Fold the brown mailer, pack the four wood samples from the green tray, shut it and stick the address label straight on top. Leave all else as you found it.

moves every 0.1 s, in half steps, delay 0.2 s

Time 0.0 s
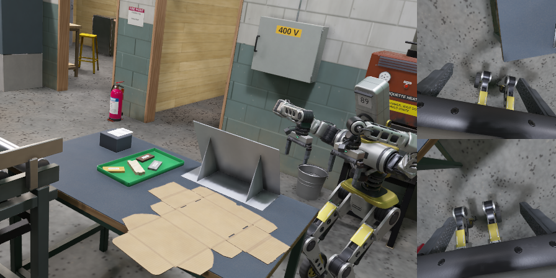C520 R630675691500600500444500583110e617632761 L654655605500600500444500583110e725613604

hold
R500498500 L500498500
R500490500e500490500 L500490500e500490500
R500480500e500480500 L500480500e500480500
R500470500e500470500 L500470500e500470500
R500464500e500464500 L500464500e500464500
R500456500e500458500 L500456500e499458502
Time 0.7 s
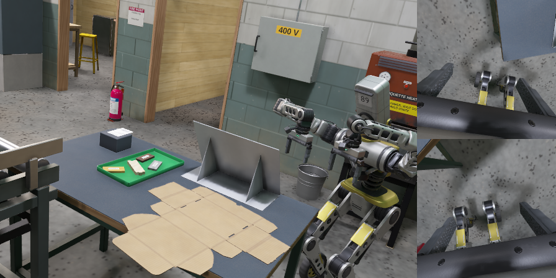C520 R630673691500600500444500583110e617630761 L654653605500600500444500583110e725611604

R500448500e501454498 L500448500e498456503
R500452500e501456498 L500452500e499458502
R500460500e500460500 L500460500e500460500
R500464500e500462500 L500462500e501460498
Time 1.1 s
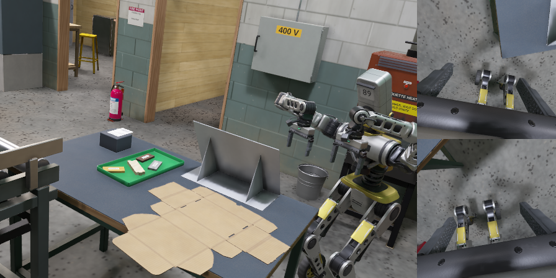C520 R630663691500600500444500583110e618621761 L654643604500600500444500583110e725602605

R500460500e500460500 L500460500e500460500
R500462500e500462500 L500462500e500460500
R500460500e500460500 L500460500e500460500
R500462500e500460500 L500460500e500460500
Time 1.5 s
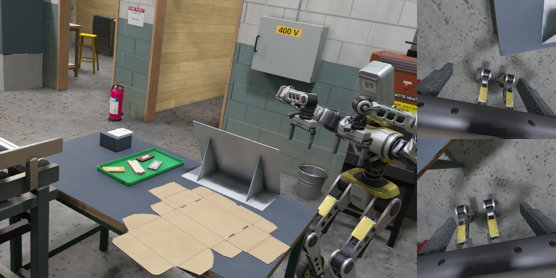C520 R630654691500600500444500583110e618612761 L654634605500600500444500583110e725593605

R500462500e500462500 L500462500e500462500
R500464500e500464500 L500464500e500462500
R500460500e500462500 L500460500e500462500
R500460500e500460500 L500460500e500462500
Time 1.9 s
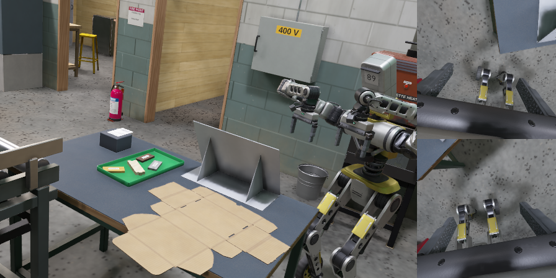C520 R630645691500600500444500583110e618604761 L654626605500600500444500583110e725585605

R500462500e500460500 L500462500e500462500
R500464500e500462500 L500466500e500462500
R500462500e500462500 L500464500e500462500
R500464500e500464500 L500462500e500462500
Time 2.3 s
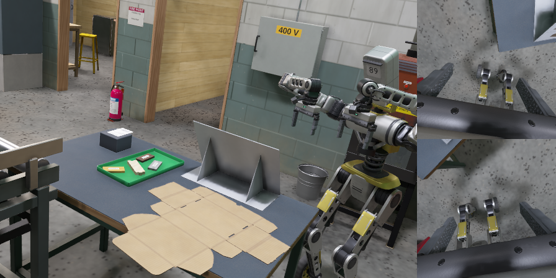C520 R630637691500600500444500583110e618595760 L654617605500600500444500583110e725576605

R500464500e500464500 L500462500e500462500
R500464500e500462500 L500464500e500462500
R500460500e500462500 L500462500e498462499
R500462500e500462500 L500462500e498462499
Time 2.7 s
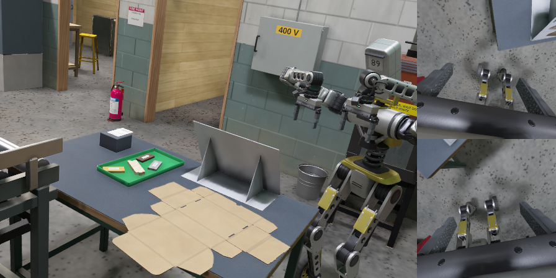C520 R630629691500600500444500583110e618587760 L654609605500600500444500583110e725568605

R500462500e500462500 L500462500e500462500
R500462500e500462500 L500462500e500462500
R500464500e499462502 L500464500e501462498
R500472500e499464502 L500472500e501462496
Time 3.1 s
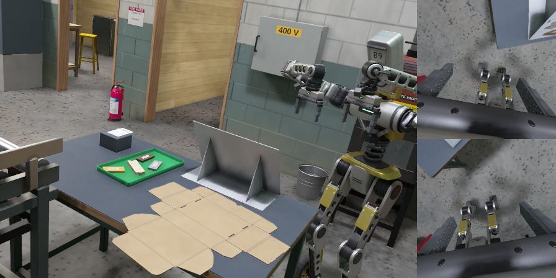C520 R630620691500600500444500583110e618578760 L654601605500600500444500583110e725560605

R500482500e499476502 L500482500e502474497
Re499490502 Le500490500
hold
R500498500
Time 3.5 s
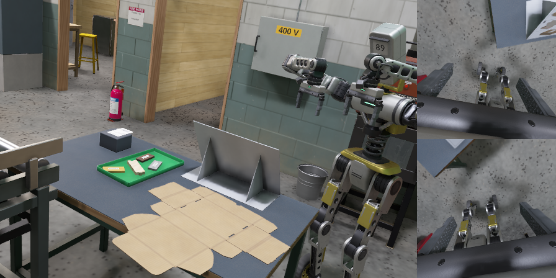C520 R630614691500600500444500583110e617571761 L654594605500600500444500583110e725552604

hold
hold
hold
B502500495
B506500484
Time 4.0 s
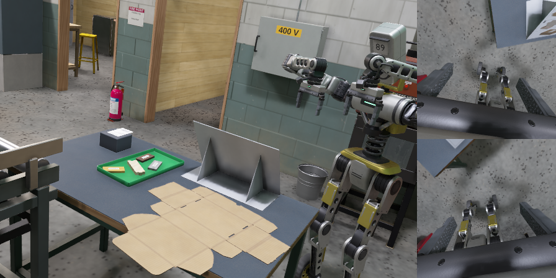C520 R630614691500600500444500583110e617571761 L654594605500600500444500583110e725552604

B512500470
R496500502 L494500501 B517499457
B522499447
B525499438
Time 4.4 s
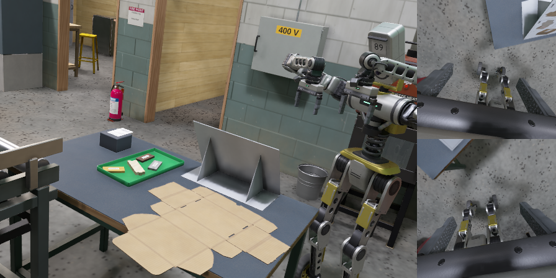C520 R628614694500600500448500585110e618571764 L647594607500600500448500585110e718552603

L499500502 B528498431
B529498427
B529498426
B529498427
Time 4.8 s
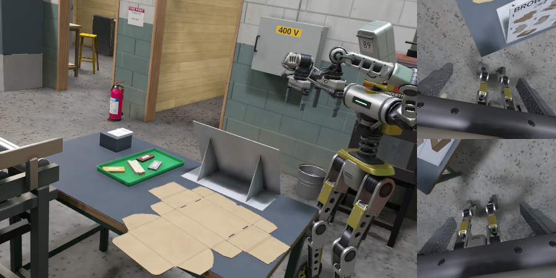C520 R616614708500600500464500593110e620571779 L620594618500600500464500593110e688552602

R502500501 B528498431
B525498437
B521499445
B517499455
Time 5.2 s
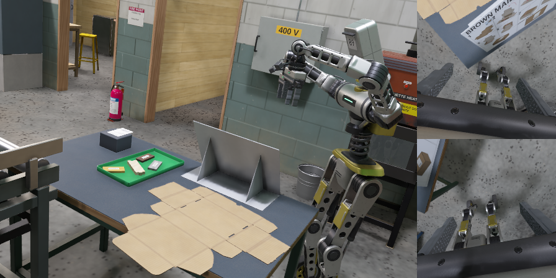C520 R606614727500600500486500599110e626571796 L590594639500600500486500599110e654552608

R502498497 B513500468
B508500481
L501500496
R501498498 L503498495
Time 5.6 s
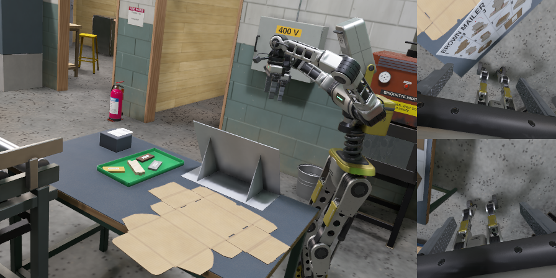C520 R603614740500600500500500600110e631571805 L574594656500600500500500600110e633552616

hold
L500500500
hold
hold
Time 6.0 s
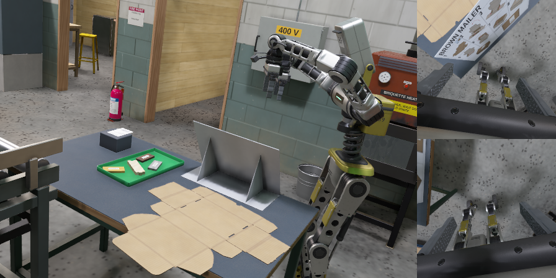C520 R603614741500600500501500600110e632571806 L573594656500600500501500600110e632552616

hold
B501500500
B508500500
B520500500
B533500500
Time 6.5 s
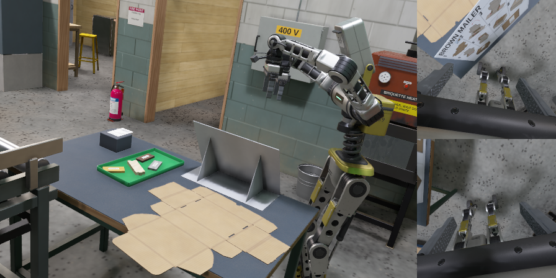C520 R602614741500600500501500600110e632571806 L573594656500600500501500600110e631552616

B543500501
B552500501
B558500500
B562500500
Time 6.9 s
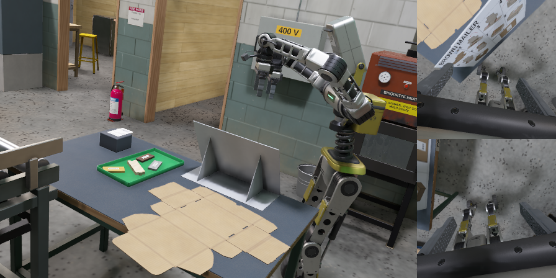C520 R590614741500600500501500600110e619571806 L560594656500600500501500600110e619552616

B564500501
B563500501
B558500500
B552500500
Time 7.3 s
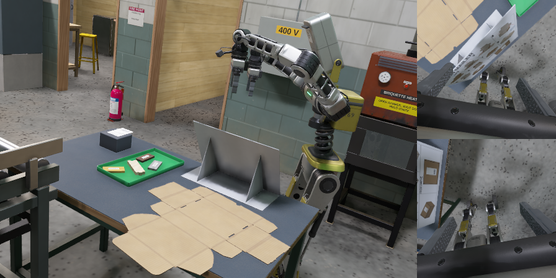C520 R563614741500600500501500600110e592571806 L533594656500600500501500600110e592552616

B544500501
B534500501
B522500500
B509500500
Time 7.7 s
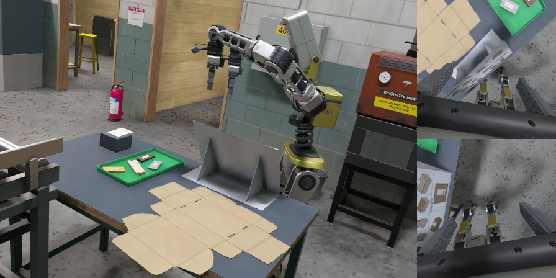C520 R539614741500600500501500600110e568571806 L510594656500600500501500600110e569552616

B503500506
B503500518
L500500497 B507500534
R495502497 B512501548
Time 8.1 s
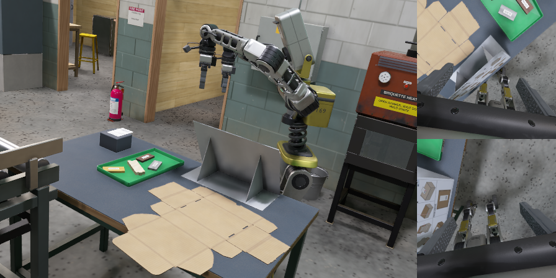C520 R533614741500600500500500600110e561571806 L504594656500600500500500600110e563552616

B515501559
R500500497 L501500496 B516501566
B517501570
B517501571
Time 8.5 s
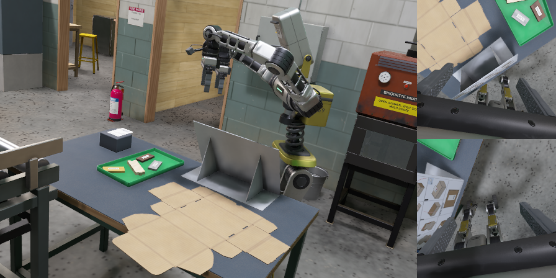C520 R524614727500600500487500599110e544571795 L508594639500600500486500599110e571552607

B516501568
B514501561
B512500550
L500500503 B509500538
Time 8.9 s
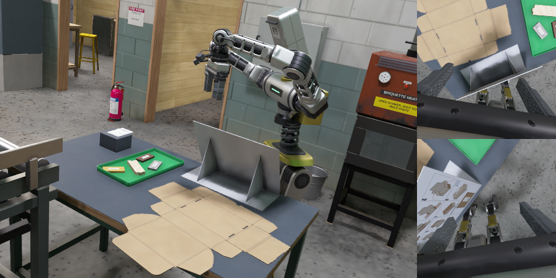C520 R514614704500600500466500594110e519571775 L517594614500600500466500594110e586552597

B506500523
R500500503 B502500509
L498500503 B500500502
B500500501
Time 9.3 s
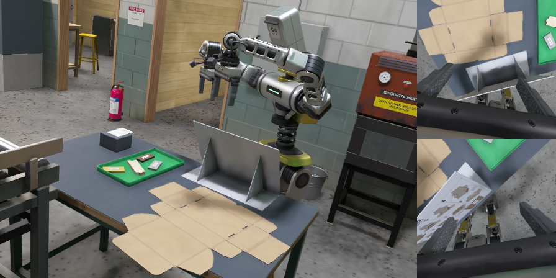C520 R511614690500600500455500589110e507571761 L524594601500600500455500589110e595552592

B501500503
R498500499 B502500505
B502500507
B502500509
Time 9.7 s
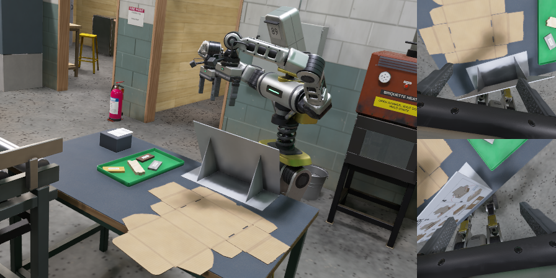C520 R511614689500600500454500589110e506571760 L525594601500600500454500589110e595552593

B502500510
B502500511
B503500512
B503500513
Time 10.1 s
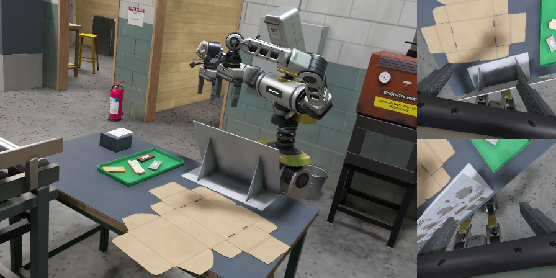C520 R511614686500600500452500588110e504571757 L526594598500600500452500588110e597552592

B504500514
B504500515
B504500516
B503500516
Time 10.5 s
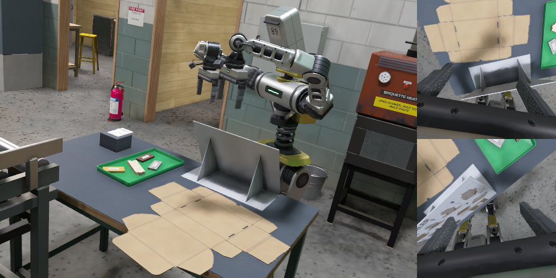C520 R510614682500600500448500586110e501571752 L529594594500600500448500586110e600552591

B504500517
B504500517
B504500517
B504500517
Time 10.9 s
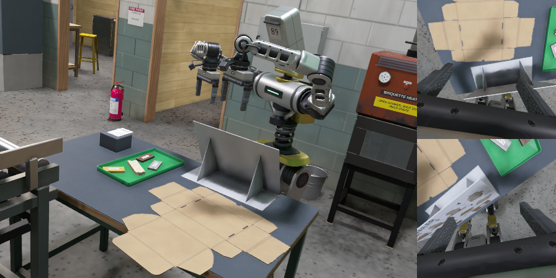C520 R510614676500600500444500583110e497571746 L533594590500600500444500583110e604552589

B504500518
B504501518
B504501517
B504500516
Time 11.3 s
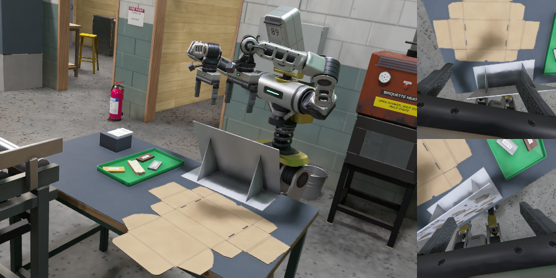C520 R509614670500600500440500580110e493571739 L537594585500600500440500580110e608552588

B504500516
B504500516
B504500515
B503500513
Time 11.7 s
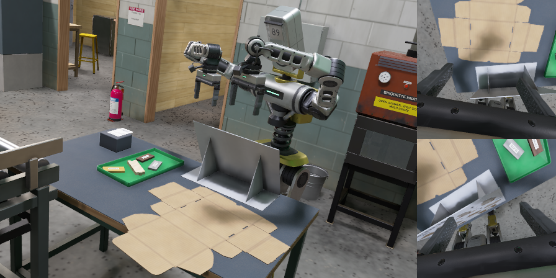C520 R510614664500600500436500577110e490571732 L542594580500600500436500577110e613552587

B503500512
B503500511
B502500511
B502500509
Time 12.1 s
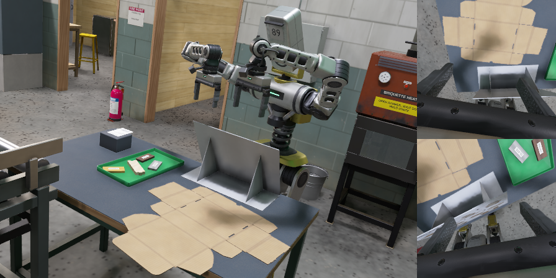C520 R510614659500600500433500574110e487571726 L546594577500600500433500574110e616552587

B502500508
B501500506
L500500500 B501500505
hold
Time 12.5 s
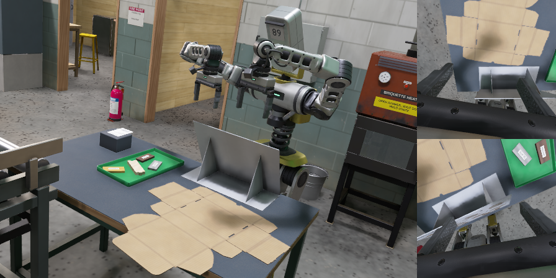C520 R510614655500600500431500572110e486571722 L548594574500600500431500572110e618552586

B501500502
hold
hold
hold
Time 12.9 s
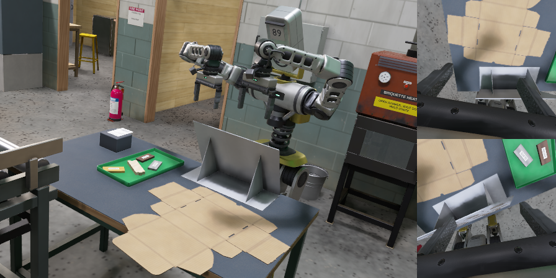C520 R510614654500600500430500571110e485571720 L549594574500600500430500571110e619552586

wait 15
B500500501
B500500511
B501500528
L504500498 B501500544
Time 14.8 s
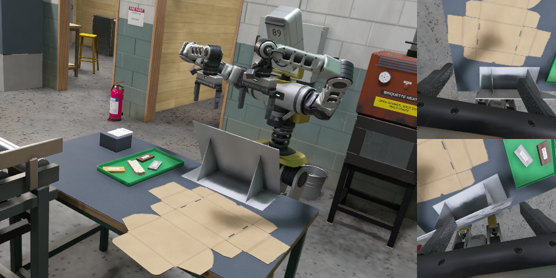C520 R510614654500600500430500571110e485571720 L550594573500600500429500571110e620552586

R502500497 B501500554
B501500556
B501500549
B501500535
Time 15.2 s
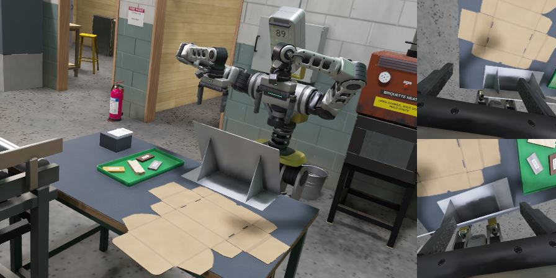C520 R517614641500600500420500561110e482571706 L567594567500600500420500561110e632552589

B501500516
L496500502
L499500502
B500500490
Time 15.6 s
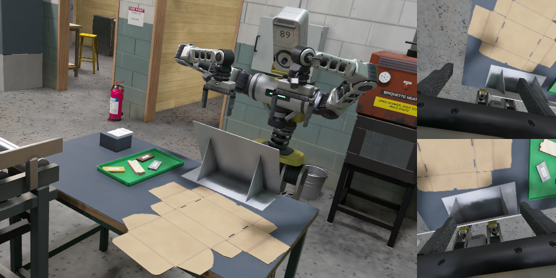C520 R521614633500600500415500553110e481571692 L578594564500600500415500553110e643552592

B500500481
hold
hold
hold
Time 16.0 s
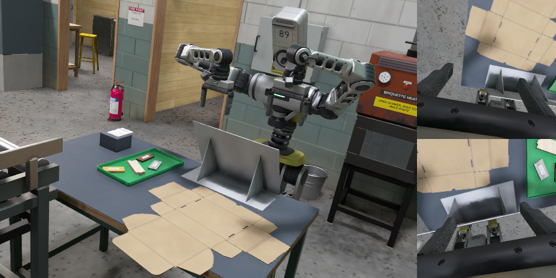C520 R519614636500600500417500556110e482571696 L574594565500600500417500556110e640552591

hold
hold
hold
hold
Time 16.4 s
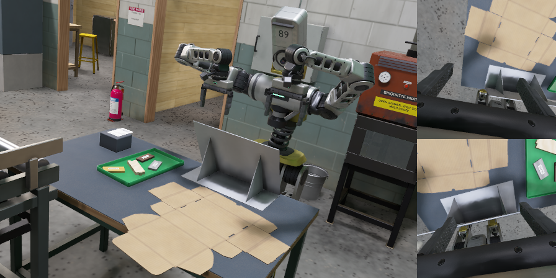C520 R519614636500600500417500556110e481571697 L574594565500600500417500556110e640552591

hold
hold
hold
hold
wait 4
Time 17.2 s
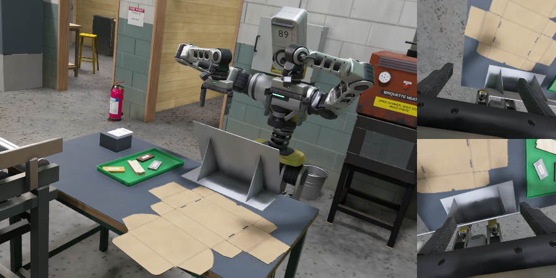C520 R519614636500600500417500556110e481571696 L574594565500600500417500556110e640552591

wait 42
R497502498500500500460 L497502498498504499490
R485508490504502498460 L480510491488520499500
R469516478506506495460 L457520482477538498500
R453524470510508492460 L432530475466556496500
R443532463514508490460 L417532472460570494500e448504505
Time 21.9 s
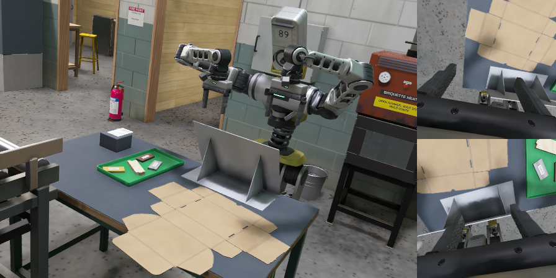C520 R518615635501600501418500557070e481572696 L572595564500600496421502561100e638552591

R443538463512508489470 L410530471457576492500e448504508
R446546465511508491500 L408528475457576492500e452506506
R456558472509506494500 L403526481455576491500e453510504
R468568480508506496500 L401524485455576491500e458514505
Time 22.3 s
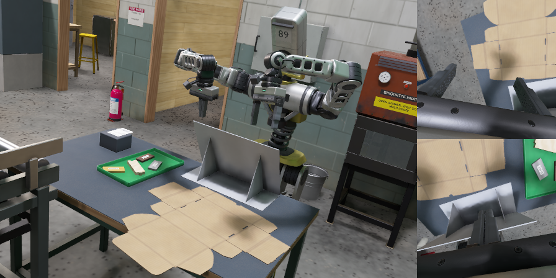C520 R507621628508599510421501562000e481577691 L555601558496595469459526587100e628554592

R480576491505504496500 L402522487454576490500e459516506
R491580499 L403520489454574490500e463518504
R499582504500502500500 L405522490452574488500e464520502
R504582508 L408524489449572489500
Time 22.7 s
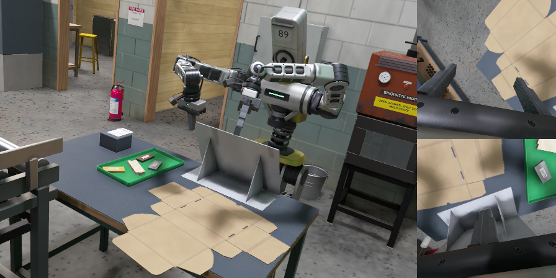C520 R499635623513598516424500565000e482583686 L534607555478582446513557581100e618557593

R506582509500500500500 L416528488448572488500
R506582509 L426532487448570488500
R506582509 L439538487446570487500
R506582509 L450544487447568485500e499550477
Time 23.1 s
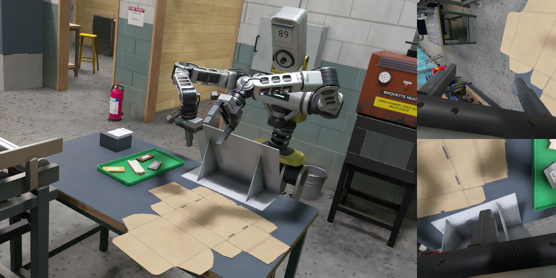C520 R500654625514598516424500566000e480591687 L514612553453563438553576537100e610562593

R506580509 L464550489447568482500
R507578507e503526495 L479556492448568481500
R507566507e505524493 L493564503450570477500
R504548505 L504564508454564478500
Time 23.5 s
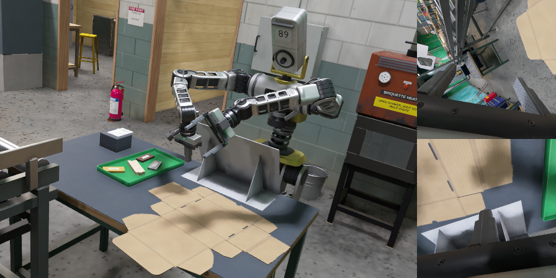C520 R501672627514598516424500565000e480600687 L502622551429547448565571474100e609572589

R500526503 L507540507473540486500
L503514502
hold
hold
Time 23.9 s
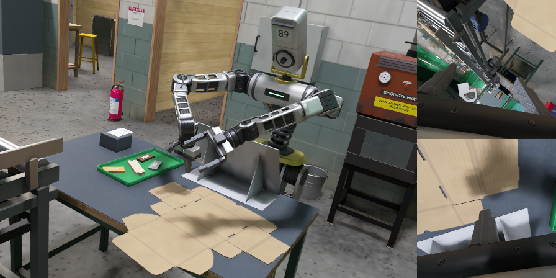C520 R502683628514598516424500565000e481604686 L502634552416545468552547429100e612579585

L511530512481530489500
L524562529462560478500
L534576538457570475500
L538572544458572473500
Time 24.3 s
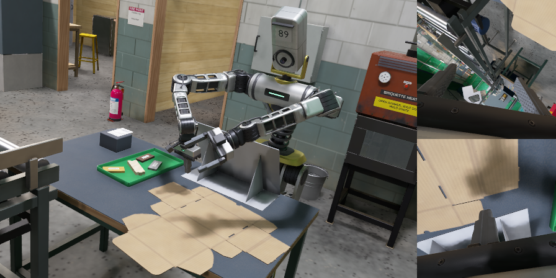C520 R502683628514598516424500565000e481604686 L503636553415546473547540421100e612580585

L544572548458572473500
L548568550458572476500
L552564551460574477500
L553558549462576478500e502518497
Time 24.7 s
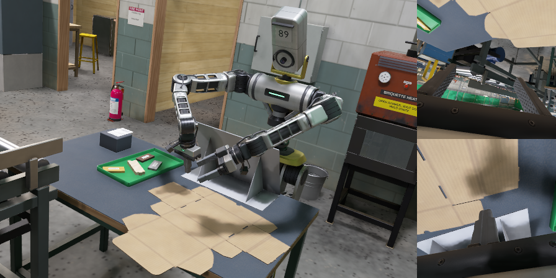C520 R502683628514598516424500565000e481604686 L511652562419558502501505400100e615585583

L554554545462576478500e503526495
L556552539462576481500e502524497
L555544533461576483500e498514499
L554540528463578484500
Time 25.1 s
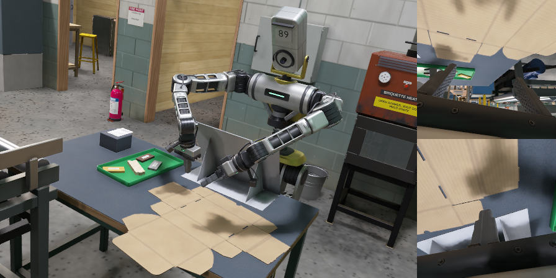C520 R502683628514598516424500565000e481604686 L523665573438575524446481418100e616589582

L551534518463578484500e492506504
L548530509464578485500
L542520500464578485500
L538514490463578486500e484496506
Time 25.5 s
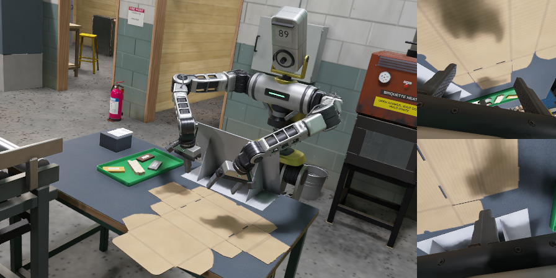C520 R502683628514598516424500565000e481604686 L535674579464589529409473470100e615592582

L533508481461578485500e485494507
L527504475463574484500e483496507
L518500474469562485500e485496507
L513498478476546488500e488492506
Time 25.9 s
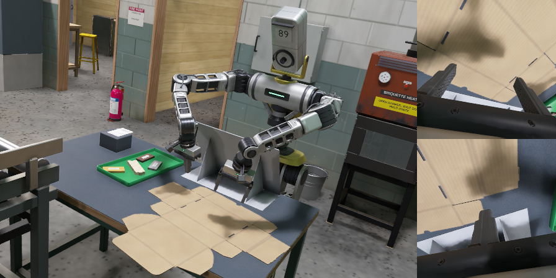C520 R502682628514598516424500566000e481604686 L543678577488598516407484533100e612591583

L508498486487524494500e489492505
hold
L500500500500500500500
hold
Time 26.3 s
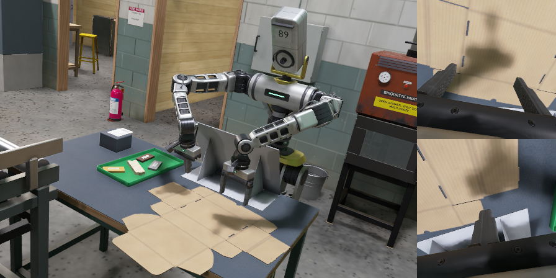C520 R502683628514598516424500565000e481604686 L546678572500600500424500565100e609589585

hold
Re501482491
Re503466485
Re505458482
Re505462482
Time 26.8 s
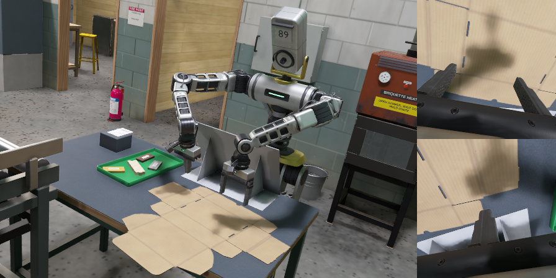C520 R502683628514598516424500566000e481603685 L546678572500600500424500566100e609589585

Re510464482
Re510464482
hold
hold
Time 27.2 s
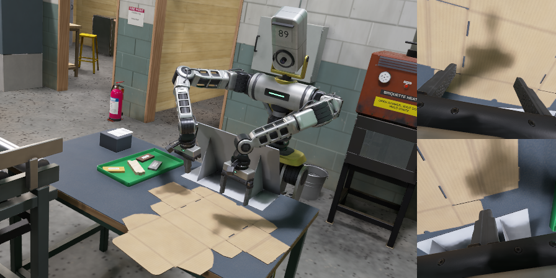C520 R502683628514598516424500565000e483594681 L546678572500600500424500565100e609589585

hold
R508524510e497520505 L499526494500500500484
R517548521e493534510 L499558487e496554499
R523570533 L501586481e492576504
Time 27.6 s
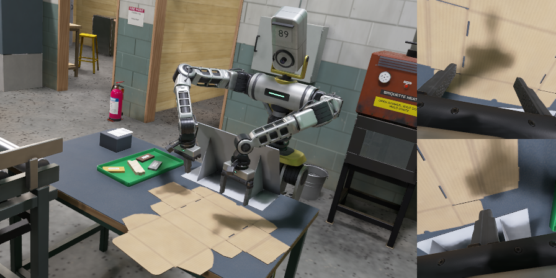C520 R502683628514598516424500565000e483592680 L546678572500600500424500565100e609589585

R528580537 L502596477
R524574529e503546500 L501590484
R514556512e504544501 L500572490
R510530500e504532501 L499548494
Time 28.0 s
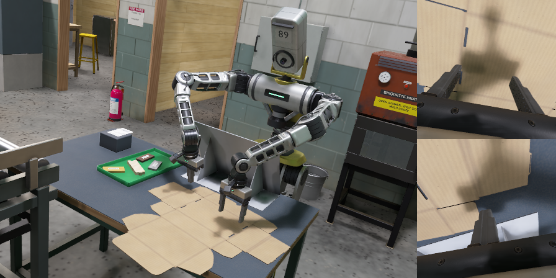C520 R507699635514598516424500565000e483600681 L546697568500600501424500565084e607604586

R510510492e506514492 L498528499
R511504491 L502522501
R510504490
R509498491
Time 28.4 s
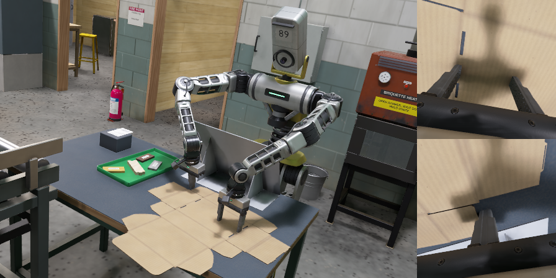C520 R509704636513598516424499566000e484606681 L546704567500600500424500565084e604612589

R509492491
R502482494
R505472493
R510462490
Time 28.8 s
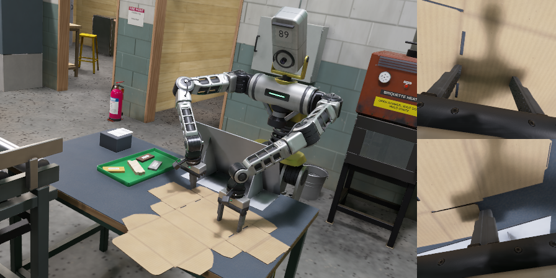C520 R510703635513598516424499566000e484606680 L546704567500600500424500565084e604612589

R514456483
R523454477
R529456472
R538460463
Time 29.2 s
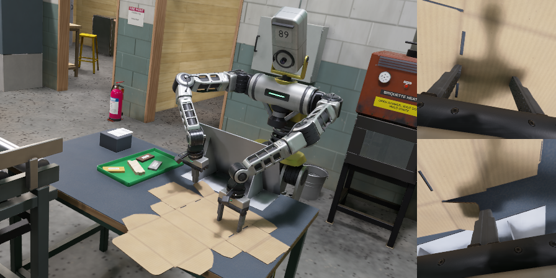C520 R512695633513598516425499566000e483602681 L546704567500600500424500565084e604612589

R544468458
R544486458
R543504459
R542518461
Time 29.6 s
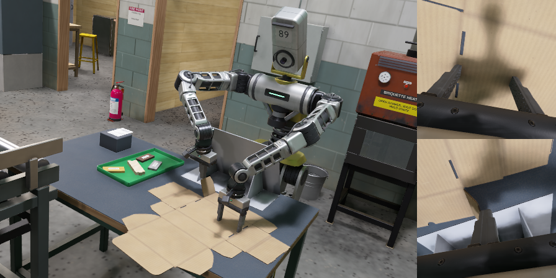C520 R520686626513598516424500565000e486598676 L546704567500600500424500565084e604612589

R542524461
R542532461
R538540463
R529544472
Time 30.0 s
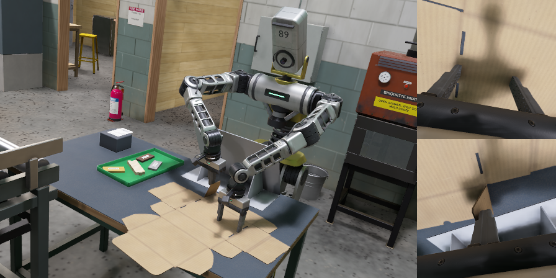C520 R529690618514598516424500565000e492601667 L546704567500600500424500565084e604612589

R518542481e528522478
R511538488
R506532492
R502520494
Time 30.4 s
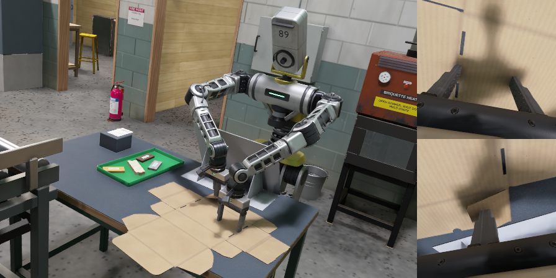C520 R535698613514598516424500565000e499608660 L546704567500600500424500565084e604612589

hold
hold
R488478506
R472454519
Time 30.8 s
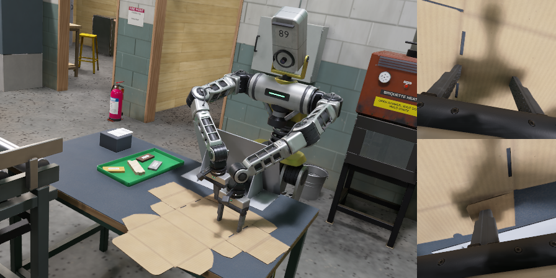C520 R536701613514598516424500566000e501610659 L546704567500600500424500565084e604612589

R444448542
R422458556499500502500
R402476532488500511500
R394494494476500520500
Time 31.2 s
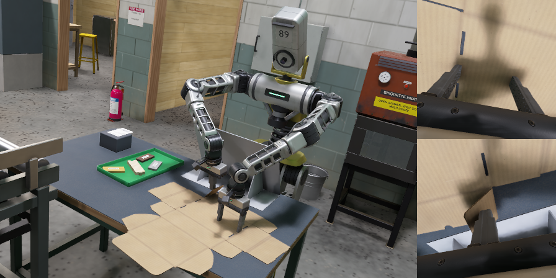C520 R528692620513598515424500565000e494604665 L546704567500600500424500565084e604612589

R393508462468500529500
R394514443462500534500e493488510
R395514434460500536500e495504511
R396514432459500535500e492524519
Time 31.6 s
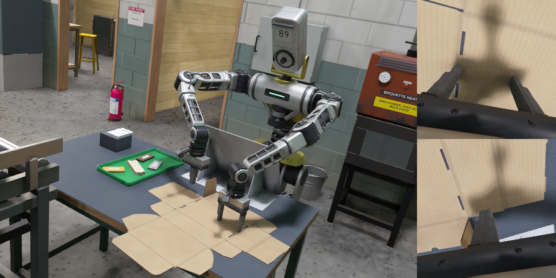C520 R505691617496600495424500565000e485598676 L546704567500600500424500565084e604612589

R395516434459500535500
R398518436462500534500
R427526444475500522500
R457534457
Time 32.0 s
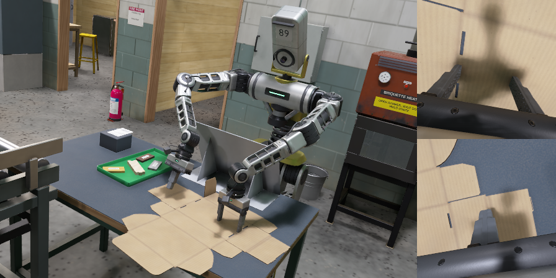C520 R482694604471590466424500565000e484601679 L546704567500600500424500565084e603612590

R479540471
R492542480
R503530485
R506514487
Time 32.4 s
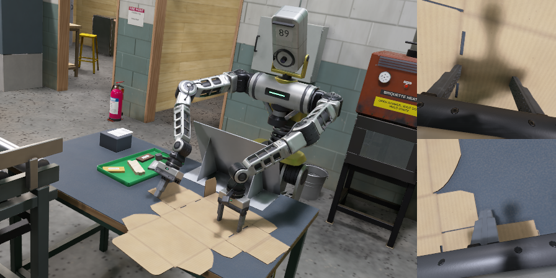C520 R474701596466585460424500565000e488609675 L546704567500600500424500565084e603612590

R508504489
R507504490
R503498492 L502522501
R502492494
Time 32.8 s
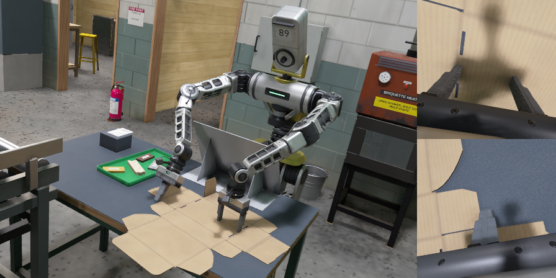C520 R475703595465585460424500565000e490612673 L546704567500600500424500565084e603612590

R505482493
R506474492
R510466490
R514460483
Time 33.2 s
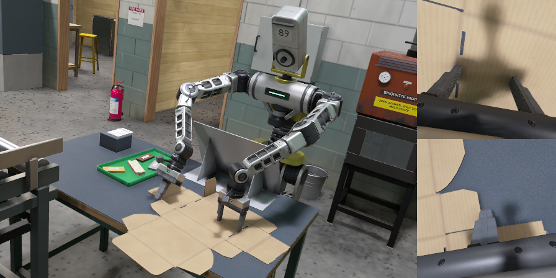C520 R475700594465585460425500566000e490610673 L546704567500600500424500565084e603612590

R523458477
R529458472
R538464466
R545472460
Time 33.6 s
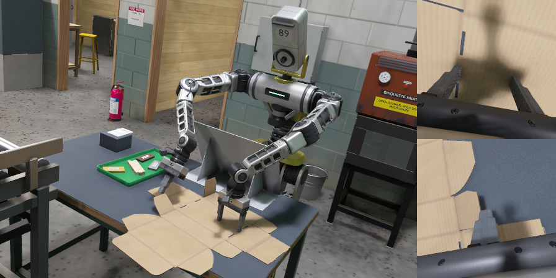C520 R478691591465585460425500566000e489605673 L546704567500600500424500565084e603612590

R546490459
R544508462
R542522461
R541524458
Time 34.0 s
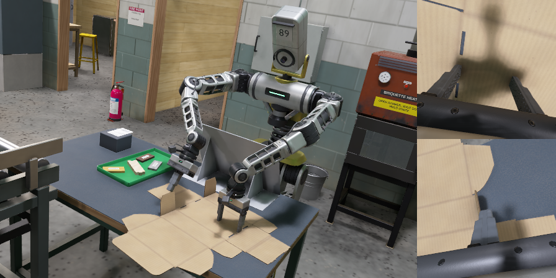C520 R487685584465585460424500565000e492602667 L546704567500600500424500565084e603612590

R542534461
R538542466
R529546472
R519544479
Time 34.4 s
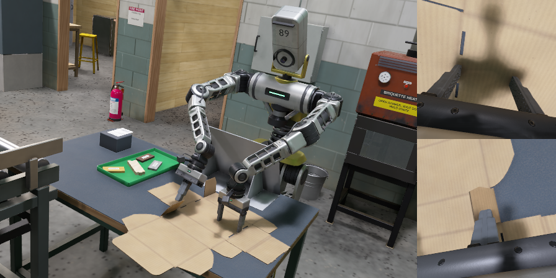C520 R497691576466585460424500565000e501607659 L546704567500600500424500565084e603612590

R511538488
R506532492
R503520495
R500510497
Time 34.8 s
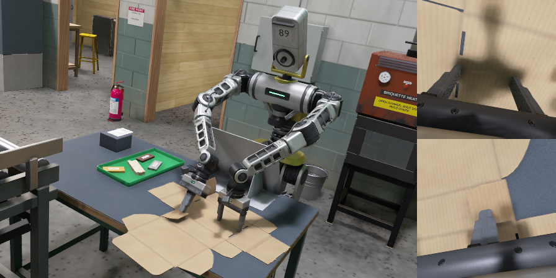C520 R501699572465585460424500565000e509615655 L546704567500600500424500565084e603612590

hold
hold
R488480506
R475456519
R448450539
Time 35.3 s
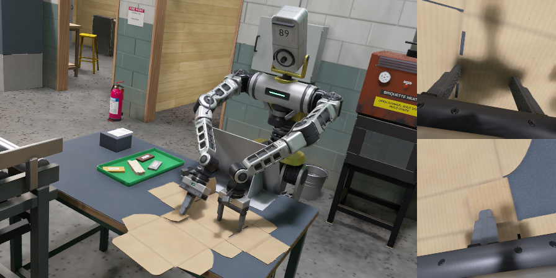C520 R501700572466585460424500565000e510616655 L546704567500600500424500565084e603612590

R434460559502502497500
R455478571512512486500
R494494571524522473500 L502518501
R535506566532530461500 L501494498
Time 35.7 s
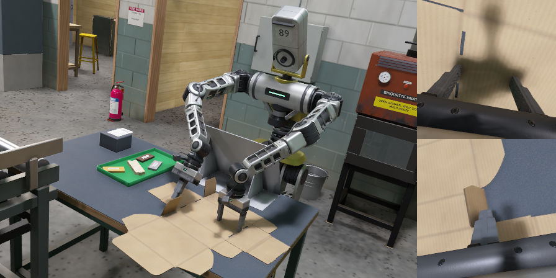C520 R490690583466586461426501567000e497607663 L546704567500600500424500565084e603612590

R558510557535536456500 L505468489496500502500
R567514547533546457500 L513458450486500512500
R564514535525558464500e517516483 L522466413475500522500e561472465
R547518513514568476500e518514481 L526482393470500525500e568492469
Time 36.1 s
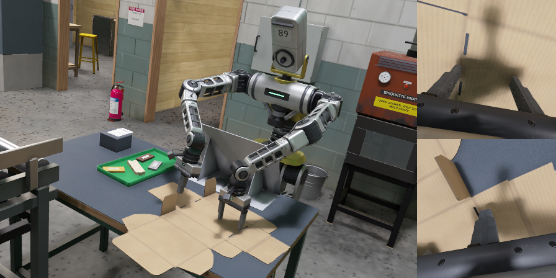C520 R498691597487598488444503583000e492605667 L547699565498600497424500565084e605609588

R528516495507576490540 L525490388469500527460e559498478
R521514488502580497540 L526492389469500527460
R519516484500582500540 L526494393469500527460
R515518481500582500540 L521496410474500523460
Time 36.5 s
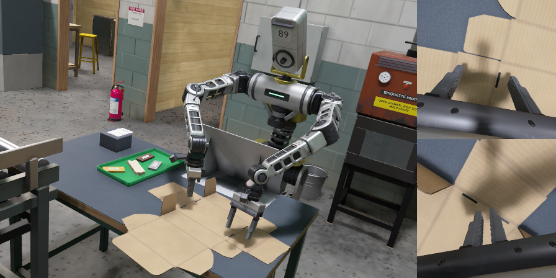C520 R507694599500600500495500600028e496608664 L552696542479595476424500565063e618605582

R515516481500578500537 L515496433481500516462
R513512485499566502500 L508498464490500508500
R510510490499548502500 L504498488
R505506496500526500500
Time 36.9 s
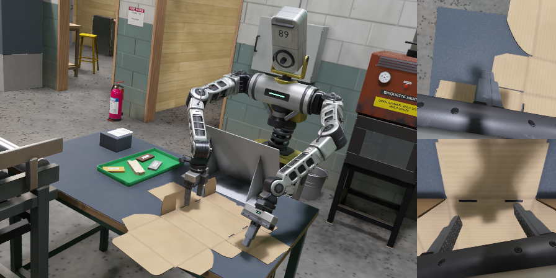C520 R511697595500600500552500586090e501611660 L556695524466585461424500565000e625608580

hold
hold
R500510500 L498520499
R498522499 L498538499
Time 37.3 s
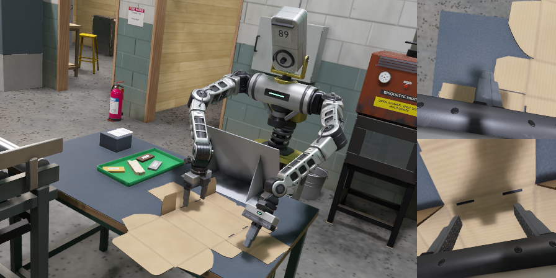C520 R512698594500600500565500576090e503612658 L557694524466585460424500565000e625608580

R500532497 L499544502
R500536497 L496534502499500502500
R500532500 L493522507
R500532503500500500500 L490510508
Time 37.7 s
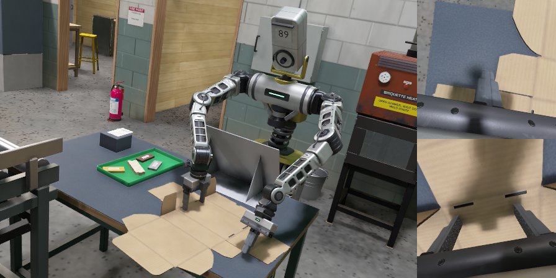C520 R512703594500600500565500576090e505615658 L556701524466585460424500565000e623613582

R500534503 L489506505
L492504501
L493498500
L493492500
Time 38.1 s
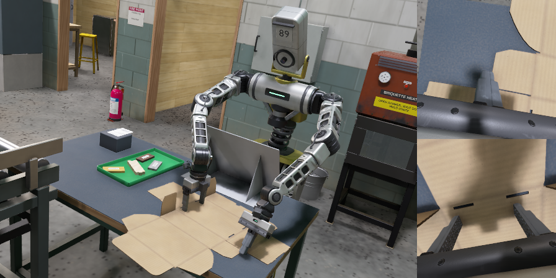C520 R511704593500600500565500576090e507617657 L555703525465584459424500565000e621615583

L493484500
L492476501
L488466506
L483462510e514474490
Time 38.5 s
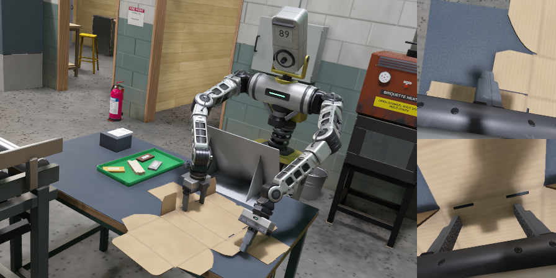C520 R511704593500600500565500576090e507617657 L555700526465585459424500565000e622613582

L474460516
L467458523
L457462531
L452474534
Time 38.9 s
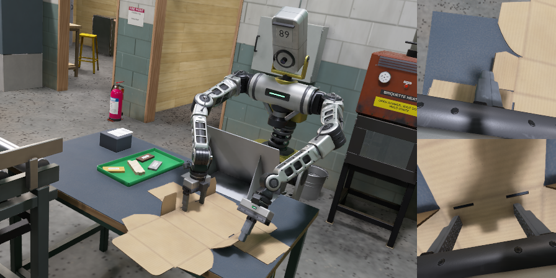C520 R511704593500600500565500576090e507617657 L552691528466585459424501565000e624607580

L452490534
L454506534
L453522536
L452534534
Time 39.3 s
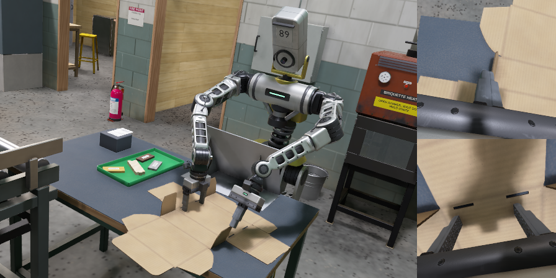C520 R511704593500600500565500576090e507617657 L543684536465584459424500565000e620602580

L453536533
L457542531
L467546523
L477546516
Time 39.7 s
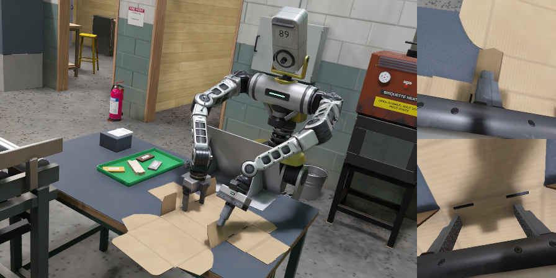C520 R511704593500600500565500576090e507617657 L533691544465585460424500565000e612606584

L487540508
L493534503
L496522499
hold
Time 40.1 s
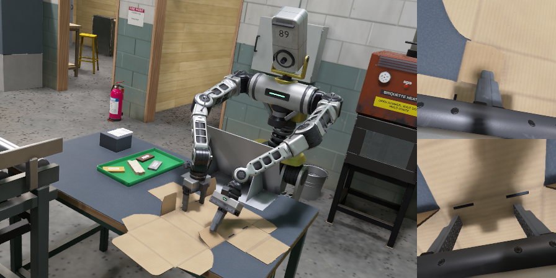C520 R511704593500600500565500576090e507617657 L529699548465584460424500565000e606613589

hold
L509478487
L526452474
L553448449
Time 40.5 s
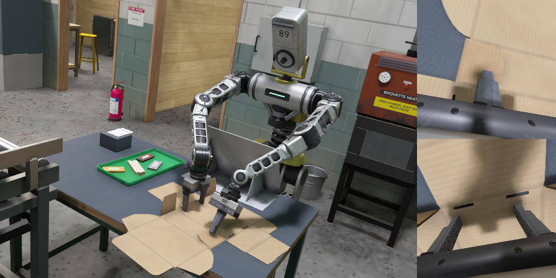C520 R511704593500600500565500576090e507617657 L529700548465585460424500565000e605615589

L575462438502500497500
L594482463511500491500
L603502503520500485500
L604514536525500478500
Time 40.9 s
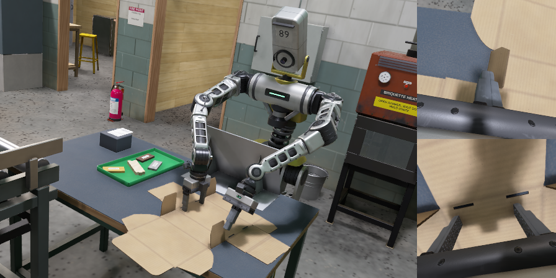C520 R511704593500600500565500576090e507617657 L543689538466585460424500565000e616606582

L604520553530500475500
L603524562531500473500e552478492
L603524562531500473500e549484495
L603522562531500473500e553496498
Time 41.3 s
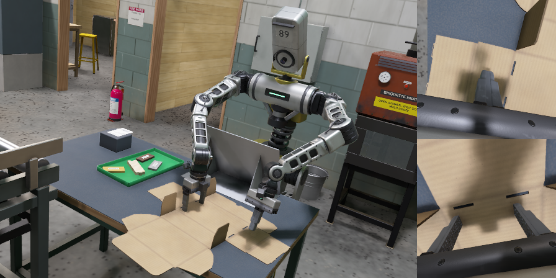C520 R511704593500600500565500576090e507617657 L566691547481596478424500565000e632601578

L598524559530500475500e553512501
L571530549520500482500e542520503
L540538537e525518503
L518544523
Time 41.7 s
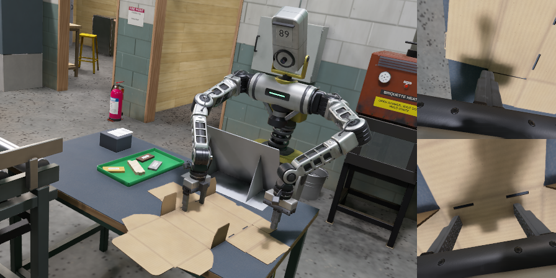C520 R511704593500600500565500576090e507617657 L588696560498600498424500565000e644599577

L505544513
L496530509
L490512508
L491504503
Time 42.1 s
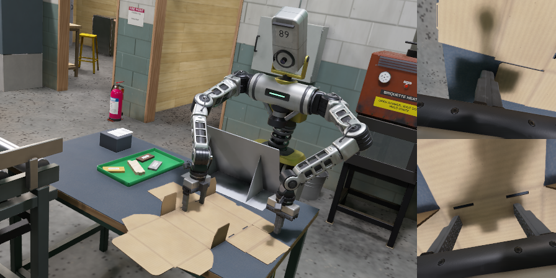C520 R511704593500600500565500576090e507617657 L591704565500600500424500565000e647604578

L492502501
L493498500
L493490500
L492482501
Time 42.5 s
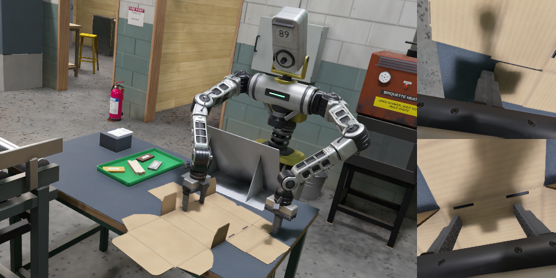C520 R511704593500600500565500576090e507617657 L590704566500600499424501565000e645605578

L491474503
L485466507
L480460511
L473458518
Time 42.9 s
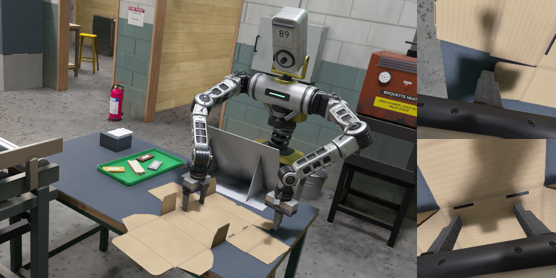C520 R511704593500600500565500576090e507617657 L590699567500600499424501565000e646602577

L466458525
L457464531
L452474534
L450490536e463492496
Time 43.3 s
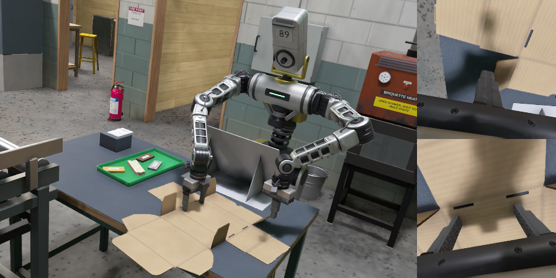C520 R511704593500600500565500576090e507617657 L585689571501600499424501565000e646597577

L452506534e458498500
L454518534
R500534503 L454526534
L454534534
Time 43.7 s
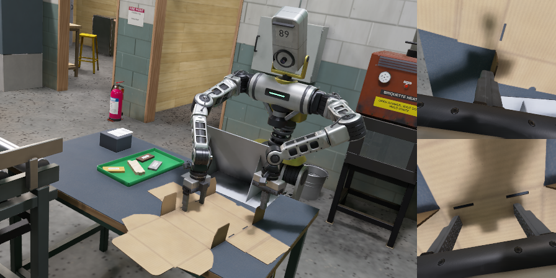C520 R511704593500600500565500576090e507617657 L576687579500600499424501565000e638595577

L458542529
L468546522
L477544516
L485538507
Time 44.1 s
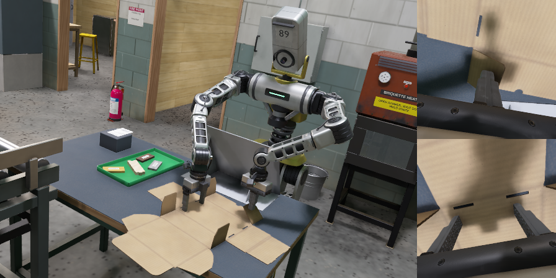C520 R511704593500600500565500576090e507617657 L567694587500600500424500565000e628600578

L491532503
L496522499
hold
hold
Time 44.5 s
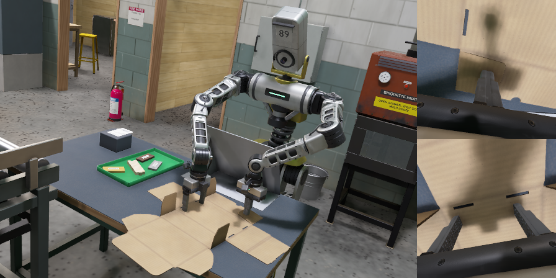C520 R511704593500600500565500576090e507617657 L564701589500600500424500565000e623606580

L508500503500478500500
L518492510500454500500
L527484517503432500500e527484492
L532478520503418500500e533480491
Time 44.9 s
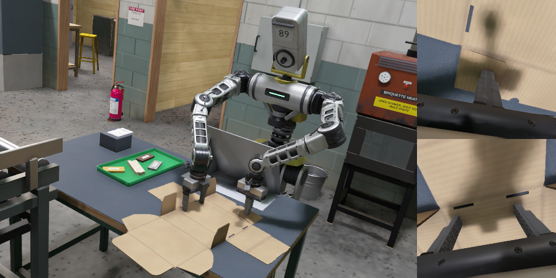C520 R511704593500600500565500576090e507617657 L566701590500600499417500556000e624606580

L538478519501412498500e537484492
L541480519501412498500e542486493
L545484512500412500500
L550492505500412500500
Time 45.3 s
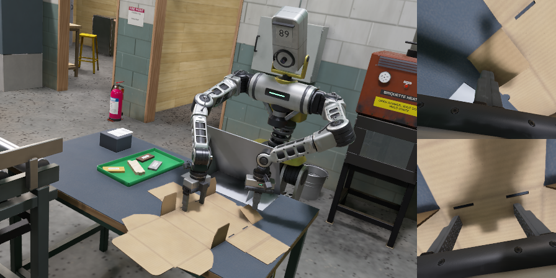C520 R511704593500600500565500576090e507617657 L574696594500600500400500499000e631602578

L544496486501410498500
L532496468501416498500
L503482458500444500500
L475466456500476500500
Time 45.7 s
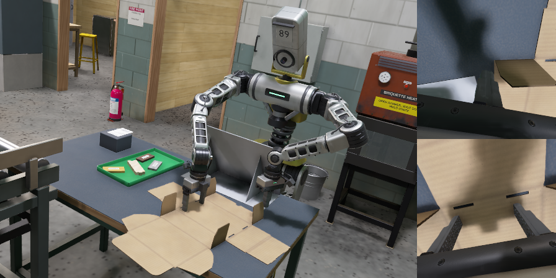C520 R511704593500600500565500576090e507617657 L584693594500600500422500438000e642602577

L462458454501494498500
L464466458
L495504494e496494499
L524542536499500502500e509514501
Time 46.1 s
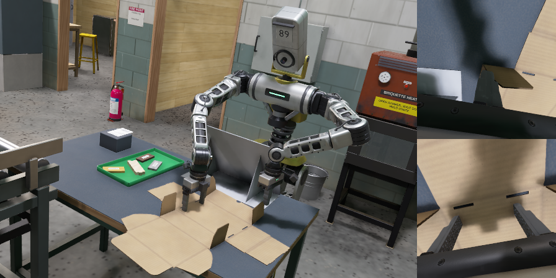C520 R511704593500600500566500575090e507617657 L580686586501600500435500424000e644599577

L516550560e494522501
L484540565502500501540
L442530545499502502540
L412526521496502502540
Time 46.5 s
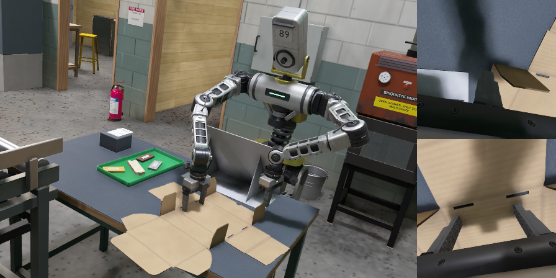C520 R511704593500600500566500575090e507617657 L582692594500600500435500424000e643601577

L404524504494500505540
L415528497491500509540
L447534492493500507500
L479536492497500505496
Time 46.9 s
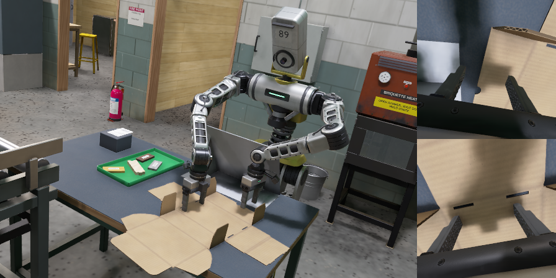C520 R511704593500600500566500575090e507617657 L564697599497600496435495424081e627607579

L491526489
L490506483500500500490
L491488489502500497500
L494474491
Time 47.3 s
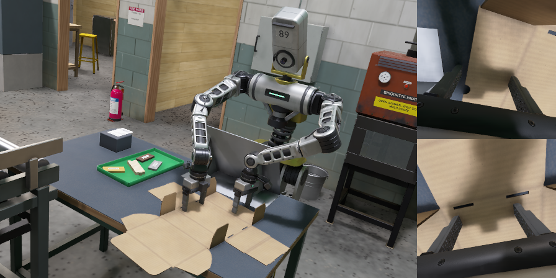C520 R511704593500600500566500575090e507617657 L559703597494600493435491425081e621611581

L489460488503500500500
L485456482
L480458476505500496500
L478460472510500492493
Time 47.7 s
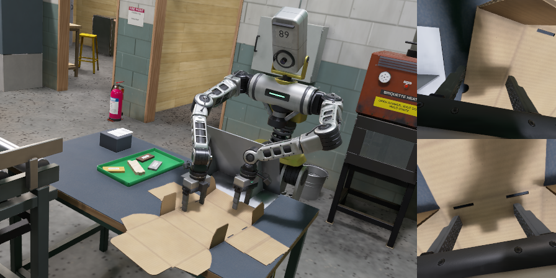C520 R511704593500600500566500575090e507617657 L558697596496600495435493425071e621608581

L476466471507500493500
L477472474501500498489
L477486474
L476502471499498502489
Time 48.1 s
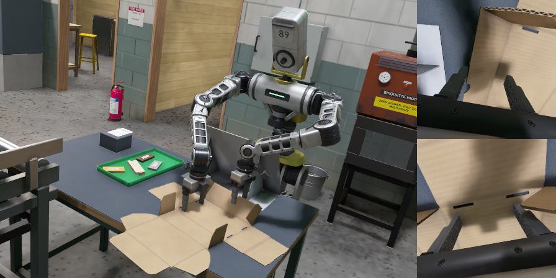C520 R511703593500600500566500575089e507617657 L555689592501600500434501425054e619605581

L476514471
L479524473499500502485
L489518485e492504504
L500510497500500500472e497496500
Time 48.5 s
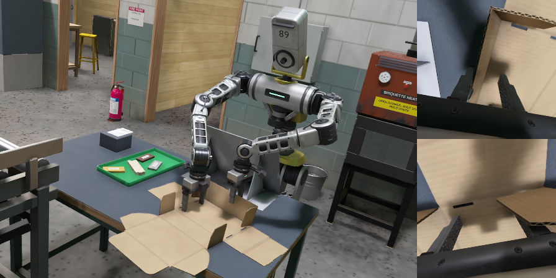C520 R511704593500600500566500575089e507617657 L551689588500600500435500424030e617605582

L507506505
L509506509500498500500
hold
L507508505
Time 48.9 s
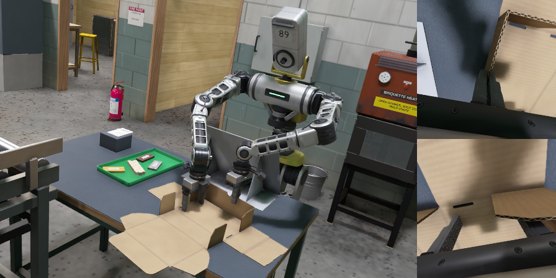C520 R511704593500600500566500575089e507617657 L551690588499600499433499426003e616605582

L505514503
L505522503
hold
hold
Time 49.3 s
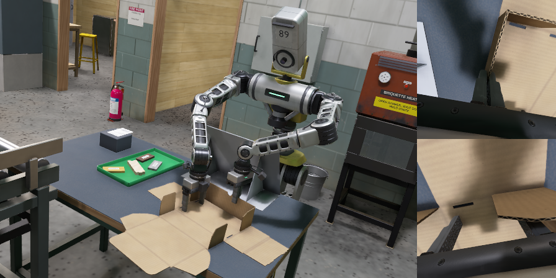C520 R511704593500600500566500575090e507617657 L551690588498600498433497425003e617605582

R500508503500502500500 L503514502505498496500
R500484503500504500500 L500506503505500496500
R502480511500502500500 L504504515
R505486521499498502500 L508504530501496498500
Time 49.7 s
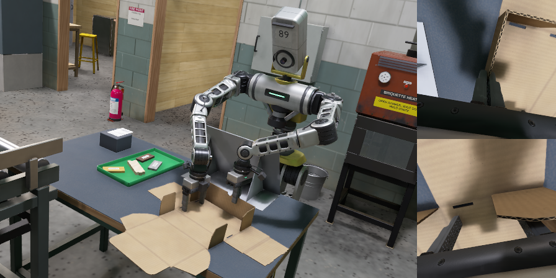C520 R511703593500600500566500575090e507617657 L551690588499600499433498426003e617605582

R509498533499494502500 L514504546501494498500
R513500541500494500500 L517504553504496498500
R514500544501494498500 L516504557504496498500
R512500542501492498500 L515504555503494500500
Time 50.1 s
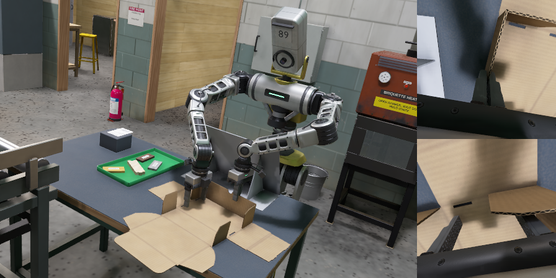C520 R513701598499600500565501576090e501613660 L553690595499600498436498423003e617604582

R509502536500494500500 L514504546504494498500
R508502527500496500500 L509506536504496498500
R505500513 L505514521
R502500504 L503522509
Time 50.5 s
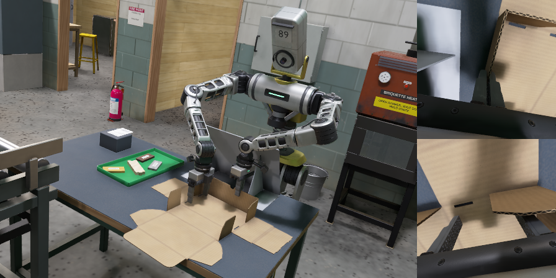C520 R515701607500600500561500579090e495610666 L555690605500600499439499421003e617604582

hold
L504524505
hold
hold
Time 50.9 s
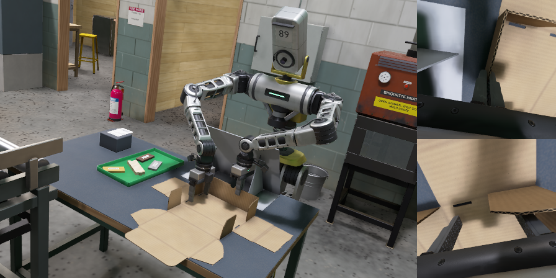C520 R516700608500600500561500579090e494610667 L556690606499600498440498420003e616604582

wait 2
R498502496
R498504496
hold
R498502499
hold
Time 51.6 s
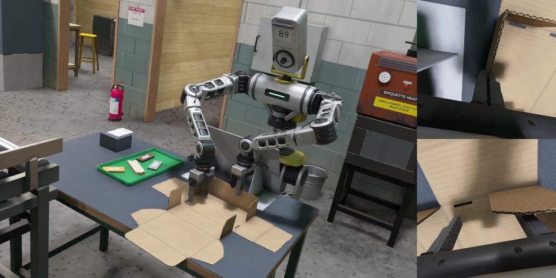C520 R516701608500600500561500579090e494610666 L556690606499600498440498420003e616604582

hold
R487486484500500500506 L500524503504500498500
R474472467 L499524502
R455474442500498500500
R442486423 L499524502
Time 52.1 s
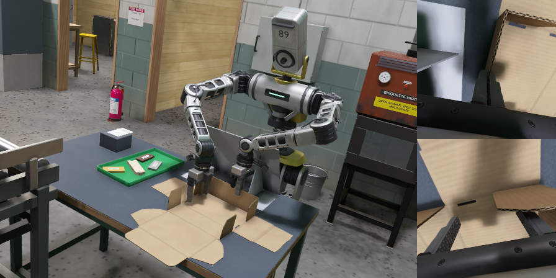C520 R514699606500600500561501579096e494610666 L556690606499600498440498420003e616604582

R443494431
R453494448
R459496457
R459498471
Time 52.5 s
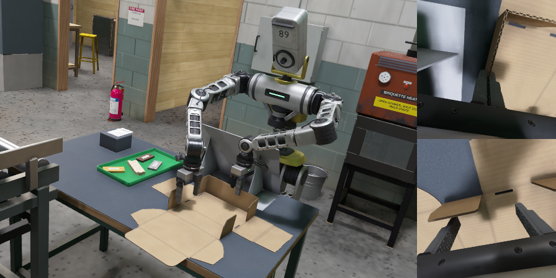C520 R503695592500600500560500580096e502612659 L555690606500600499440499420003e616604582

R452502503
R457500524
R483502527
R508496520
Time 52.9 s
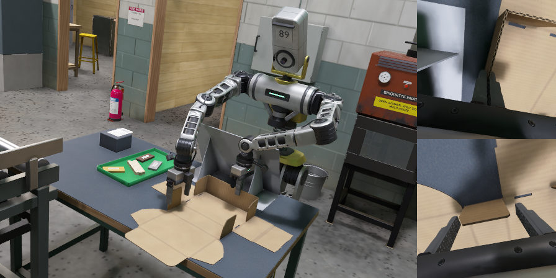C520 R494694589500600500560500580096e509615655 L555690606500600499440499420003e616604582

R513482519
R519472525
R524464532e463458525
R530464538504500498497
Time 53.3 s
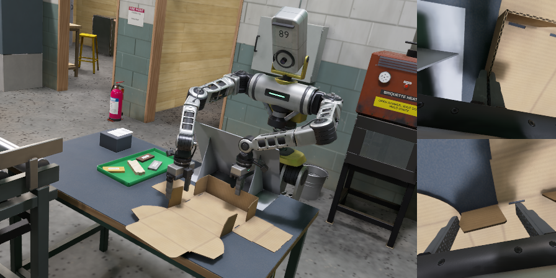C520 R494691594499600499560502580096e500611661 L555690606500600499439499421003e616604582

R532470545
R537484552505500496492
R538498551
R536512550508500496489
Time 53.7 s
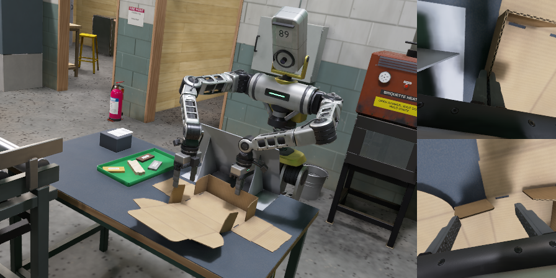C520 R500681601498600497560504580087e492601667 L555690607500600499438499421003e616604582

R534524546
R527536541508500496492
R524544536
R518548530509500494486
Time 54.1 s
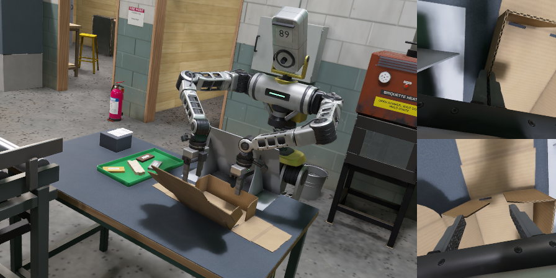C520 R507680609498600496560504580068e487597673 L555690607499600499438499421003e616604582

R510552521
R501546508 L501524496504496498528
R497542505
L497520493
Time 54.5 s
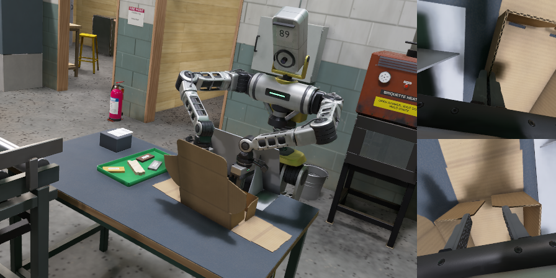C520 R511683614498600497561503579053e486598675 L556690607499600498438498421003e616604582

R495536504
L496486495
L497458493
L505436482500506500500
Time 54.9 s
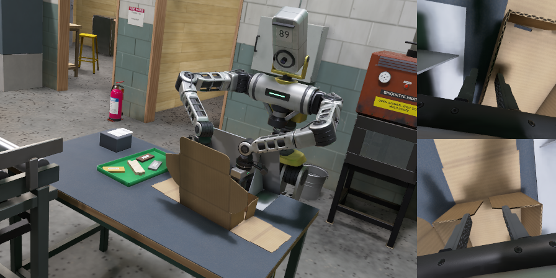C520 R511683614499600498561502580053e486599675 L556692607500600500439500420031e616606582

L520432460500520500500
L537448436501538498500
L555476414501554498500
L563498400500564500470e581486486
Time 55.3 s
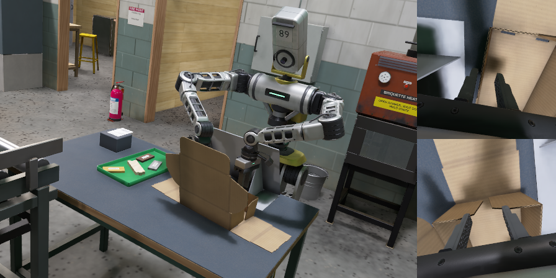C520 R511683614499600498561502580053e486599675 L559679601499600500431499427031e621599580

L565510397500570500500e575494491
L562520397501574498500e564500496
L561532399501580498500
L560540400498586499500
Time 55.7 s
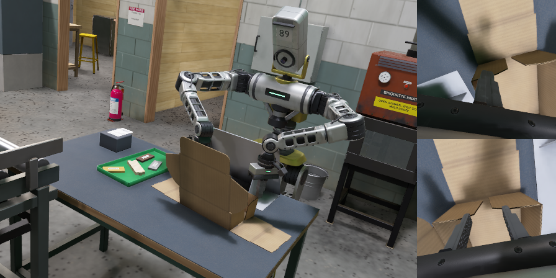C520 R511683614499600498561502580053e486598675 L573678580499600500405499468000e638595577

L560544400498588499500
L558546404501584498500
L554546408500576500500
L547542426498560499500
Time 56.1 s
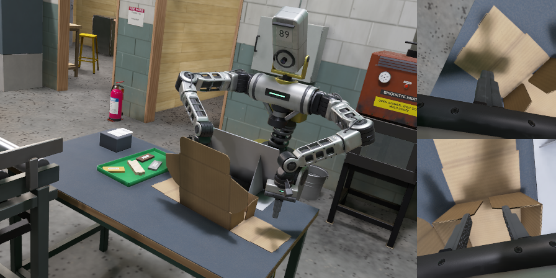C520 R511683614499600498561502580053e486599675 L587686559500600500404500529000e648599577

L536532452498532499500
L519520477
L507510490
L498506496
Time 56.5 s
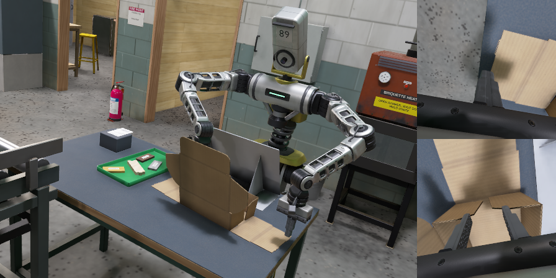C520 R511683614499600498561502580053e486599675 L597693546499600500420500560000e651604578

hold
hold
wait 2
L493504495
L493506495
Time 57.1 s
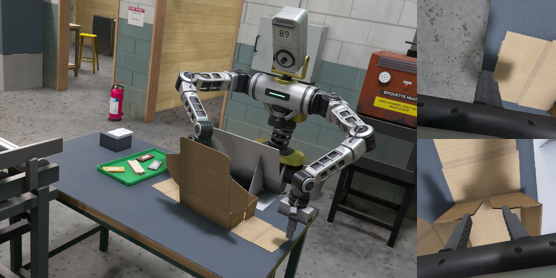C520 R511683614499600498560502580053e486599675 L597694545500600499420500560000e651605578

L496506495
hold
hold
hold
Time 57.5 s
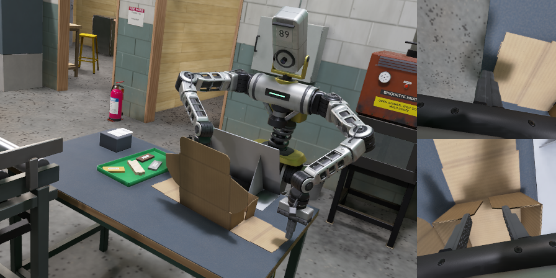C520 R511683614499600498560502580053e486599675 L597694545500600499420500560000e650605578

R497538505504500498473
R498538506
R500532507
R501522506
hold
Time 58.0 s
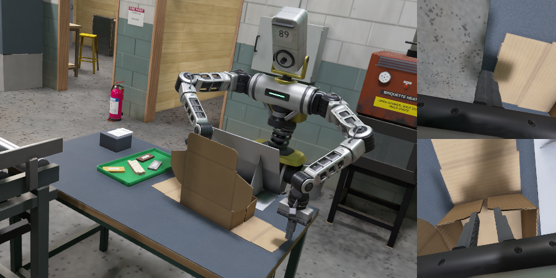C520 R511685614499600499560501580025e486599675 L597695545500600500420500560000e650605578

hold
L492524494500506500500
L488546489500512500500
L489552492501510498500
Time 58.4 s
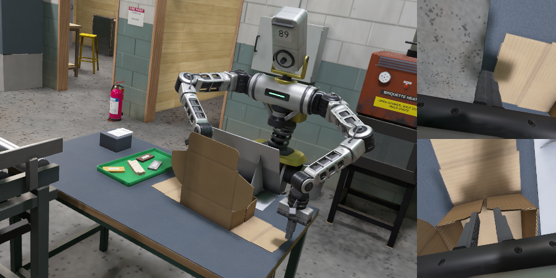C520 R511685614500600499560501580025e486600675 L596695544500600499421500561000e650605578

R501520506 L492542494
L493526500500502500500
L489510505
L488506506
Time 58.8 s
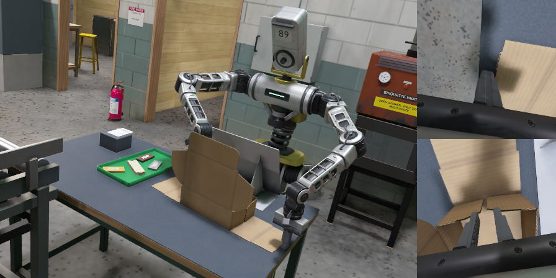C520 R511685614500600499560501580025e486600675 L595704543501600500424500565000e644611579

L487504508499500502500
L491496506495500507500
L495488504489500512500
L495474504479498520500e550466498
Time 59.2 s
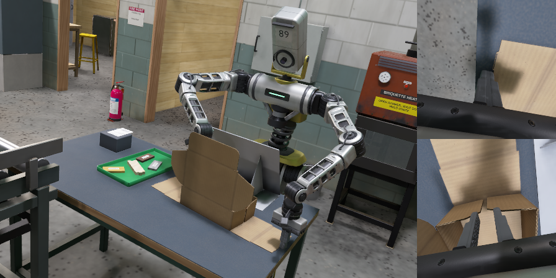C520 R511685614500600499560501580025e486600675 L593704544500600498424501565000e644611579

L491462506470496525500e562460502
L486448510474488523500
L480438515483482517500
L470428523491486509500
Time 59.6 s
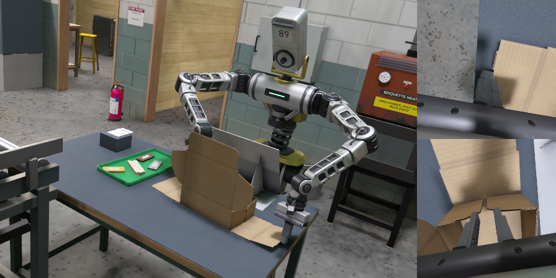C520 R511685614500600499560501580025e486599675 L593698544486597481422501563000e654605579

L461422529
L450422536506502499500
L443424543508508496500
L434432549508510496500
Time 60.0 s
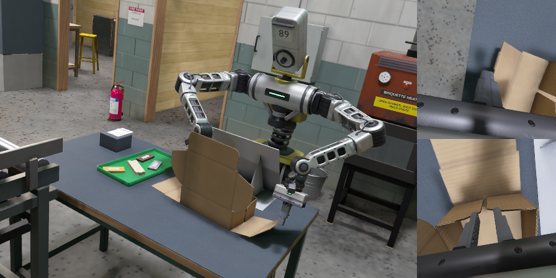C520 R511685614500600499560501580025e486599675 L587682549483595474418501557000e659599579

L429444553508510496510
L432458552507506497509e446476494
L437470549502502501536e446478497
L448486539494500505500e460490499
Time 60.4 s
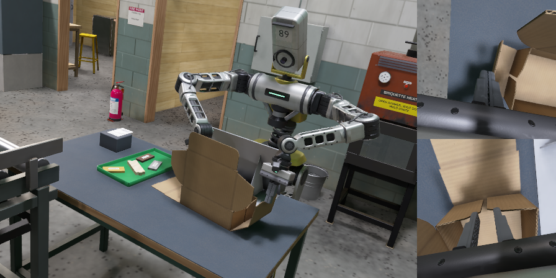C520 R511685614500600499561501580025e486599675 L573668560485597481422500562010e651593578

L459498530490500508540
L470508523493500507500
L476518517498500503521
L477530516
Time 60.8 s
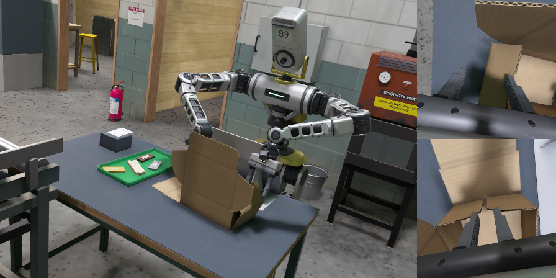C520 R511685614500600499561501580025e486600675 L563665568481595476422500562066e642590577

L476540517
L475554519
L475564519498500499495
L482572512
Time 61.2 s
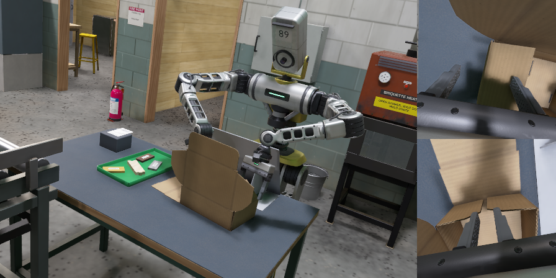C520 R511685614500600499561501580025e486600675 L558672572480595476422499562087e637593577

L487574508501500498486
L492572504
L492566504500502500488
L497564500
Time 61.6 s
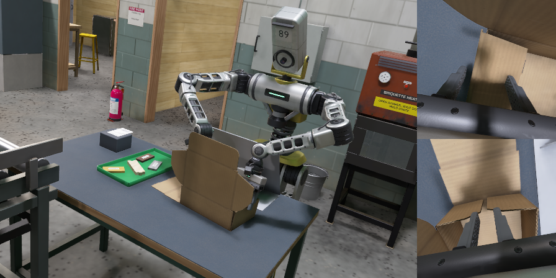C520 R511685614500600499560501580025e486600675 L554687575481595476421500562068e629601578

L505558496500500500488
L509540491
L511522491501500498482
L514508488
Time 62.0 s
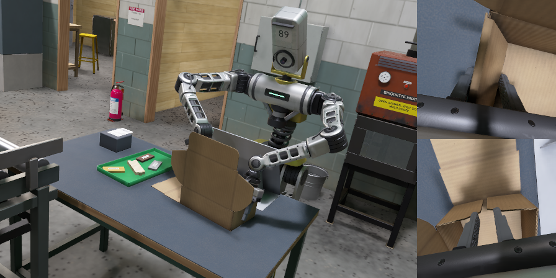C520 R511685614500600499560501580025e486600675 L554699575480595476422499562044e627609580

R501522506 L512504489500500497490
L514504488498500496490
L510504490496500495490
L510502490496500495491
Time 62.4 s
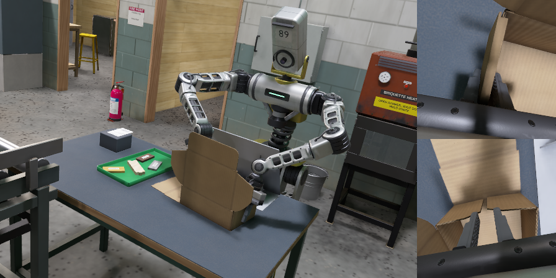C520 R511685614500600499560501580025e486600675 L556700573479595477422498562020e629610580

L506500495498500496494
L503500495500500497495
hold
hold
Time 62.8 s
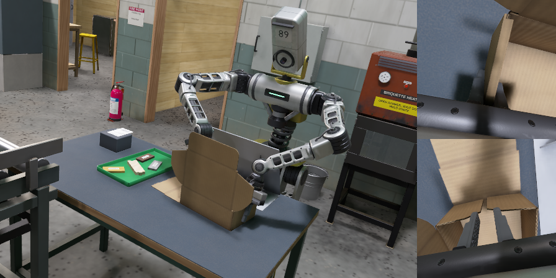C520 R511685614500600499560501580025e486600675 L557700573480595476422500562009e629610579

L500512497
L497522498
L497532498
L497540498
L497548498
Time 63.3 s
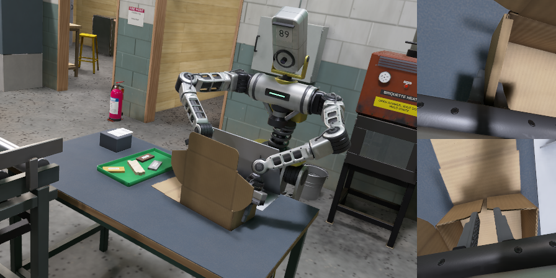C520 R511685614499600499560502580025e486600675 L557700573481595476422500562009e629610580

L497554498
L497558498
L497560498
R495506494501500498500 L496506495
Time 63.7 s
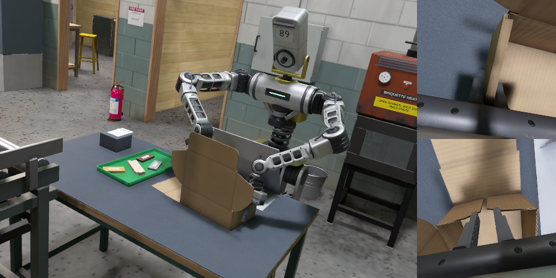C520 R511685615499600498561502580025e486600675 L557700573481595475422500562009e628610580

hold
hold
L502506501501500498509
R503508500
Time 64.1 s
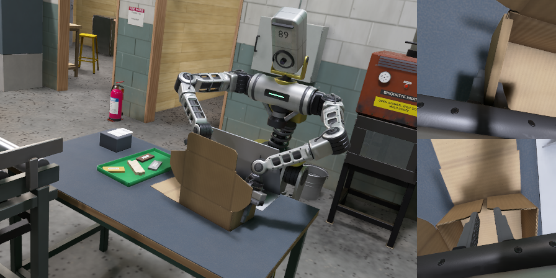C520 R510685614500600498561502580026e486600675 L557700572480595476422500562009e629610579

hold
hold
hold
L503516502501500498513
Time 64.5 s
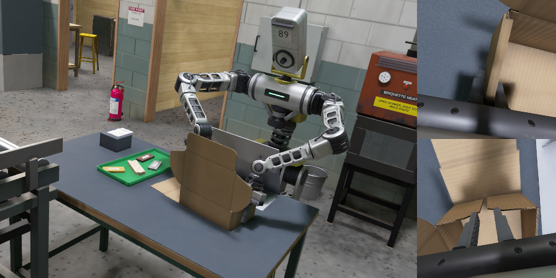C520 R510685614500600498561502580026e486599675 L557700572481595476422500562009e629610579

R499508502 L502526504
L500520503
L503520502
L503522502
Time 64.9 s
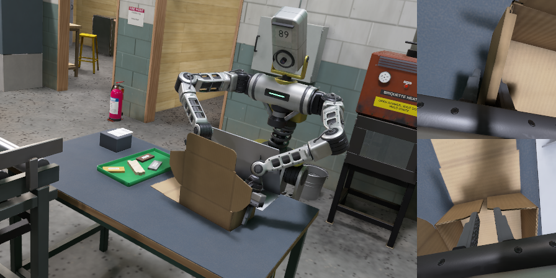C520 R510685614500600498561502580026e486599675 L557702572481595476422500562022e628611580

hold
hold
hold
R506502495 L502514501496500502478
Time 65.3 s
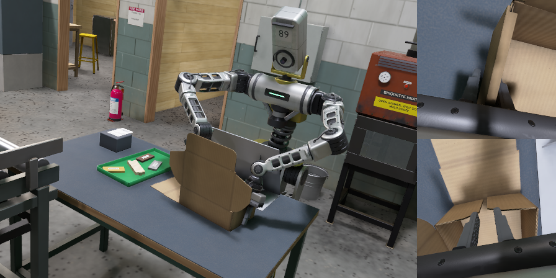C520 R510685614500600498561502580026e486599675 L557702572482596477422500562022e628611580

R509492494502496501500 L500508500
R492474511502478501500
R465460532502458501500 L500508500
R442474545503440500500
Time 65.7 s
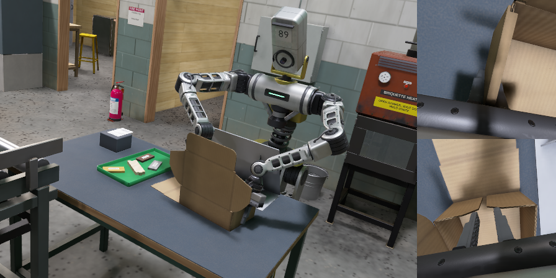C520 R512684614499600499558501582026e487599674 L557702572482596478422500563009e628611580

R428498547503426500500 L498508499
R420518542503422500500 L493508493
R417530535503422500500 L487508484
R415538528501420498500 L479508473
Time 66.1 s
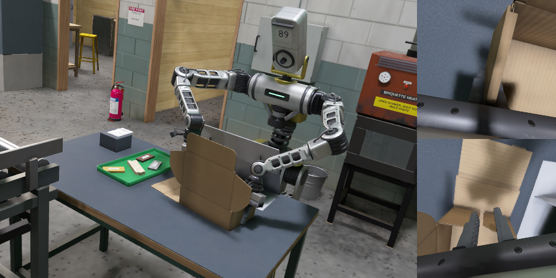C520 R498679623499600500514500599026e481596685 L557702572482596477422500563009e628611580

R415540524500420500474e492516529 L478508468496498502500
R417542525500420500500e496514517 L481508472
R420540524500422500500e497520515 L484508477
R432534521499436502500e498522510 L492516487
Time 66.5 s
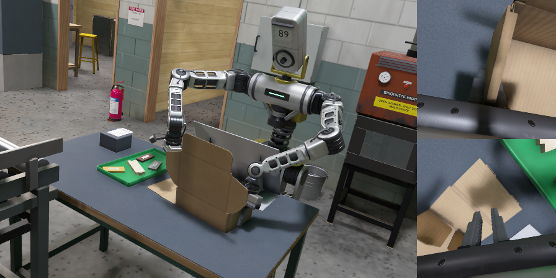C520 R480687630500600500456500590001e478599693 L553702568482596477422500563009e625611581

R448526515499452502500 L499522494
R471514507502472501500 L501524496
hold
hold
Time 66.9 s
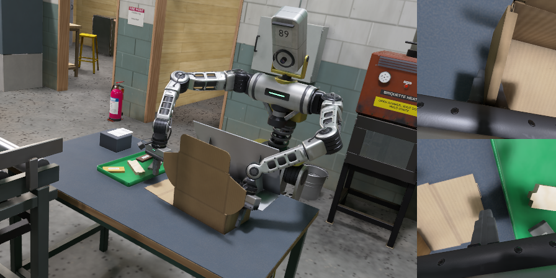C520 R467694634500600500423500564000e478603696 L552702566482596477422500562009e623612581

R500502497500500500500
hold
R500506497
R497524498500496500500
R494546498500494500500
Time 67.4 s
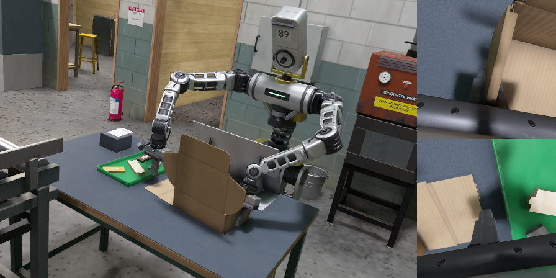C520 R466694634499600500422500562000e478604696 L551702566482596477422500562009e623612581

R493552500501496498500 L503524500
R497544498
R503526495500498500500
R507510490
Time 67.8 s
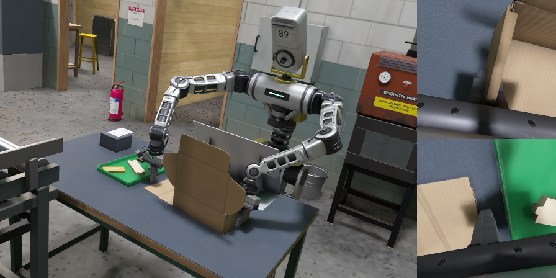C520 R465703634500600500420500560000e479608693 L551702566482596477422500562009e623612581

R510506490
R511504488497500500500
R510496490493500503500 L503524500
R506486492487500508500
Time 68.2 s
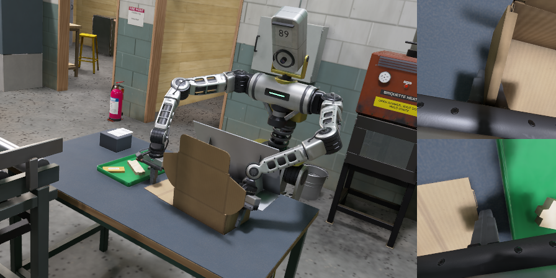C520 R466704634499600500419499559000e480610692 L551702566482596477422500563009e623612581

R503472495476502517500
R507462493468504524500
R512450489472512519500
R519438484480520511500
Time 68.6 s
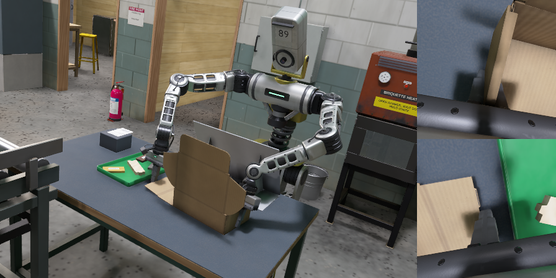C520 R467700633489599487420499560000e478607698 L551702566482596478422500562009e623612581

R527428475489514505500
R536424469497504500500
R546422462502496497500e500462478
R556426454506492495500
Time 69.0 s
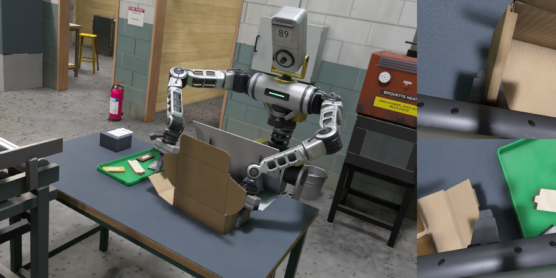C520 R471686630478595477427500568000e476600705 L552702566483596477422500562009e623612581

R564434447507492493500
R569444443507492493510
R565458445503494495509
R560472449501498498526
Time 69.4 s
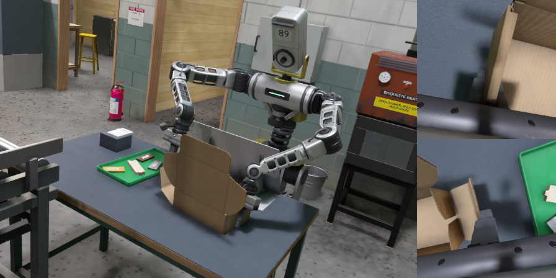C520 R483671620483596480423500564000e477593698 L552702566483596478422500562009e623612581

R549486458495500504500
R538498466490500508540
R527510475491500506530e511500474
R521520480496500502523e510500478
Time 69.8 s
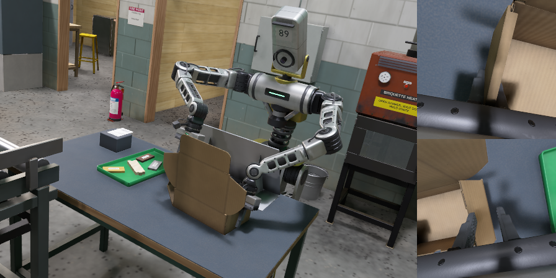C520 R495665610482596478422500563051e480590687 L552702566483596478422500562009e623612581

R521530480e513512470
R522538479
R523552477
R522566479503498500496
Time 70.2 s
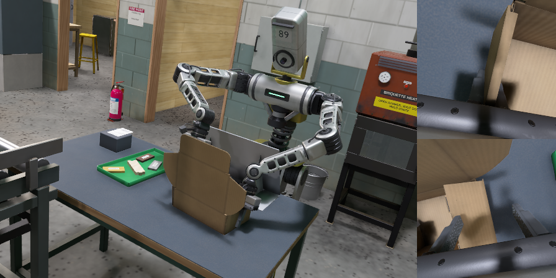C520 R501669606480595475422501563086e483591682 L552702566483596478422500562009e623612581

R518572485
R510574490502500501486
R509572491
R508582496501500498487
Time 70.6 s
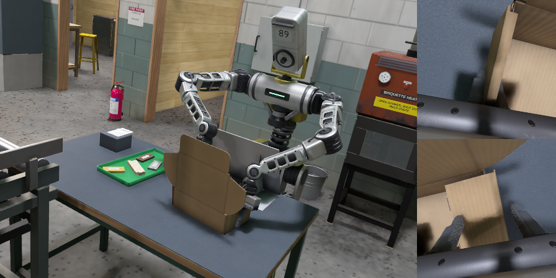C520 R505683602481595476422500563069e487598675 L552702566483596478422500563009e623612581

R496506495501500498500 L496506495501500498500
R493508495502500497512
hold
R495508494
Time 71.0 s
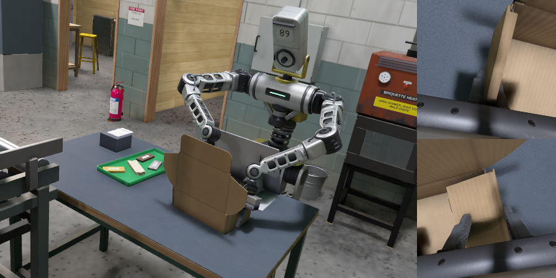C520 R505683602475594477423495563056e489600671 L552702566483596478421500562009e622612582

R498502499
R497500500 L499506502
hold
R498502499
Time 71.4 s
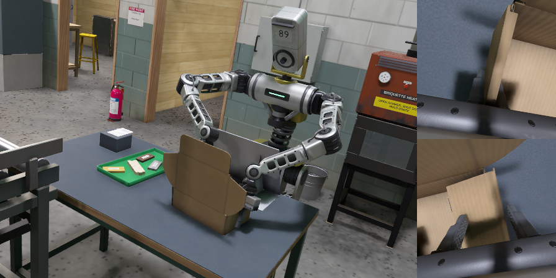C520 R504684601477594477422497563069e488600672 L551702565483596478421500562009e622612581

R501504498500500497500
R505508496497498493500
R509508494497498493500
R510506492499500494500 L500506500
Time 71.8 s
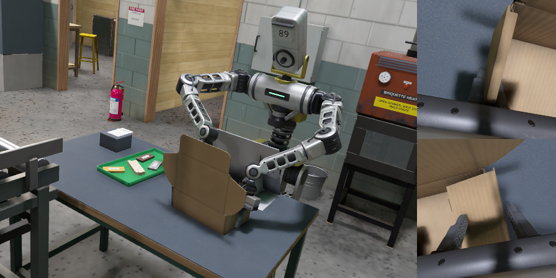C520 R504684601479595476422499563069e488600672 L551702565483596478422500562009e622612581

R511506491
R510508492
R506512495
R501516498
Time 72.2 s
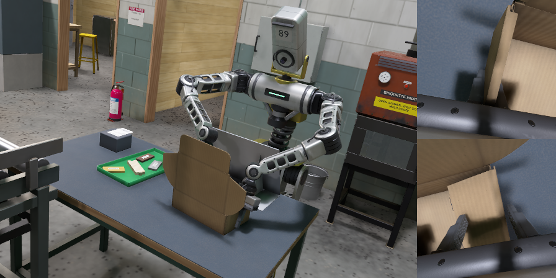C520 R507685600482595475422502563069e488601672 L551702565483596478422500562009e622612581

R498514499
R498508499
R500504500
hold
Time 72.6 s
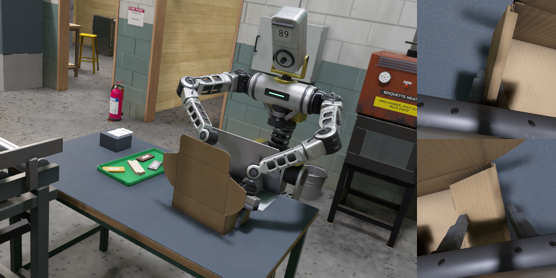C520 R507687599482595475422502563069e489603671 L551702565483596478422500562009e622612581

hold
R498504499
R497510500
R495518504
R492528504
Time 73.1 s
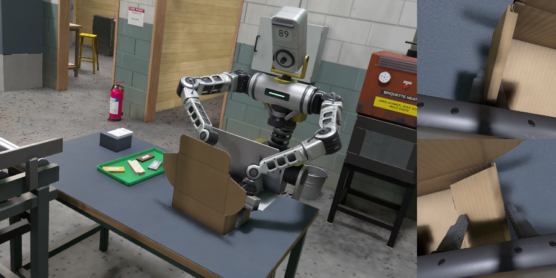C520 R507688599482595475422502563069e489603671 L551702565483596478422500562009e622612581

R492534504500500500487
R495542504
R492550504502500501484
R490540508
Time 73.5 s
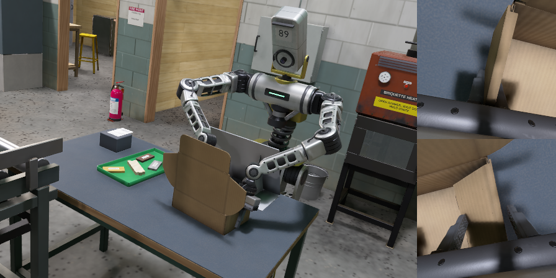C520 R506693600482595474422502563059e489606672 L551702565483596478422500562009e622612582

R489524509500500500482
R484508509 L500506500500500500500
R487504508502500501490
R486502510503500502490
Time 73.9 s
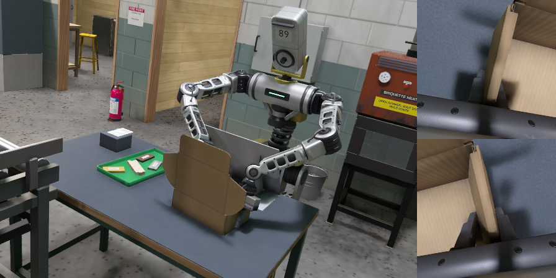C520 R504700602482595474422502563028e490610672 L551702565483596478421500562009e622612582

R489502509502500504490
R491500506502500504491
R494500501502500501494
R496498499502500501495
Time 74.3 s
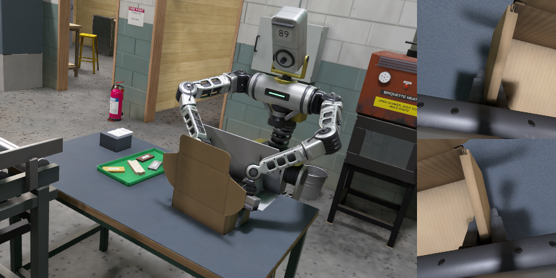C520 R502699603482595474422503563012e488609674 L551702565483596478422500562009e622612582

R497498500500500500495
R498498499 L503506500
hold
R498500499500500497509
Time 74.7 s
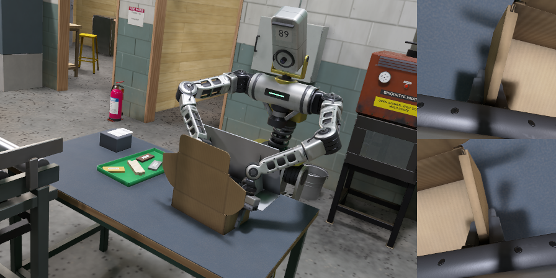C520 R502699604481595475422500563008e489609674 L551702565483596478422500562009e622612582

R498510499
R497520500
R497528500
R497534500498500499509
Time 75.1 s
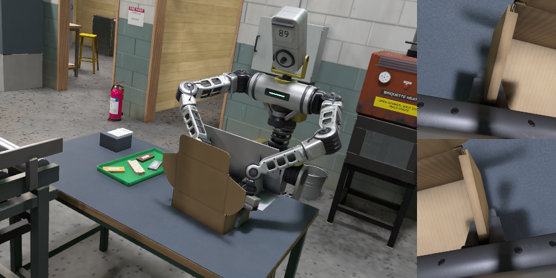C520 R502700604481595475422501562009e489609674 L551702565483596478421500562009e622612582

R500538500 L504506498
R499536502
R499538502
R499540502
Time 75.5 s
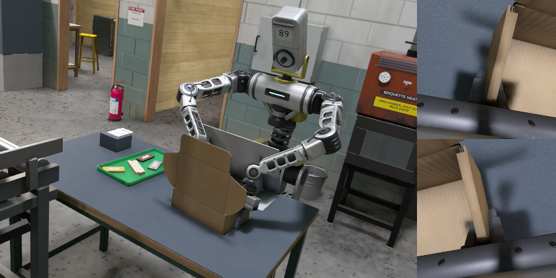C520 R502701603481595475422501562010e489610673 L551702565483596478421500562009e622612582

R499540502
R499540502500500497512
hold
L501506498
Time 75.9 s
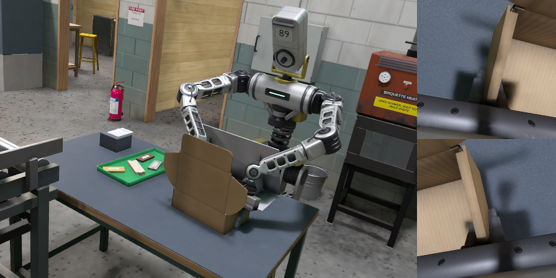C520 R502702603481595475422501562011e489611673 L551702565483596478421500562009e622612582

hold
R493534503
R493526503
R493516503
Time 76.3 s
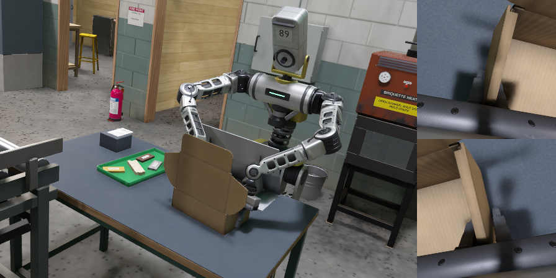C520 R502702603484596475422503562022e489611673 L551702565483596478421500561009e622612582

hold
R494516501
hold
hold
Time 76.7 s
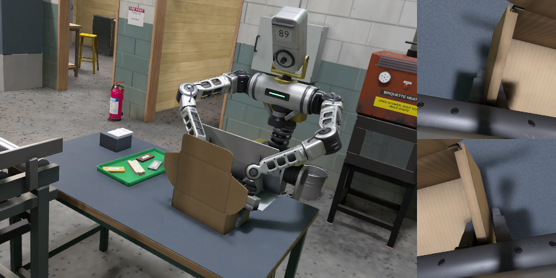C520 R502702604483596476422502562022e489611673 L551702565483596478421500561009e622612582

R496512502498500503496 L500506497500502500506
R497508500
R499506502
R500502500499500502496
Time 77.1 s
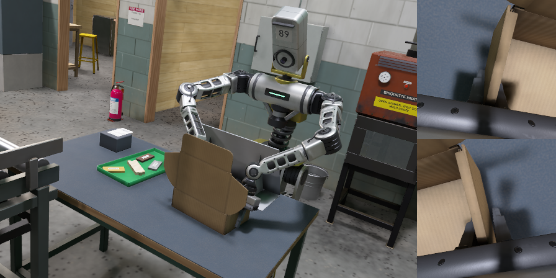C520 R502702603482595475422502562018e489611674 L551702565483596478421500561009e622612582

hold
R498500499497500500496 L501504498
R498490499 L501492498
R498472499499500502497 L501474498
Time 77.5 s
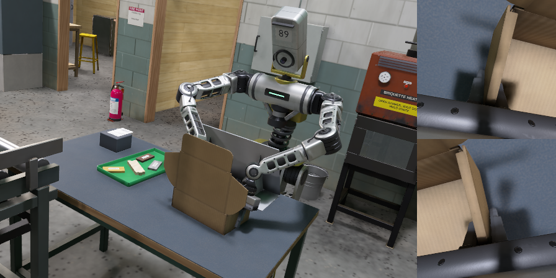C520 R502701604482595475422501563010e489610673 L551702565483596478421500562009e622612581

R500440500 L503442500
R503414502 L505416503
R504400505 L507402505
R504396505 L505398506
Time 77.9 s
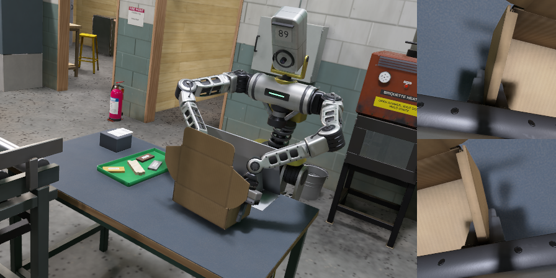C520 R502692604481595476422500563009e487607675 L551693565482596478422500562009e624608580

R505392506e486436524 L507394507
R504390508e490440522 L507394507
R505390506e492446521 L507394507
R505392506e494450523 L507396507
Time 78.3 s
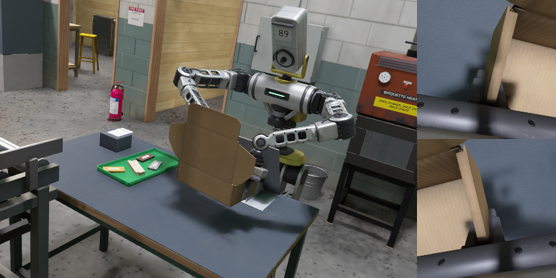C520 R503669605481595475422500562009e484594679 L553670567482596478421500562009e630596578

R504392505e497444525 L505394506
R504392508 L507396507
R505392506 L507394507
R505394506 L505398506
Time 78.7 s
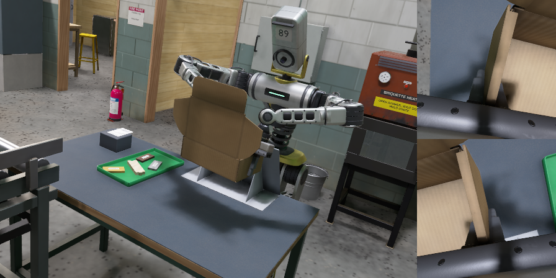C520 R504646607481595475422500562009e483582683 L554647568482596478421500562009e634584578

R504412505 L504416505
R502434504 L505438503e501468508
R500466500 L502468501
R498488499
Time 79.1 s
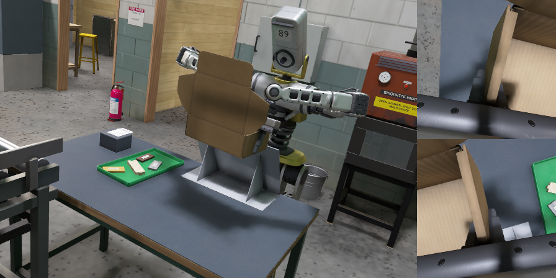C520 R506626608481595476422500562009e484573686 L555627570482596478422500562009e637575580

R498500499 L500502500
hold
R501500498 L503502500 B499500499
B495500494
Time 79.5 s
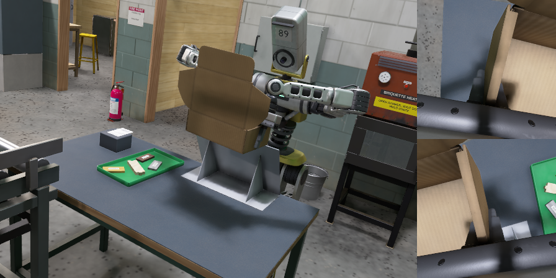C520 R506623608481595476422500562009e485571687 L555624570482596478421500562009e637573581

B488500486
B478500477
R499498504 B468501467
B460501458
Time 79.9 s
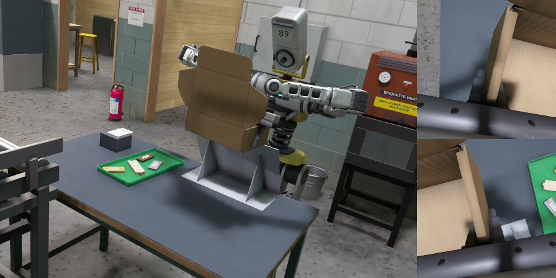C520 R505623614480595476424500564009e486571691 L554624574482596479423500564009e636573582

L500500503 B453502451
R499498502 B447503444
B441504438
R500496503 B437504433
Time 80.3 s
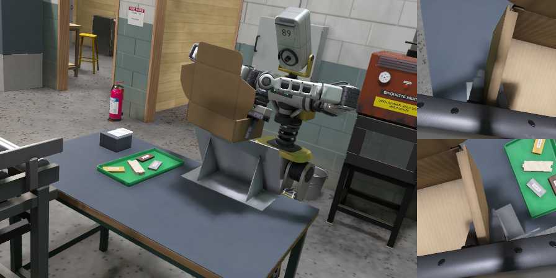C520 R507623642477595479433500574009e497571718 L549624596479596481433500574009e632573592

L502500501 B434504430
B432504428
B431505428
B432505428
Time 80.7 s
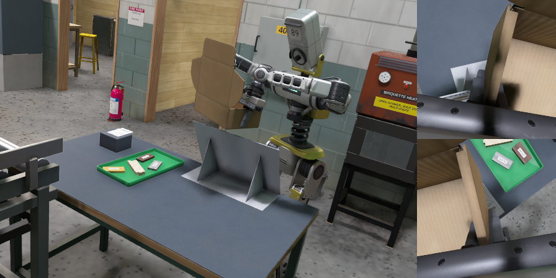C520 R516623685474595484450500586009e521571760 L548624631476596486449500586009e629573609

B434504430
B437504433
B441504438
B446503443
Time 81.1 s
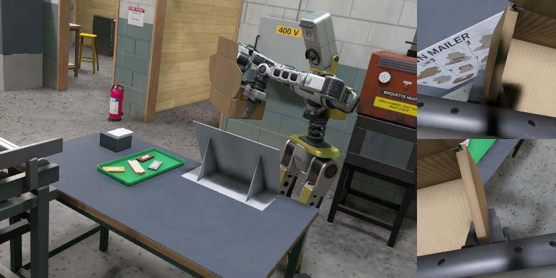C520 R536623726471595490470500595009e557571799 L556624667473596492469500595009e629573628

B453502450
B461501458
R498500496 B469501467
L499502494 B477501476
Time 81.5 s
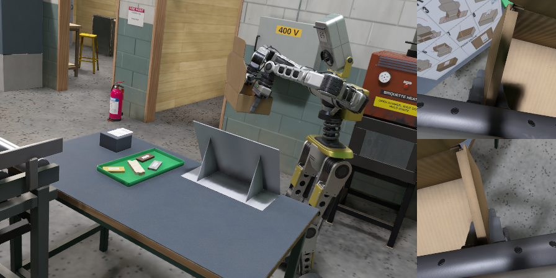C520 R557623755469595495486500599009e592571824 L567624693472596496485500599009e633573643

L501502496 B486500485
R498500496 L501502496
B504500496
B512500491
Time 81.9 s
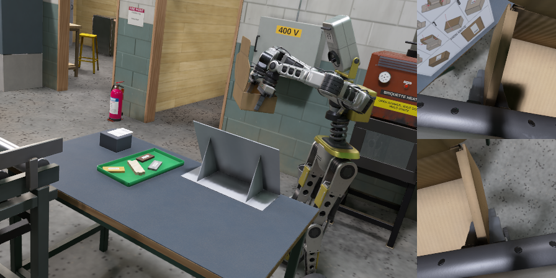C520 R567623764469595497492500600009e609571832 L572624702472596498492500600009e635573649

B520500483
B528499476
R496500502 B535499470
R496500502 L497502500 B541499465
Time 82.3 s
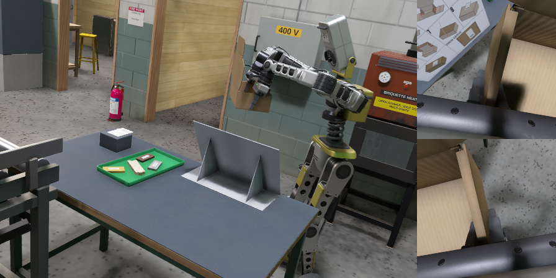C520 R561623767469595498496500600009e606571834 L564624705472596499495500600009e628573650

L499502502 B547498460
R499500502 B552498455
B557497450
R499500502 B562497446
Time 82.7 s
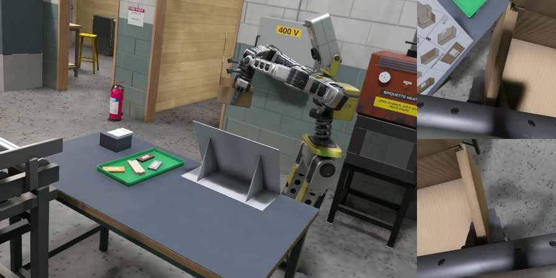C520 R544623780469595502507500600009e598571841 L541624718472596502506500600009e600573655

B565496444
B568496442
B570496440
B570496439
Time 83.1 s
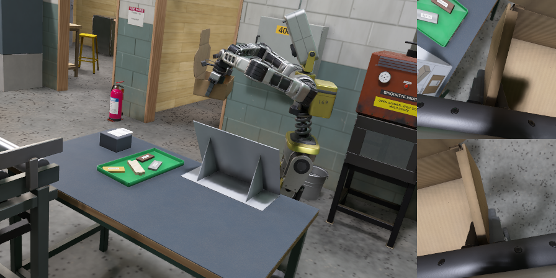C520 R524623803470595507523500597009e587571853 L510624742473596507523500597009e559573670

B570496439
B570496440
B568497442
B565497444
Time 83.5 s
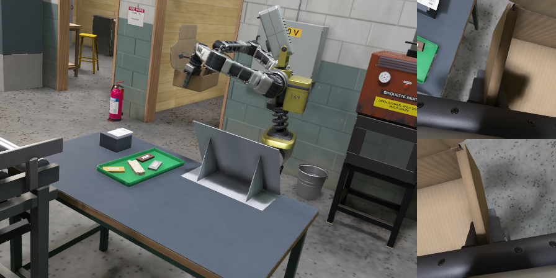C520 R505623832472595512541500591009e577571870 L480624774475596512541500591009e516573694

B562497447
B558497450
B553497454
B547498459
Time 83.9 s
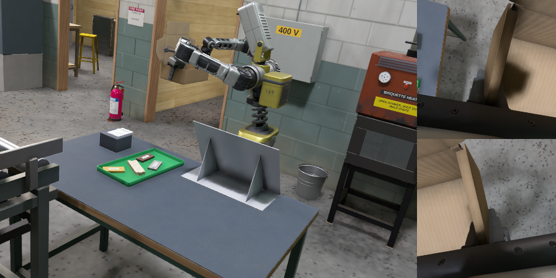C520 R493623860474595517556500583009e570571886 L459624808477596516555500583009e480573724

B541499465
B535499470
L500500497 B528499476
B520500483
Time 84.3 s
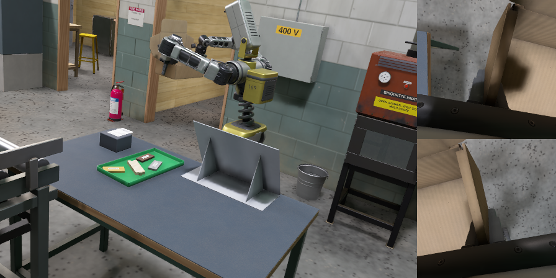C520 R488623882477595520565500576009e567571899 L448624834479596518565500576009e457573749

R500498497 L501500496 B512500490
B505500496
hold
hold
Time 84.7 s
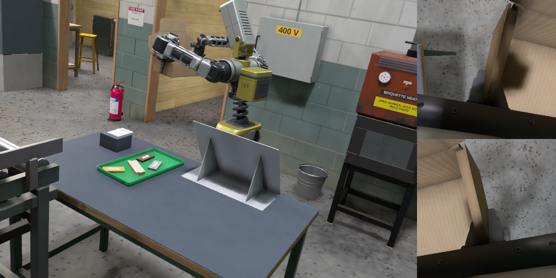C520 R486623890477595521569500573009e566571904 L444624844480596519568500573009e448573762

R500498500500500500500 L500500500500500500500 B501500501
B503500505
R500500500 B505500512
B507500519
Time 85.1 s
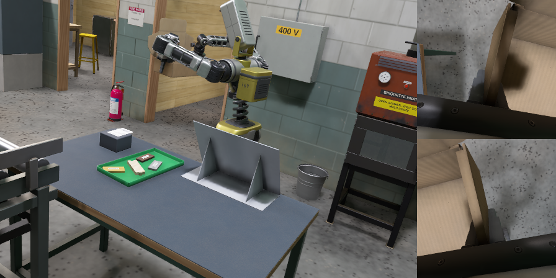C520 R486623890478595521568500573009e566571904 L444624844480596519568499573009e448573762

B509500525
R498500499 L498500499 B512500531
B514501537
L498500499 B516501543
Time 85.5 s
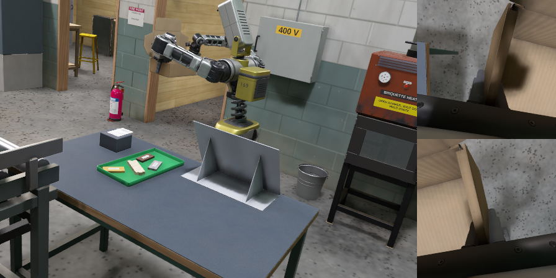C520 R477623887476595520564500577009e558571906 L438624838479596518563500577009e447573757

B518501548
B519501553
R498500499 B521501558
L500500497 B523501563
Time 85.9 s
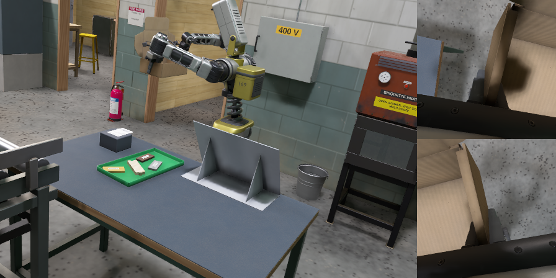C520 R458623878474595516553500585009e537571908 L426624825477596515552499585009e446573746

B524501567
B526502571
B527502574
B528502577
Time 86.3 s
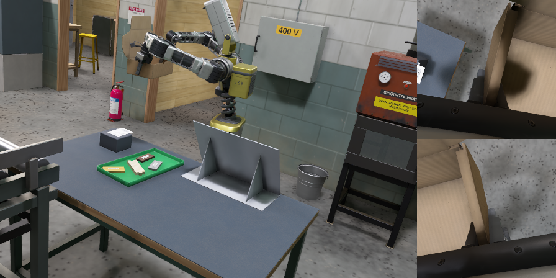C520 R434623862471595511535500594009e506571907 L413624803474596510534500594009e448573731

B529502579
B529502581
B530502583
L501500498 B530503584
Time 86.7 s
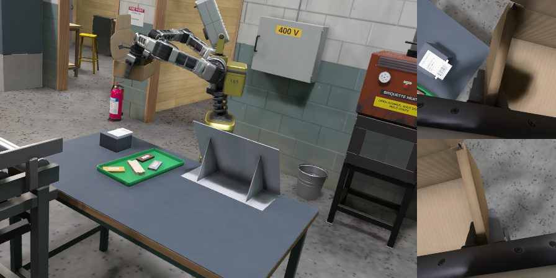C520 R409623836469595503512500599009e469571897 L402624774472596504511499599009e453573712

B531503584
B531502584
B530502584
B530502583
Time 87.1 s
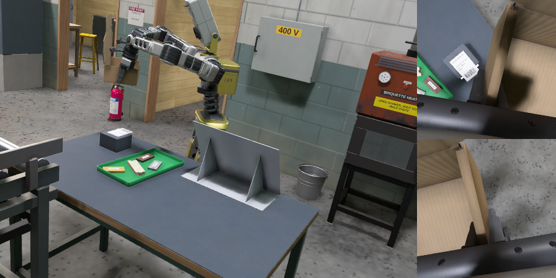C520 R390623802470595496486500599009e433571876 L400624740472596497486499599009e465573693

R501498498 B530502581
B529502579
B528502577
B527502574
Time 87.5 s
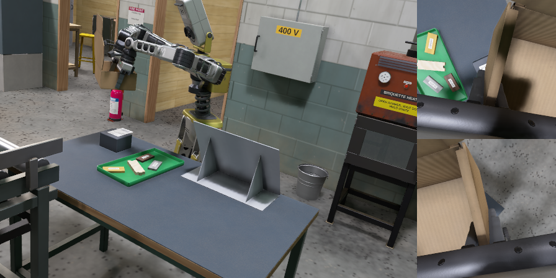C520 R381623765472595488462500592009e403571848 L405624708474596490461499592009e480573679

B525502571
B524502567
B523501562
B521501558
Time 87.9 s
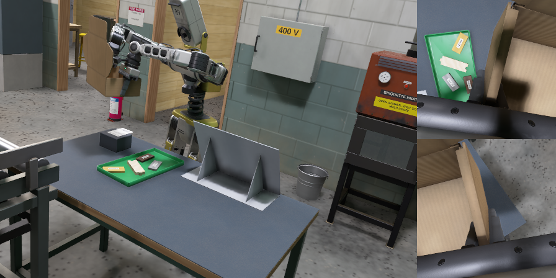C520 R380623731475595482442500581009e383571816 L417624681477596484442499581009e497573669

R499500502 B519501553
L499498502 B518501548
B516501543
R499500502 B513500537
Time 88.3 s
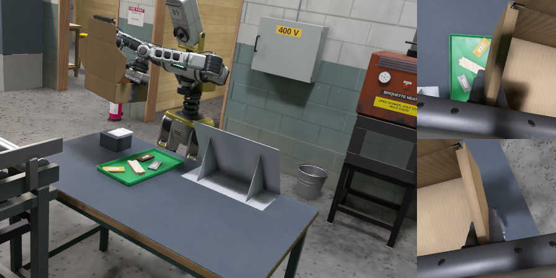C520 R385623706478595478429500570009e373571789 L430624662480596481429499570009e511573665

B511500531
R500498503 B509500525
L499500502 B507500519
B504500512
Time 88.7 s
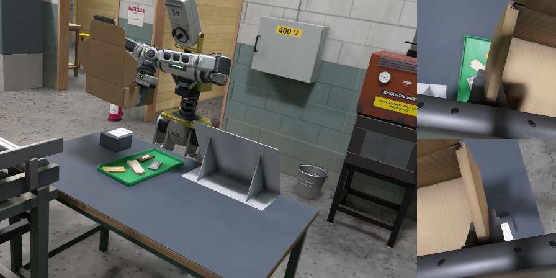C520 R390623691481595476422500562009e369571771 L439624652482596478422500562009e520573663

R499498502 B502500505
B507500501
B519500500
B530500500
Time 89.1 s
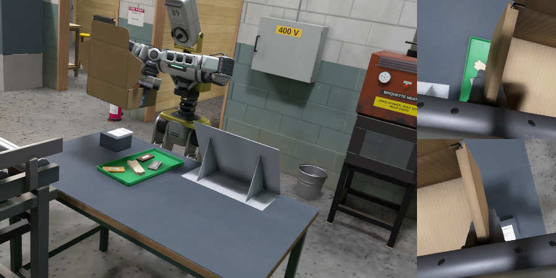C520 R392623687482595475420500560009e368571764 L442624650483596478420499560009e524573663

R496504495 B531500500
B521500500
hold
hold
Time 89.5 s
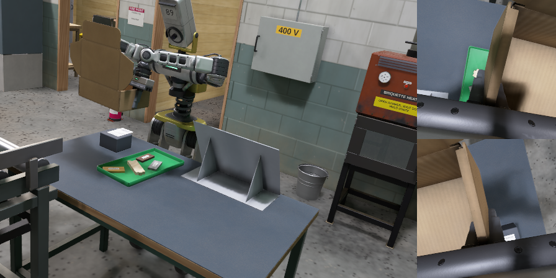C520 R385623676482595476420500560009e363571755 L435625639483596478420499560009e518573654

hold
hold
hold
L500500500
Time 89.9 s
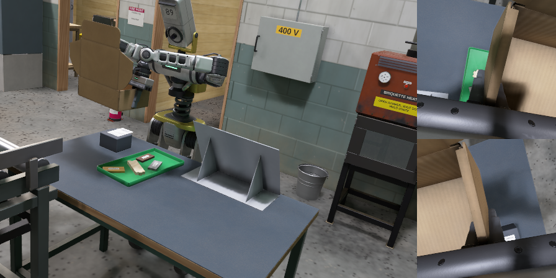C520 R385623677481595475420500560009e362571754 L435624640483596478420499560009e517573652

hold
hold
hold
R485520511 L485520511
R469542527500502500500 L466542525500502500500
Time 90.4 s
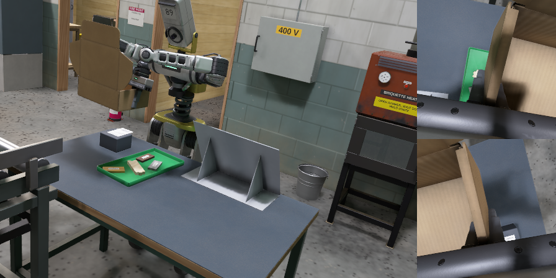C520 R385623677482595475420500560009e362571754 L435624639483596478420499560009e517573652

R451564539 L447564534
R442576545500504500500 L438574540500504500500
R441582549 L436580543
R441580549500504500500 L436580543500504500500
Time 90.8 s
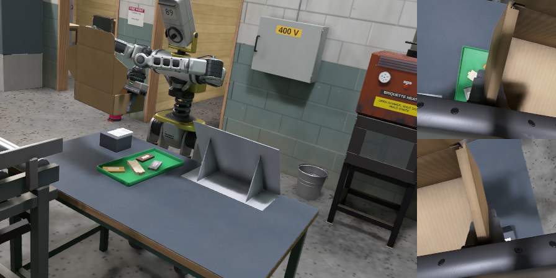C520 R379631681481595476421500561009e358575760 L429632644483596478420499560009e510576652

R441580549 L436580543
R441582546499504502500 L436580543499502502500
R444582546e491532548 L439580543499504502500
R446582545500504500500e495528538 L443580540
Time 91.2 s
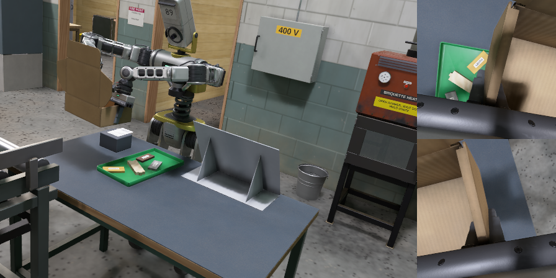C520 R366649692481595476422500563009e353585773 L415650653483596479422500562009e494584654

R454582538e497530529 L450582536
R464586531e497532518 L461586529502502501500
R477586523502502501500e498526499 L475586522
R489586516 L487586515
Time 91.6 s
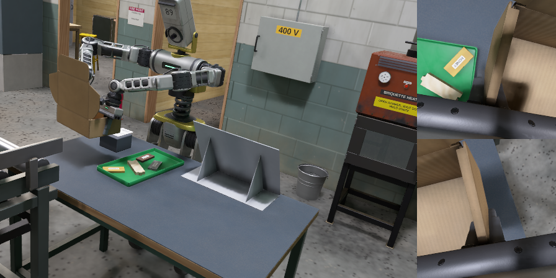C520 R354668702481595476423501564009e351592782 L402668662482596479423500564009e480595660

R498586510499502502500 L496584509
R503584507 L503582507
R504574505 L504572505
R502560501 L503558502
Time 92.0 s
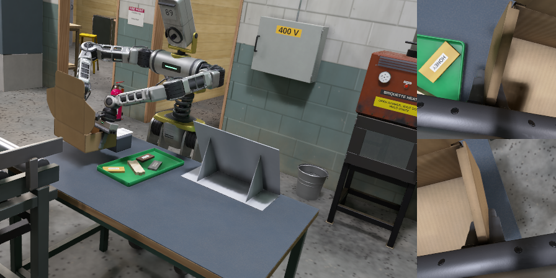C520 R351687706480595476424500565009e351599781 L399687665482596479424500564009e474607665

R500542500 L502540501
R500526500 L500524500
R499512502 L500510500
hold
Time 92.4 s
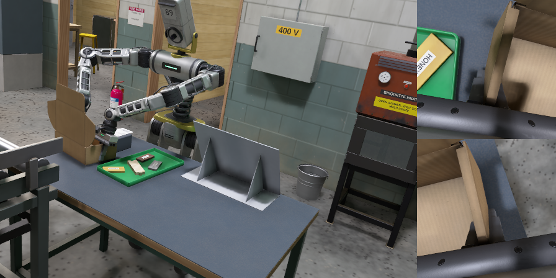C520 R351700706480595476424500565009e352605776 L399701666482596479423500564009e473615669

hold
L500500500
hold
L502500501
L502498504
hold
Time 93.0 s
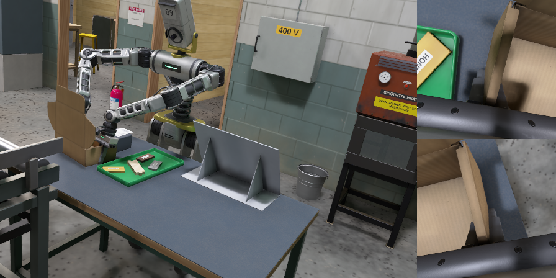C520 R351701706480595476424500565009e352606776 L399702666482596479423500564009e473616669

hold
hold
R500470500500502500529 L502462501499502502529
R503430500 L503424502
R504398501 L505396503
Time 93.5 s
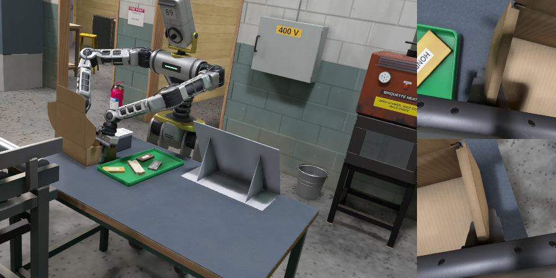C520 R352701706481595476423500564009e352606776 L400702666482596479423500564009e473616669

R509390504503506500500e495452531 L510390502503498500500
R535406492503522495500e497460498 L527392492508488496500
R566432478507540490500 L548400480516474491500
R593462465509552487500 L564412467522462489500
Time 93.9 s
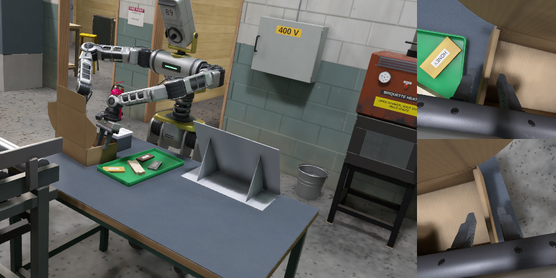C520 R353682707480595477425500566038e351597782 L401682667482596479423499564038e476603663

R604482456509560484531 L575422459525456486500
R608494451508564481500 L582434452524452487500
R604494446505566482500e531504400 L588446447520450489500e574470474
R603498440504566481500e536508406 L594462439515452493500e580478476
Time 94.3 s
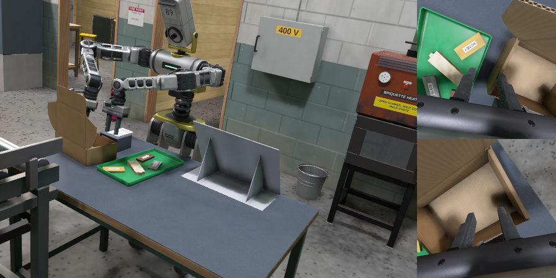C520 R371672700483598489453502588044e353594768 L414662661493599490409498542038e488592656

R600498433499564480500e540514418 L595474434508454496497e587484480
R597502431497564481500 L592484430504454498497e588490486
R594502429494564481500 L594488429501454498500e586492492
R595502427494564481500 L594490429500454500500
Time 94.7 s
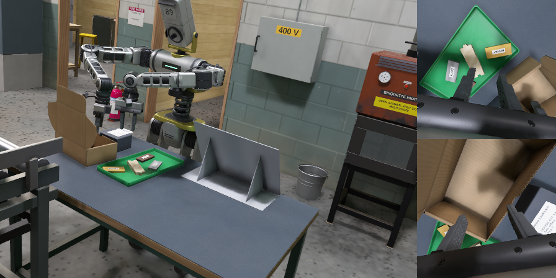C520 R393671687495600498501503600069e360597747 L434652648500600500400500507035e505587651

R595506427494564481500 L594490429500456500500
R595516434491564482500 L594492429498456499500
R595528444490564483500 L590490431498456499500
R594548463490560486500 L576490443501464498500
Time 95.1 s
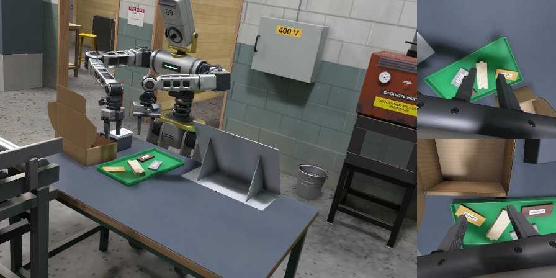C520 R414672671507600494548502588069e371602733 L454650632499600500404500473035e524586650

R588564479489552488500 L556494458501474498500
R569564492490540490500 L530498477498486499500
R549550500492528494500
R525528503495514497500 L500500500500500500500
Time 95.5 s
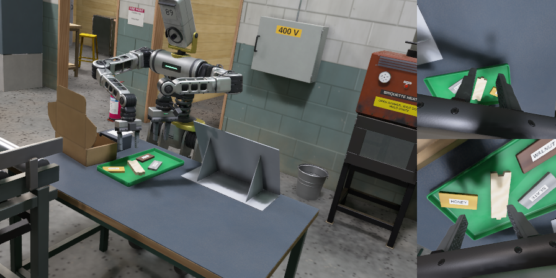C520 R435682662512598482581500558069e382610725 L471648620500600501415500448035e535587651

R506510502498504499500 L497500500
hold
hold
hold
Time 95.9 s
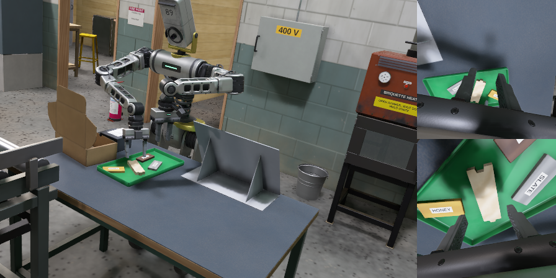C520 R441689662513597477588500547069e386615724 L472648619500600500416500446035e536587651

hold
R502498501
hold
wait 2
R504518501500500500491
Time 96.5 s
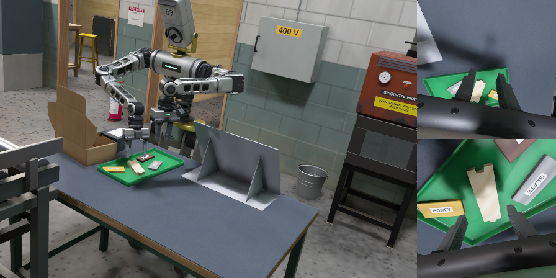C520 R441689662513597477588500547069e386615724 L472648619500600500416500446035e536587651

R509538501500502500500
R509548501
R504550501
R502542501
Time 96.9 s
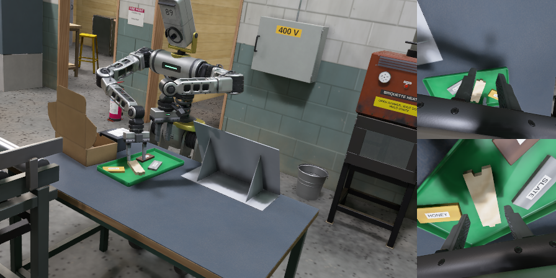C520 R442694662512597477589500546060e387617723 L472648619500600500416500446035e536587651

R499530502
R500516500
R500506500500500500460
R500500500500500500460
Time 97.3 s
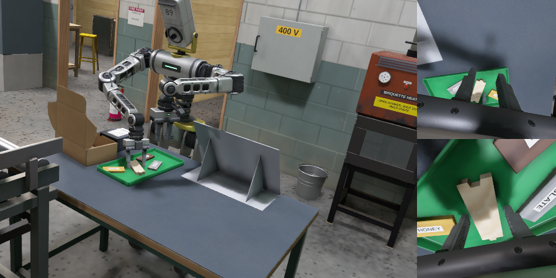C520 R443702662512597477589500546060e390622724 L472648619500600500416500446035e536587651

R500498500500500500460
R500498500500500500490
R500494500500500500490
R500470500500500500490
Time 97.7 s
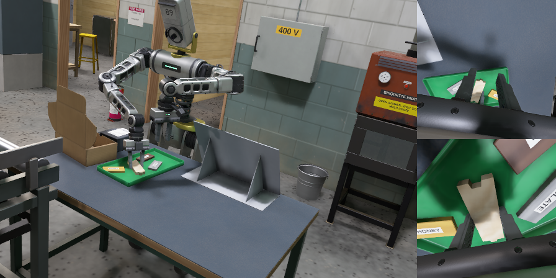C520 R443702662512597477589500546042e390623724 L472648619500600500416500446035e536587651

R498440499
R488412499500498500500e473446496
R473400501500496500500e463438504
R444408503500492500500e449444521
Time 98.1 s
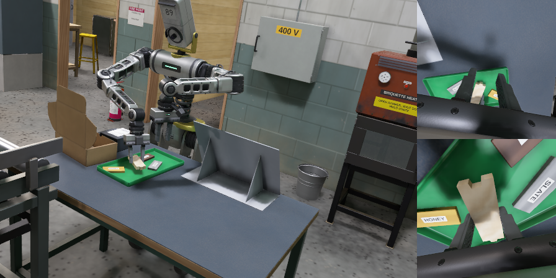C520 R442693662512597477588500547042e388619724 L472648619500600500416500446035e536587651

R418428509502488501500
R403452520500484500500
R397472536500484500500
R396486547500484500500
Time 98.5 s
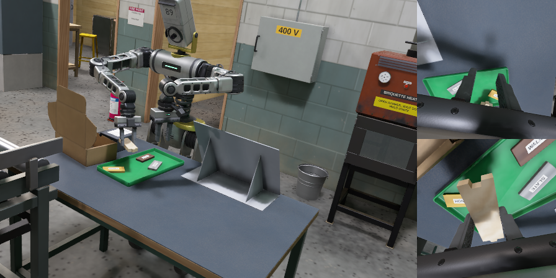C520 R429675664513597478585500553042e377607728 L472648619500600500416500446035e536587651

R397496553502482501500
R398502558503482500500
R402504561501484498500
R402504561500484500500
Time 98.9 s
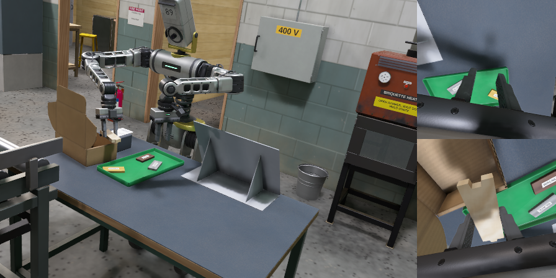C520 R406672674516597480577500564042e363604744 L472648619500600500416500446035e536587651

R400504559500482500500
R402510556500482500500e477494574
R408522551500484500500e486500559
R437538527502488501500e496512527
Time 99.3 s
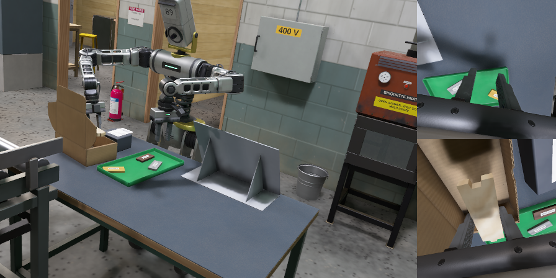C520 R384673688519596482569500573042e354604763 L472648619500600500416500446035e536586651

R471550504e503518495
R492536494
R500512497
hold
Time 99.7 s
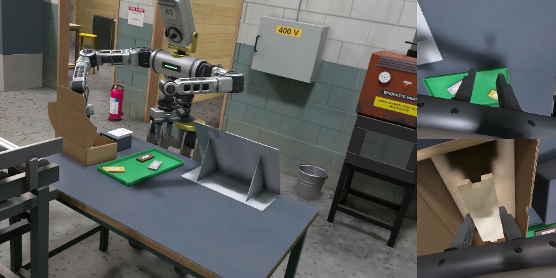C520 R373682692521597484563499577042e353605769 L472648619500600500416500446035e536587651

hold
R500530500
R501560498
R501580498 L500500500
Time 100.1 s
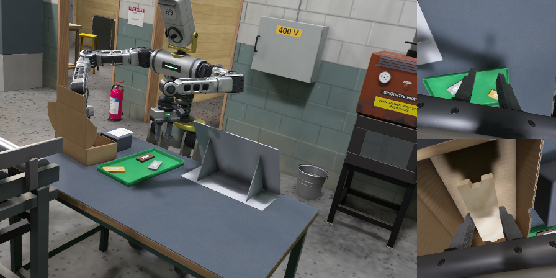C520 R373683692520597484563500577042e353606769 L472648619500600500416500446035e536587651

R500582500499502502500
R502564501
R500536500
R500514500
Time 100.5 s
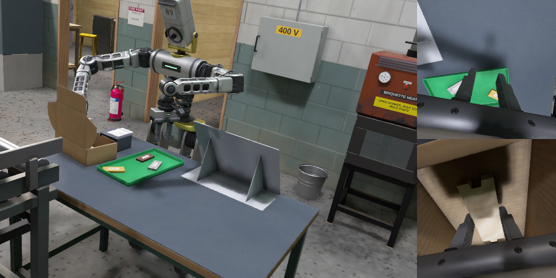C520 R373700692520597484564500577042e356613766 L472648619500600500416500446035e536587651

R500504500500500500518
hold
hold
hold
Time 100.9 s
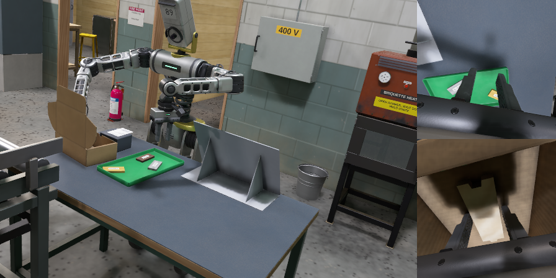C520 R373703692520597484564500577060e356616765 L472648619500600500416500446035e536587651

R500494500
R500468503
R502438504498502499500
R504408505
R509392504500504500500e485450521
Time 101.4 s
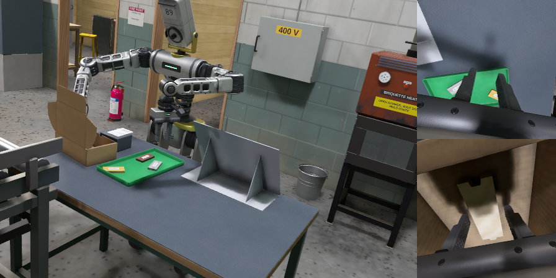C520 R373700692520597484564500577060e356614766 L472648619500600500416500446035e536587651

R538404497500510497500e490456510
R570432490498516496500e496468499
R596462481495524497500
R612484473493528495507
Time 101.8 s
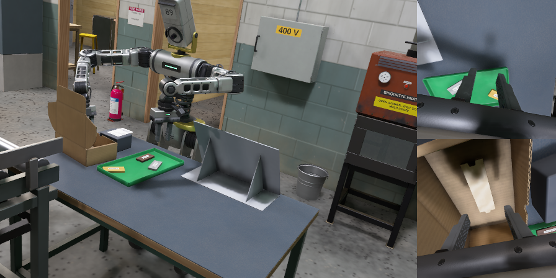C520 R377679693520596482567500574060e353605770 L472648619500600500416500446035e536587651

R617494472492530494500
R619496473492530494500
R618494475492532494500
R616496474495532494500
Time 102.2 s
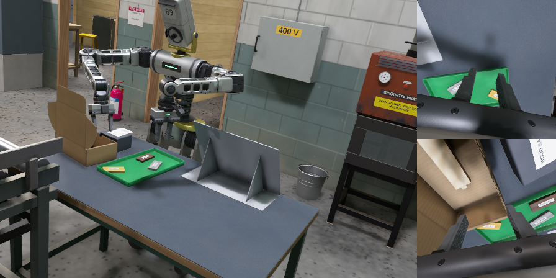C520 R400674688518595473580502559067e355604763 L472648619500600500416500446035e536587651

R616502474493530495500
R616510476492530494500e557532418
R614520480492530494500e569542422
R609534483492530497500
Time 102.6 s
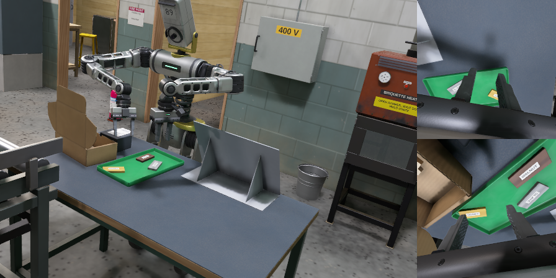C520 R425673682514592465592501540067e363610746 L472648619500600500416500446035e536586651

R604548487492528497500
R598556488492526497500
R580550490494520498500
R558538494496514499500
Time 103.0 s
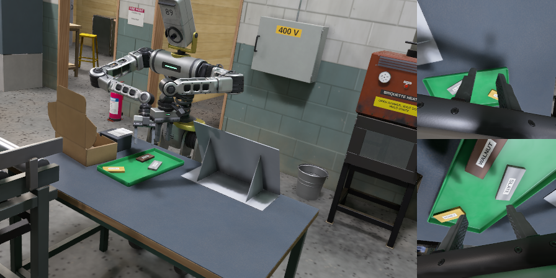C520 R450680678508590457598500519067e380622731 L472648619500600500416500446035e536587651

R531520497498508499500
hold
hold
hold
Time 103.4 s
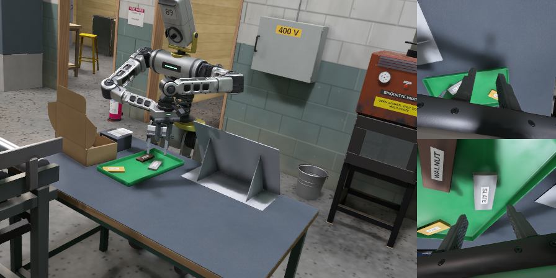C520 R463689676503588453600500507067e394631726 L472648619500600500416500446035e536587651

R497518500499500502496
R496538499
R498550499
R500550500e507516507
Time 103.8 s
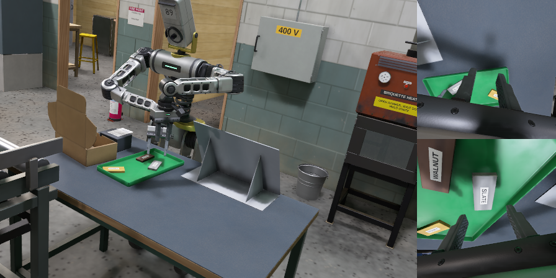C520 R463690676503588453600500507063e394631726 L472648619500600500416500446035e536587651

R500540500
R500528500
R500516500
R502504501500500500460
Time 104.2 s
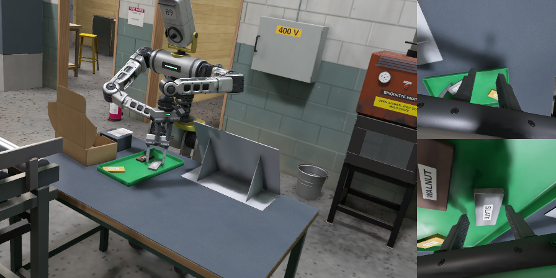C520 R463700676503588453600501507063e396635728 L472648619500600500416500446035e536587651

R502500501500500500460
R500500500500500500460
R500500500500500500490
R498494499500500500490
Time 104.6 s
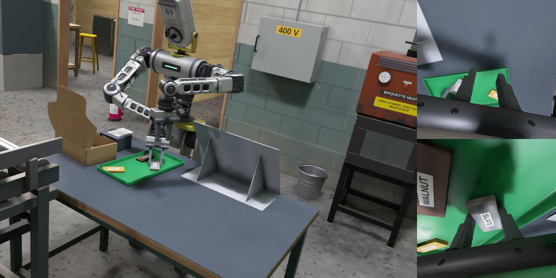C520 R463702676503588453600501507041e396636728 L472648619500600500416500446035e536587651

R500470500500500500490
R497440500
R484414501500496500500
R466402503500492500500e447442495
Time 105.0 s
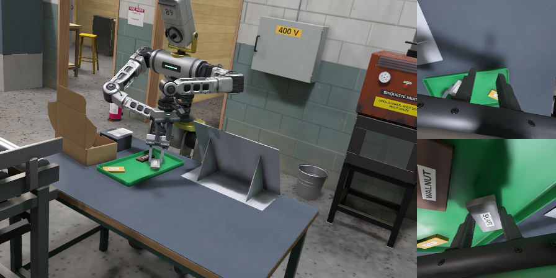C520 R463698676503588453600501507041e396635728 L472648619500600500416500446035e536587651

R437416507500484500500
R410438510500478500500
R395456514501474498500
R391470517501472498500
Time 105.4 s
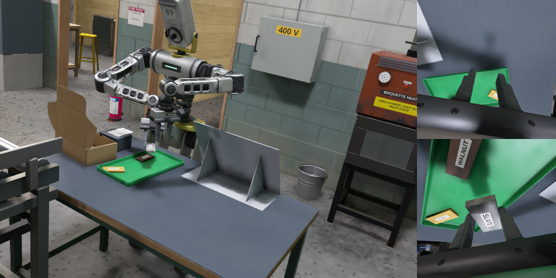C520 R452679677507588453599501516041e384624728 L472648619500600500416500446035e536587651

R389482520500472500500e417444588
R387490521500472500500e430448593
R386496523500470500500
R387500526502470501500
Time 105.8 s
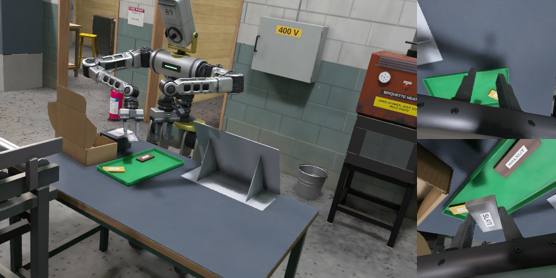C520 R428673682517588456593500536041e364612745 L472648619500600500416500446035e536587651

R385502525500472503500
R387504526499470502500
R387504526500470500500
R388504524500470500500
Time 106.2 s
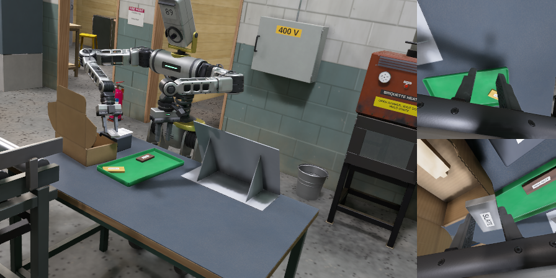C520 R403673687526588461583500555041e354604766 L472648619500600500416500446035e536586651

R390510521500470500500
R399522520500472500500
R433538509500480500500
R468550497499488502500
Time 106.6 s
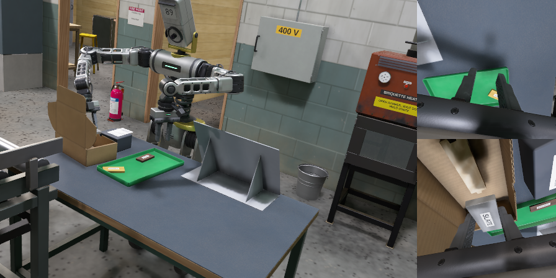C520 R379675692534588467570500572041e352603778 L472648619500600500416500446035e536586651

R492536494
R500512497
hold
hold
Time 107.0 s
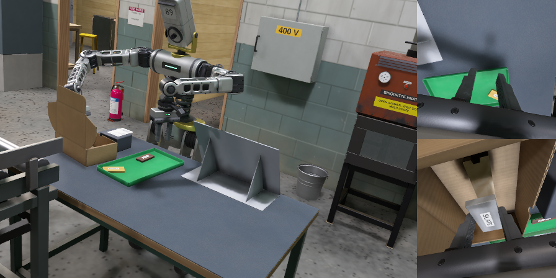C520 R372682692536588469564500577041e352608777 L472648619500600500416500446035e536586651

R500526500
R500552500
R502566501
R502564501e508526481
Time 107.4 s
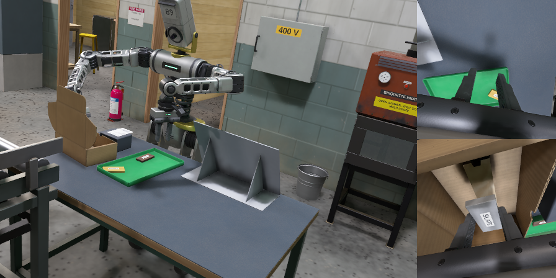C520 R372686693536588470564500577041e353609776 L472648619500600500416500446035e536586651

R502548501e506516485
R500528500
R500512500
R500504500500500500518
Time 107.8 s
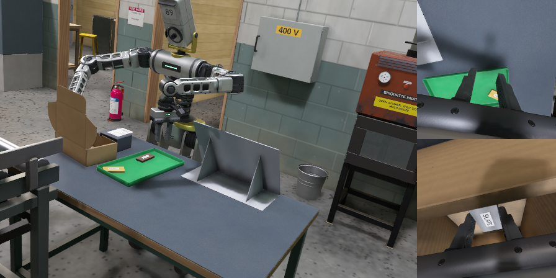C520 R372698693536588469564500577041e354614773 L472648619500600500416500446035e536587651

hold
hold
hold
R502494501
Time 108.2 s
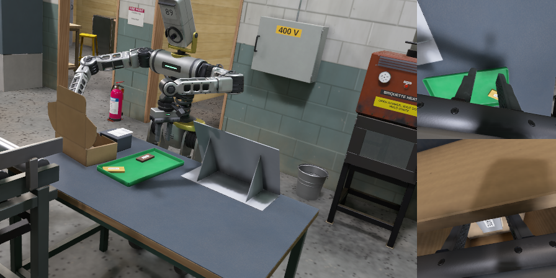C520 R372699693536588469564500577059e355615772 L472648619500600500416500446035e536587651

R502466501
R503434502502498501500
R509402501500494503500
R523390499502488504500
R554420475504476512500
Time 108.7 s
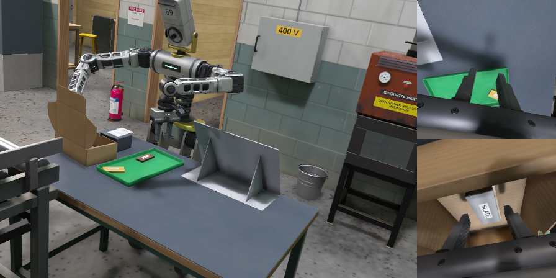C520 R373692693536588470564500577059e353611774 L472648619500600500416500446035e536587651

R587460449503462519500
R603484436504456522500e526482386
R606492435503454524508
R605494437503454524500
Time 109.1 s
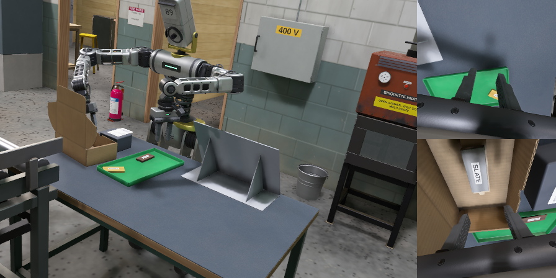C520 R384675688533592478549504587059e353604768 L472648619500600500416500446035e536587651

R605496437503454524500
R602500430503454524500
R596510425501454523500
R569538422498454523500
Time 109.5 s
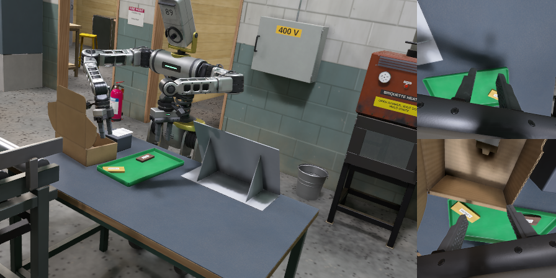C520 R407673673521597490515507599067e364601741 L472648619500600500416500446035e536587651

R542564422498458520500
R514568434497470515500
R496558453494480508500
R490534476495490504500
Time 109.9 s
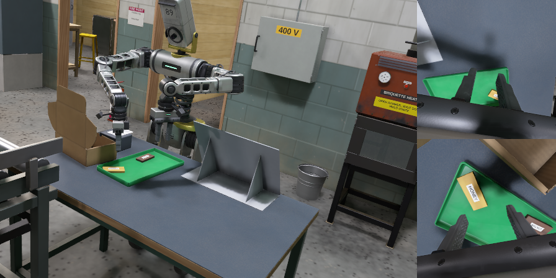C520 R422681657506600495480506598067e387605720 L472648619500600500416500446035e536587651

R495514494
hold
hold
R494518498500500500491
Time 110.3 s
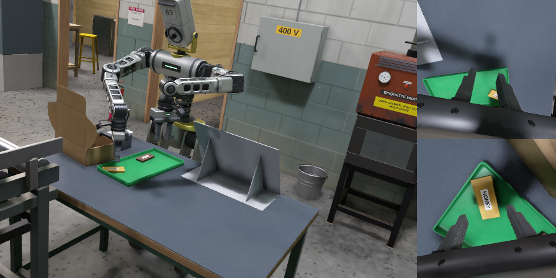C520 R422689650502600494470507595067e395610717 L472648619500600500416500446035e536587651

R489538495
R493550495
R497550498
R498540499
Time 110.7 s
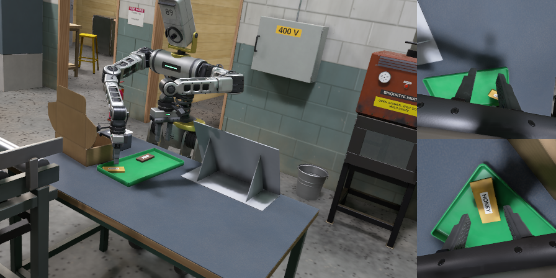C520 R421693650503600494470507595058e397613717 L472648619500600500416500446035e536587651

R497530500
R500516500
R500504500500500500460
R500500500500500500460
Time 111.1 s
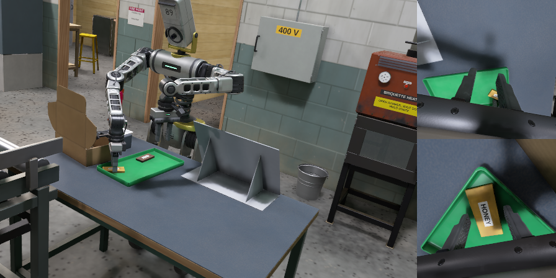C520 R420702650503600494470507595058e401619717 L472648619500600500416500446035e536587651

R500500500500500500460
R500500500500500500490
R500494500500500500490
R500468500500500500490
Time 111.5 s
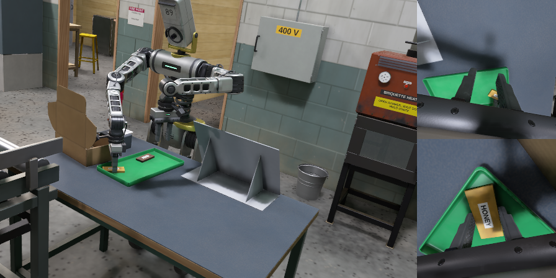C520 R420702650503600494470507595041e401619717 L472648619500600500416500446035e536587651

R499436502
R505406511500506500500
R508392527502512501500
R504402557503526500500e432422524
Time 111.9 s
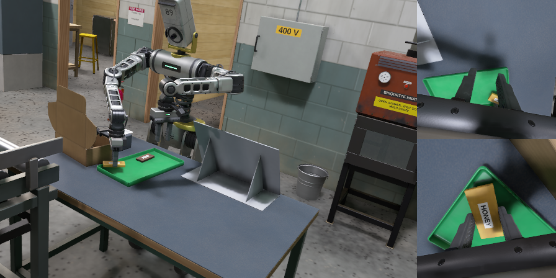C520 R420693650502600493471507595041e397615717 L472648619500600500416500446035e536587651

R490424581503540500500
R453456589506548499500
R418482582506550499500
R399498576506550499500
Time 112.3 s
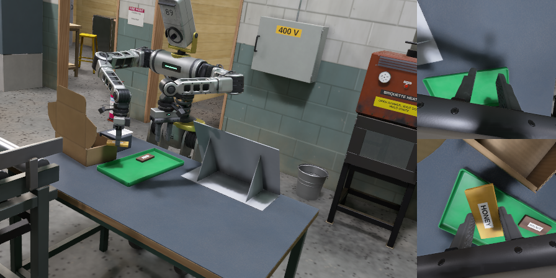C520 R419674663501600493493507600041e383599723 L472648619500600500416500446035e536587651

R392504571506550499500
R391504568504550498500
R391504565504548498500
R393510562506546499500
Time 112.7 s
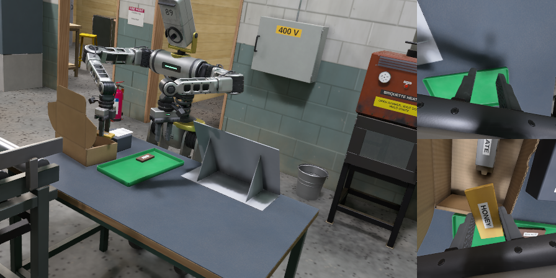C520 R397673679500600497530503595041e366595739 L472648619500600500416500446035e536587651

R401520558504544501500
R433540534503532500500e485508536
R467552506502516501500e500518500 Le500498500
R489536495
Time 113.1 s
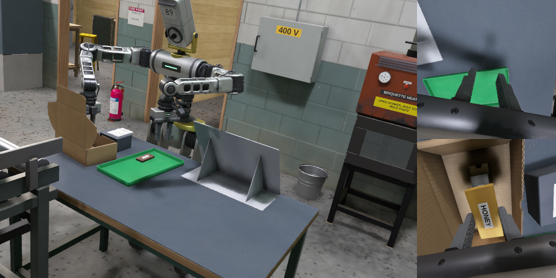C520 R375676692500600499561500580041e356595756 L472648619500600500416500446035e536587651

hold
R500500500
hold
R500504500
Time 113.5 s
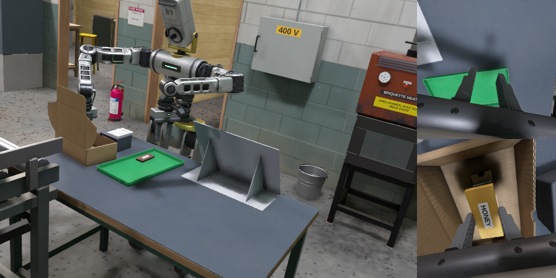C520 R373682692500600500564500577041e356598756 L472648619500600500416500446035e536586651

R501522498
R501544498
R500556500
R497554500
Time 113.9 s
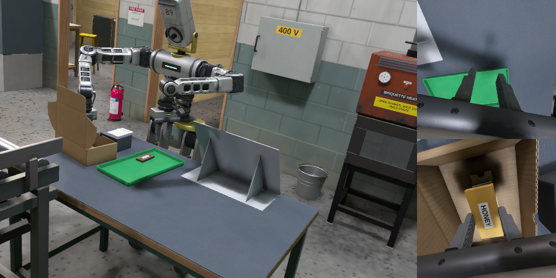C520 R373686692500600500563500577041e357599756 L472648619500600500416500446035e536586651

R500540500
R500526500
R500512500
R500508503501500498518
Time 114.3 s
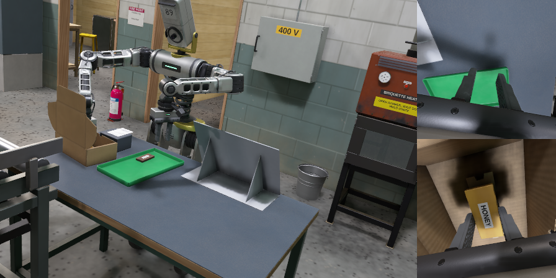C520 R373696692500600500563500577041e358605753 L472648619500600500416500446035e536586651

hold
hold
R501498498
R503492500
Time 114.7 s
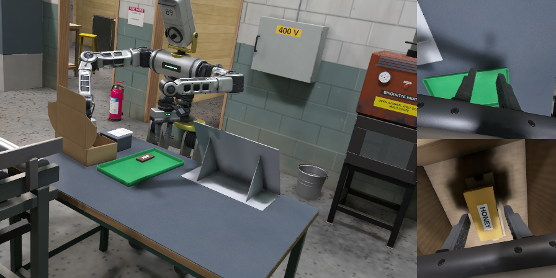C520 R373697692500600500563500577059e358606753 L472648619500600500416500446035e536586651

R502466501500502500500
R504436505500506500500
R515406506500510500500
R534398507500520500500e490442515
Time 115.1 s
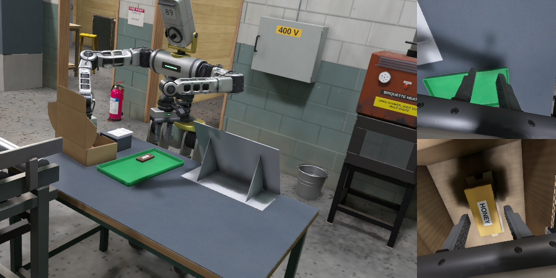C520 R373692692500600500564500577059e358605754 L472648619500600500416500446035e536586651

R573428504500540500500
R608468502502560501513
R625490499502568501500
R629494497500570500500
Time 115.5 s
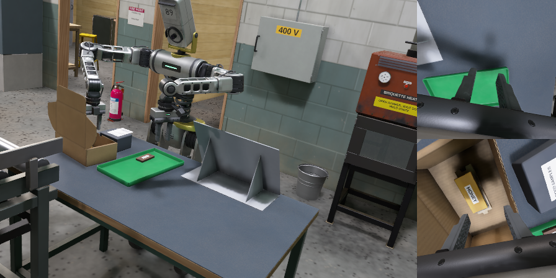C520 R385675693500600499580500560060e356594756 L472648619500600500416500446035e536586651

R628494499501570498500
R628496499501570498500
R628504499500570500500e557508425
R626516498500570500500e567518425
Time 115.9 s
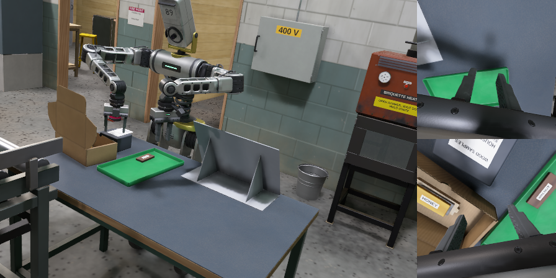C520 R413673693500600500599500512072e363595743 L472648619500600500416500446035e536586651

R614540497498564499500e571536433
R600562497498556499500
R576566499500544500500
R552556499500530500500
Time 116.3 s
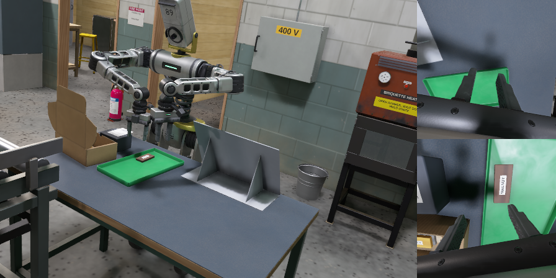C520 R439679692499600500593500464072e377599727 L472648619500600500416500446035e536586651

R524532500498514499500
R507510500
hold
hold
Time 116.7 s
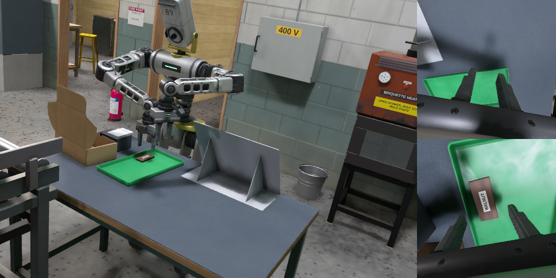C520 R448689692499600500585500448072e387609721 L472648619500600500416500446035e536587651

R499518504500500500485
R500538510500498500500
R500550510
R499550504500498500500
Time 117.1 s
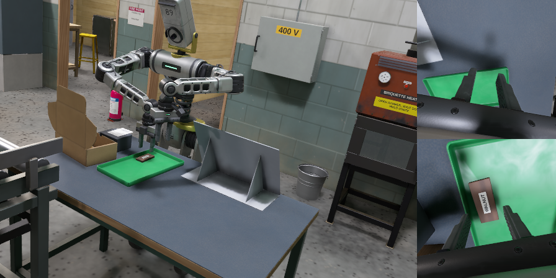C520 R448692693500600500585500448057e387610721 L472648619500600500416500446035e536587651

R499542502
R502530501
R502518501
R500506500500500500460
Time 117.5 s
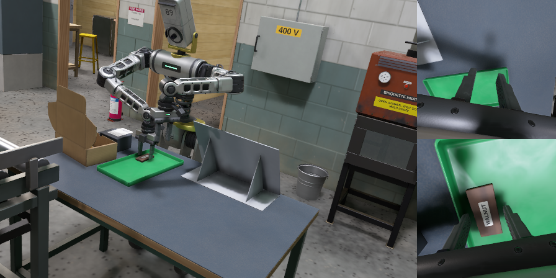C520 R448701694499600500586500449057e389616722 L472648619500600500416500446035e536587651

R498500499500500500460
R500498500500500500460
R500498500500500500490
R501494498500500500490
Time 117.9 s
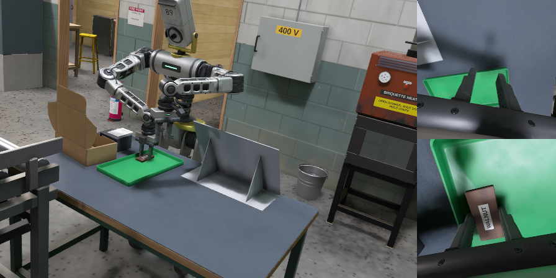C520 R448703694500600500586500449041e390617722 L472648619500600500416500446035e536587651

R501470498500500500490
R498442499
R488414499500496500500e476444500
R477398498500488500500e467430506
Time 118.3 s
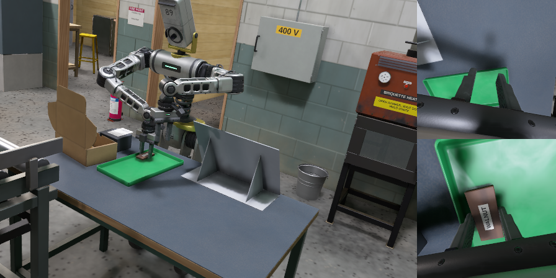C520 R448698694500600500586500449041e389616722 L472648619500600500416500446035e536587651

R452406496500474500500e455430520
R426426495503460500500
R403450496503448500500
R392470498500442500500
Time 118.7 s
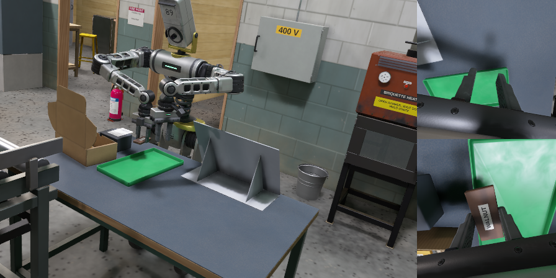C520 R441678693500600499592500462041e382602724 L472648619500600500416500446035e536586651

R385488500500440500500
R385496500500438500500
R385502500500436500500
R385504500500436500500
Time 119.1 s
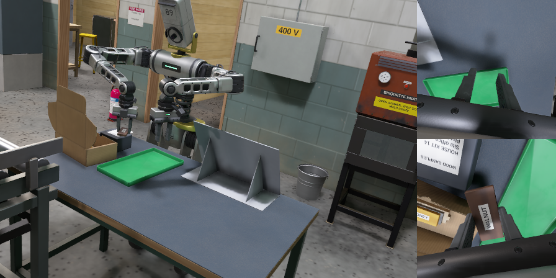C520 R417673693500600500600500504041e367595737 L472648619500600500416500446035e536587651

R385504500500438500500
R385504500499438502500
R388512500499438502500e483500539
R398522500500442500500
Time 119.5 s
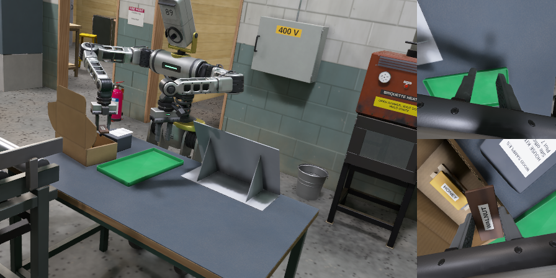C520 R392673693501600500587499549041e358594751 L472648619500600500416500446035e536587651

R430538495500460500500
R469550493499480502500
R493534493500490503500
hold
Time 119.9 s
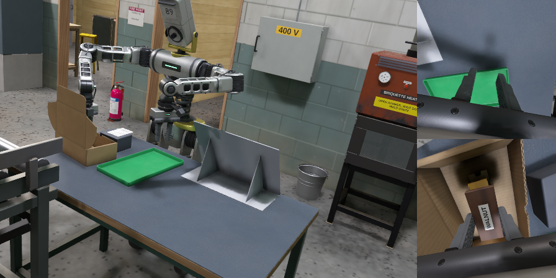C520 R373679693501600500566499575041e356596758 L472648619500600500416500446035e536586651

R500500500500500500500
hold
R500502500
R503520500
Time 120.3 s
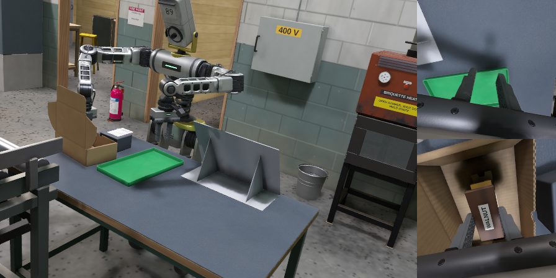C520 R373682692500600500564500577041e356598756 L472648619500600500416500446035e536586651

R501538498
R500544500
R500542500
R500532500
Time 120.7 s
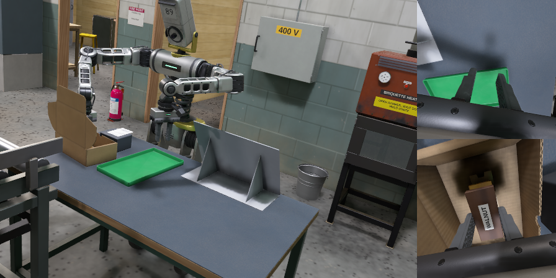C520 R373688692500600500564500577041e357601755 L472648619500600500416500446035e536586651

R500520500
R500510500
R500504500500500500518
hold
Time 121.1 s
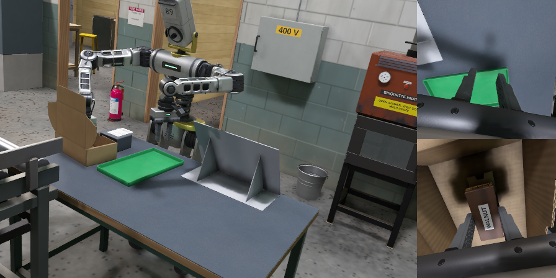C520 R373694692500600500564500577041e358604754 L472648619500600500416500446035e536586651

hold
hold
R502494501 L496500502
R503470502 L473496508507496505500
R502442504 L445494515512492511500
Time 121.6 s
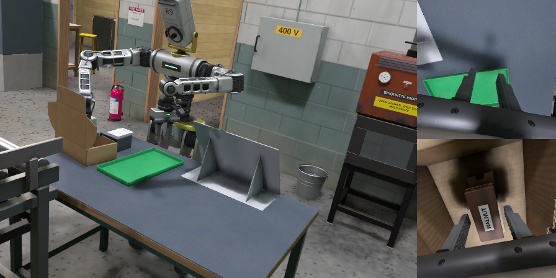C520 R373694692500600500564500577059e358605754 L472648619500600500416500446035e536586651

R498416510 L421492523516488516500
R492400519e481446538 L403490527519484518500
R470408535 L396488530522484520500
R448424554500500500477 L396488530522484520500
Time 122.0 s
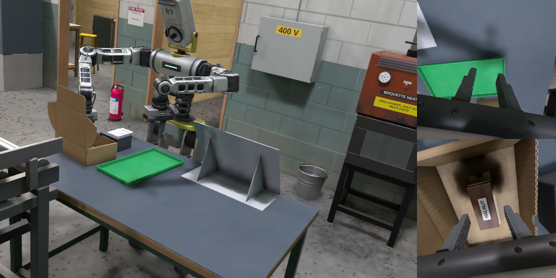C520 R373683693500600500564500577059e356599757 L461647622493599508419499442035e529587650

R434434564 L396488530522484520500
R431436564 L396488530522484520500
R432438562 L395488529521484519500e437514507
R428438557501500498500 L395492529519486518500e433512512
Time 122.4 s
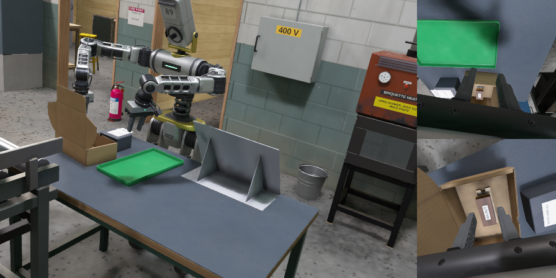C520 R363665704500600499564501577036e352590773 L438644629477595523427498432035e515590649

R423440534496500495500 L399506530516488516500e428518513
R417446503492500490500 L405520529510492510500
R419456463490500486500 L421524523504496505500
R426468434487500484500 L441526518
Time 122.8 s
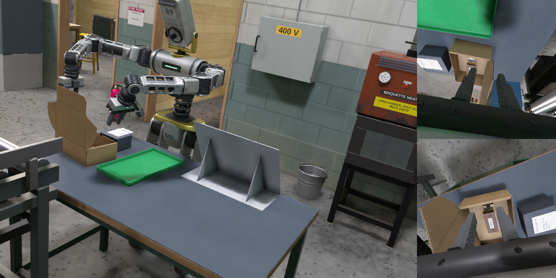C520 R347651715502600498564501577036e352588788 L416643635462586533435500424035e500594651

R444476434486500485500e504492432 L470516508
R459484450491500489500
R479490471495500494500
hold
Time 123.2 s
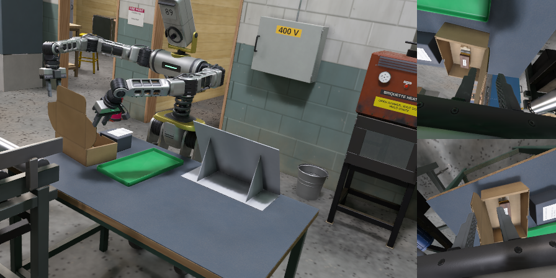C520 R332643704514598489564500577036e352587777 L403648639460585534436500423035e488597656

R498500499 L500500500
hold
hold
R503520495503500500500 L493518507503500500500
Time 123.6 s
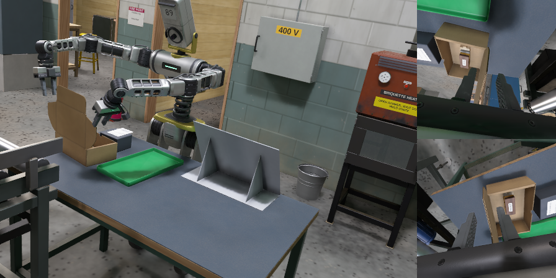C520 R329642701517598486564500577036e352587773 L403648639460585534436500423035e488597656

R507540493 L485534514504500498500
R507550493 L480542518
R506548495501500498500 L481540516
R507538497 L485534514
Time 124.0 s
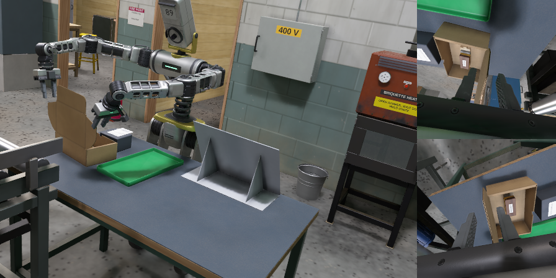C520 R330646700517598488564499577036e352588771 L401651641460585535436502423035e486600657

R505528496500500500464 L489524509500500500465
R504516498 L493514507
hold
L502500501
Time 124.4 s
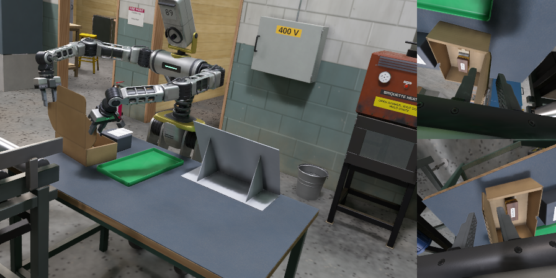C520 R331655699518598488563498577033e352591770 L398659644460585535436502423029e482603659

hold
hold
R500500500500502500500 L502500501501496498500
R503500502500512500500 L507500505501486498500
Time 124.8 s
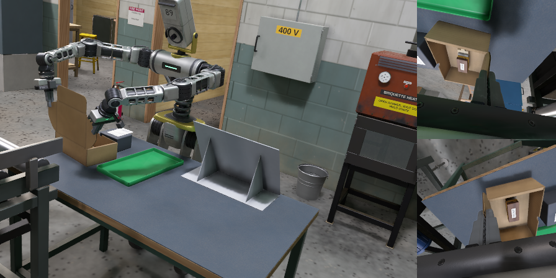C520 R331655699518598488564498577001e352592770 L397659644460585535436502423002e482604659

R508500503500522500500 L512500511498472499500
R512500504500534500500 L519500518498456499500
R515500503499544502500 L520500524498444499500e571460472
R516500501499546502500 L517500529498440499500
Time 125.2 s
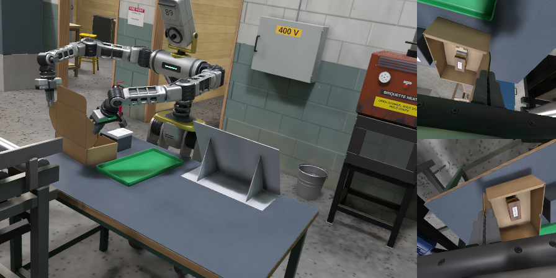C520 R332655699516598487570498571001e352591772 L399659646457585530445502416002e489603656

R516500501500546500500 L514500532500442497500e523428494
R517500500502546501500 L512500532500444497500e502424504
R518500498500544500500 L507500532500444497500e488434511
R516500499500542500500 L505500531500446497500e480462511
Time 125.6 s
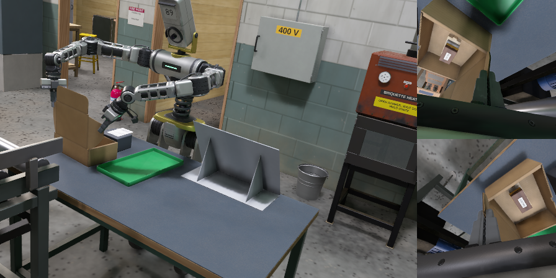C520 R335655700510598482589499545001e351590778 L403659651448585509484501401002e500592651

R518500495499544502500 L502502533500444497500e478496507
R522500493499548502500 L498502530498440499500e472524505
R525502493499550502500 L494502533497436500500e455524512
R526502491496554502500 L492502533499432502500e434512525
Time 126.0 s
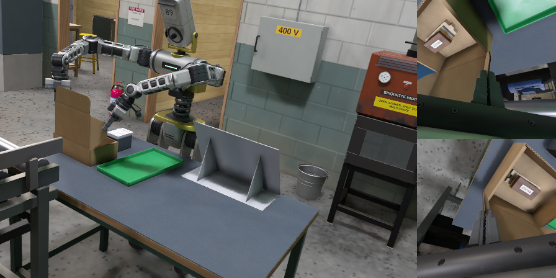C520 R339655699503598479599500514001e351589780 L404659658449585487526500403002e497584653

R524502490494554501500 L487504532498430503500e423508534
R522504489494552501500 L485504531498434503500
R521504488494544501500 L487504525498444503500
R517504490494534501500 L490504518498456503500
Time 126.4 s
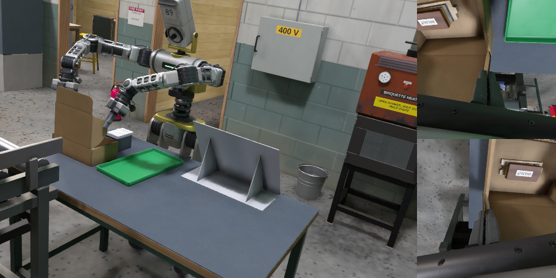C520 R345655697493597477597501475001e352587780 L402659665460583461569499428002e485587658

R515510503487522505500 L497512518490472508500
R514520522472510515500 L507522525474488516500
R516530536462504520500 L515532530462496520500
R515536537458502522500 L517538529459498520500
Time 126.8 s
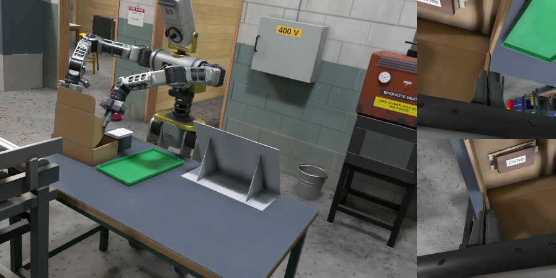C520 R349656696485595473587500451001e352587780 L400660669472579445589500454002e473590665

R514538532460500523500 L514538525461498521500
R513534526465500519500 L513536519466498518500
R509524518475500512500 L508526513476500513500e474534533
R504512508489500505500 L503514507491500506500e485510519
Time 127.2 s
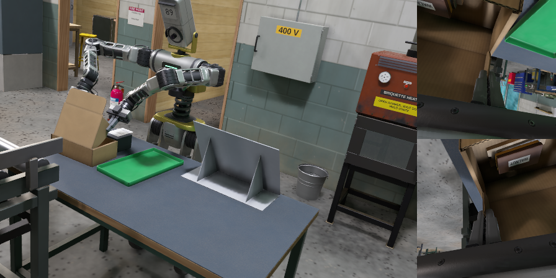C520 R353663703470579446587499450001e352595798 L403667675461553425589501455002e465598672

Re498500499 Le497502505
hold
hold
hold
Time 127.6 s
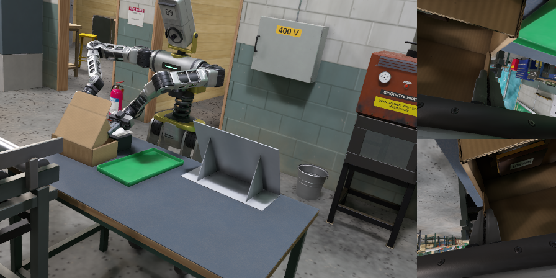C520 R354667705466570438587498450001e354598802 L404671677458542419589502455002e461602677

R500500500500500500524
hold
hold
hold
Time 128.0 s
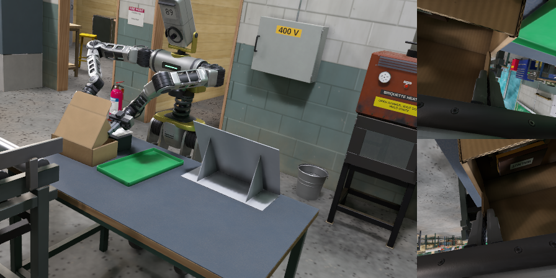C520 R354667705466570438587498450020e353597802 L404671677458542419589502455002e461602677

R506510512507500497500
R516526533517498493500
R504526554522498489500
R476514566518502488500
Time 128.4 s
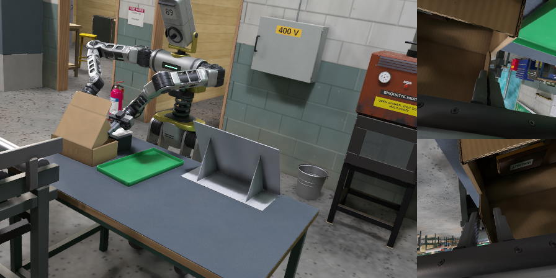C520 R354667706466572439587498450025e354597802 L404671677458542419589502455002e461602677

R445492564512508486500
R422466553505516486500
R425434528499526484500
R452408498497534481500
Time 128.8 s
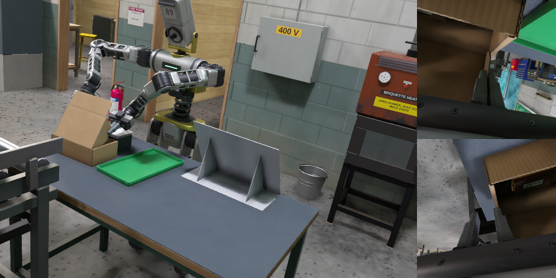C520 R350670719472582450586497448025e357597813 L404671677458542419589502455002e461602677

R474392477498538479540
R486388468496538478540
R494388464496540478540
R500392458497542476540e480462442
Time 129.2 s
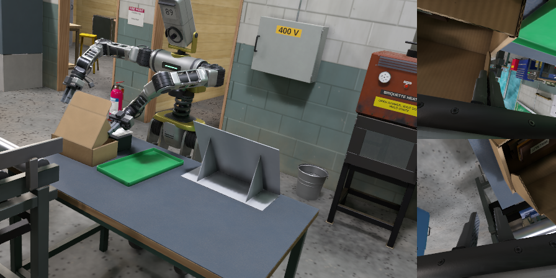C520 R338651721473585455570485430041e359595817 L404671677458542419589502455002e461602677

R521408446497538476529e479452432
R551436431497534481500e482454421
R574466422497530483500e487454410
R583488419498526486500
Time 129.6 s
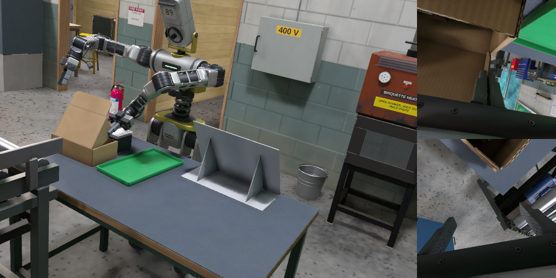C520 R339628712476588460543472414110e355588805 L404671677458542419589502455002e461602677

R588498420498524486500
R590500419498522486500
R589502425496522488500
R589506433496520488500
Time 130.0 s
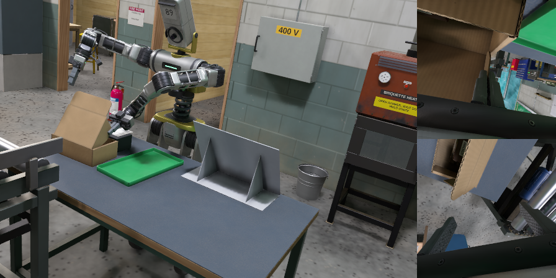C520 R357624694478590463520467408110e353579785 L404671677458542419589502455002e461602677

R572516460497514491500e516486438
R544528499
R522534525498502499500
R514532529
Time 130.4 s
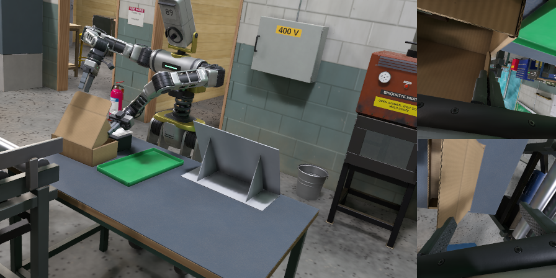C520 R375626681480591464504465407110e356575766 L404671677458542419589502455002e461602677

R512534525504500498500
R511546522509500494500
R509556518513500492500
R508562510515500493500
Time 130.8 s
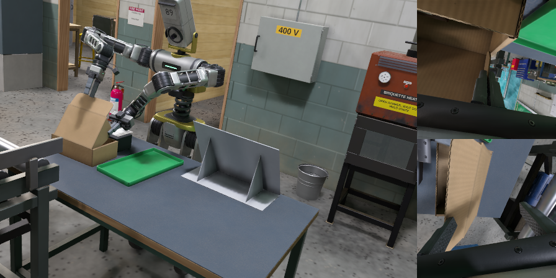C520 R379632686480591465503465407109e355577768 L404671677458541419589502455002e461602677

R506564502516500491500
R505564493517500490500
R502560487518500488500
R503550482518500488500
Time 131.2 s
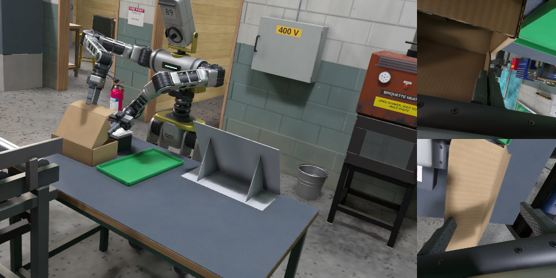C520 R381644689486596476501476403110e355581765 L404671677458541419589502455002e461602677

R501540481515500489500e512514462
R498534479510500492500e511508471
R497526481503500495500e508510479
R498516486e504510488
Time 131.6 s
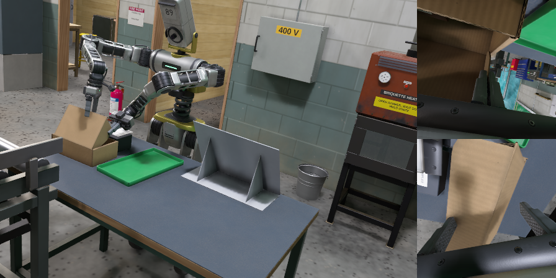C520 R381654686493599491500491400110e357585756 L404671677459542419589502455002e461602677

R502502494496498499500
R507484505492500501500
R508466513487500505500
R510450514483500507500
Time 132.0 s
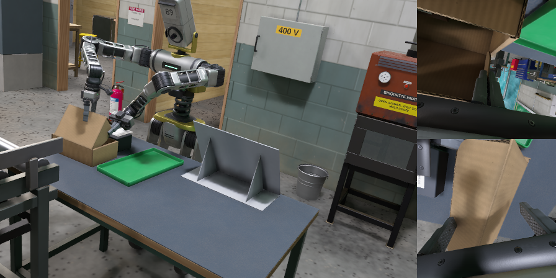C520 R381657684495600493500493400110e358586753 L404671677459542419589502455002e461602677

R506456509484500506500 L502502501501500498524
R502478504491500503500
L500502500
hold
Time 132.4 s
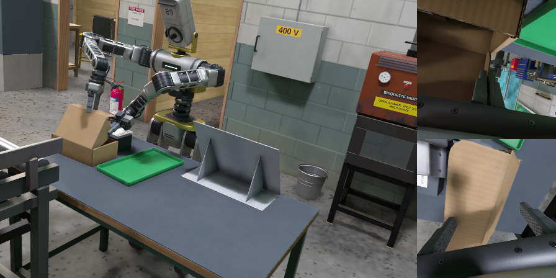C520 R383649687490598483500483401110e356582760 L404671677459542419589502455005e461602677

L508496513500502500500
L524492539498504499500
L546494539506504495500
L572500509520504492500
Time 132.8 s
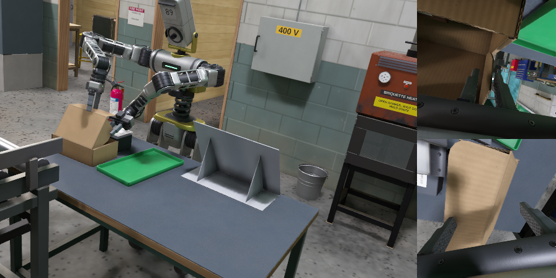C520 R383648687490598482500482402110e356582760 L405671678458542420589502455026e461602677

L586508467532504488500
Re501500498 L586514443542504485500e605450410
L562520443550506484500e615444419
L523522460556512486500
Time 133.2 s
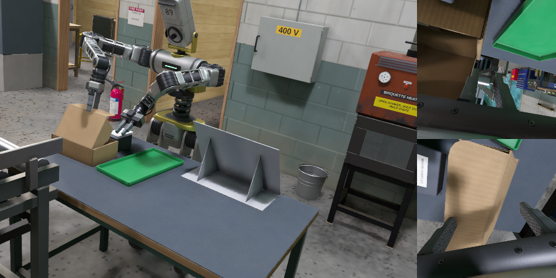C520 R383648687490598482500482402110e356582761 L419671680458555428588503452026e469598668

L495524472559514485500
L483524476562516485500
L474526482551516494540
L466532486531512507540e516516494
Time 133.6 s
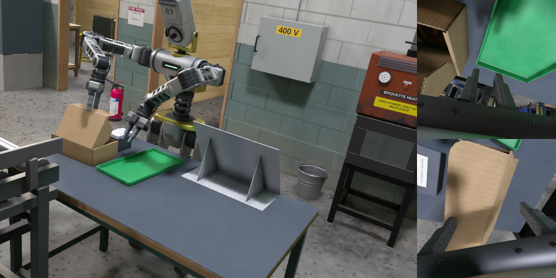C520 R383648687490598482500482402110e356581760 L426675671463583459585513448026e492589654

L471532492516508509540
L486516495507504505540
L497504500500500503540
L502502501499498502512
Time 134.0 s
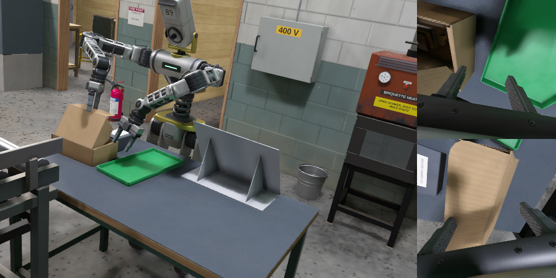C520 R383648687490598482500482402110e356582760 L420682667460590486580527446069e497591652

L500500500500500500500
L500500500
hold
hold
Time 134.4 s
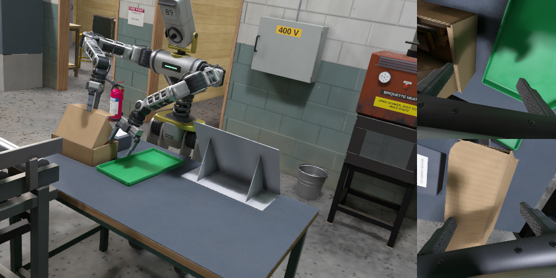C520 R383648687490598482500482402110e356582760 L420682667459590487579528446110e498592652

L493510503
R500504500 L489520505
R504518505508500496500 L492524504
R510534514516500491500 L496526502
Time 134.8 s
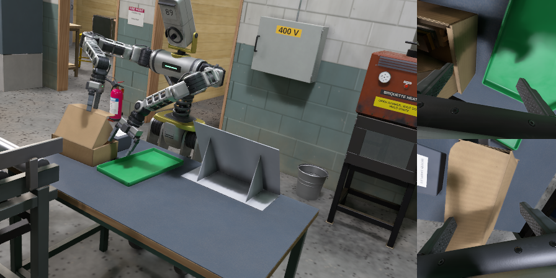C520 R383648687490598482500482402110e356582760 L419684668459590487579528446110e497593652

R517548521512500494500 L497528500
R522560525 L501536498
R520564524 L503536500
R513562516
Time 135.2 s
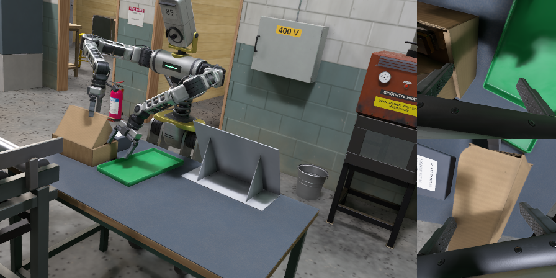C520 R386656691493599490500490401110e356585759 L418687668456589488578531446110e496596653

R507552500504500498500
R503544482508500496500
R501534471
R497526466e513508468
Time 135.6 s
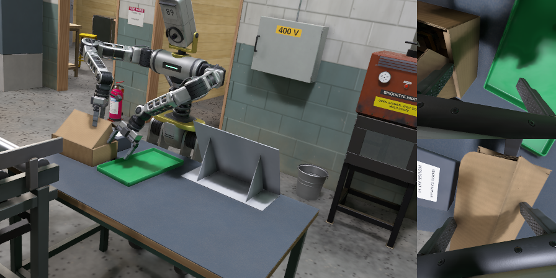C520 R389667693494599491499491400110e356590758 L418687668453588489577534446110e498598652

R494522464
R492518465
R496510475
R498504486
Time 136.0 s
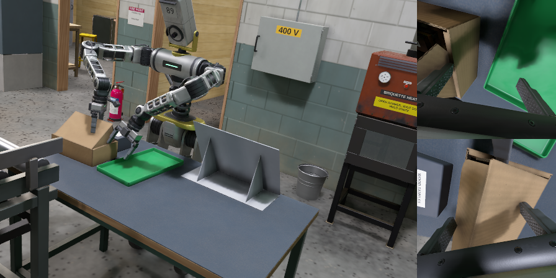C520 R389672688495600493499493400110e358593751 L418687668453588489577534446110e498598652

hold
hold
R498508489 L504528498
R501520488
R502528494498498499500
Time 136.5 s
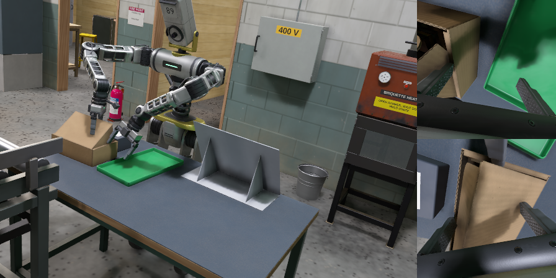C520 R389673686495600493499493400110e359594749 L418687668453588489577534446110e498598652

R503532500
R505534506
R508534510
R512528521
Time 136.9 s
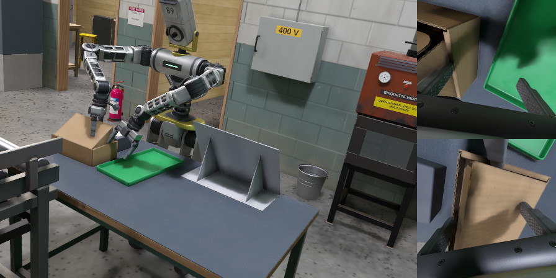C520 R389676686495599490499490400110e359595750 L418687668454588489577534446110e498598652

R517520531
R526516547515496496500
R532514559520496492500 L504528498
R528514554520496492500
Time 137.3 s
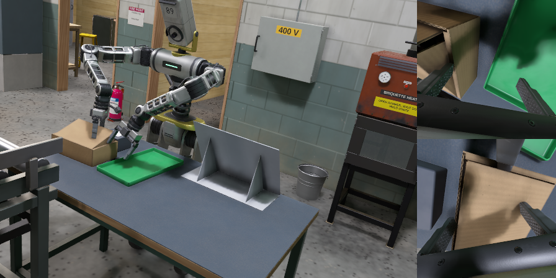C520 R391679689495599489498488401110e358597751 L418687668454588489577534446110e498597652

R526518550520496492500 L505524496
R518520537517496493500 L505506496
R505510513509498494500 L506484495
R496480502503496495500e497482505 L507456493497496491500
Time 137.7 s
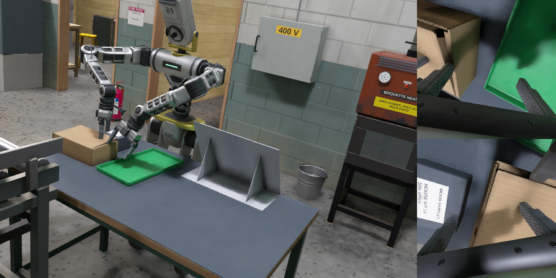C520 R397682700500600500499500400110e358598753 L418687669454588489577534446110e498597652

R491450499493494495500 L505436496498494496500e506448499
R477446491471488489500 L487446501506484499500e492462504
R466460489452482481460 L464468506512474501500
R466472496443484480460 L450480509513470502500
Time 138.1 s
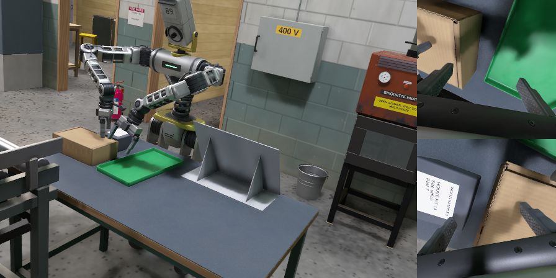C520 R397678701504600501502501400110e357595755 L419679668458590487580530448110e498590652

R477478506441490483460 L449484511512468504460
R485480511440494485470 L450486512514468505460
R487482515440496485500 L450488512515470503460
R486484520441500486500 L449488511515470503460
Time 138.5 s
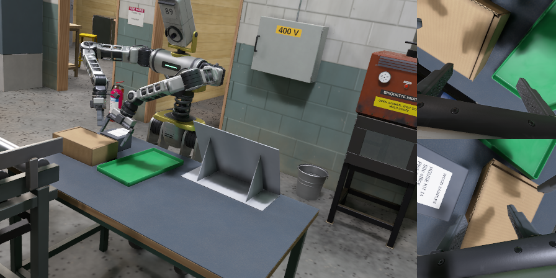C520 R390671700518591463510461408060e351597782 L409673669460590486589535469101e492590654

R490484525441500486500 L449486511514468505460
R496486534440502488500e523494575 L449486511514468505468e461504521
R500490546439506489500 L450486509514470505500
R512494570444508493500 L450486512514470505500
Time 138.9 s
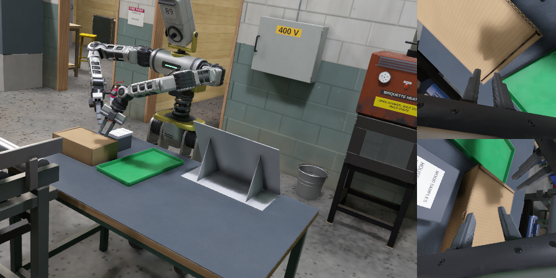C520 R388667705527564429505425434040e355600807 L398670672460591487592539495021e484593658

R522504591453512497500 L450488512514470505500
R528508600467516502500 L449486511514470505500
R533514603478518504500 L450486509512468504500
R536518606484518506500 L449486511512468504500
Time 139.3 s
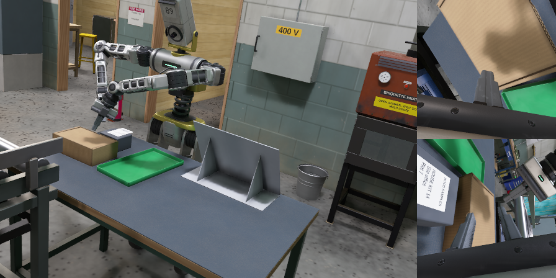C520 R390666720524530408498405469040e360599819 L387667675461591488589541521000e475594663

R536518603487518505500 L450486512514470505500
R529514584489516505500e497522491 L460488509512476504500
R523512562491510503500 L469492505508482503500
R512506532494504501500 L483496503504490501500
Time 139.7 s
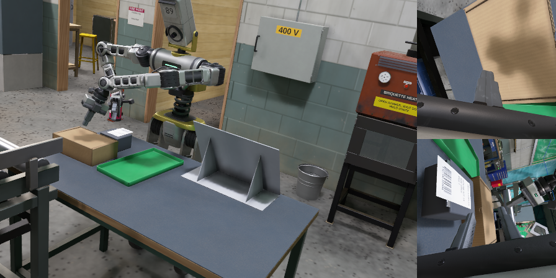C520 R398670743510518402499402482040e362599823 L376664677461591488580540545000e467596671

R504502508497502500500
R501500498e505502503
Re506498509
hold
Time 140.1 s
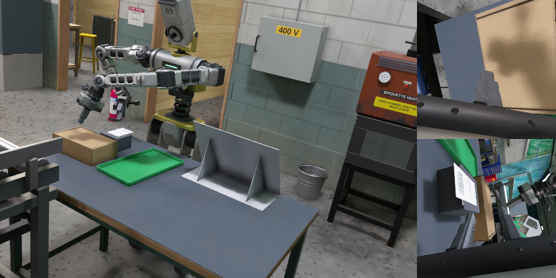C520 R401671752504514401500401486040e362603821 L372662678462592488575538553000e463597674

hold
hold
hold
hold
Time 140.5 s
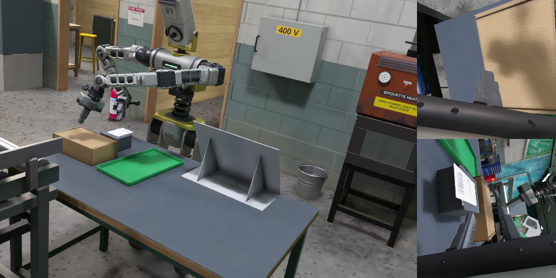C520 R401671752505514401500401486040e362603822 L372662678461592488575539553000e463597674

R500502500 L500502500
R500506500 L500504500
hold
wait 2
R520520492497496500500
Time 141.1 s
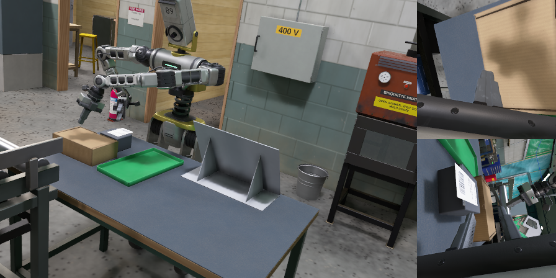C520 R401672752505514401500401486040e362604821 L372663678461592488575539553000e463597674

R542540485494490501500
R555554477494488501500
R558558470494488501500
R543540459497492500500
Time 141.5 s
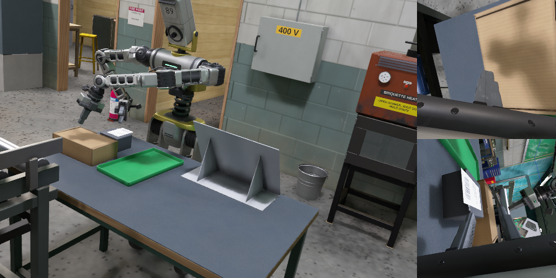C520 R405676750508511401500401489040e362610818 L372663678461592488575539553000e463597674

R519518455
R506504460
R506502470500498500460
R501500484
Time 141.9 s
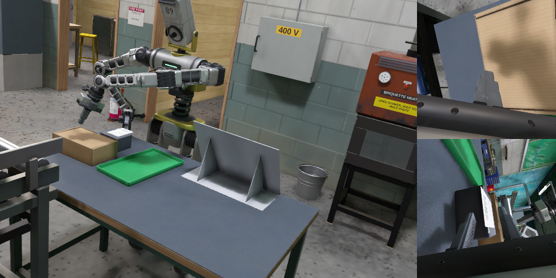C520 R414684742513509401501400491040e363624811 L372663678461592488575539553000e463597674

R499500494500500500500
R500500500
hold
hold
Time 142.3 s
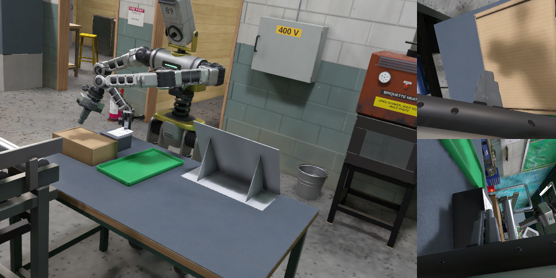C520 R414685738514508401501400492000e363625809 L372663678461592488575539553000e463597674

hold
R500500500
R502498501
R506494512
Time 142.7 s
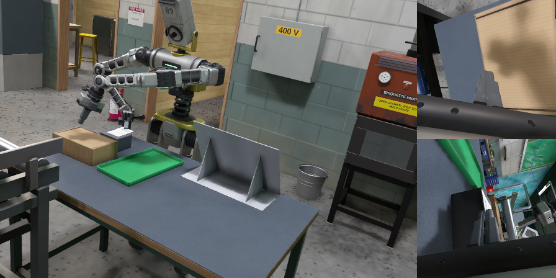C520 R414685738514508401500400492000e363625809 L372663678461592488575539553000e463597674

R514486525e499490509
R518456537503500502500e495468521
R511430540503500502500
R474434509
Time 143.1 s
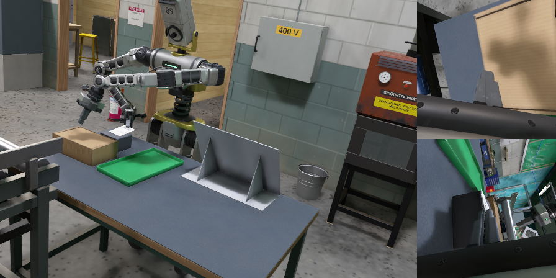C520 R417682741514509401501400491000e363624810 L372663678461592488575539553000e463597674

R436454473502500501500
R412472451
R408484443
R410490437
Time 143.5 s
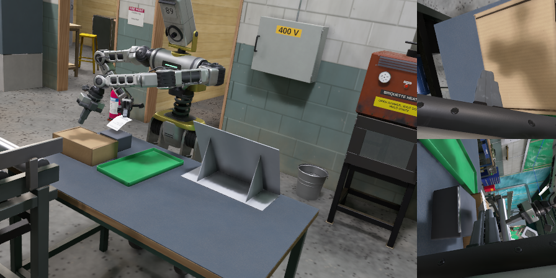C520 R409669741514511402502401489000e361610817 L372663678461592488575539553000e463597674

R413494432500500497500
R424498423501500496500
R436500414502500494500
R449504406501498491500
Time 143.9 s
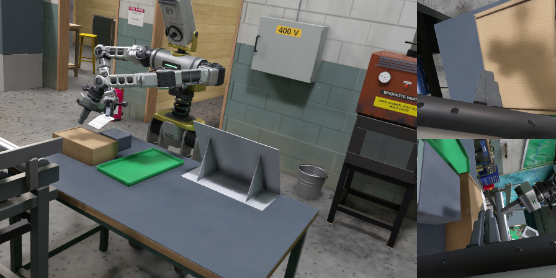C520 R389667727515510402501401490000e361603818 L372663678461592488575539553000e463597674

R460508404501498491500
R470508418503498492500e485524445
R479506439502500494500
R488502468
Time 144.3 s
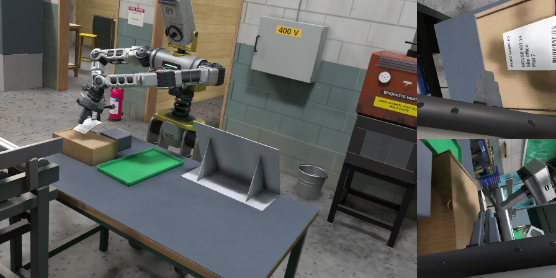C520 R379668706517510402495401489000e358609809 L372663678461592488575539553000e463597674

R497502491
L500500500
hold
R502504501
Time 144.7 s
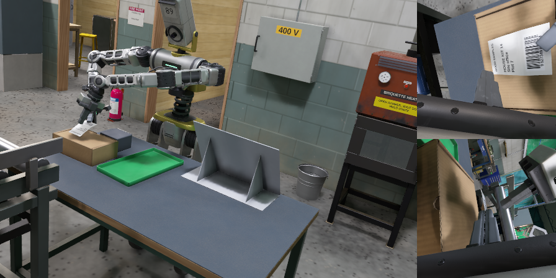C520 R376669700517511402493401488000e356612803 L372663678461592488575539553000e463597674

R502518501
R502534501 L499504502
R500538500 L490522508
R500534500 L480542515499502502500
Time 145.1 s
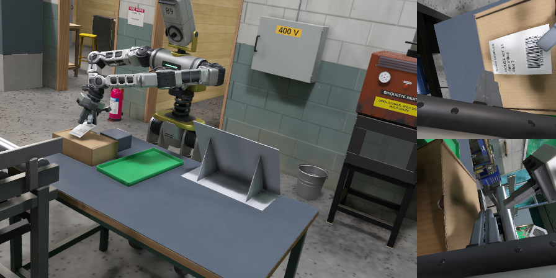C520 R377672700517511402493401488000e356612802 L372663678461591488575539553000e463597674

R499526502 L472560519497504500500
R500516500 L472570519498506499500
R500508500 L482562515
L494548505
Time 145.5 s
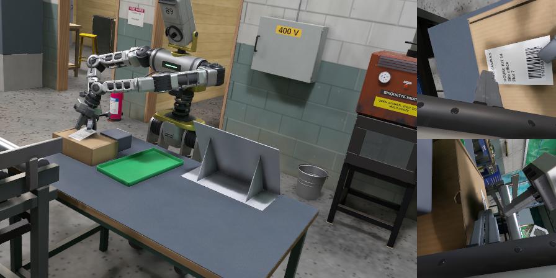C520 R377678700517511402493401488000e356617799 L367673681461591488576539551000e459603680

L497532500
R500500500500500500512 L500522500
R500496500 L500514500
R498492506
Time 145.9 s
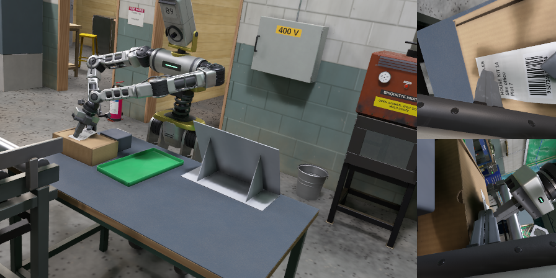C520 R377679700517511402493401488000e357617799 L366682682461591489577539550000e456611687

R488484538
R481476570 L500510500
R473450567 L502494501
R470428543500500500540 L504478508
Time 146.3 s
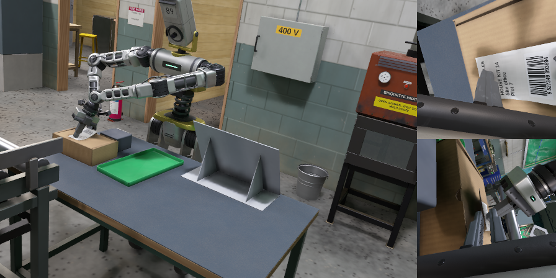C520 R375676706517511402493401488012e357615802 L366682682461591488577539550000e456611688

R474428526500500500540 L517480531
R483446520500500500517 L532496552
R490470510 L525520542
L507530515
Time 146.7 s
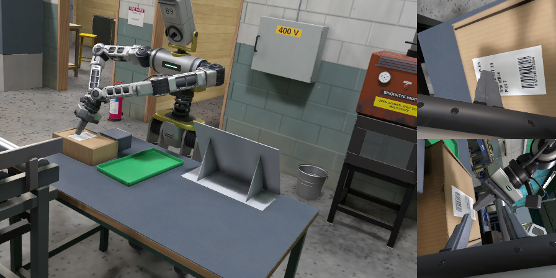C520 R370663715516511402493401488055e359603815 L369679687461591489577539550000e458608684

R498500499 L500522500
L500510500
L502494501
L504480508
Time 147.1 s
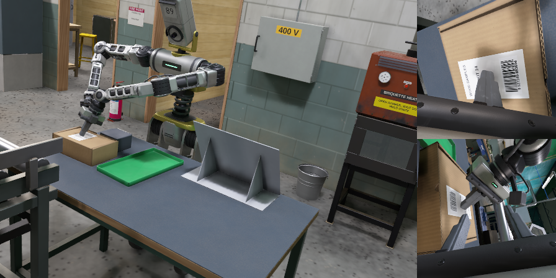C520 R369660716517511402493401488059e360600818 L371682691461591488577540550000e459609683

L519482533e505474486
L532496552e508486486
L524518539e509518494
L507530515e508536503
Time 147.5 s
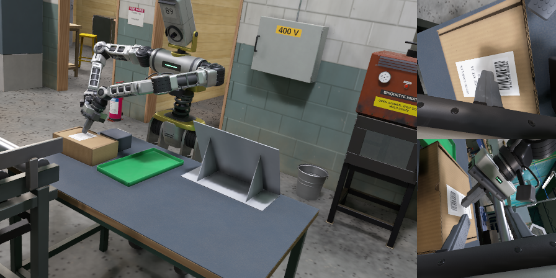C520 R369660716517511402493401488059e360600818 L374680695461591489577539550000e459605681

L500522500e504526505
L501508498e506510499
L501480498e506498492
L508446496
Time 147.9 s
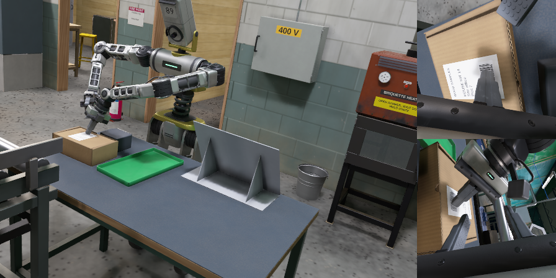C520 R369660716517511402493401488059e360600818 L375683699461591488577540550000e461609680

L536424476
L568424455
L590434441
L596444440500500500540
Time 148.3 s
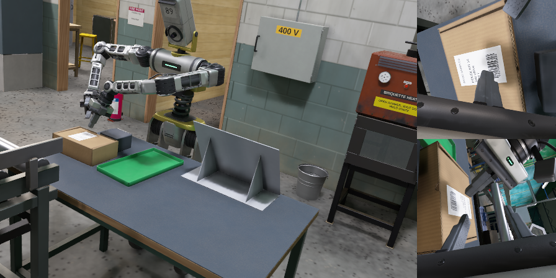C520 R369660716517511402493401488059e360600818 L381671695461591488577539550000e464605674

L582456450500500500540
L561468462501500498540e562470463
L534484480501500498529
hold
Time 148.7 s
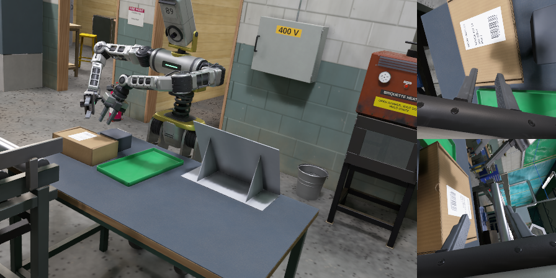C520 R369660716517511402493401488059e360600818 L399660684460591488577540550041e482596659

hold
hold
hold
hold
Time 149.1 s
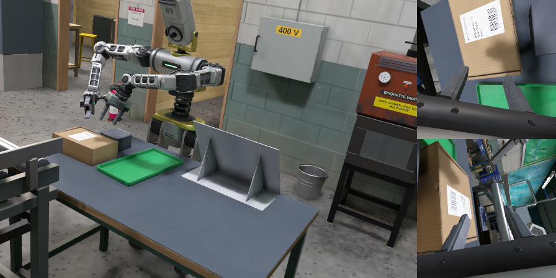C520 R369660716517511402493401488059e360600818 L402658682461591489577539550061e486594656

hold
hold
hold
hold
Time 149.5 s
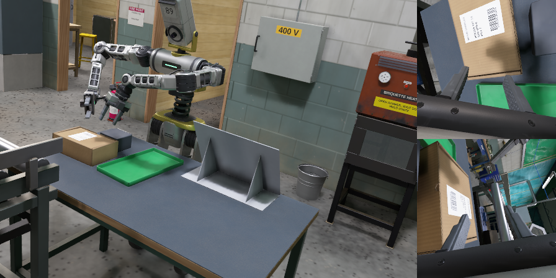C520 R369660716517511402493401488059e360600818 L402658682461591489577539550061e486594656

hold
hold
hold
hold
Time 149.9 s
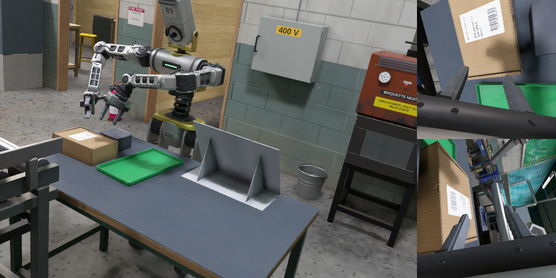C520 R369660716517511402493401488059e360600818 L402658682461591489577539551061e486594656

done
